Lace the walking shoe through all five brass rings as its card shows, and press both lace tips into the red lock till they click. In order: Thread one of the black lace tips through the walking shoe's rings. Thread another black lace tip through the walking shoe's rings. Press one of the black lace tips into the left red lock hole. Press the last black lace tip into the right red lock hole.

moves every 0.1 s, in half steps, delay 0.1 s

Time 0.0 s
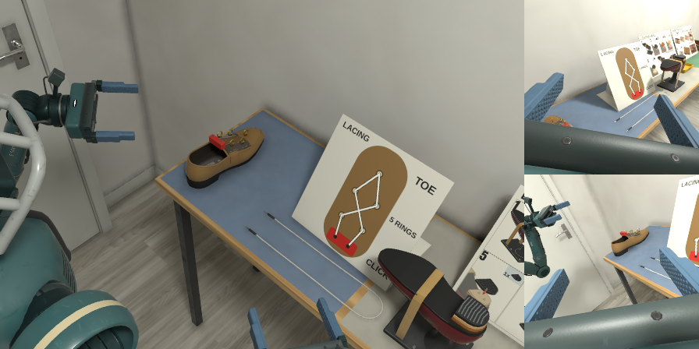C546 R514684356472507596595517527110e475727280 L438670457599508509506525403110e345730450

hold
B503502500
B511506498
B523511497
B534516495
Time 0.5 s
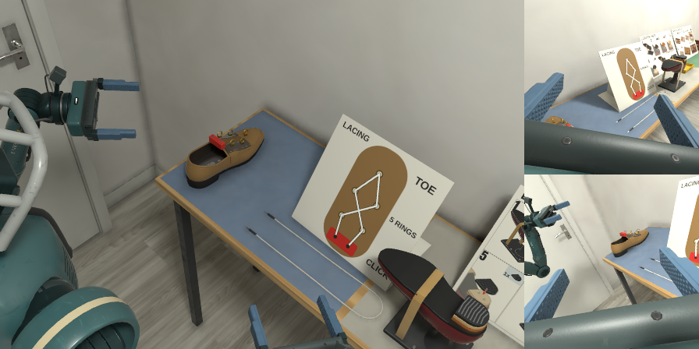C546 R515684360473506596595516526110e475727285 L439669461599508508506525403110e347730456

B543521494
B550525493
B555527493
B557528492
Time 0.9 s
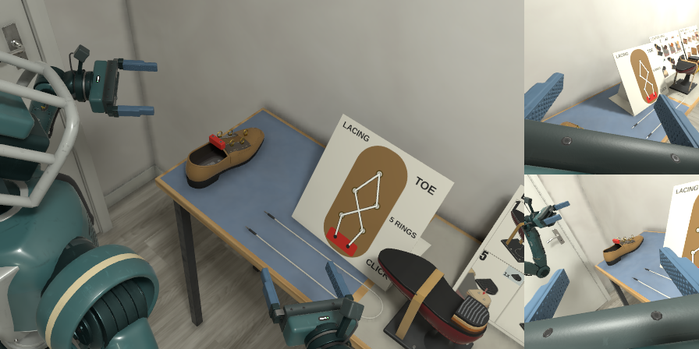C546 R521684380474506596596516524110e480727306 L447669483599508506504525403110e355730479

B557528492
B555527493
B550524493
B543521494
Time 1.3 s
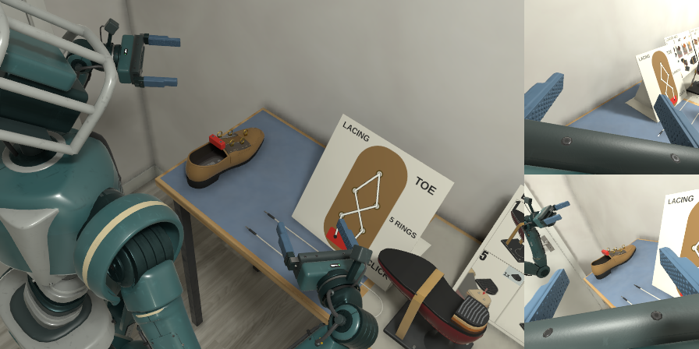C546 R528684404477507597596517522110e485727330 L457670508600508504502524403110e364730506

B535517495
B525512497
B513507498
hold
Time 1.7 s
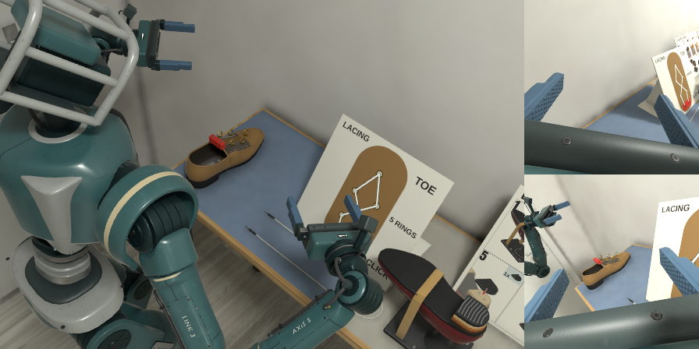C546 R532684415478507597596517521110e488727340 L462670520600508503501524403110e368730517

hold
hold
hold
hold
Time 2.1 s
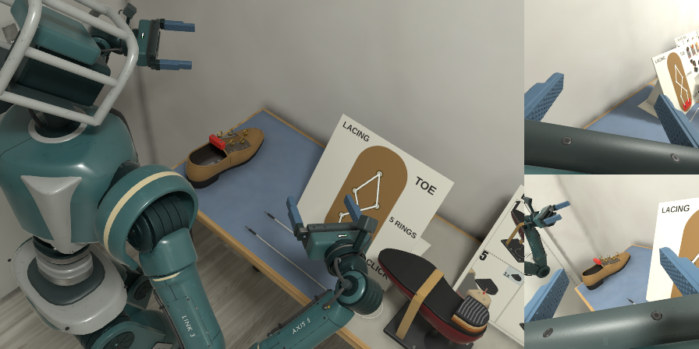C546 R531684414478506597596516521110e488727341 L461670519600508503501525403110e369730518

hold
hold
R500490500e500490500 L500490500e500490500
R500474500e500474500 L500474500e500474500
R500460500e502460500 L500460500e500460502
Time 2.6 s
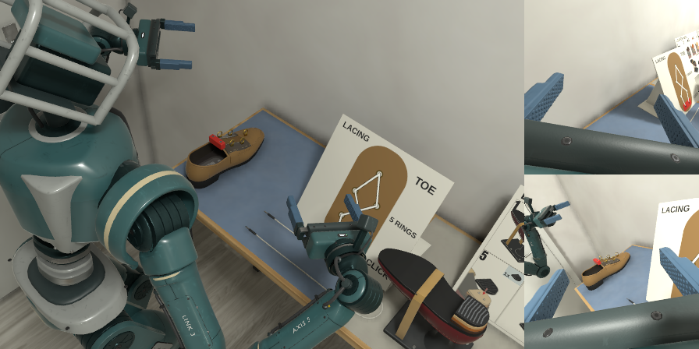C546 R531683414478506597596517521110e488726341 L461669519600508503501524403110e369729519

R500454500e502456500 L500454500e503454504
R500454500e502456500 L500454500e503456504
R500462500e498460500 L500462500e498462498
R500478500e496472501 L500478500e495474493
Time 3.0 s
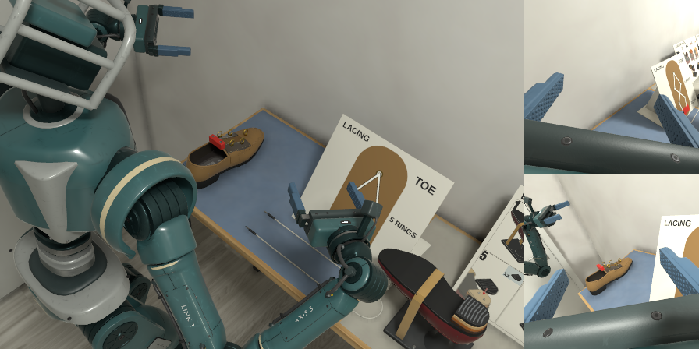C546 R531672414478506597596516521110e488715341 L461658519600508503501525403110e369718519

hold
R500500500
hold
hold
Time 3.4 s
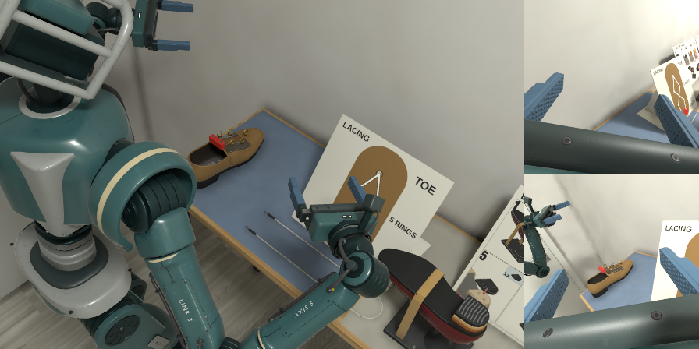C546 R531671414478506597596517521110e488713341 L461656519600508503501525403110e369717518

hold
R485532524489494491460 L525540505502510514460
R468564549478486485460 L547580508502520528460
R464578558473484481460 L554598511503522534460
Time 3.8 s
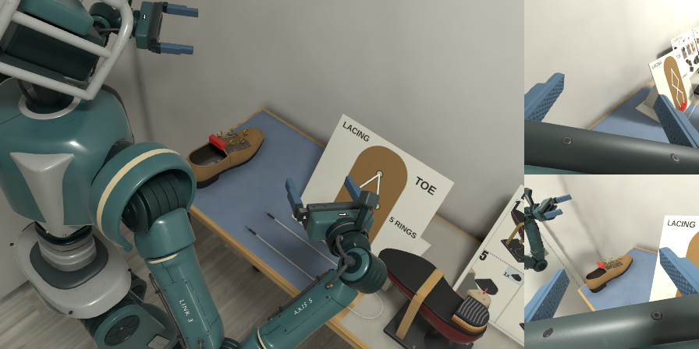C546 R528677420474516595596513525100e488713341 L467665520598518495491525404099e369716520

R465580553473484481460 L548600512503522534460
R467580551473484480460 L544600512503524536460e522486515
R469582551471482480460 L540602515503526538460e533484518
R470584549469482478460 L535602517503526538460e535480519
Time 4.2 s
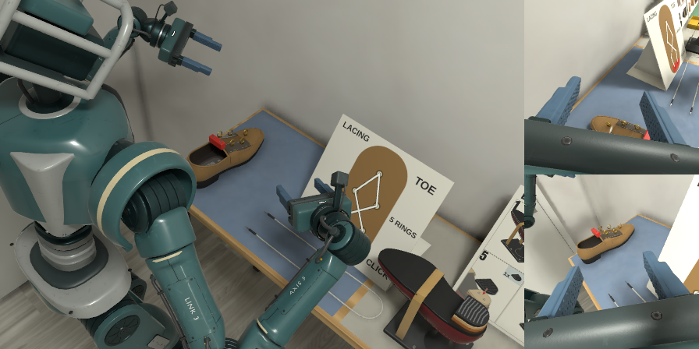C546 R521693430467536588594505533069e489712340 L475684522590540481470522407068e371713522

R474584546469482478460 L529602522505526540460e539476521
R478586543466482476463 L522602527506528542460e547472520
R482588543466480476500 L519604532504530544500e557468518
R485588540464480475500 L513602537504530546500e565462517
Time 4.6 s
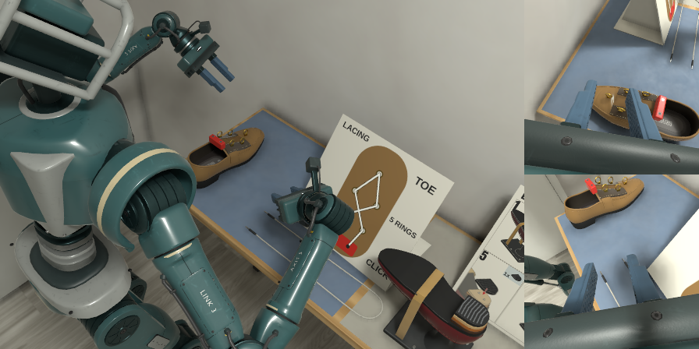C546 R515714441464564568588498548028e501704341 L482709529564568464443510418027e383706527

R491588538462478473500e567478549 L507592537504528544500e568460513
R497588537459476469500e561500574 L502556526504516528500
R503588538455476468500e550520596 L499520510
R509584537455474466500e538530612
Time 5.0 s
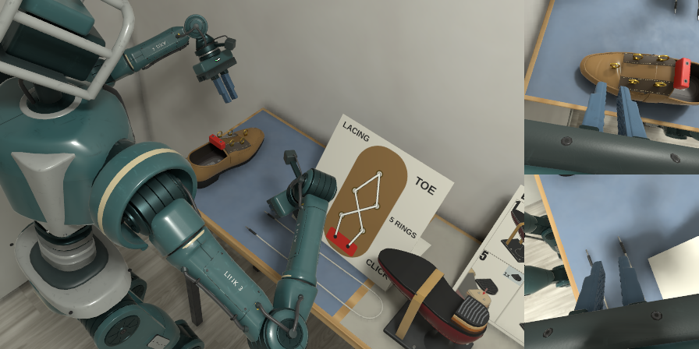C546 R514732449470585543578497562018e511702351 L483722534543580458432498427014e393701529

R513572535457474468500 L498500502500500500500
R511542521473484480500 L500500502
R505512507
hold
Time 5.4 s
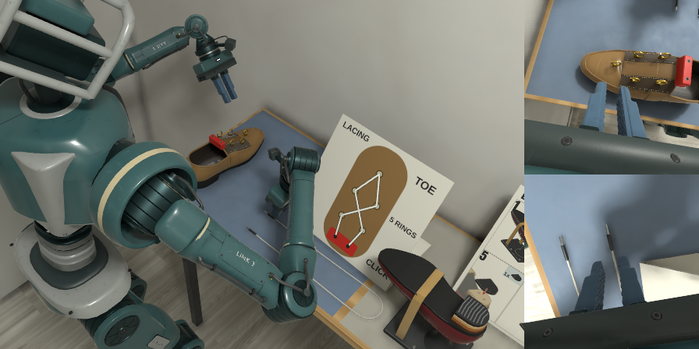C546 R516744455483597517568500573018e517707372 L482722534543580458431498427014e393701529

R498500500500500500500
hold
R498504502498500498496 L500500500
R495518507491500491500
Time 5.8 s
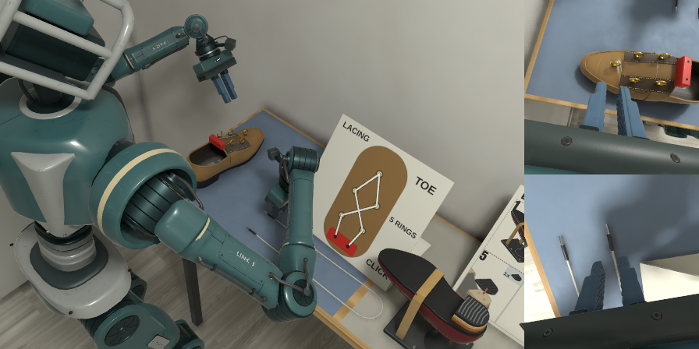C546 R516744455483597516568500573016e517707373 L482722534543580458432498427014e393701529

R488536514486498484500
R488540516484498484500
R491536511488500488500
R495532505493500491500
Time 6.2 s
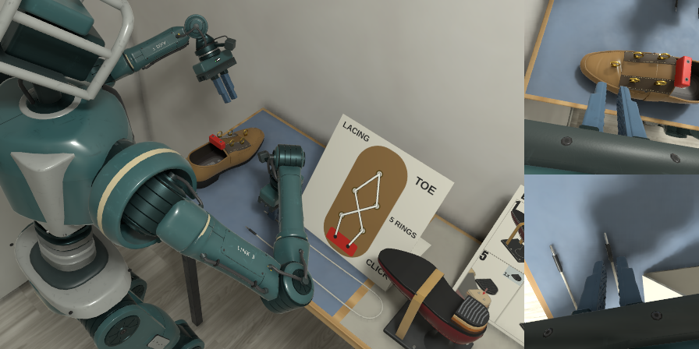C546 R513752458494600506568500574014e516710380 L482722534543580458432498427014e393701529

R498528500
R500516500500500500500
R500508500500500502486
hold
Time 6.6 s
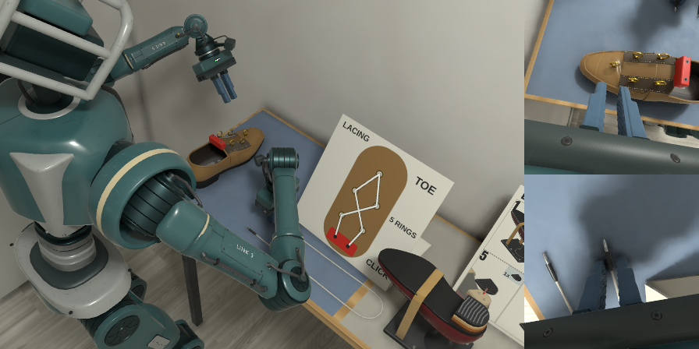C546 R513755458496600505568499574014e515711381 L482722534543580458432498427014e393701529

hold
hold
hold
hold
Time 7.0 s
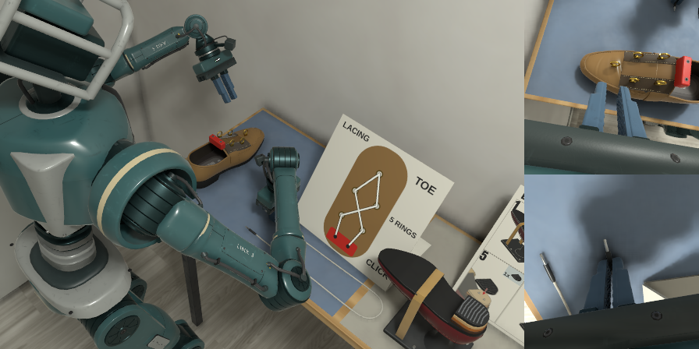C546 R513755458496600505568499574005e516711381 L482722534543580458432498427014e393701529

hold
R497464505 L514524484
R493424519500500500500e528468528 L526548466
R483422553506504497500e533460552 L531560459
R469450581510506497500e516478572 L527554464
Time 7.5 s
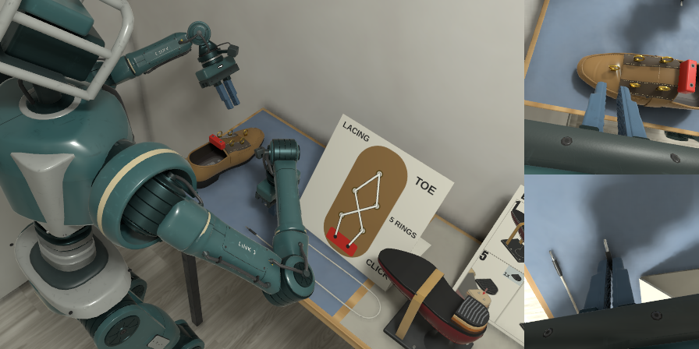C546 R512745461496600506568498573005e520706387 L486729529543580458432498427014e395704526

R461466598514506496500 L517534477
R460472602514508496500
R458474603514508496500
R460476602513506494500
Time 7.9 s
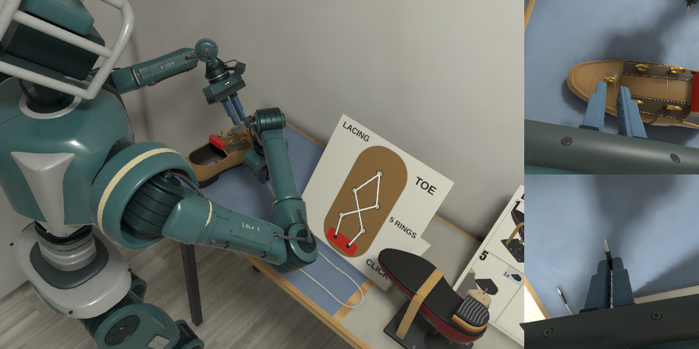C546 R504737482499599514572491569005e517706406 L489735526543580458432498427014e396706524

R470482605517504494500 L500500500
R485490607521502493500e471496569
R510508604525496489500e476500546
R529526593528490486500
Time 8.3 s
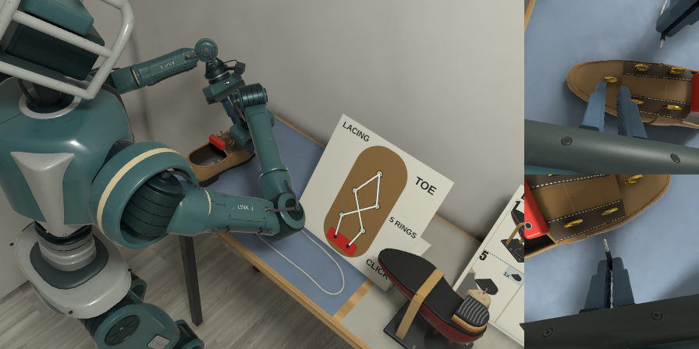C546 R498734505504596527572479566005e512704421 L489735526543580458432498427014e396706524

R524536559519492491500
R510538525508496497500
R501526508
hold
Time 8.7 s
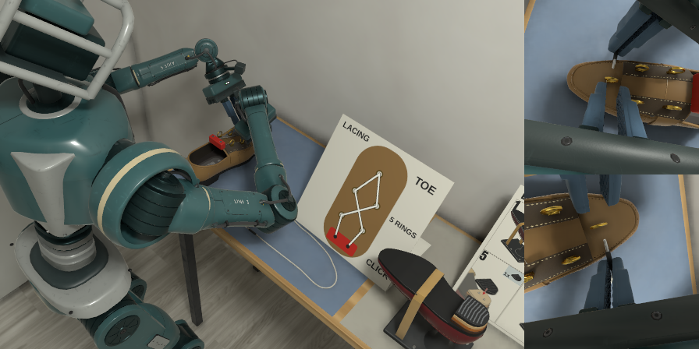C546 R502740516508593537568468566005e510705423 L489735526543580458432498427014e396706524

hold
hold
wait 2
R502500498
hold
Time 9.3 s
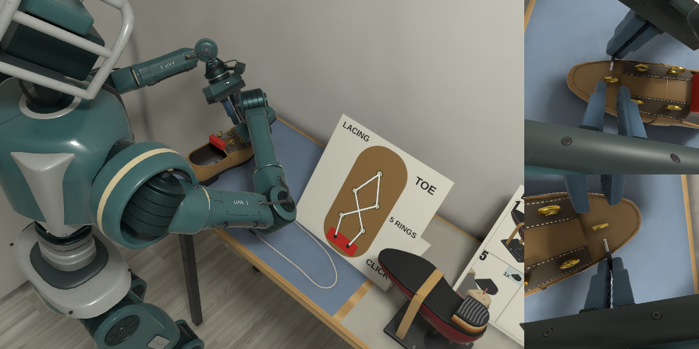C546 R502742516508592538568468566005e510706423 L489734526543580458432498427014e396706524

hold
hold
R494496503500500498500 L502506498
R489492506497500496500 L502510498
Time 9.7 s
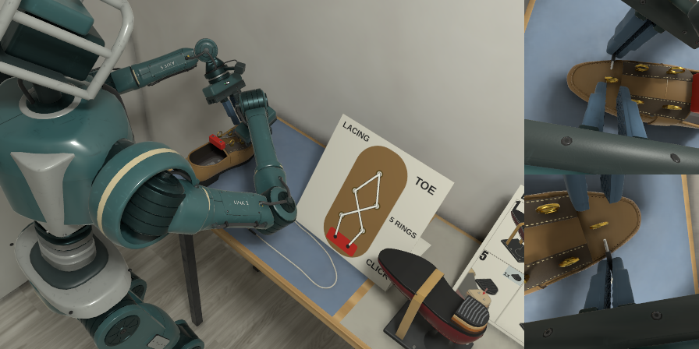C546 R502742516508592537568468566005e510706423 L489734526543580458432498427014e396706524

R487492508 L502512498
R487494510498500498500 L504512497
R486494512 L504514497
R486496514 L502512498
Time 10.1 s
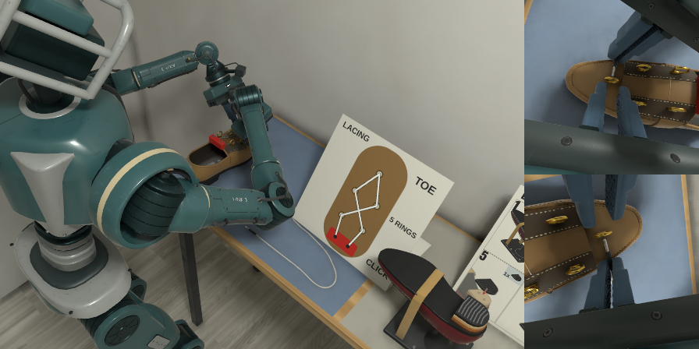C546 R499740518509593536567467567005e508704426 L490737525543580458432498427014e397707523

R486498514 L500508498
R484498514
R491498509 L502508498
L504512497
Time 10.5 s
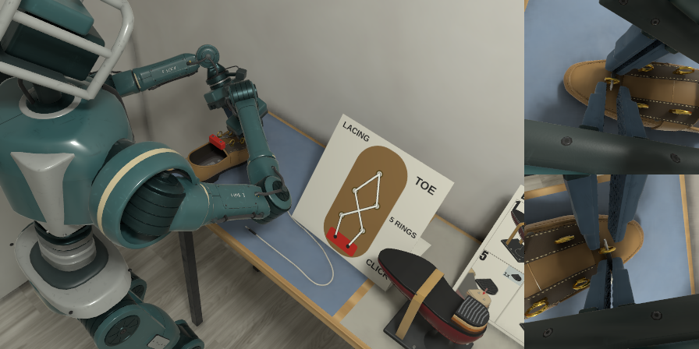C546 R496739521509593536567467567005e506704429 L490739525543580458432498427014e397708523

L504510497
hold
hold
L500500500500500500486
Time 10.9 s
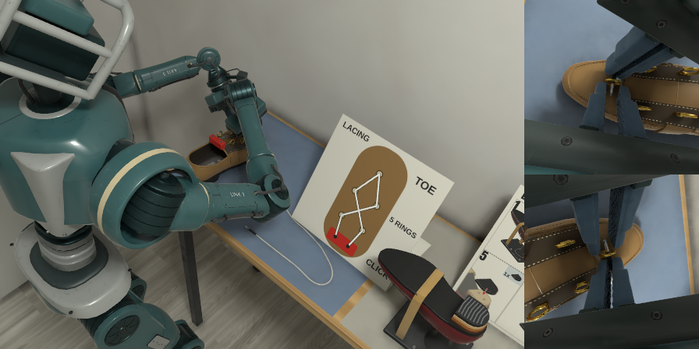C546 R496739521509593536567467566005e507704429 L490740524543580458432498427014e397708523

hold
hold
hold
R500500500
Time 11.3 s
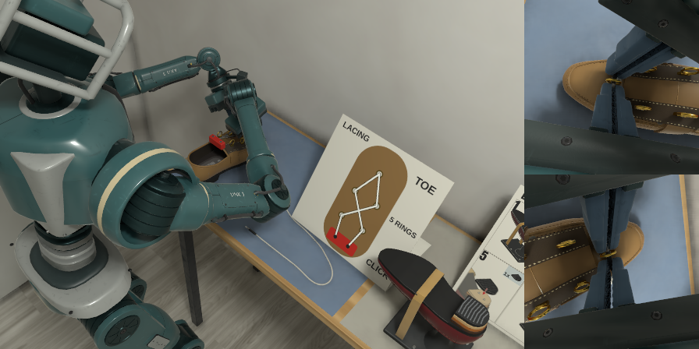C546 R496739521509593536567467567005e507704429 L491740524543580458432498427002e397708523

hold
hold
R500500500500500500510
R500500500500500500509
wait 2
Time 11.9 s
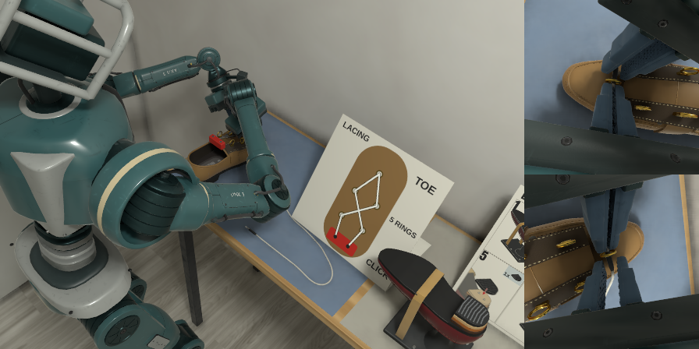C546 R496739521509593536567467567014e507704429 L491740524543580458432498427002e397708523

R497490496 L493498507
R497474490 L482496517
R496460482501500504500 L473496524
R492458473500500512500 L471498526
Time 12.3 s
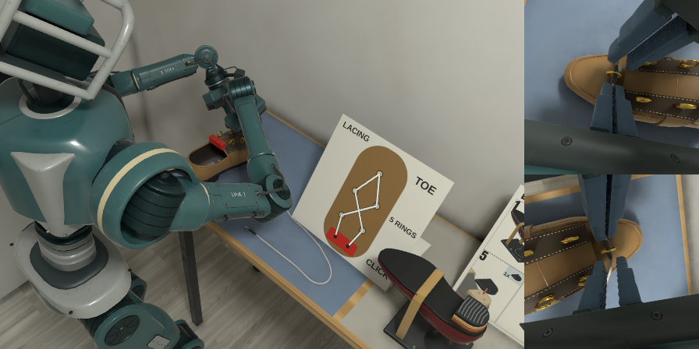C546 R495734519508593536567468567014e508703428 L487740527543580458432498427002e394708524

R490458457499500524500e514508470 L466500531500492498500
R486456439499498538500e516516455 L457504540497480494500
R484452426498498547500e519518445 L448508548495472491500
R483448424499500549500 L444510550495470491500
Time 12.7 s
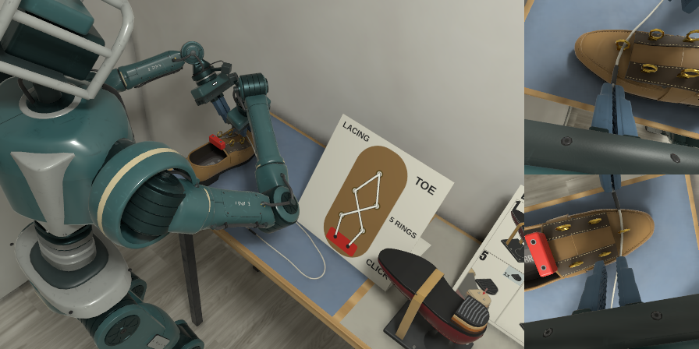C546 R493726509489593536572483567014e511704422 L479740534549578461439499421002e387709525

R488460441499500538500 L442510550497470490500
R494482471499498520500 L442510550497470490500e430516488
L447510544495466493500
L458510532492458497500
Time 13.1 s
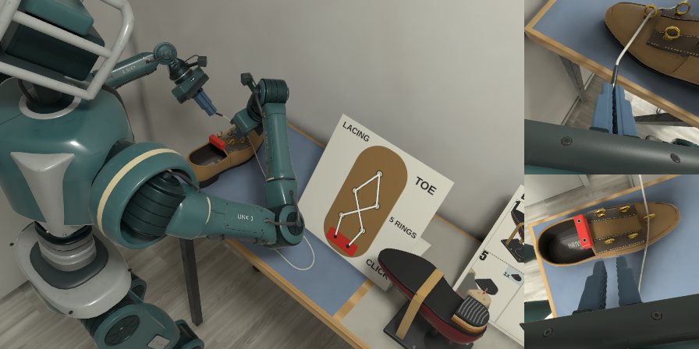C546 R491719498468588535574499568014e514707413 L467742545562573472459500409002e370712523

L479510507486448502500
L501510478481442509500
L515508462480438513500e496528468
L520508455478436513500e513534464
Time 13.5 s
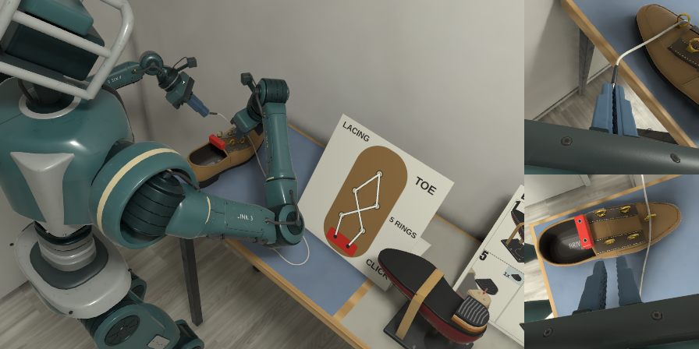C546 R491719499468588535573500568014e514707413 L464744544567574490498489401002e360715518

L520510455478436513500e525536460
L518510455478436513500
L516508455478434513500
L516510453476434515500
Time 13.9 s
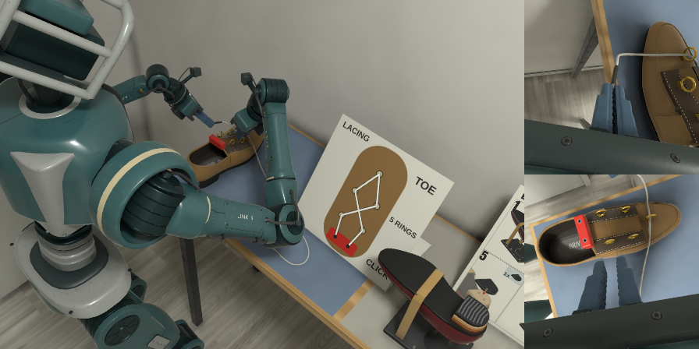C546 R491719499468588535573500568014e514707413 L468746534560580509546476414002e365723510

L514512458480442513500
L510512468485454510500e538510483
L505518479491472507500e515498506
L503524492494488503500e496490517
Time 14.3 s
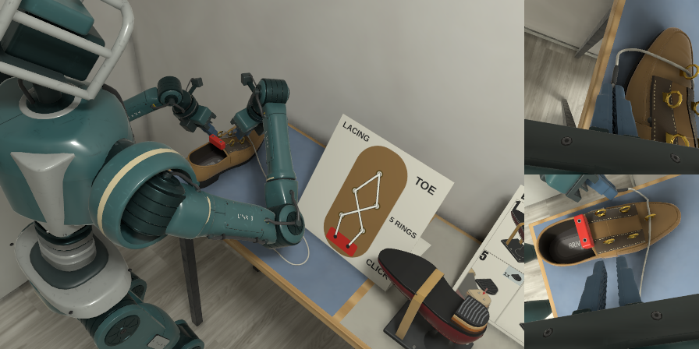C546 R491719499468588535573500568014e514707413 L471749526546587519578472444002e376728503

L500524498e488490516
L500512500
L500502500500500500516
hold
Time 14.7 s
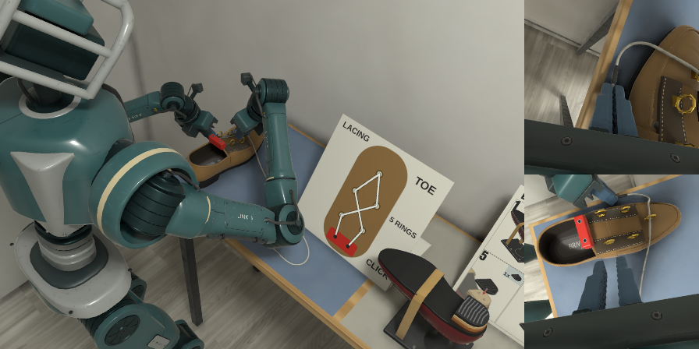C546 R491719499468588535573500568014e514707413 L471753526545587519578471445007e375727505

hold
hold
hold
hold
L500482500518542514500
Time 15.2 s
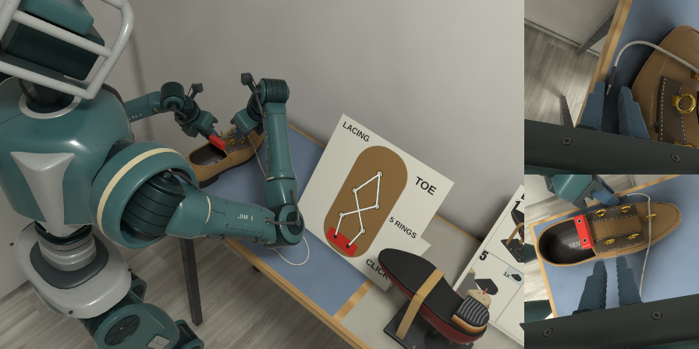C546 R491719499468588535573500568014e514707413 L471752526545587519578471445018e375727505

L502464500534582526500
L505464505536598527500
L511474509528602526500
L518484514517606524500e534446554
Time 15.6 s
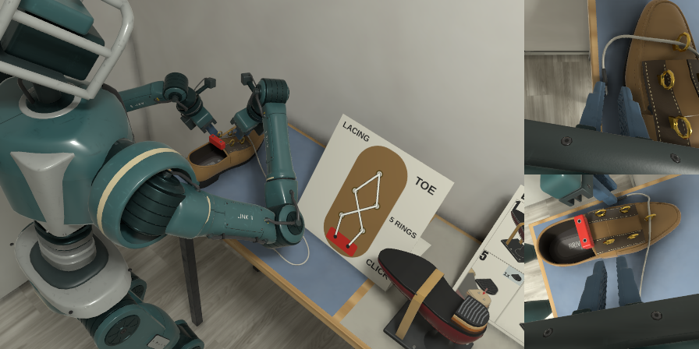C546 R491719499468588535573500568014e514707413 L471747526541590515545494411018e377719516

L523490517509608521500e546448542
L525492519505608520500e557448534
L523492521504610518500e568446527
L519496518504610516500e571450518
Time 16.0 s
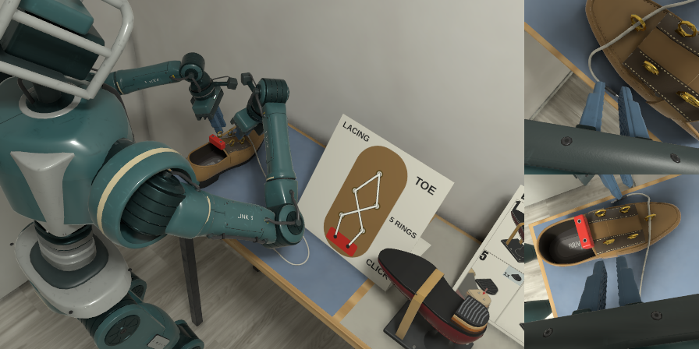C546 R491719499468588535573500568014e514707413 L476744529529596494467504406018e387707526

L512498514504610514500e568452509
L505500507503610508500e557460502
L498502502500610502500e546468500
R500500500 L494506499498612500500
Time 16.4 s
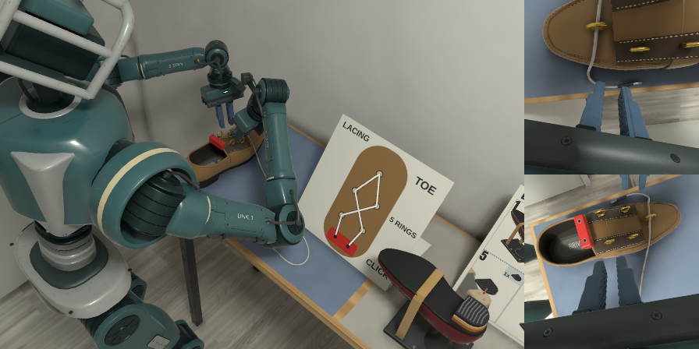C546 R491719499468588535573500568014e514707413 L479744533508598480408499461018e401697529

L494506499498612500500
L494506501498612500500
L494504503498604500500
L496502503498564500500
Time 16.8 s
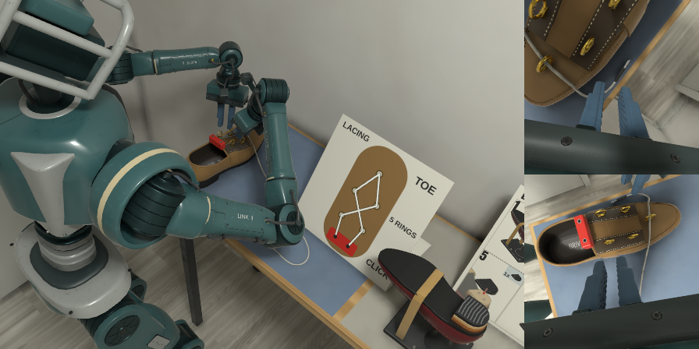C546 R491719499468588535573500568014e514707414 L477745533487597480414499551018e412689528

L500502500500522500500
hold
L500500500
L498502500502500498496
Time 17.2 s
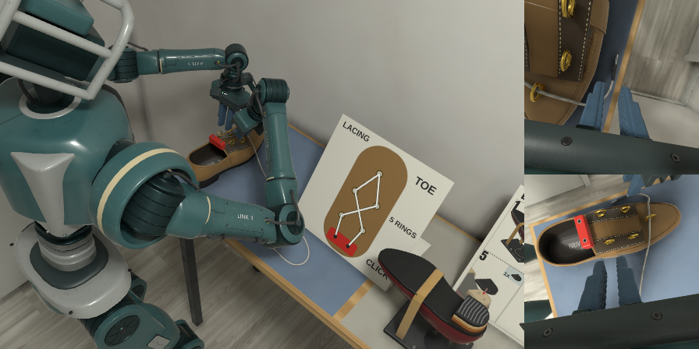C546 R491719499468588535573500568014e514707414 L477745533484597482425499566018e412689527

L494518497511496490500
L489534493518490483500
L489538491516492484500
L493532493512494488500e470528500
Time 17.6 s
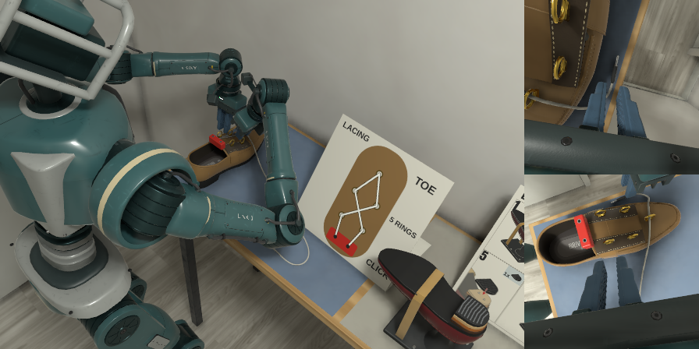C546 R491719499468588535573500568014e514707414 L475750532492599490422500563014e404693530

L497528496
L500524498
L500516500
hold
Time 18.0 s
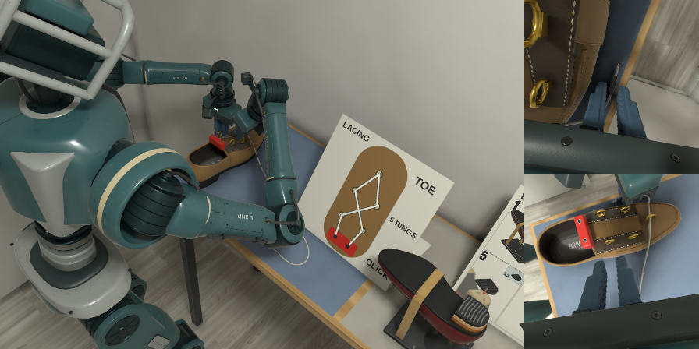C546 R491719499468588535573500568014e514707413 L475755531496600494421500561014e402696529

hold
L500502500500500500486
hold
hold
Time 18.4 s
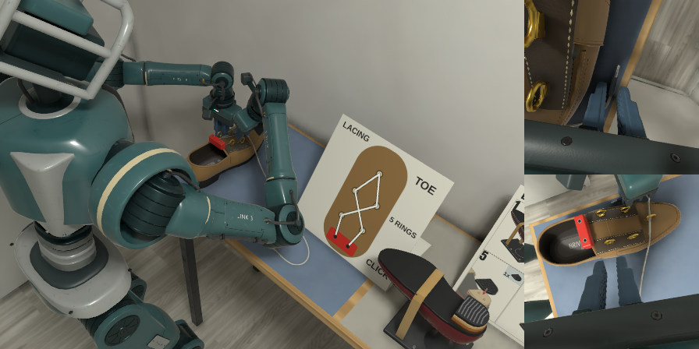C546 R491719499468588535573500568014e514707413 L474756531495600495421500561009e402696529

hold
hold
hold
L493470505
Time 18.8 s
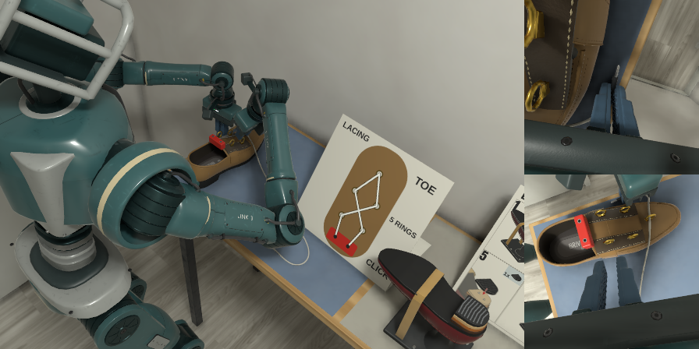C546 R491719499468588535573500568014e514707413 L475756531496600495421500561005e402696529

L484438514
L473422524498496500500
L461428528496492503500
L451434537496486503500
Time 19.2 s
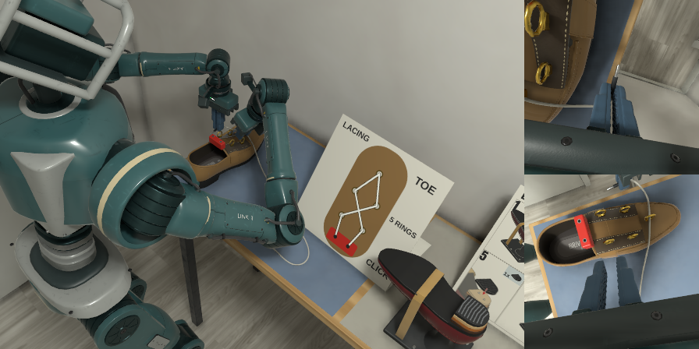C546 R491719499468588535573500568014e514707413 L470743535496600494420501560005e396691534

L439440543494482503500
L434442546492480503500
L434442546492480503500e447464524
L436440545492480503500e445452524
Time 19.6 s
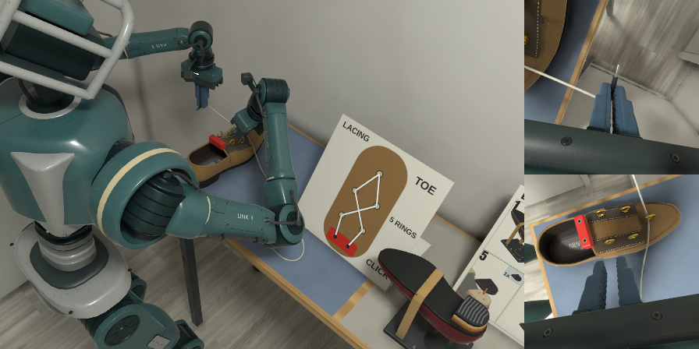C546 R491719499468588535573500568014e514707413 L457730544495599489412501548005e384684539

L436440545493480505500e446446522
L436440547493480505500e450444517
L436440547494480503500e449452511
L434442546494480503500e450456507
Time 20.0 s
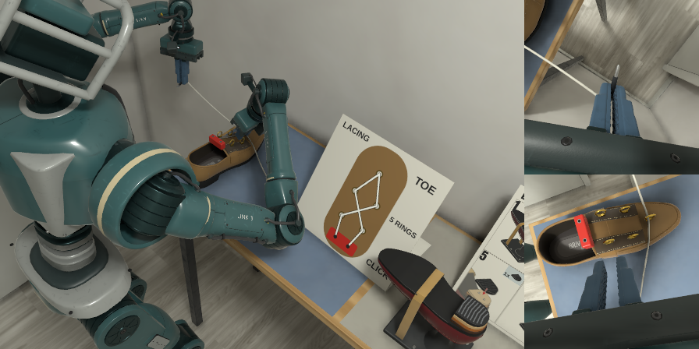C546 R491719499468588535573500568014e514707413 L443717554495598483406501534005e373673543

L434442546494480503500e452452505
L436440545492480503500e458450502
L445448538492476503500e466450501
L490486501492462501500e484474500
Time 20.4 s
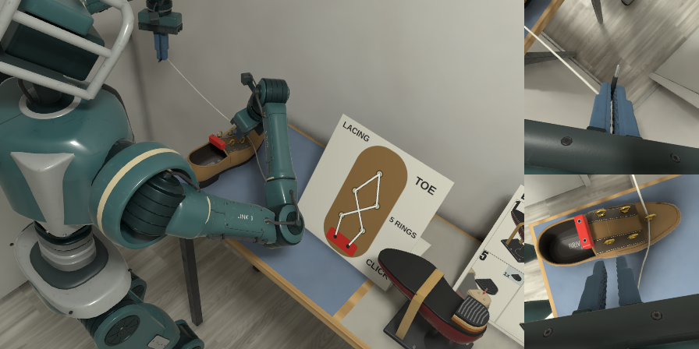C546 R491719499468588535573500568014e514707413 L429704563496597477402501519005e363662543

L541528462494448501500e500502500
L572556440494446501500e514522500
R499504506 L582564434494446497500
R491522536494498501500 L583564432494446497500
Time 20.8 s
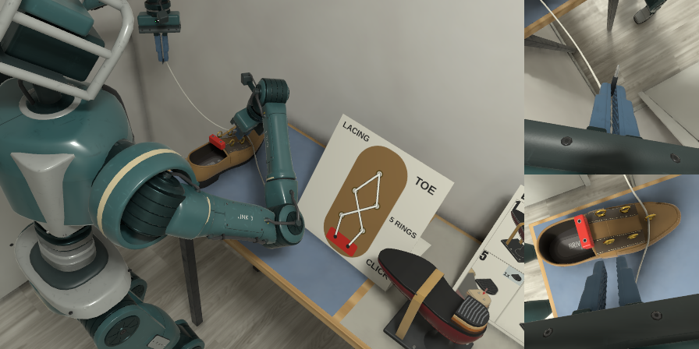C546 R491719499468588535573500568014e514707414 L435709557503596474401500487005e364664543

R481542569490494501500 L583566432494446497500
R478550586488492502500 L584566434495444497500
R479548580490492501500 L584564434492446499500
R486528548494494499500 L580558434479464511500
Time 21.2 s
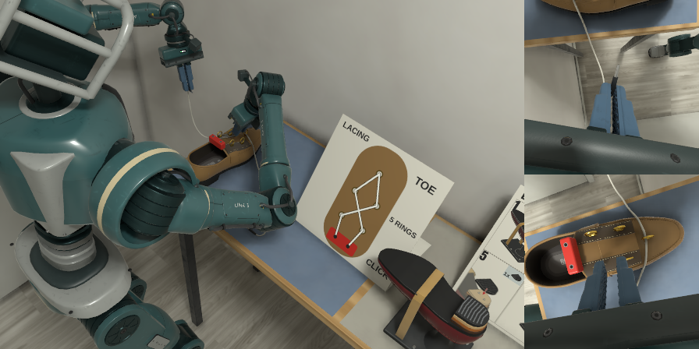C546 R487728513466590526570506571014e507703429 L456725541517595474417499444005e374673543

L573554441465486523500
R502500502 L562548451459500528500
L549540461459504528500
L534536471470504520500
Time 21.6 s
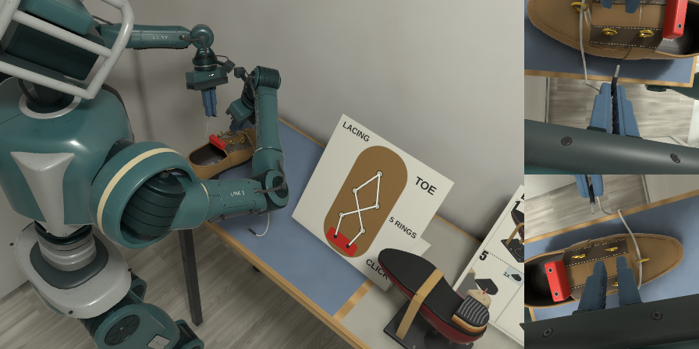C546 R486730517466591524569507572014e506702432 L469734530507589455425475439005e392679539

L522538483487502510500
L509532493
hold
L500504500
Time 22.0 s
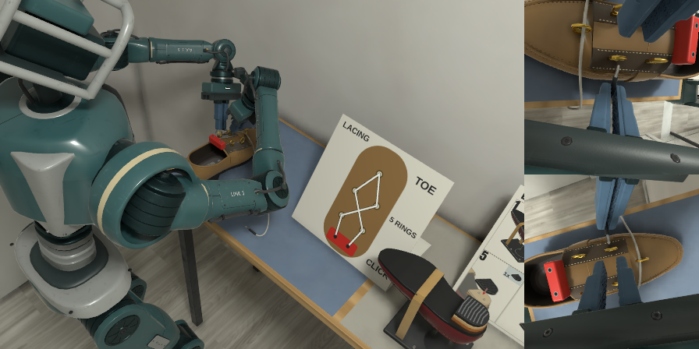C546 R486730517466591525569507572014e506702432 L475742526497582443427459445005e406683533

hold
hold
hold
hold
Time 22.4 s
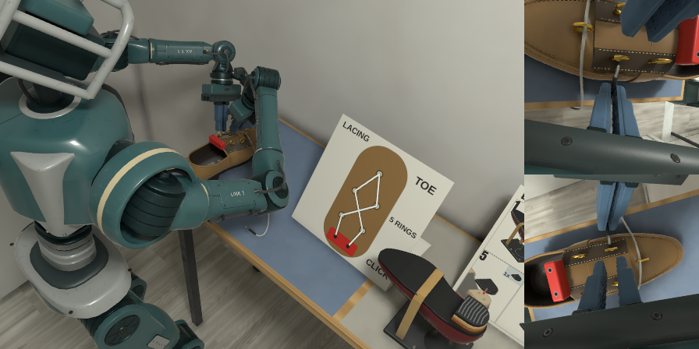C546 R486730517466591525569507572014e506702432 L475742526498582443427460444005e406683533

hold
R498506502502500502500 L502498500505502503500
R496512503 L506496497509504507500
R498514502503502504500 L509494493509504507500
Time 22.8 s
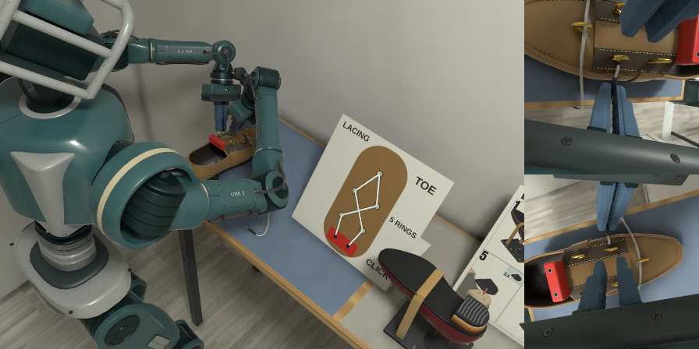C546 R486731518465590525569506572014e506702431 L475742526497583444427460444005e407683533

R498512502 L511494490
R496512503502500502500 L512492488
R495512505502500502500 L512494488
R498508502 L512494488
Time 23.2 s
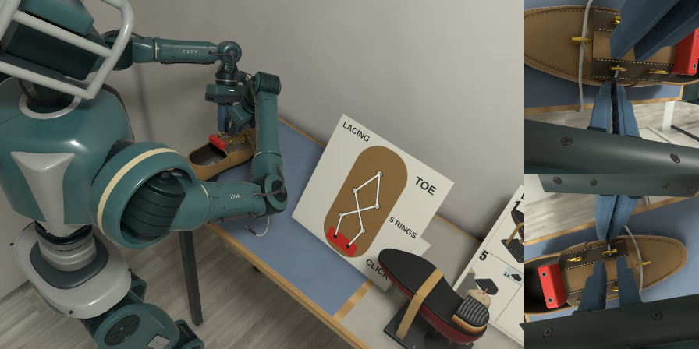C546 R485734518464589527569507572014e505704430 L477741523493585448428460444005e410681531

R500504500 L511494490
R498508500 L507496493
R494514503
R496510503
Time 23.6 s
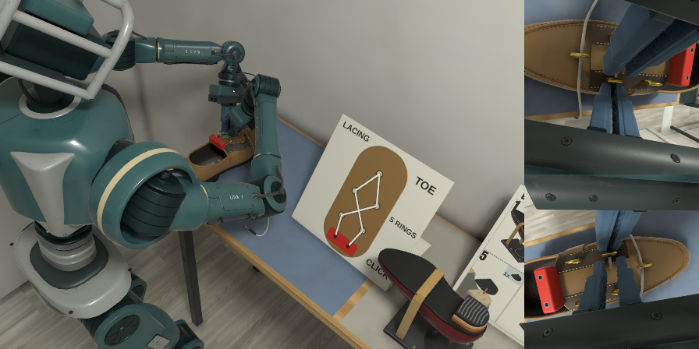C546 R485736518463589527570507572014e504705430 L479740522493585448428460444005e411681531

hold
hold
R500500500500500500486
hold
hold
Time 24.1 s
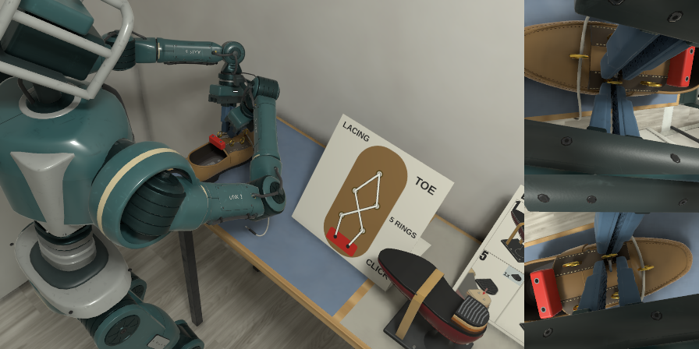C546 R484737519463589527569507572008e504705430 L479740521493585448428460444005e411681531

L500500500
hold
hold
L500500500500502500510
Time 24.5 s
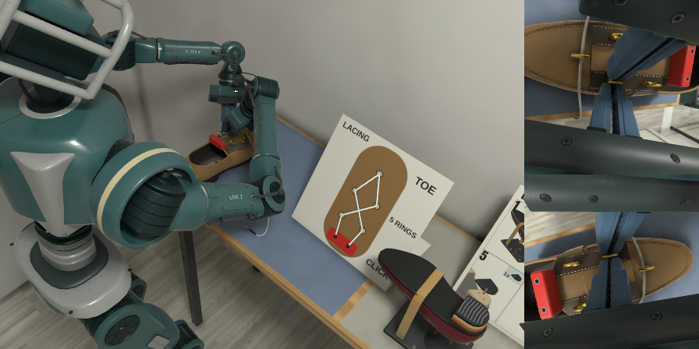C546 R484737519463589527570507572002e504705430 L479740522493585448428460444005e411681531

L500500500500502500509
hold
hold
R505496495497500496500 L493494507489500491500
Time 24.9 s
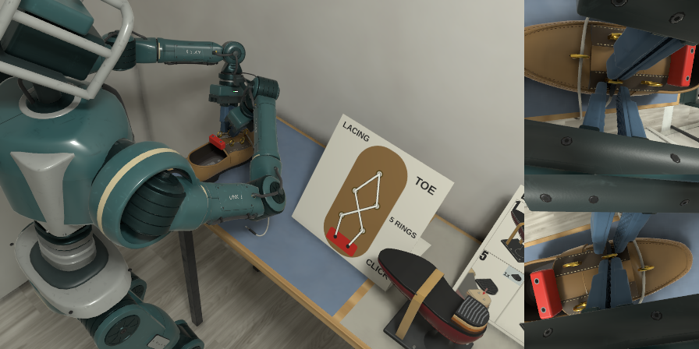C546 R484737519463589527569507572002e504705430 L479740522493585448427460444014e412681531

R512490488490500489500e503490508 L478482519471504478500
R518484483486500486500e506484511 L478470515463498469500
R518482483486500488500e507484509 L493458493471482466500
R520482481495500497500 L509456475482472470500
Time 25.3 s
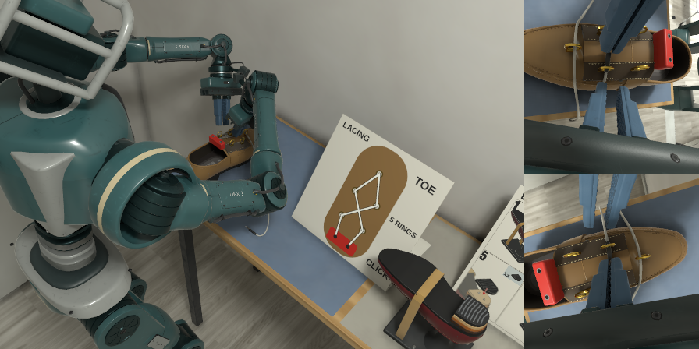C546 R487734516470593521570506571002e505703432 L476735524508573432422463450014e405684533

R518480481507500507500 L519458465491470477500
R513482480516500514500 L525470464498476488500
R509484479520498515500 L526484470506488501500
R509484477522498515500 L527496476512498511500
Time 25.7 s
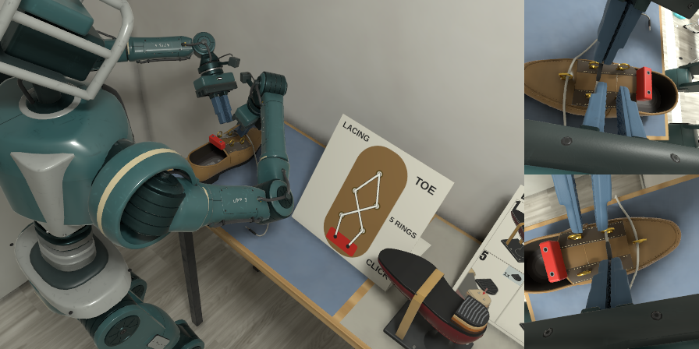C546 R491730511464589529569505572002e509705424 L481728516530569434428471437014e391687537

R509484477522498513500 L529500476514500514500
R505486481517498510500 L523504479512500511500
L516508484
L509512489e508498497
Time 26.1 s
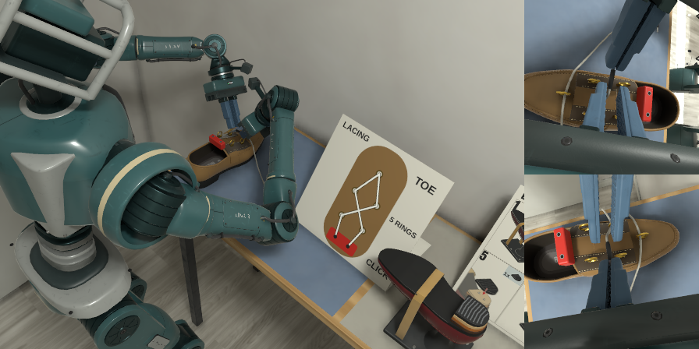C546 R492727507458582538568501573002e511709417 L486728512525576439430471435014e397684536

L507512489
L505506491500500500486
L501504494
hold
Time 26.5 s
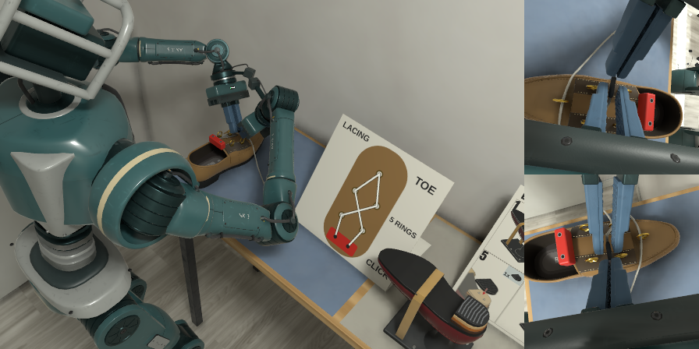C546 R492727507458582538568501573002e511709416 L487730510525576440430471435006e399684536

hold
hold
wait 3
R500500502500500500512
hold
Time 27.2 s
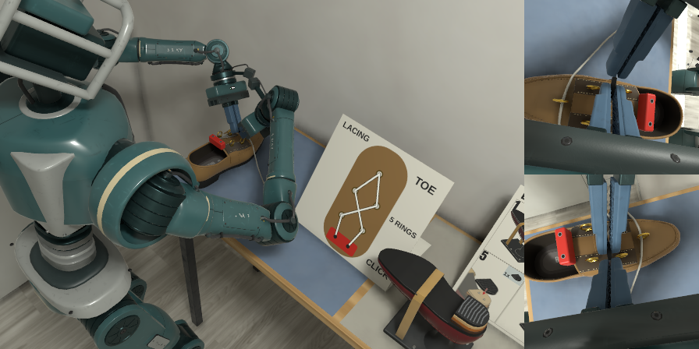C546 R492727507458582538568501573002e511709416 L487730510525576440430471434005e399684536

R500500500
hold
R507500491503500504500 L494498501508500511500
R515498476505500507500 L482496500522498531500
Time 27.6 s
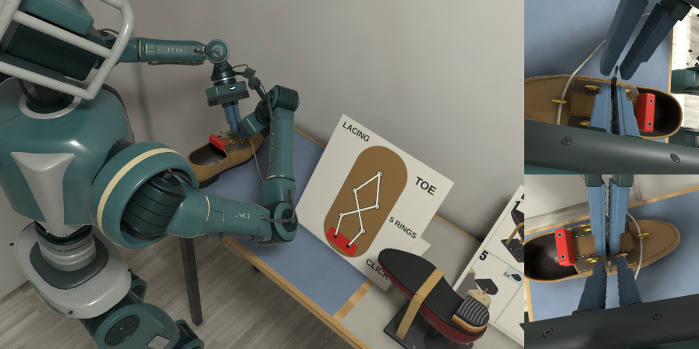C546 R492727508457582538568501573014e511709416 L487730510524576440431470435005e399684536

R502504469515498520500 L473490498533498546500
R467518480528498539500 L469488498533498552500
R456520492527498537500e457554455 L468490500534498554500
R475510497515500520500 L470492502533500552500
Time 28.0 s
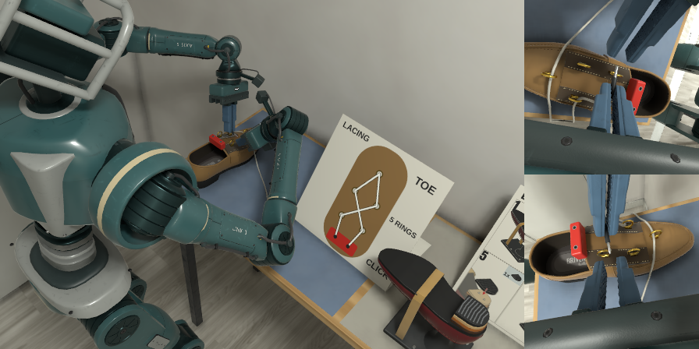C546 R488729502441564549566504575014e506717405 L480728510491592462445463425005e410673534

L478500501526500539500
L488516500
L494522501503500504500
hold
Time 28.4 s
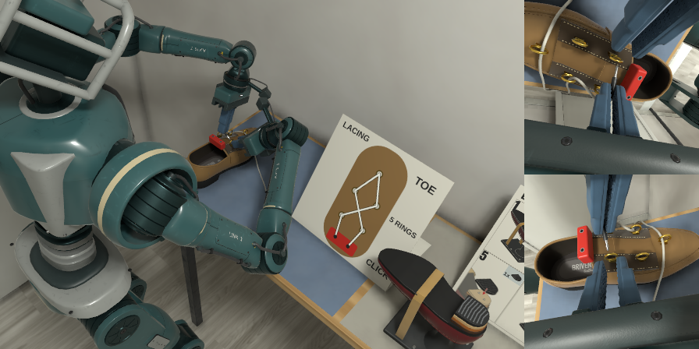C546 R487729502439561550566505575014e505718404 L477730510474593473451463421005e416671531

hold
hold
hold
hold
R498500502
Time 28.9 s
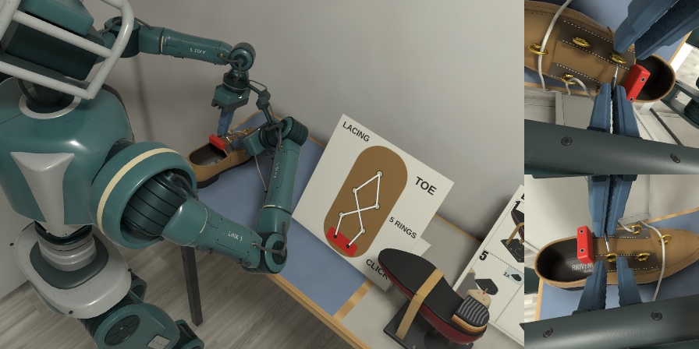C546 R487729502439561550566505575014e505718405 L477730510475593473451463421005e416671531

hold
hold
hold
R498506500500498500500 L505504495493496491500
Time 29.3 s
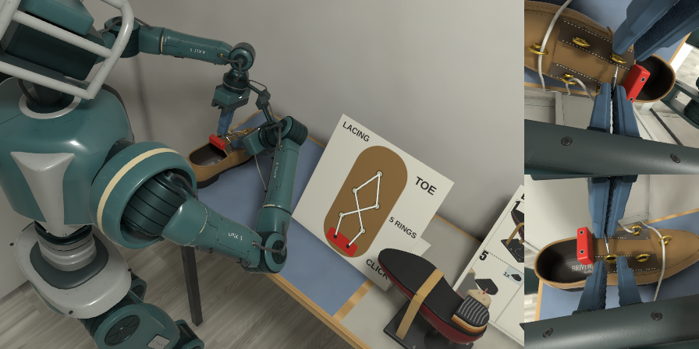C546 R487729503439561550566505575014e505718405 L477730510475593473451463421005e416671531

R496512503 L509506493487492482500
R494514503 L509508491490494483500
R496512503 L511508490492498489500
R498508500 L512510488495500491500
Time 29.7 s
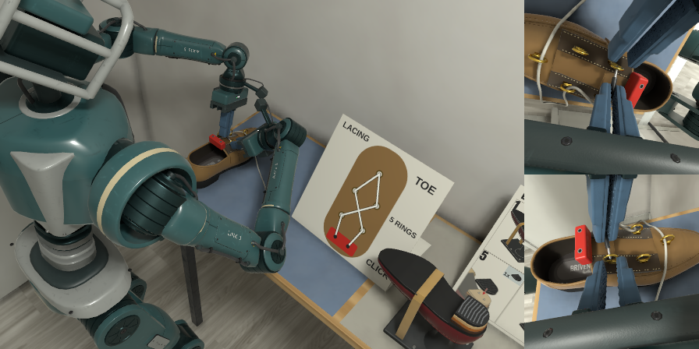C546 R486732503439561550566505575014e505719405 L479732508486593465450463422005e412674533

R500504500 L513508490495502493500
R498506502 L507504495
R496510503 L502502498500500498500
R496508503
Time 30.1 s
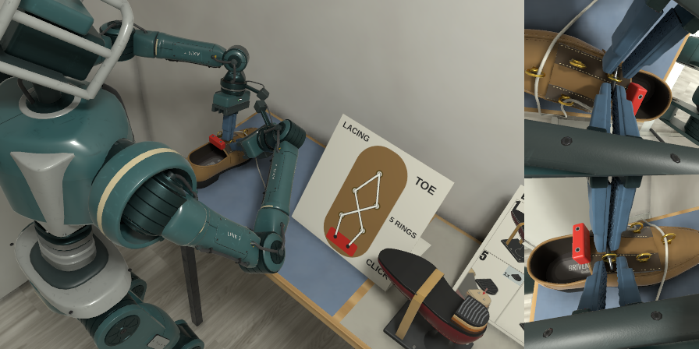C546 R486733504439561550566505575014e504719405 L481733506489592463448463423005e412675532

hold
R500500500
R500500500500500500486
hold
hold
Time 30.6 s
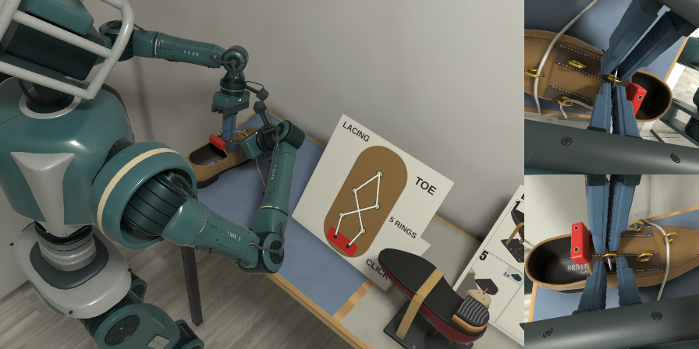C546 R486734504439561550566505575010e504719405 L480733506489592463448463423005e412675533

hold
hold
hold
L500500498500500500510
L500500498500500500509
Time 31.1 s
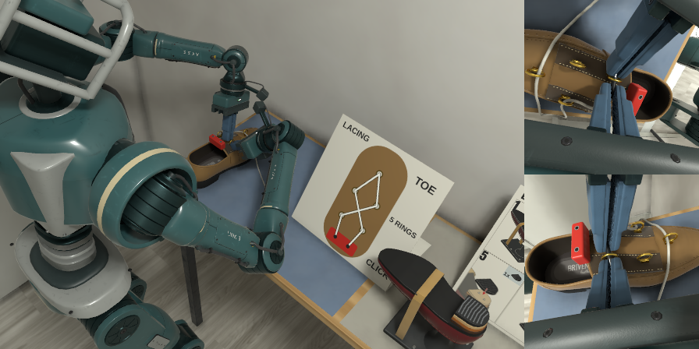C546 R486734504438561549565505575002e504719405 L480733506489592463448463423006e412675533

L500500500
hold
R505502493495500495500 L501490506
R516506484488500488500 L502472514
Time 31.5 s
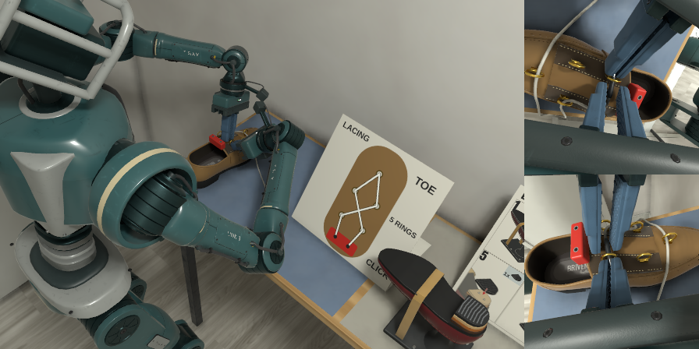C546 R486734504439562549566505575002e504719405 L480733506489592463448463423014e412675533

R525504478483500482500 L506458527497498496500
R525502476483500480500 L509458539492496489500
R522500469483502480500 L510464557487494478500
R521500459485510480500 L513468577481490464500
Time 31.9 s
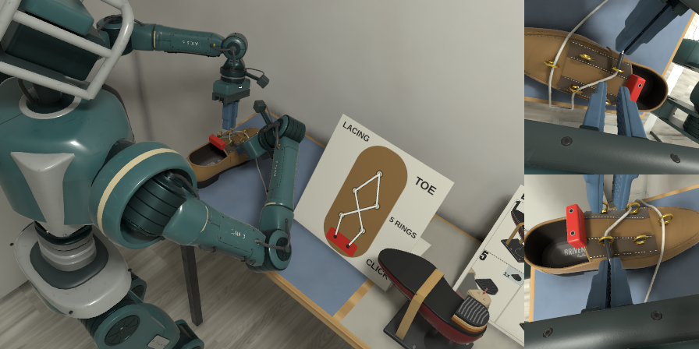C546 R491735499448575542567505574002e509715404 L482725513496591459448463423014e408672535

R519500451487516480500 L511476567483490466500
R519504447489518481500e508502454 L505490534492494483500
R517510445488520484500 L503498506
R514520443484522484500
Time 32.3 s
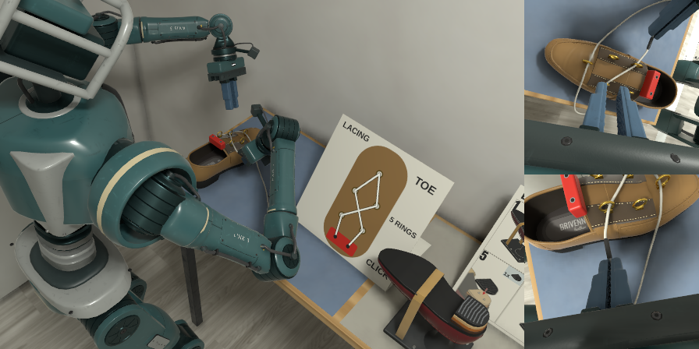C546 R495735488465585540576501565002e512715394 L483721524514586451446466423014e402674538

R511528446482522486500
R507536449482524488500
R500538458486524490500 L500500500
R489538475489524493500
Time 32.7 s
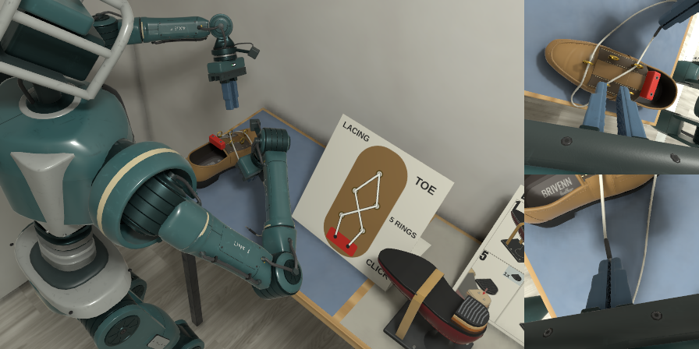C546 R497742477480592534586500551002e511716386 L484721524514586451446466423014e402674538

R477534495494524497500
R467530513498522498500
R470530518500514500500
R483532510502506500500e476518503
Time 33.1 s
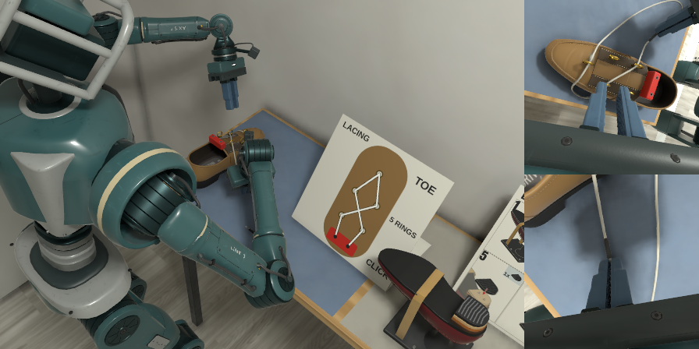C546 R493748476487594533593500537002e508719386 L484721524514586452446466423014e402673538

R494526503
hold
R498502500500500500516
hold
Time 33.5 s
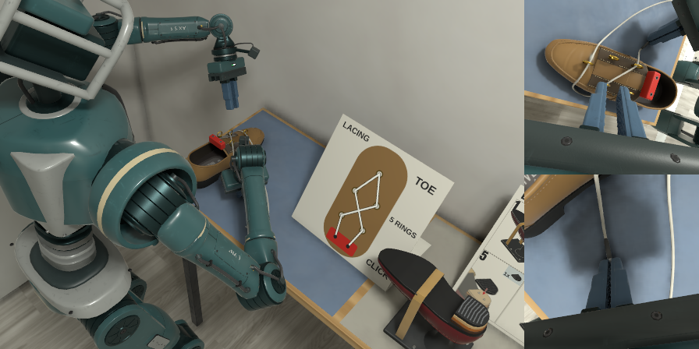C546 R491753477488593534594499534002e504721386 L484721524514586452446466423014e402673538

hold
hold
hold
hold
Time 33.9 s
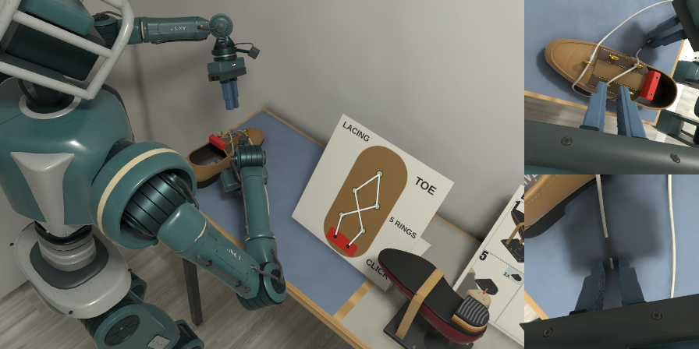C546 R490753477488593534594499534018e504721386 L484721524514586452446466423014e402673538

hold
hold
R503462495
R506430487498498500500
R520444455496482499500
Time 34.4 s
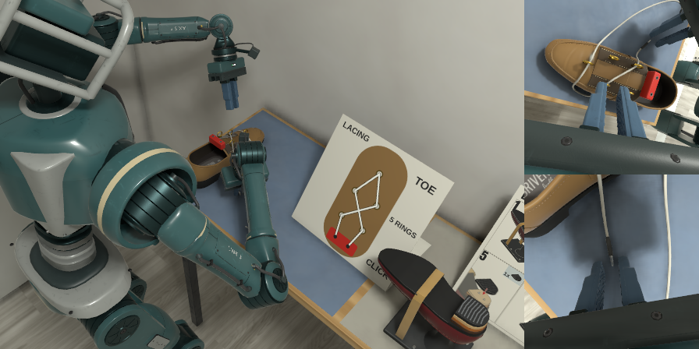C546 R491746476488593534594499535018e507719387 L484721524514586452446466423014e402673538

R531478421494464497500
R539498402491458495500
R540506398491458495500e524454412
R540506396491456495500e518448411
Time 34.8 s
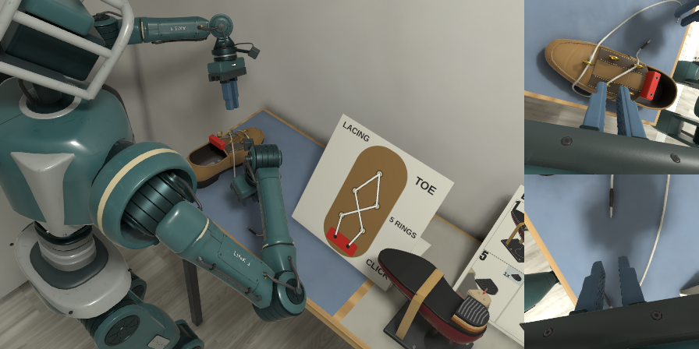C546 R498743460484595526583498556018e513713376 L484721524514586452446466423014e402673538

R537506402491460495500
R524504440494476497500
R507502481
R502500500
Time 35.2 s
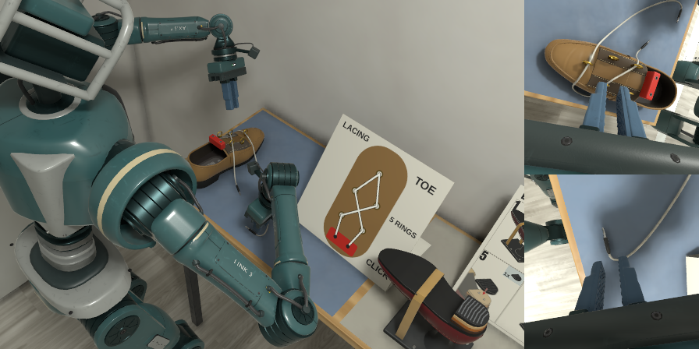C546 R504744443482597517567499574018e516702360 L484721524514586452446466423014e402674538

hold
hold
hold
R491518505491500491496
R485534508483500482500
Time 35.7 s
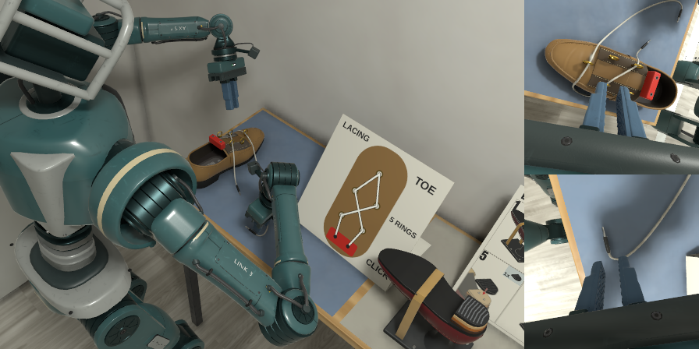C546 R504746444485598514567500574018e516704362 L484721524514586452446466423014e402674538

R485536508483500482500
R489532506488500486500
R492530503493498493500
R498524500
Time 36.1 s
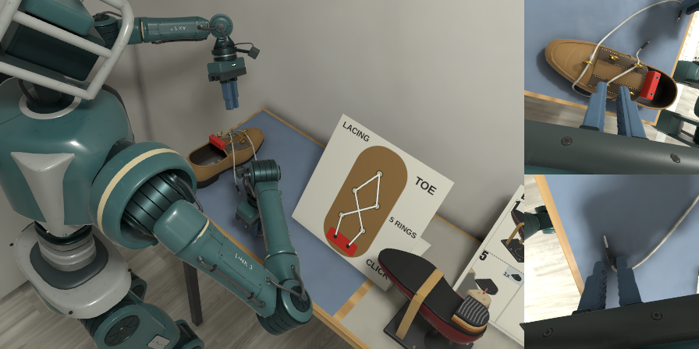C546 R501753445495600505567500574014e515709368 L484721524514586452446466423014e402674538

R500514500
hold
hold
R500502500500500500486
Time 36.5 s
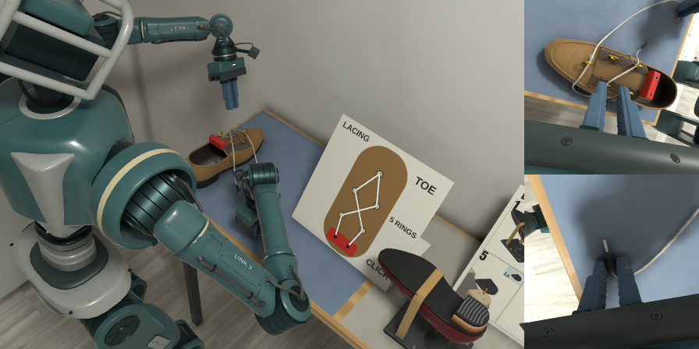C546 R501755445495600505567500574014e514709368 L484721524514586452446466423014e402674538

hold
hold
hold
hold
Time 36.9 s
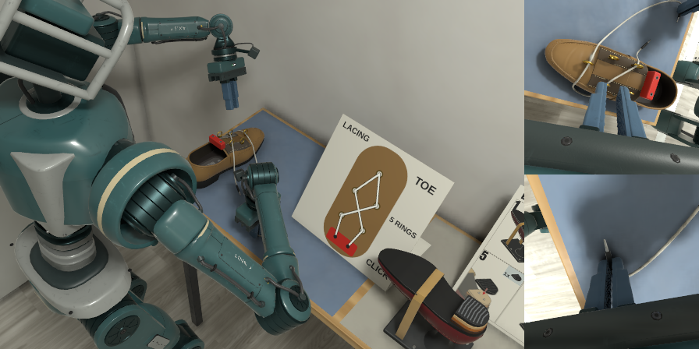C546 R501755445495600505567499574004e514709368 L484721524514586452446466423014e402674538

hold
R501458508 L508522485
R503420524e525482537 L516544470
R507426562506502503500e529484561 L519554463
R509456594513504504500 L518548467
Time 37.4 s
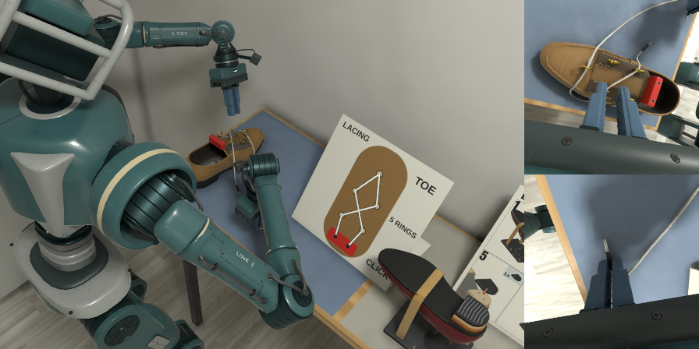C546 R501746447495600505567499574004e517707372 L485726521514586452446466423014e403676536

R511472608517504506500 L509530481
R511476610517502506500 L503508494
R511476610517502504500 L500500498500500498500
R511478611517504504500
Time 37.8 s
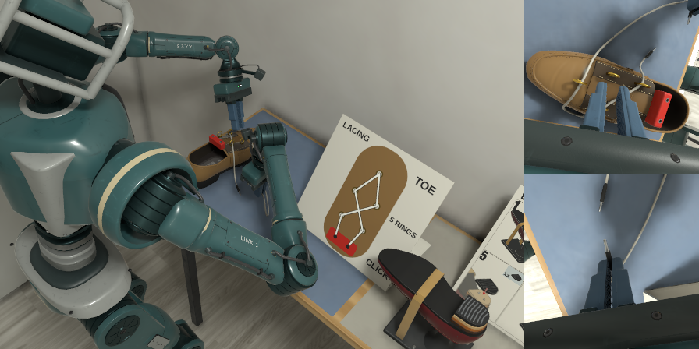C546 R503738472491598517569494572004e518708394 L488732516514586452446466423014e405679535

R507482612517504508500
R497488609516500512500
R478500604517496518500
R462516592515494522500e466512561
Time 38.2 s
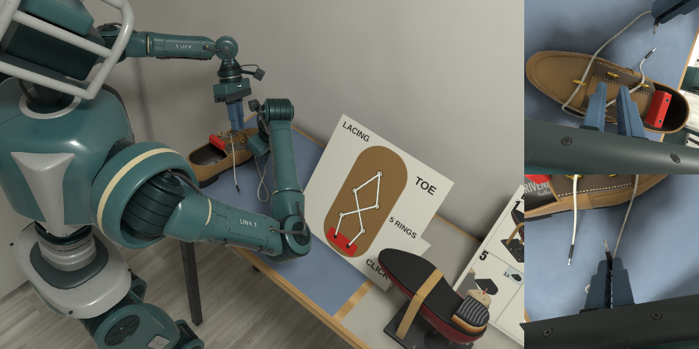C546 R503734496483595527570492571004e515707411 L488732516515586451445466423014e405679535

R470530559510494515500e469516537
R483538525505498505500
R495526505
R500510500
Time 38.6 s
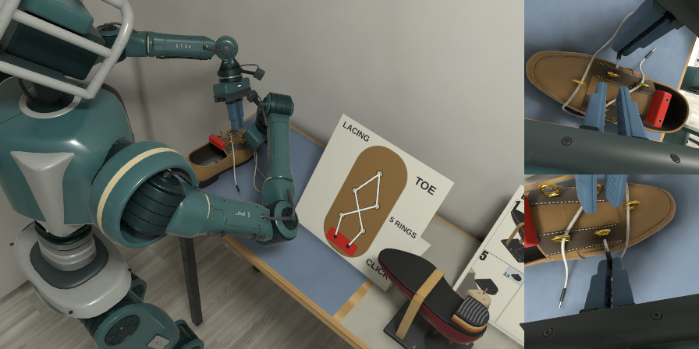C546 R498740506474591532568494573004e510709416 L488732516515586451445466423014e405679535

hold
hold
hold
hold
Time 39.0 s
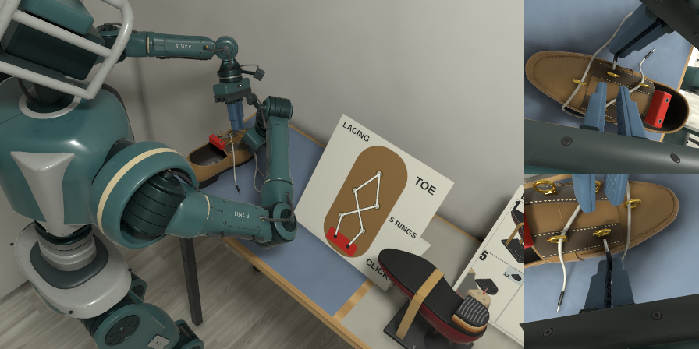C546 R498741506474591532569494573005e510709416 L488732516515586451445466423014e405679535

hold
R502500500
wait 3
R493498505 L500504498
R487496510 L501510496
R486494514 L501514494
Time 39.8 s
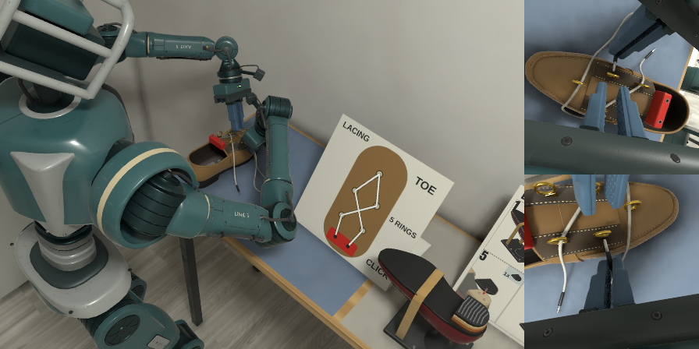C546 R497740507474591532568494573005e510709417 L488733516515586451445466423014e405680535

R486492514500500502500 L499512494
R484492514 L499512494
R486494512 L499514494
R491496507 L501516492
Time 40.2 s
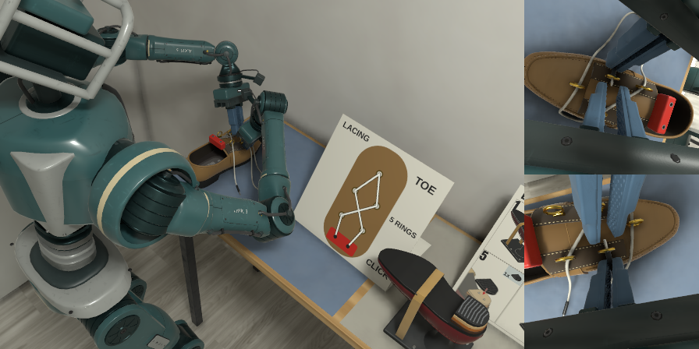C546 R494739510473591532569494573005e509709419 L488735515515586451445466423014e405681534

L501516492
hold
hold
L500500500500500500486
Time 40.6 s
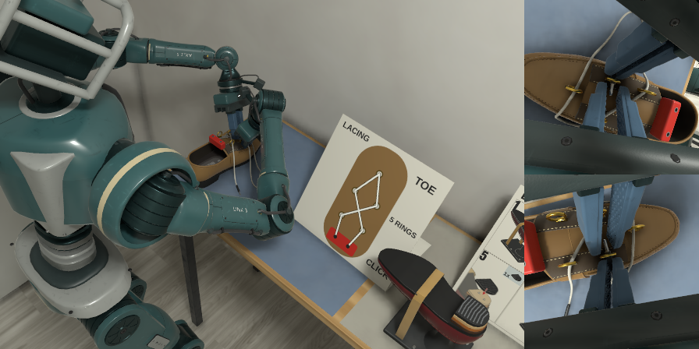C546 R493738511473591532569494573005e509708420 L488738513515586451445466423014e405682534

hold
hold
hold
hold
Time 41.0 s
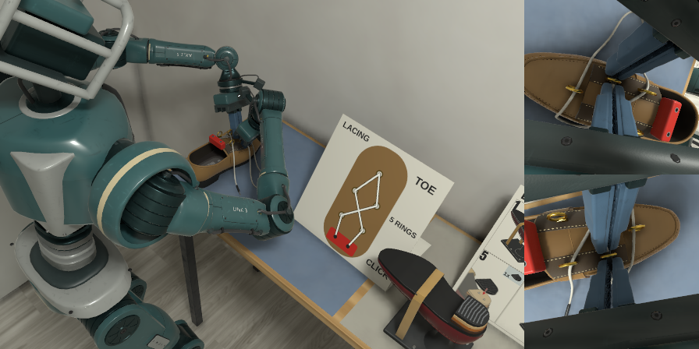C546 R493738511473591532568495573005e509708420 L488738513515586451445466423002e405682534

hold
hold
R500500500500500500510
R500500500500500500509
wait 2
R502498500 L500498502500500502500
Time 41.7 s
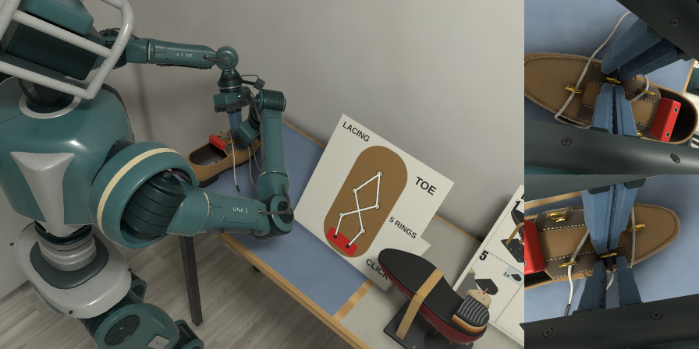C546 R493738510473591532568495573014e509708420 L488738513515586451445466423002e405682534

R507488495507500505500 L493492509505500509500
R511476488510500513500 L484486516512498514500
R499468492500498526500 L480482519512498514500
R482460502487494538500 L478480519
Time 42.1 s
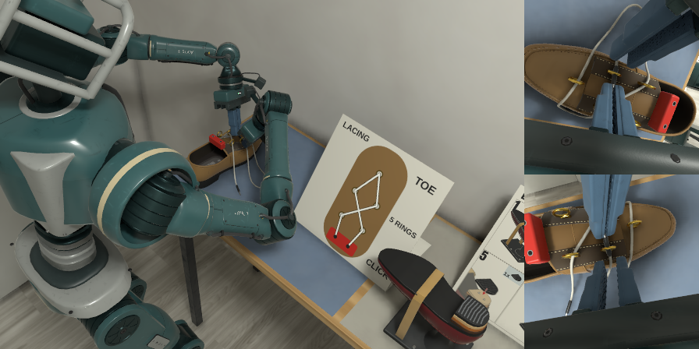C546 R494734509464587534568500573014e510708418 L485736516508590457449467421002e406678534

R469458510480490545500 L480480519499502492500
R465462513480490543500 L480480515495504478500
R468474517488494528500 L479480511501510465500
R475486522 L479480507508512458500
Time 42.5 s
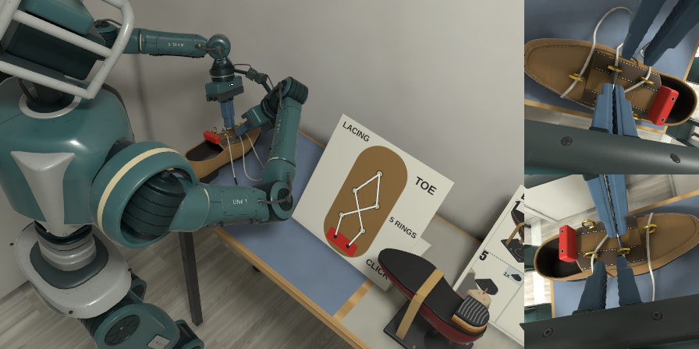C546 R488727512439576520560528575014e508703429 L481732519518588457442475423002e396678539

R479496523 L478480505512512458500
R481500523 L478482505513512460500
R482504517e484502516 L486488502507508475500
R485510508 L494496499501504492500
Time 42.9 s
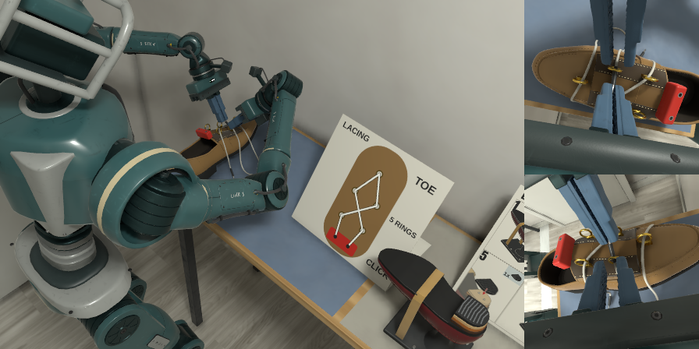C546 R484726516438576520559528575014e506702432 L477729520538584463433498426002e382680541

R489512506
R489510506500500500486
hold
L502496500
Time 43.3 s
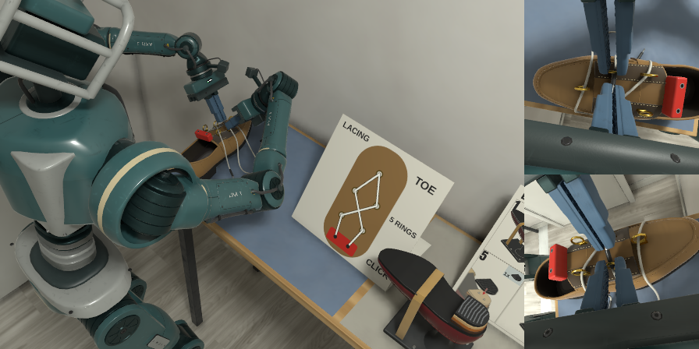C546 R481728517438576520560528575001e503703434 L476729520538584462432498427002e380680541

hold
hold
hold
hold
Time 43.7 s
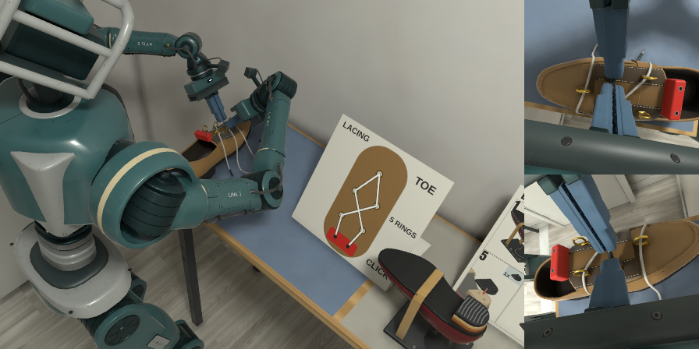C546 R481728517438576520559529575000e503703434 L477729520539584462432498427002e380680541

hold
hold
R511490492500500500514 L502498500
R522482485 L504500497
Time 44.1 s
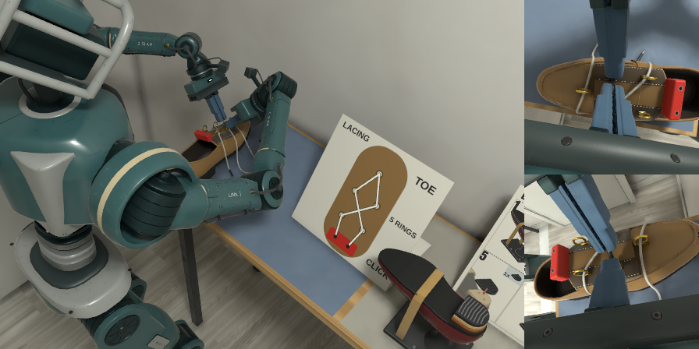C546 R482727517438576520559529575001e504703433 L477729520539584462432498427002e380680541

R529486478 L507500495
R533496473 L511502492500500500500
R534502471 L517504490
R531504474 L521506489
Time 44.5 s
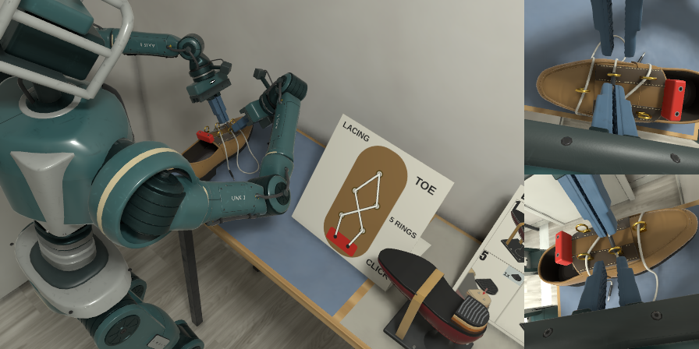C546 R489726511438576520560528575014e508703429 L479729518538584462432498427002e383680541

R518502483 L521508489
L519510489
R500500500 L515510492
L513510492
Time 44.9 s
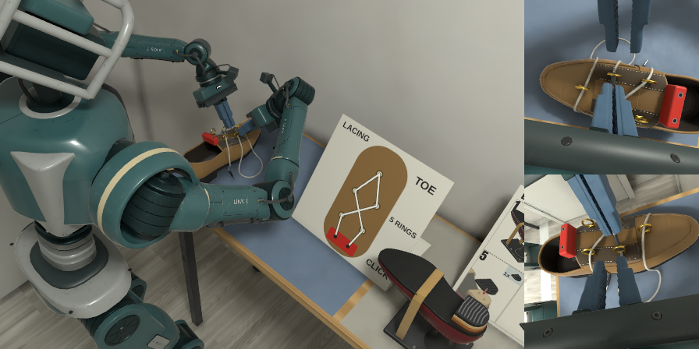C546 R491726509438576520559528575014e509703427 L483732516538584462432498427002e387682540

L511512492
L511514492
L507514495
L504512497
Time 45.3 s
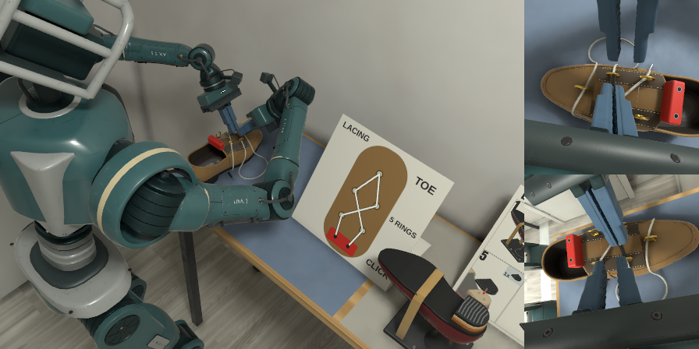C546 R491726509438576520559528575014e509703427 L485734515539584462432498427002e389683539

L500508500
hold
L500502500
hold
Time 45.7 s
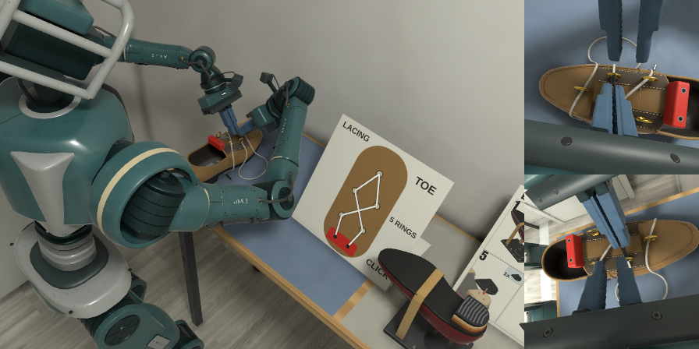C546 R491726509438576520559528575014e509703427 L486736515539584462432498427002e390684538

hold
hold
hold
hold
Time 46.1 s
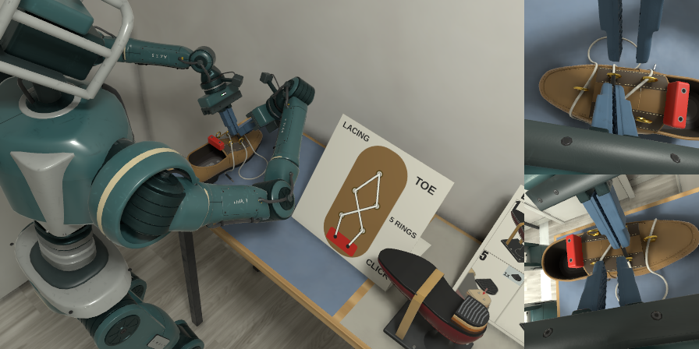C546 R491726509438576520559528575014e509703427 L486736515539584462432498427002e390684538

hold
hold
hold
hold
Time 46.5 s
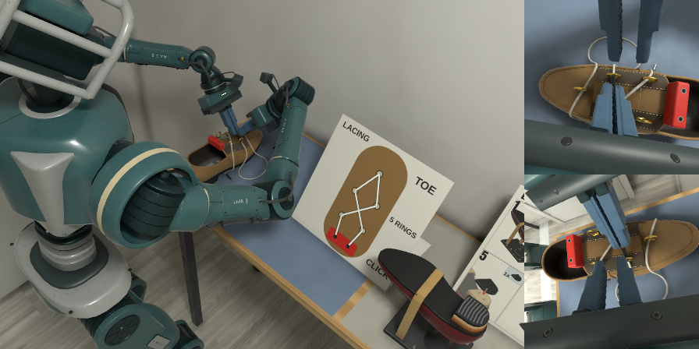C546 R491726509438576520559528575014e509703427 L486736515539584462432498427002e390684538

L496496503
L493490507
L491486509
R498500500 L489486510500500498500
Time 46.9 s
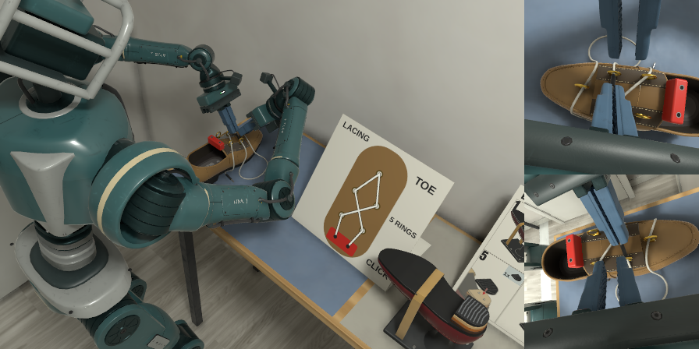C546 R491726509438576520559529575014e509703427 L484734516539584462432498427002e388683539

R489500508500500502500 L485486508493498493500
R480502515503500504500 L481486509486496486500
R474502520505498505500 L477486509479496479500
R474502520505498505500 L475486510476496475500
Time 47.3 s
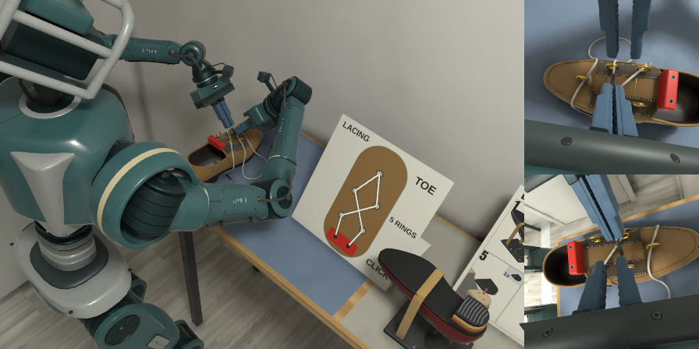C546 R488726512436574521558529576014e507703429 L480731518548576456433498425002e379685539

R474500520503498506500 L475484510476498473500
R476500517503498504500 L477484509476500473500
R485500510 L485490506483500482500
R496500503502500502500
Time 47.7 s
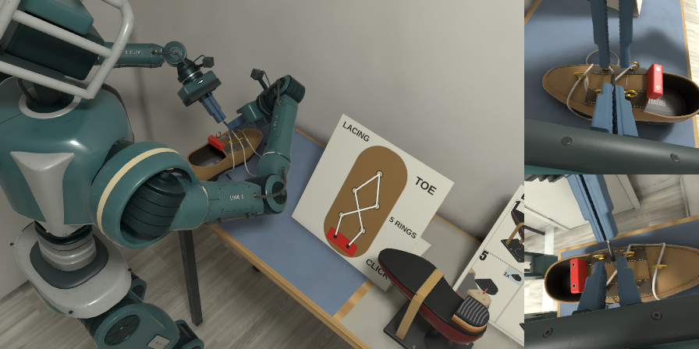C546 R483726515434572521556529577014e505703431 L476728520560558445434498425002e369690537

hold
hold
hold
hold
R500500500 L500500498
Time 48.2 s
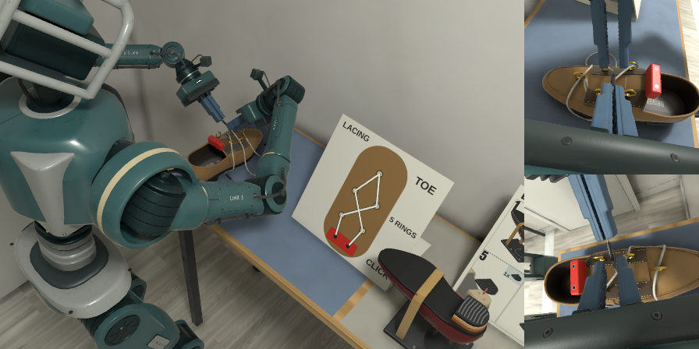C546 R483726515433571522556529577014e505704431 L476728519560558445434498425002e369690537

L499500496
hold
hold
hold
R494504503
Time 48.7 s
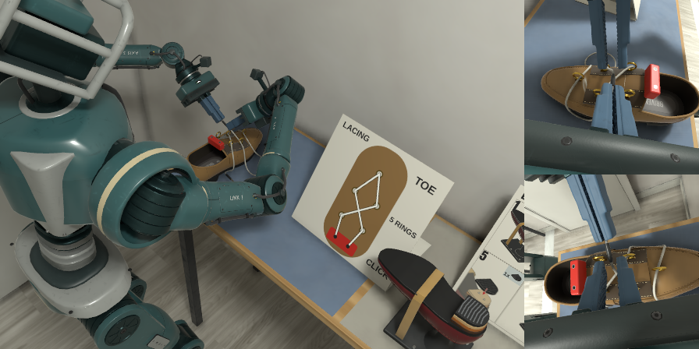C546 R483726515433571522556529577014e505704431 L476728519560558445434498425002e369690537

R487508506502500502500
R483510508
R485508508502502502500
hold
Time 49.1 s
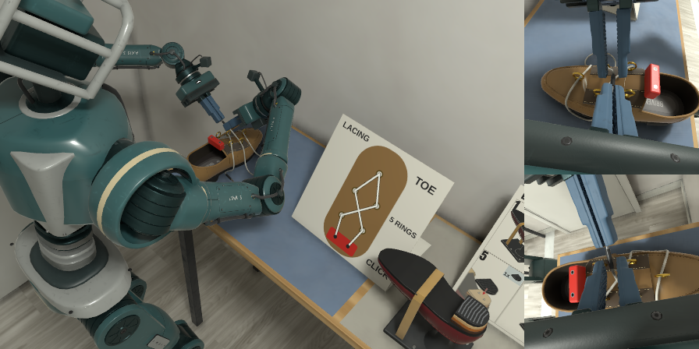C546 R480728517433570523556528578014e504704431 L476728519560558445434498425002e369690537

R498502500500500502500
hold
R500500500500500500486
hold
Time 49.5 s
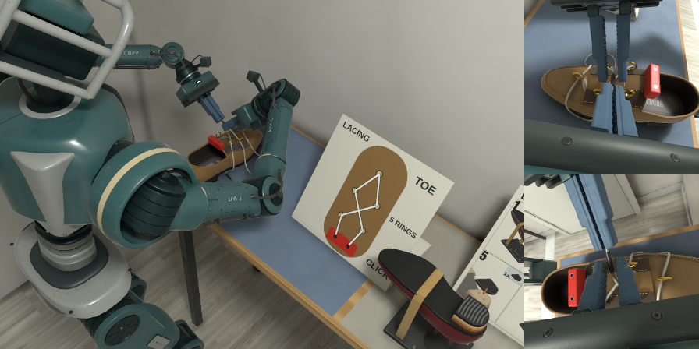C546 R480728517432570523556529578014e503705431 L476728519560558445434498425002e369690537

hold
hold
hold
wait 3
L500500500500500500512
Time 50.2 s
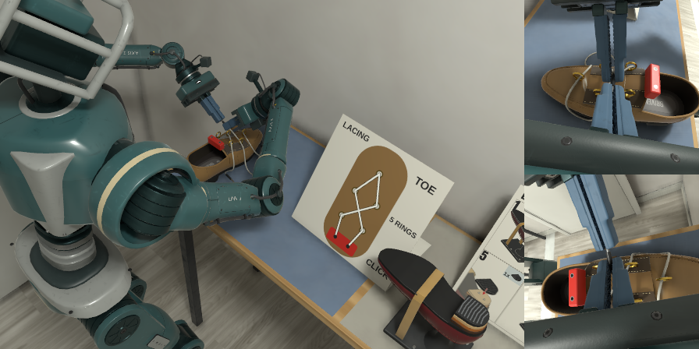C546 R480728517432570523556529578005e503705431 L476728519560558445434498425002e369690537

hold
hold
hold
R499498494489500491500e497494510 L491498505
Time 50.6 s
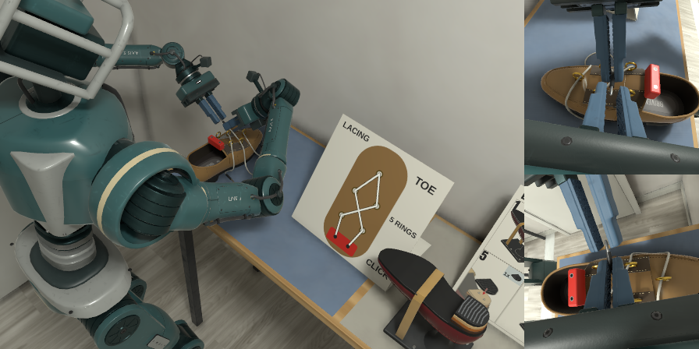C546 R480729517432570523556529577005e503705431 L476728519560558445434498425014e369690537

R501496482466500474500 L476494513503502504500e481482507
R502490473452500460500 L472502500503504506500
R504488469447500455500e510432545 L481520466501504508500
R504488469447500455500e509416549 L491528453499504508500
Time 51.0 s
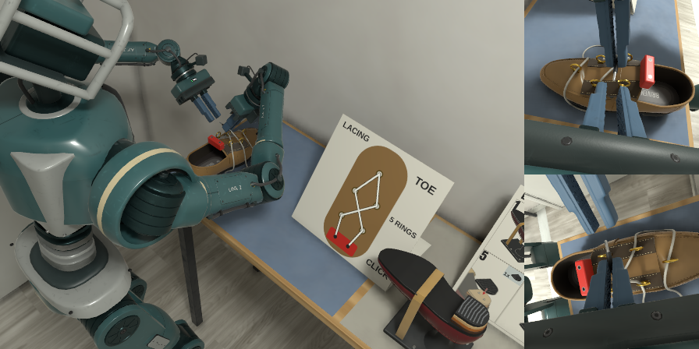C546 R480727512453588499565535567005e504696439 L471729517557561445433496426014e366688538

R506488471448500457500e496410555 L498516474
R505496477459500467500e488430544 L499504494
R502514488479500483500e495464521
R501520494493500495500e501490504
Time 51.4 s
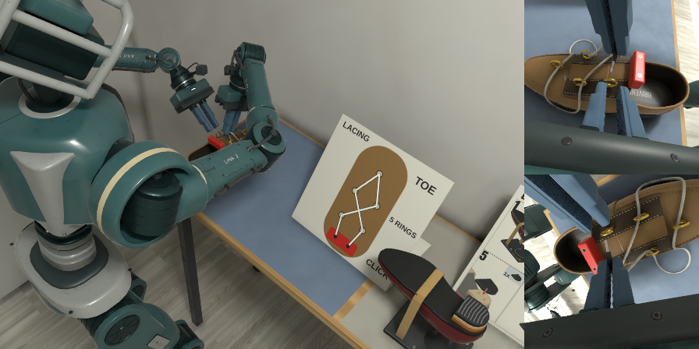C546 R481727507475593473574536557005e503682447 L471731514555562444432495427014e366689538

L502500500
hold
hold
hold
R496506501505502503500 L502506498
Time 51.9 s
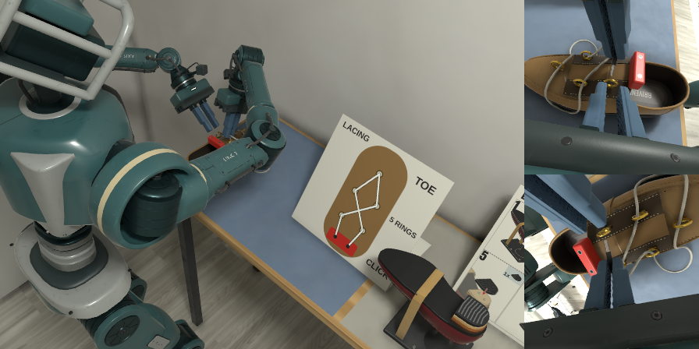C546 R481729507476593472574536556005e503681447 L471731514555562444432495427014e366689538

R490512503509504505500e514506484 L502514498
R489514506509504507500e512502488 L503516495
R488512512509502507500e505502493 L504514497
R486512514509500509500e500506498 L502510500
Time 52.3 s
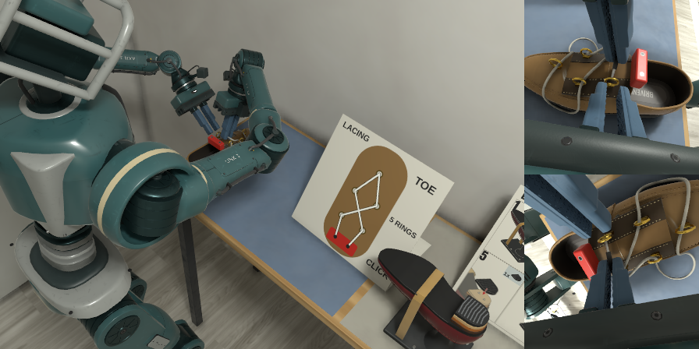C546 R479731508471593478574536557005e505682445 L471734513555562444432495427014e367690537

R486510512509498507500
R491506507 L502506498
R496502503502500502500 L503510495
hold
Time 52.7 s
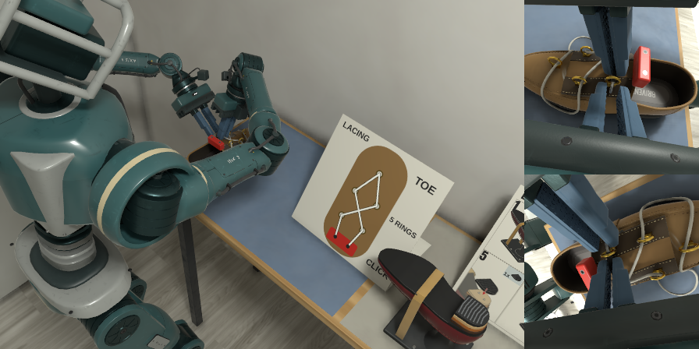C546 R477733510468593482572536559005e505683445 L472735513555562444432495427014e367691537

L502502498
L500500498500500500486
hold
hold
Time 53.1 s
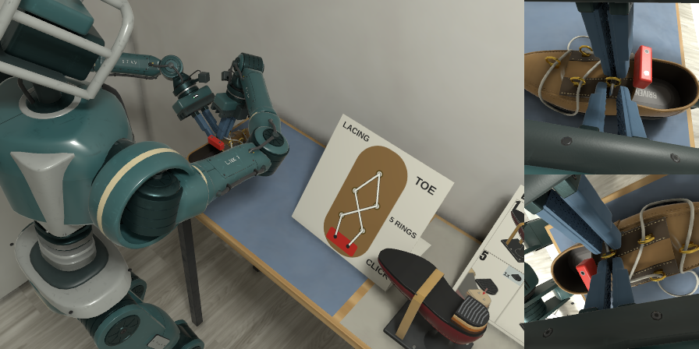C546 R476733510467593482572536559005e505684445 L472736512555562444432495427010e368691537

hold
hold
hold
R502500502500502498510
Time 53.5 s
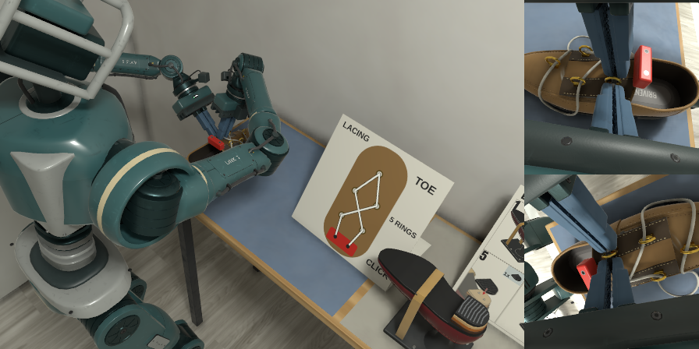C546 R476733510467593482572537559005e505684445 L472736512555562444432495427002e368691537

R502500502500502498509
hold
hold
R504490501 L495502507503500504500
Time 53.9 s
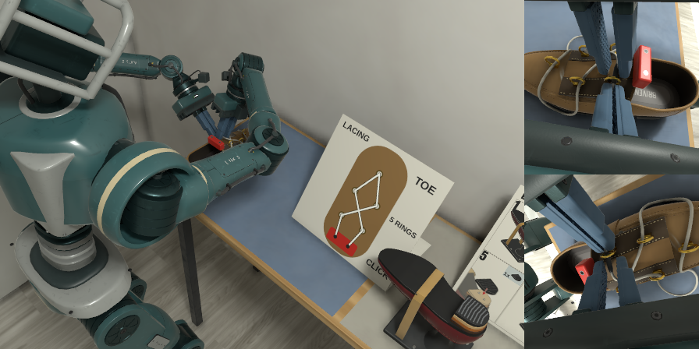C546 R477733510468593482572536559014e505683445 L472736512555562444432495427002e368691537

R510472503 L486506514510500513500
R513460504502500502500 L479506521517500518500
R508456501506500503500 L475504524519500518500
R494456499519500509500 L471498522516500516500
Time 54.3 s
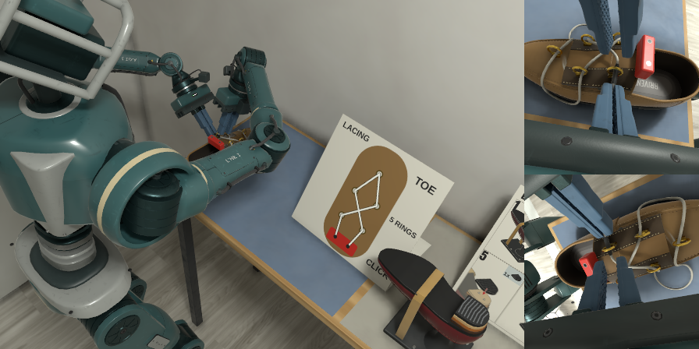C546 R478728510467593483572536559014e506681445 L469737515550569448432494427002e368688538

R476452499541502517500 L468486519516500514500
R463448497556502523500 L464476515516500512500
R459444494560502526500 L461468513518500512500
R456442492560502526500 L461464511515500508500
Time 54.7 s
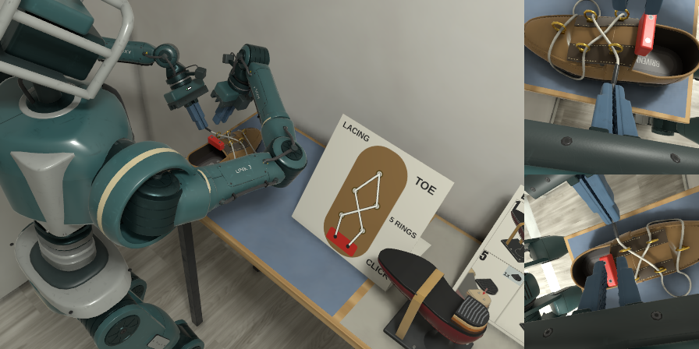C546 R474717510457590508569527567014e515684434 L462734519542580458433496426002e364682540

R455440494560502526500 L461464511511500505500
R454444500558502526507 L463462509499500496500
R452450507556502525500e487560451 L465458507486500484500
R444458520541500519500 L466458505476502475500
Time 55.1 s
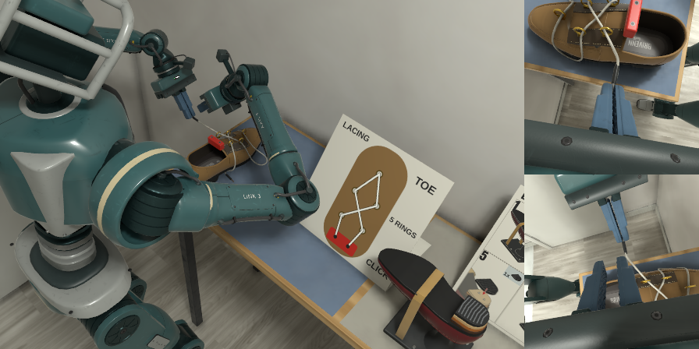C546 R464704508442568545567508574019e520695418 L454726522540584464433500425002e357677540

R435468537519500507500 L467456507474500473500
R427480553 L467456507476500475500
R426488561 L467456507476500475500
R444494548 L467456507476500475500
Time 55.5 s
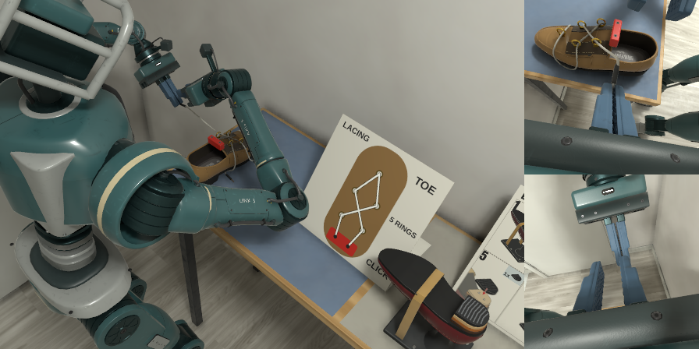C546 R451697515437553556566499575021e514700423 L446717523555568451433500426002e343674536

R473498524 L465456507476500475500
L472464504483500480500
R502502500
L500498500498502498500
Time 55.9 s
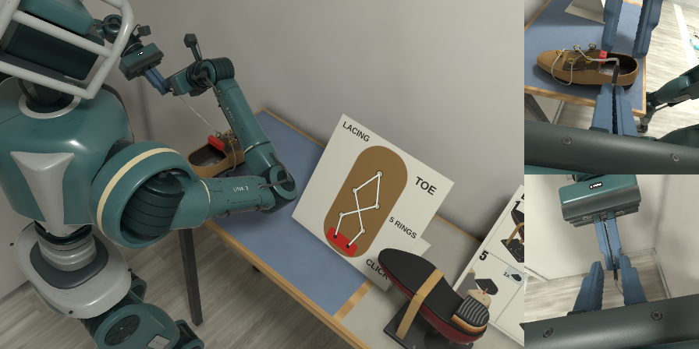C546 R443696522437554556566499575021e510698431 L439708524565548442434500425002e333671531

hold
L500500500
hold
R498506500500500502500
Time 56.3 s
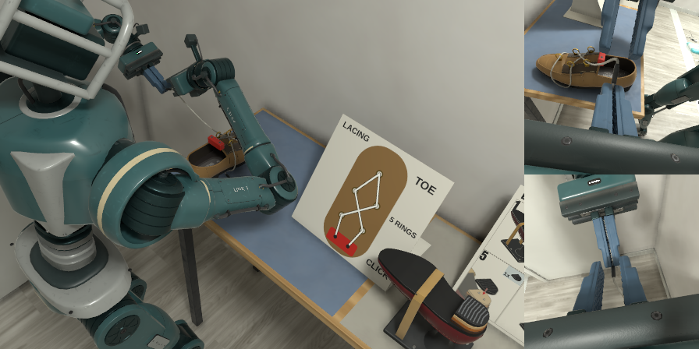C546 R443696522437554556566499575021e510698430 L439707524565547441433500426002e333672531

R498514502503500504500
R496520503505500503500
R496520503505500503500
R494520503503500504500
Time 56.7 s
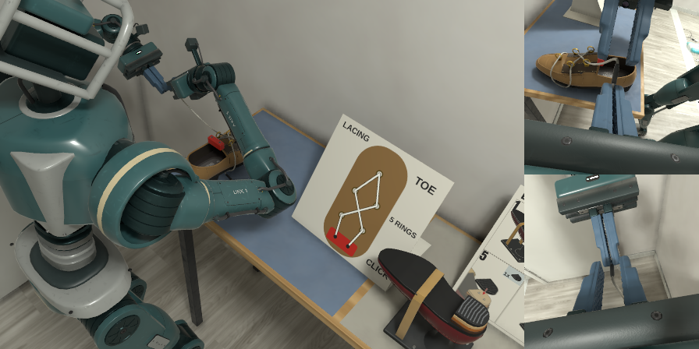C546 R442699522436551557566499575021e509702429 L439707524565547441433500426002e333672531

R496520503503500504500
R496516503503500504500
R498508500502500502500
hold
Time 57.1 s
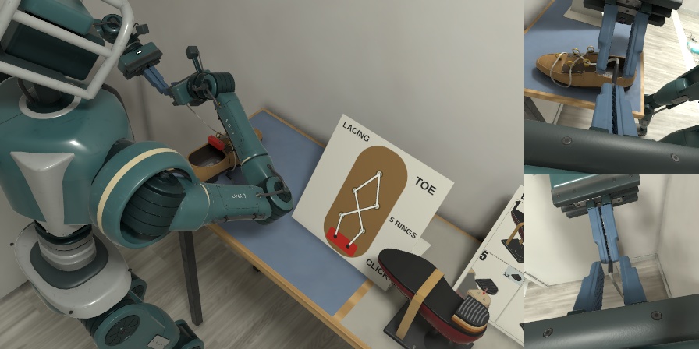C546 R442702523435548558566500575021e508704427 L439707524565547441433500426002e333672531

R500500500500500500479
hold
hold
hold
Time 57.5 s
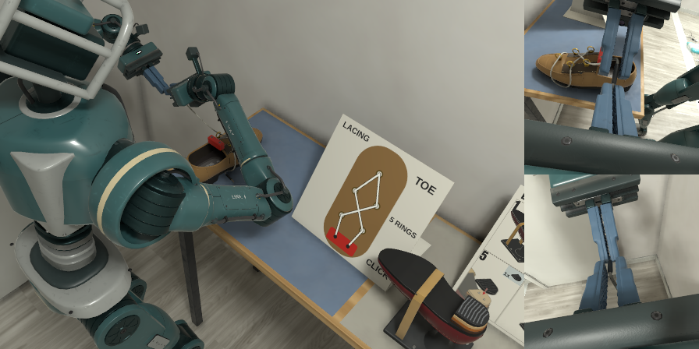C546 R442703523434548558566500575008e508704427 L439707524565547441433500426002e333672531

hold
hold
L500500498500500500512
hold
hold
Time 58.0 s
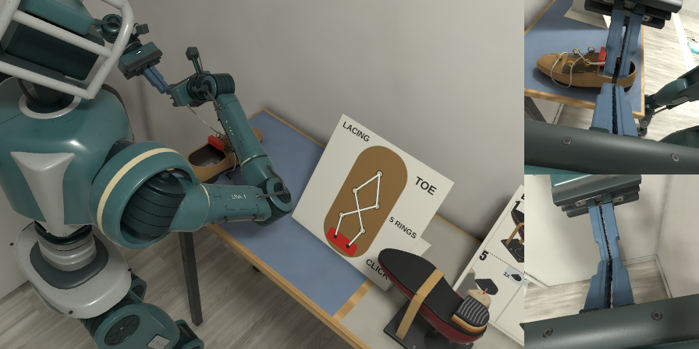C546 R442703523434548558566499575005e508704427 L439707524565547441433500426008e333671531

hold
hold
R502500498 L497502505
R505498493497500496500 L489506510
R516504486484500484500 L486504512498500498500
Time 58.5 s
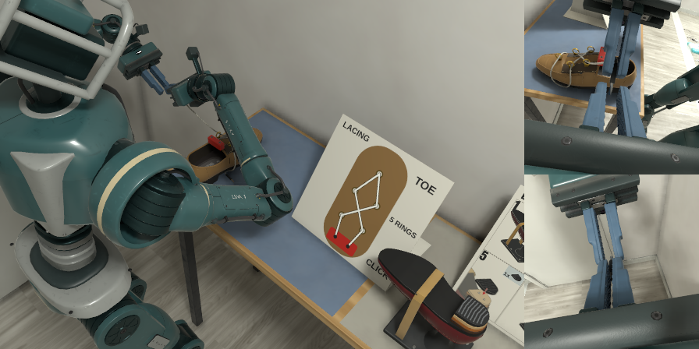C546 R442703523435548558566499575005e508704427 L439707524565547441433500426014e333671531

R529512476467500464500 L486498512497500496500
R538518468457500451500 L486490512495500493500
R542518466454500448500 L487484510493500493500
R542516468455504454500 L493488507495500495500
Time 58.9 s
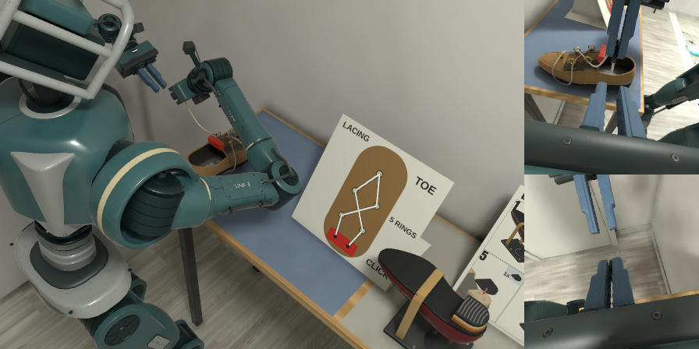C546 R448706517452577543566499575005e512688435 L436706527567543440433500426014e331670530

R541514472458512461500
R533512477466530474500 L500498500
R524508485476550489500
R521508491484564498500e496504503
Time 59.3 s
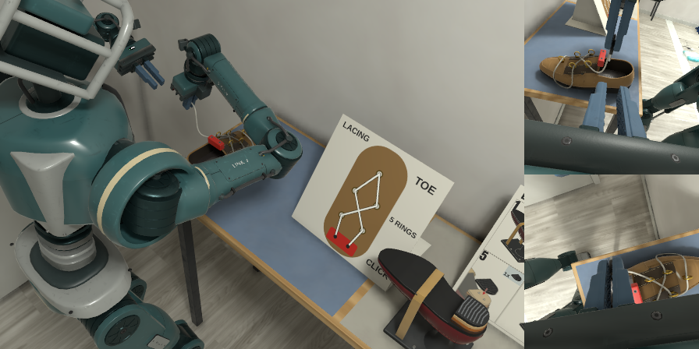C546 R456708512476594525575501567005e511680440 L435705528568541439433500426014e331670530

R519508493486566502500
R519508491486566502500
R519508491486566500500
R519510491486568500500
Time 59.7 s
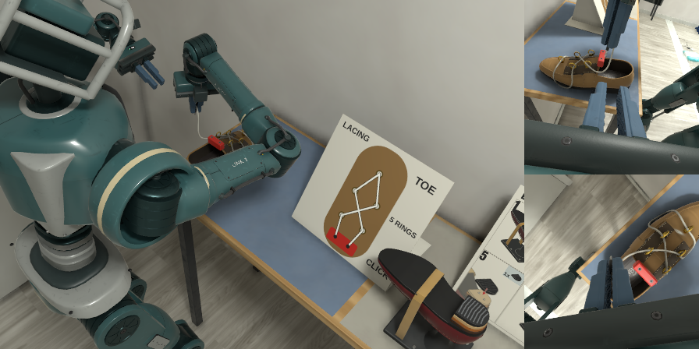C546 R461710510489597521598508517005e510680441 L435705527568541439433500426014e330670530

R519510491484568500500
R521508491484566500500e501482506
R521508491486566500500e505478503
R521506491488566502500e506474503
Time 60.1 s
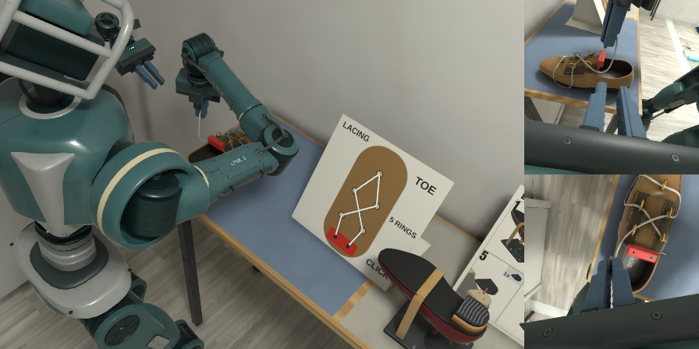C546 R465712508496599514596507473005e510679442 L435705527568541439433500426014e330670530

R519508489486566502500e508464503
R517508490486566500500e505470503
R513508492486562500500e497486506
R507518495490544501500e500488502
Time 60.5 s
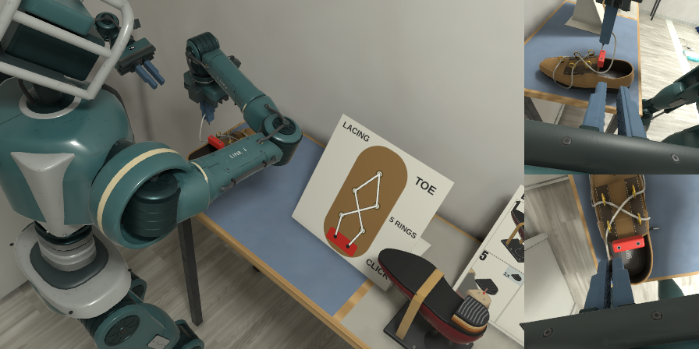C546 R469714506501600505571503429005e511673443 L435705527568541439433500426014e330670530

R506532497496520501500e506490497
R506528497e505500495
Re502504498 L500500500
hold
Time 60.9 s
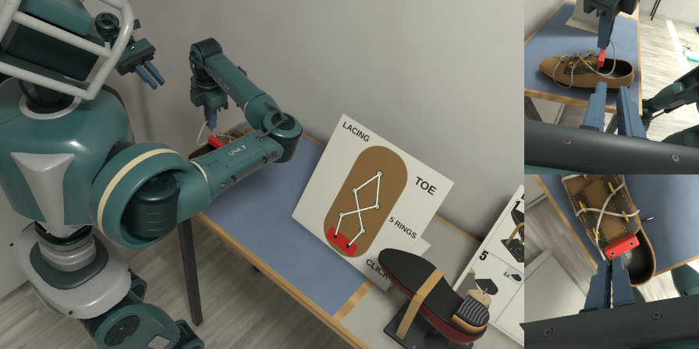C546 R470720505501600500555500416005e512672443 L435705527568541439433500426014e330670530

hold
hold
hold
hold
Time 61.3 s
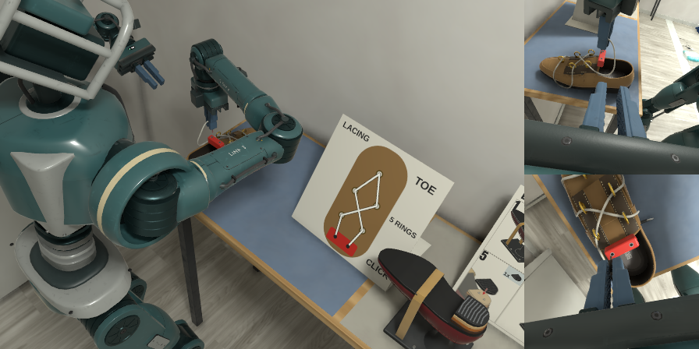C546 R470719505501600500555500417005e512672443 L435705528568541439433500426014e330670530

hold
hold
hold
R498504498498500502500
R498508498497498505500
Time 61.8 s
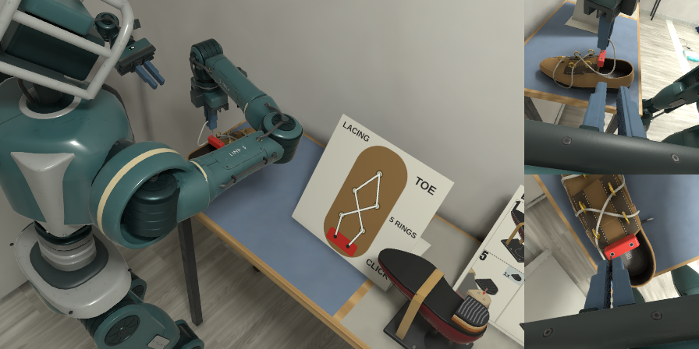C546 R470719505500600500555500417005e512672443 L435705527568541439433500426014e330670530

R498508498497498505500
R498508498499500504500
R498510498
R500512498
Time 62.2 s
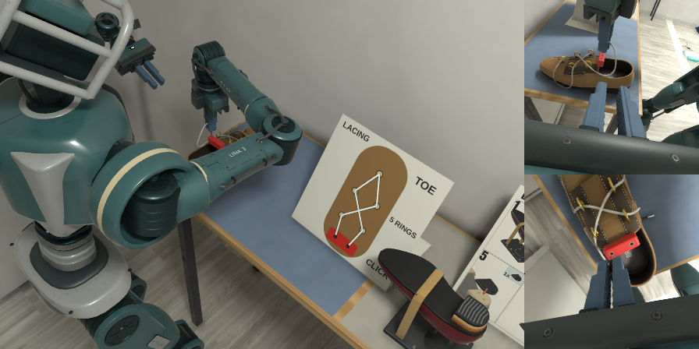C546 R470721505497600498556500417005e511673442 L435705528568541439433500426014e330670530

R500512500
R500512500
hold
hold
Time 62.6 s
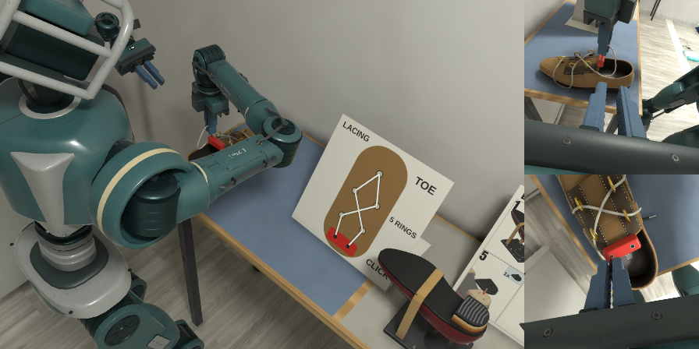C546 R470723505497600499556500417005e512674442 L435705527568541439433500426014e331670530

R500510500
R500514500
R500516500
R500518500
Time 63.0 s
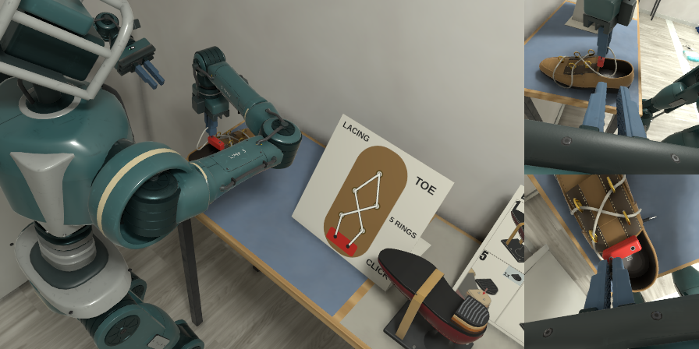C546 R470725505497600498556500417005e511675442 L435705527568541439433500426014e331670530

R500520500
R500522500
hold
hold
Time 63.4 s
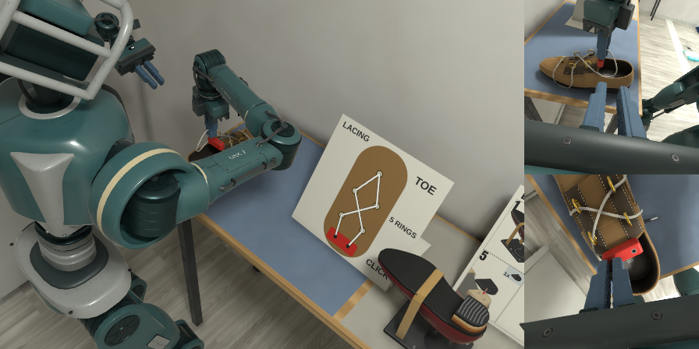C546 R470726505497600499556500417005e511676442 L435705527568541439433500426014e331670530

R500506500
R500502500498500500515
R500500500
hold
hold
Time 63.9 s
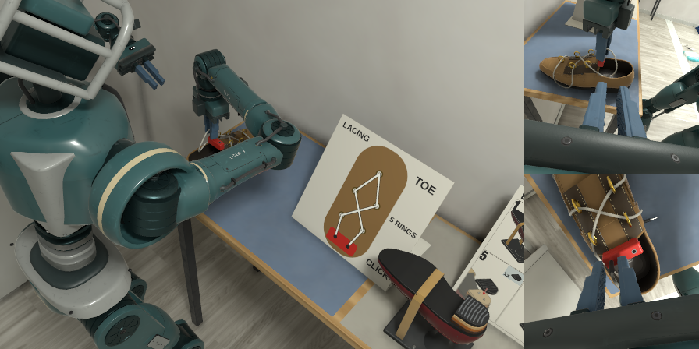C546 R470727505497600498556500417020e511676442 L435705528568541439433500426014e330670530

R500494500
R500472500
R500450498500498502500
R507450493502490500500
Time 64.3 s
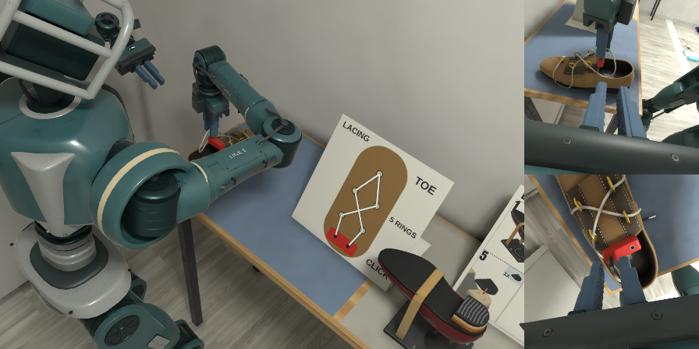C546 R470722505497600498556500417020e511675442 L435705528568541439433500426014e330670530

R512462486504478499500
R516480484508460499500
R518496485510442499500 L506500497
R520510483512434498500 L528498482505500507500
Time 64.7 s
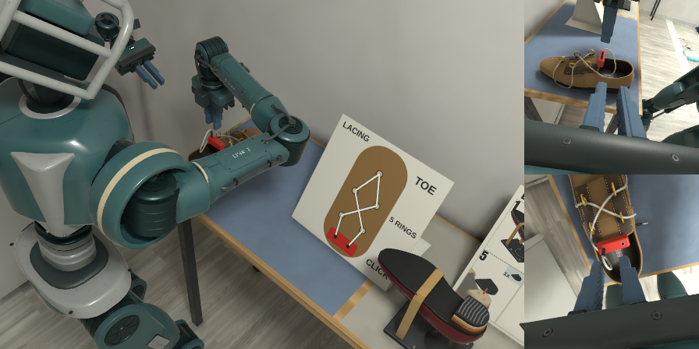C546 R473716502498600502573503432020e515670440 L435705527568541439433500426014e330670530

R521514479512434498500 L554494464512500514500
R523516477512434498500 L567490456517500518500
R523516477512432498500 L567490456517500518500e559504530
R521516477512432498500 L567492458516500516500
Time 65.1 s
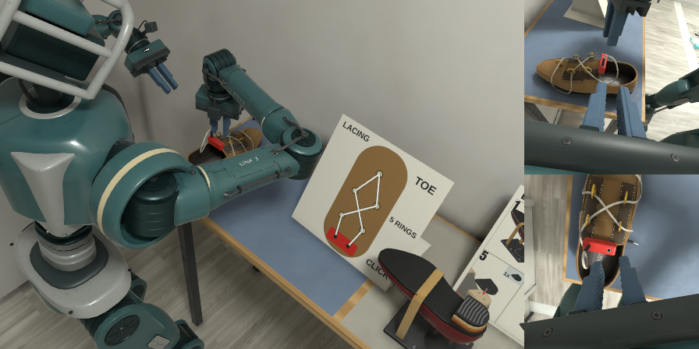C546 R477719497497599510597506477020e521671432 L446704520563554443433500426014e337673533

R519516477512434500500 L565492459517500518500
R519516479512434500500 L565490457515500518500
R517518479512432498500 L561490461514498516500
R516520482512432498500 L539496476510498511500
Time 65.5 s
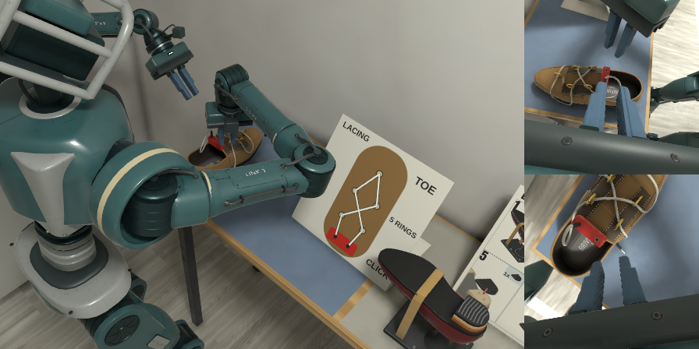C546 R482722493491598516596504527020e526673422 L461702511554568450433500426014e354673540

R514524482512436498500
R515544480508454499500
R519568477504476499500
R520588481502492500500
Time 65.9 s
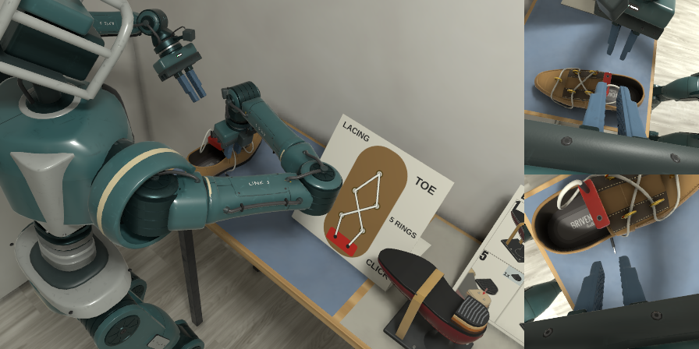C546 R486732488485597519577500564020e529678411 L464702509552571453433500426014e361672542

R514590488
R505558495
R502520498500500500500
hold
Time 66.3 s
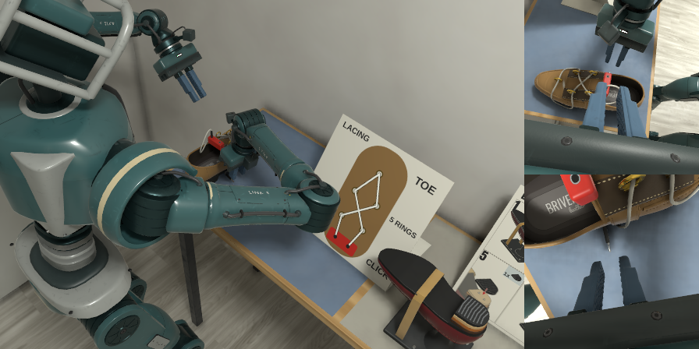C546 R488745486485597519577499564020e529684409 L464702509552571453433500426014e361672542

hold
R495516505491500493494
R489532510484500486500
R488536512486498488500
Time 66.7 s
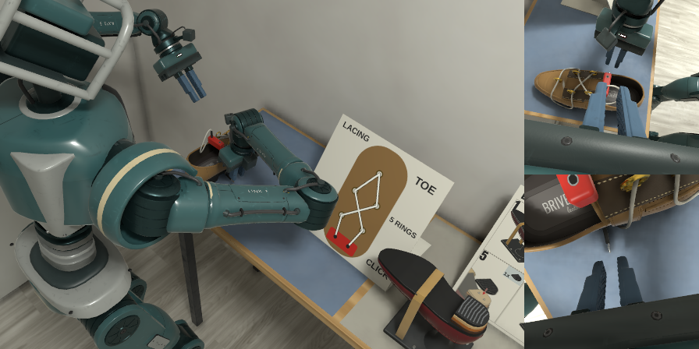C546 R486748487490599513577500564014e526685414 L464702509552571453433500426014e361672542

R493530507491500491500
R498528500493500495500
R500524500
hold
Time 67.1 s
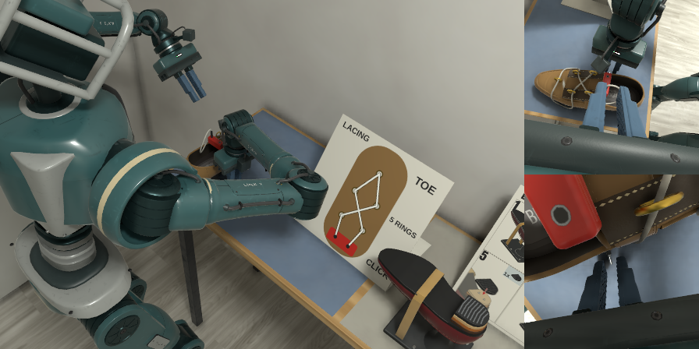C546 R485754488494600508576500565014e524687418 L464702509552571453433500426014e361672542

hold
R500502500502500500486
hold
hold
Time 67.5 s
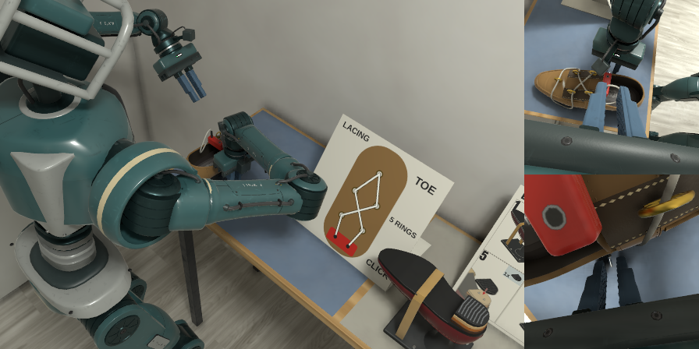C546 R485755488494599509576499565006e524687418 L464702509552571453433500426014e361672542

hold
hold
hold
hold
hold
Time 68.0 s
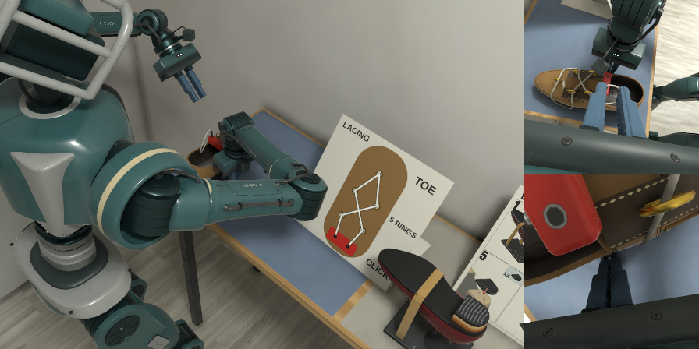C546 R485755488494599509576499565002e524687418 L464702509552571453433500426014e361672542

R507498491
R516494484
R517490479
R517488479
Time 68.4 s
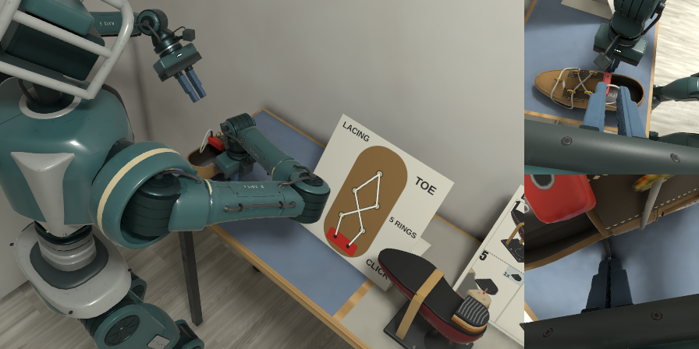C546 R488754486494599509576499565002e525687416 L464702509552571453433500426014e361672542

R517478477
R521464477
R523454477
R523450479501500504500 L505498493500500500507
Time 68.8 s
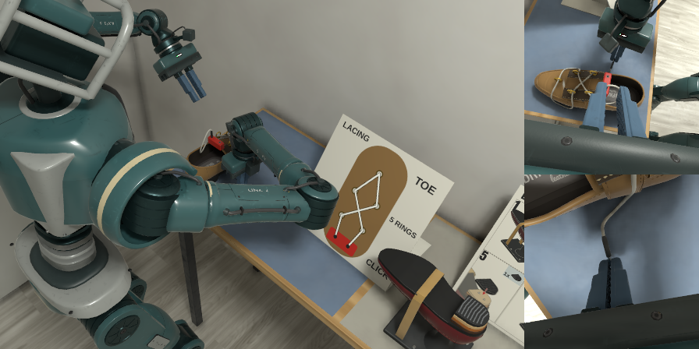C546 R492748481494599509576499565002e528684410 L464702509552571453433500426014e361672542

R528444484517496518500 L526494468502500502500
R533438487533490532500 L550490441505500505500
R534432485542488539500 L562488425507500507500
R528428486542488539500 L562488425507500509500
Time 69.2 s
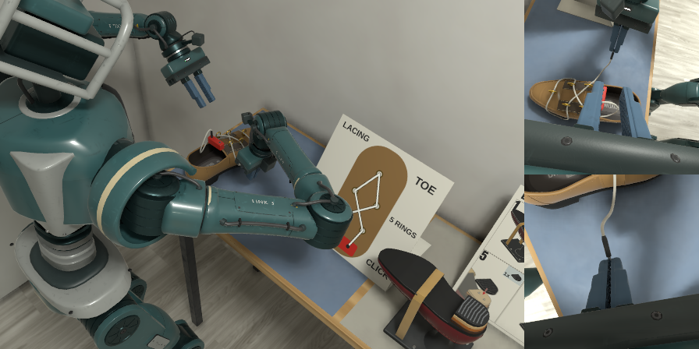C546 R498735477478595524573500568002e532679396 L471701501550573454433500426021e369672543

R514430488539492537500 L561486427507500507500
R504434487537494537500 L561486427507500507500e603476486
R498436484535494537500 L561488427507500507500e604470478
R494436483533494536500 L560488425507500507500e597470472
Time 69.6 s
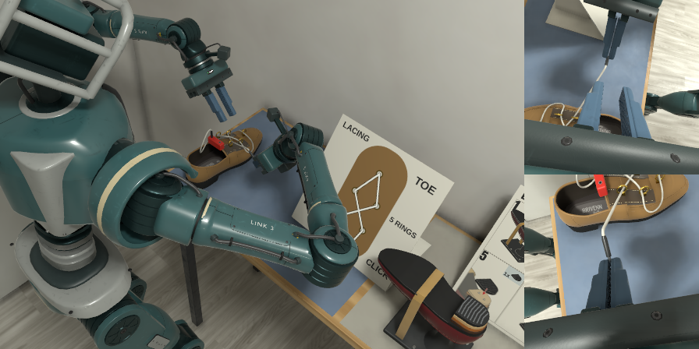C546 R501718474449571548568500573002e531678372 L486697483545579459433500426021e396666540

R490434483533496534500 L561488427507500507500
R492436485531496532500 L557486432507500505500
R494462489519496522500 L534492457503500504500
R497488496 L510498486
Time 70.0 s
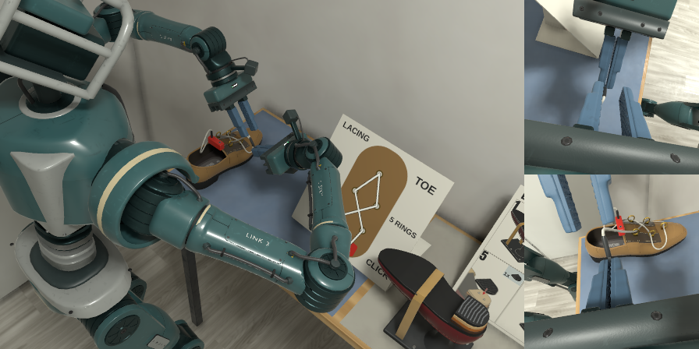C546 R500706470434547559566499575002e529678363 L498695469541583463433500426021e414661533

hold
hold
hold
hold
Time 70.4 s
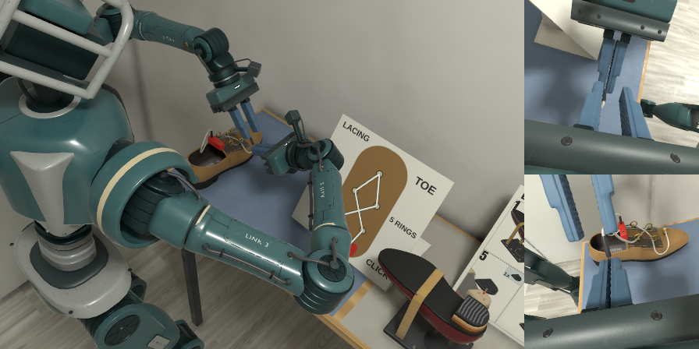C546 R499706470434547559566499575002e529678363 L498695470541583462433499426021e414662533

hold
hold
L498508502497500496500
L496518503495500495500
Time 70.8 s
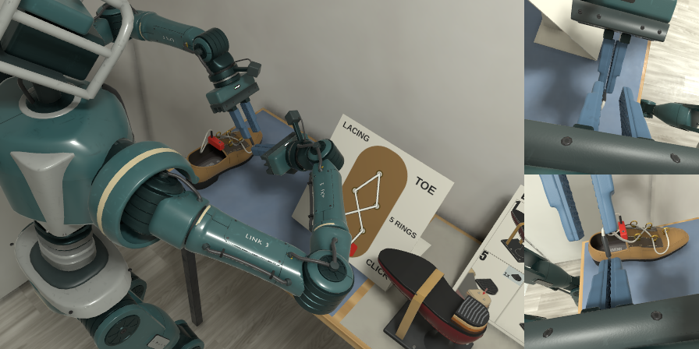C546 R499706470434547559566499575002e529678363 L498695470542583462433500426021e414662533

L496522503495500493500
L496522503495500493500
L497522505493498493500
L497520505493498495500
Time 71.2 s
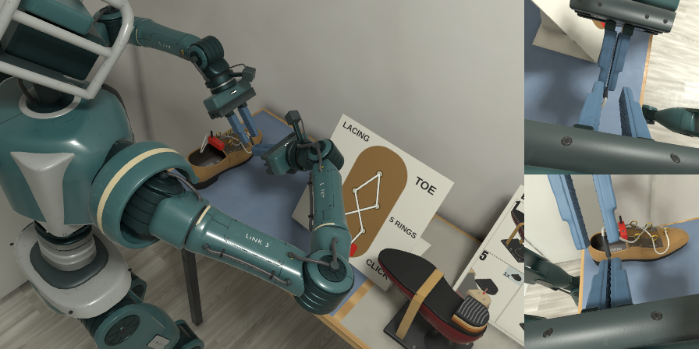C546 R499706470434547559566499575002e529678363 L497700470546579459433500426021e411666535

L496514503
hold
hold
L500500500500500500479
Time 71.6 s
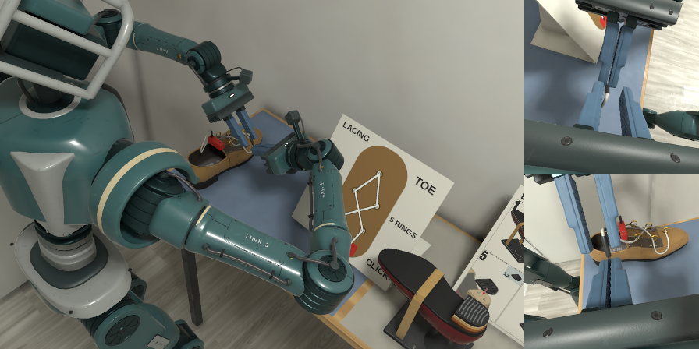C546 R499706470434547559566499575002e529678363 L496702471548577457434500425021e408669535

hold
hold
hold
hold
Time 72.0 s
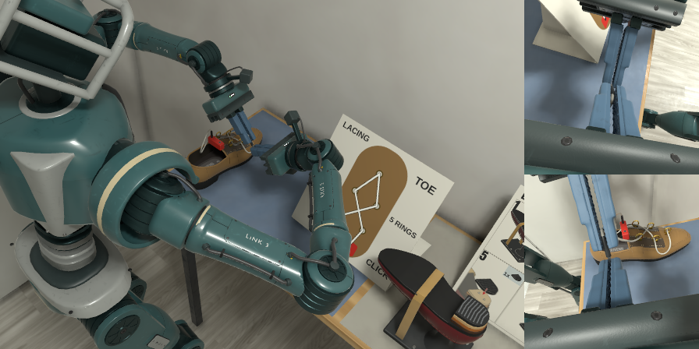C546 R499706470433547558565500576002e529678363 L497702471548577458434500425005e408669536

hold
hold
hold
R500500500500500500500
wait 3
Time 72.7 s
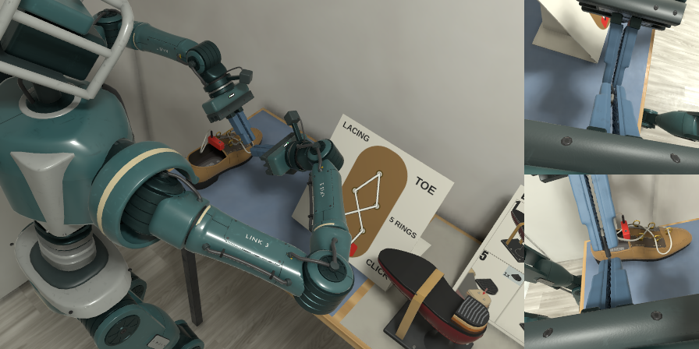C546 R499706470433547557565500576002e529678363 L496702471548577458434500425005e408669536

R500500500500500500500
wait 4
R500500502500500500512
hold
R500500500
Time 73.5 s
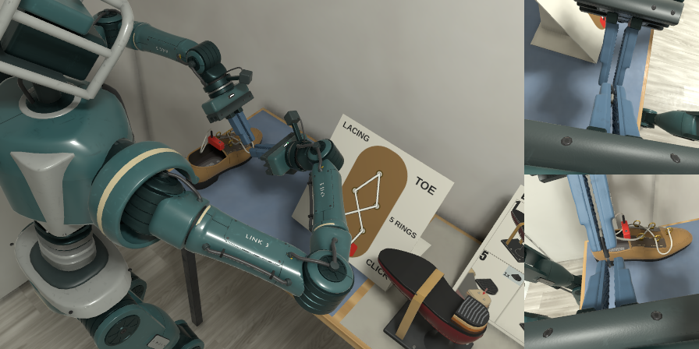C546 R499706470433547557565500576014e529679363 L496702471548577457434500425005e408669535

hold
R506504497500502500500 L497500505502500502500
R515510492502502500500 L488502512505500505500
R521504489505502503500 L470514532517500518500
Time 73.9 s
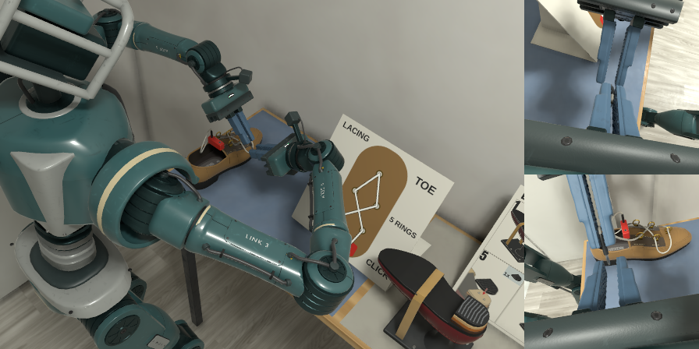C546 R500707469433547558565500576014e529678363 L496702471547578458434500425005e408669536

R516488488507502509500 L446532560533502536500
R511484490507502509500 L441534567532488544500
R505490495 L460524550517462536500
L478516533505442523500
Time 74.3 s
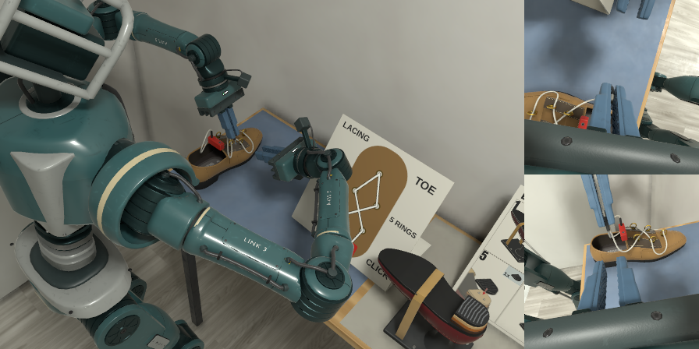C546 R503705467432541561566499575014e527678360 L485708484526594478444497417005e407661537

L487512524500434518500
L489510522498430516500
L489510522496430517500
L489512522496430515500
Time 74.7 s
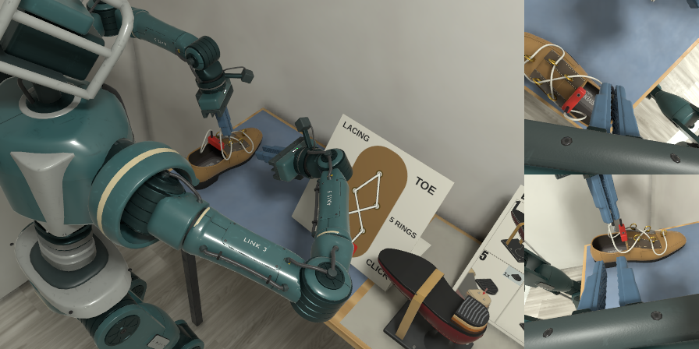C546 R503705467432541561566499575014e527678360 L482710488523597489486493401005e408659536

L489512522498430514500
L489510520498430516500e506486497
L489510520496430517500
L487510520496430517500
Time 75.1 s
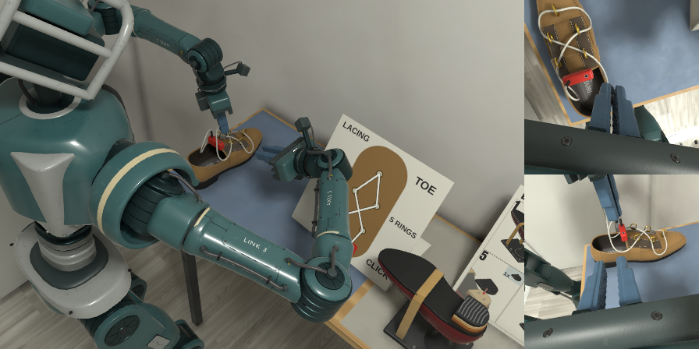C546 R503705467432541561566499575014e528679360 L479713493513599498545492411005e409657536

L487510520496430515500
L488512518498430514500
L490512516498432514500
L491518511498450512500
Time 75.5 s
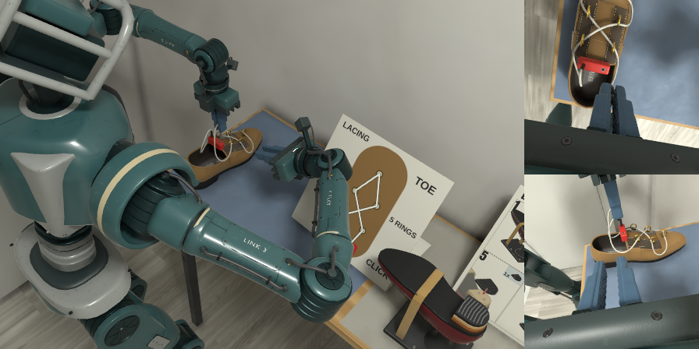C546 R503705467432541561566499575014e528678360 L477715497504600501580497440005e410657535

L495532509499476506500
L497530505
L498516502
hold
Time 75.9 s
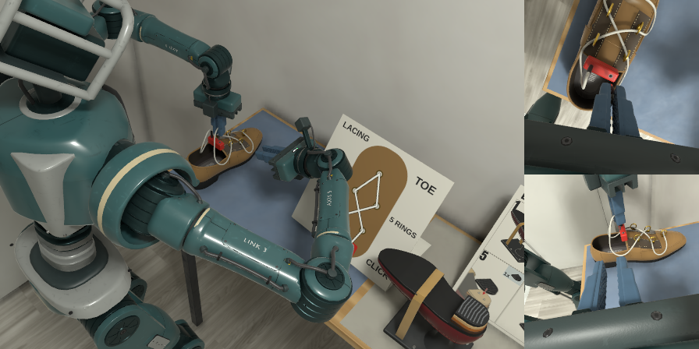C546 R503705467432541561566499575014e528678360 L476721498500600500589500455005e411660535

hold
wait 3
L502498502
hold
hold
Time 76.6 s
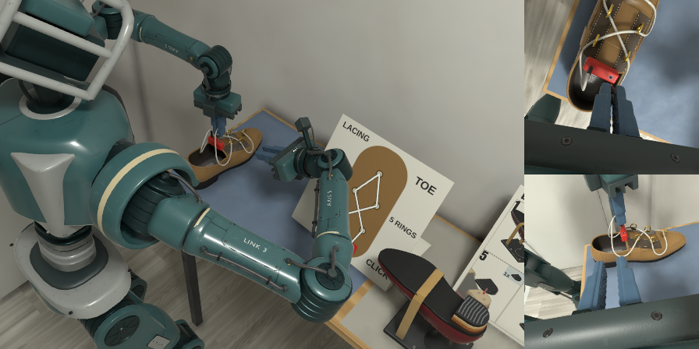C546 R503705467432541561566499575014e528678360 L476721499500600500589500455005e411660535

hold
L498504502513500492500
L499506506524498487500
L499504504519498489500
hold
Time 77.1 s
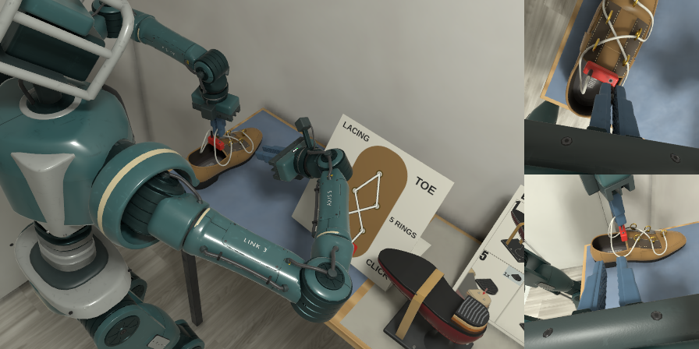C546 R503705467432541561566499575014e528678360 L476721499506599511589500455005e411659535

hold
hold
L500504500
L500510500
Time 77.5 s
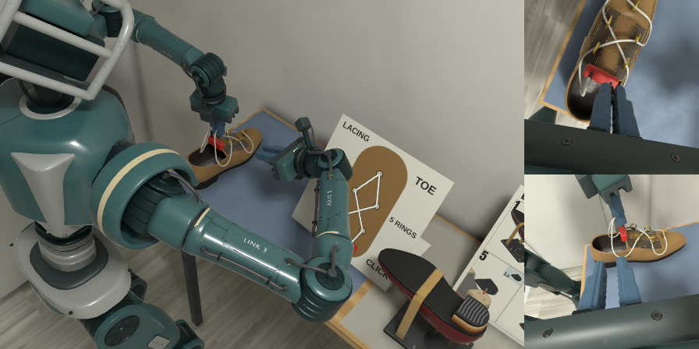C546 R503705467432541561566499575014e528678360 L476722499506599512589500455005e411659535

L500514500
L500514500
L500514500
L500514500
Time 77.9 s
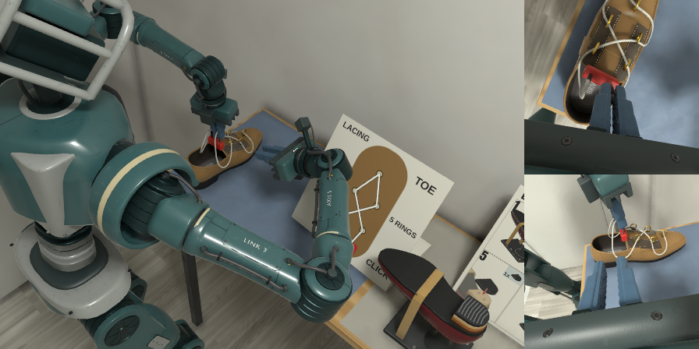C546 R503705467432541561566499575014e528678360 L476724500506599512589500455005e411660535

L500516500
L500518500
L500518500
L500522500
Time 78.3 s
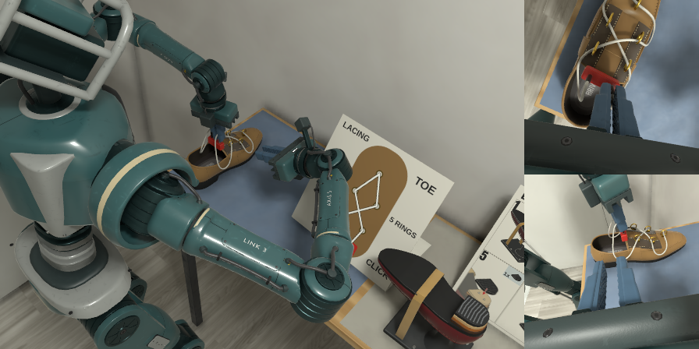C546 R503705467432541561566499575014e528678360 L476726499507599513590500455005e411661535

hold
hold
L500506500
L500500500500500502515
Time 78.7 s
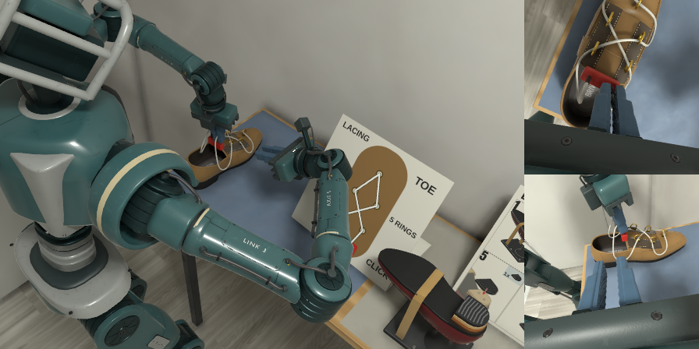C546 R503705467432541561566499575014e528679360 L476727499507599513590500455005e411662535

L500498500
hold
hold
L500496500
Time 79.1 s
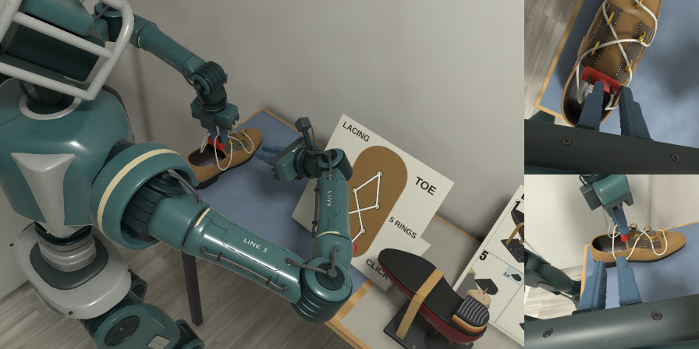C546 R503705467432541561566499575014e528679360 L476727499506599513590501456020e411662535

L500472500
L500448500500502500530
L493440507500504498500
L486446516501510496500
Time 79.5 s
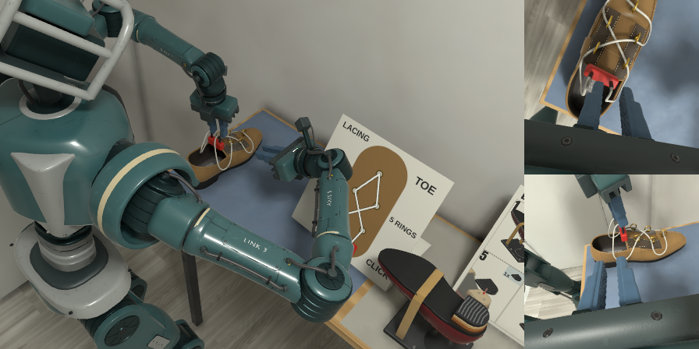C546 R503705467432541561566499575014e528678360 L475718500507599513589500454030e410657535

L479462525505532491500
L476474530508556485500e433484527
L470480534510566483500e412490532
L465480539509566481500e401498528
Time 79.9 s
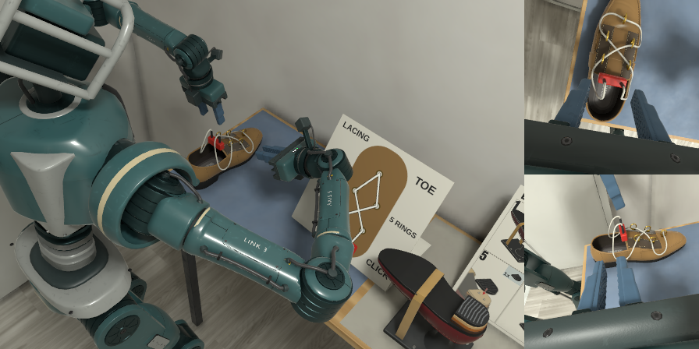C546 R503705467432541561566499575014e527678360 L470711506521597512567495426050e396653541

L463480541509566481500e390506523
L461480540509566481500e389506513
L461480538510566483500
L461478540512566482500
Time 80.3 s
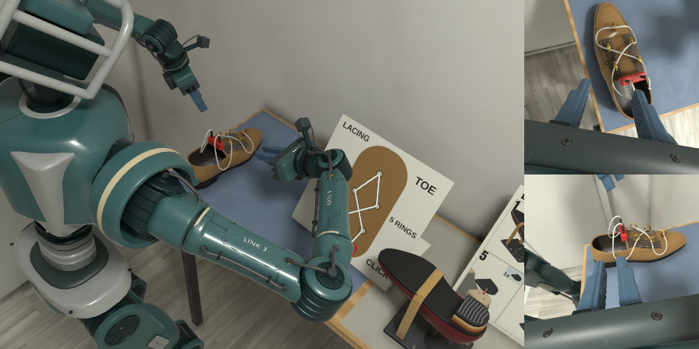C546 R503705467432541561566499575014e527678360 L463707513537593505529494404050e378654544

L461480538509566481500
L463482535510562483500
L477488523507540489500
hold
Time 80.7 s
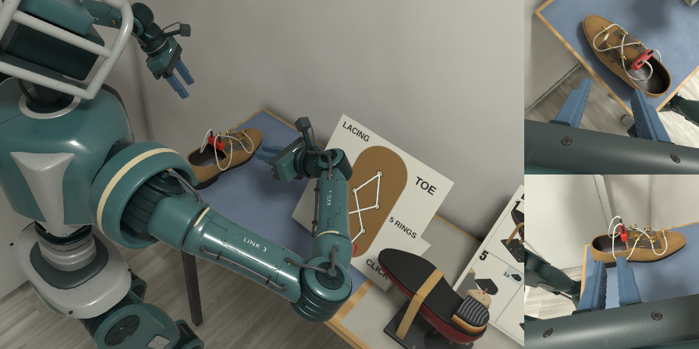C546 R503705467432541561566499575014e528678360 L454703521549587490481500402050e354657541

hold
hold
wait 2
L500502500
hold
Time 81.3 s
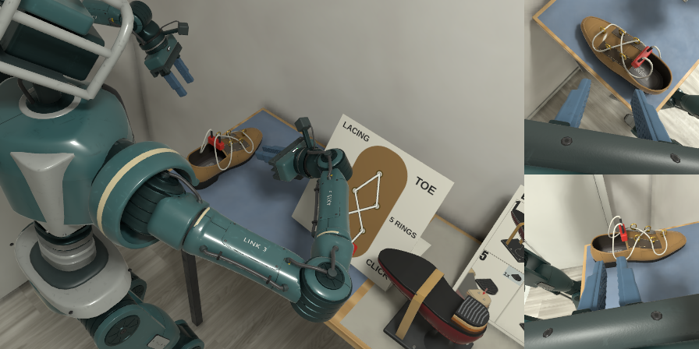C546 R503705467432541561566499575014e528678360 L454703521549587490480500402050e354657541

hold
hold
hold
hold
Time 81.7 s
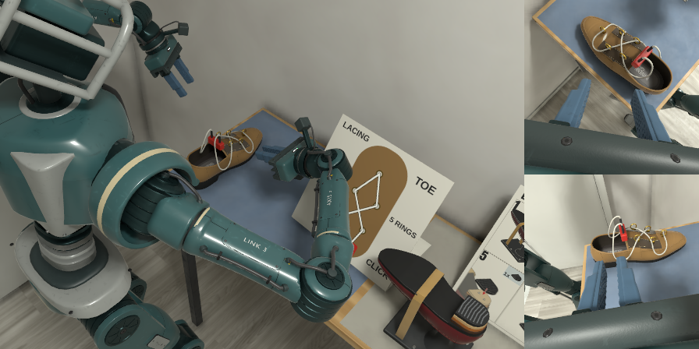C546 R503705467432541561566499575014e528678360 L454703521549587490480500402050e354658541

hold
hold
hold
hold
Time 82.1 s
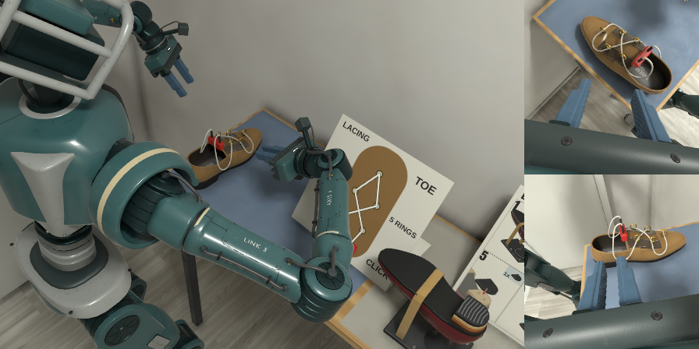C546 R503705467432541561566499575014e528678360 L454703521549587490480500402050e354658541

done
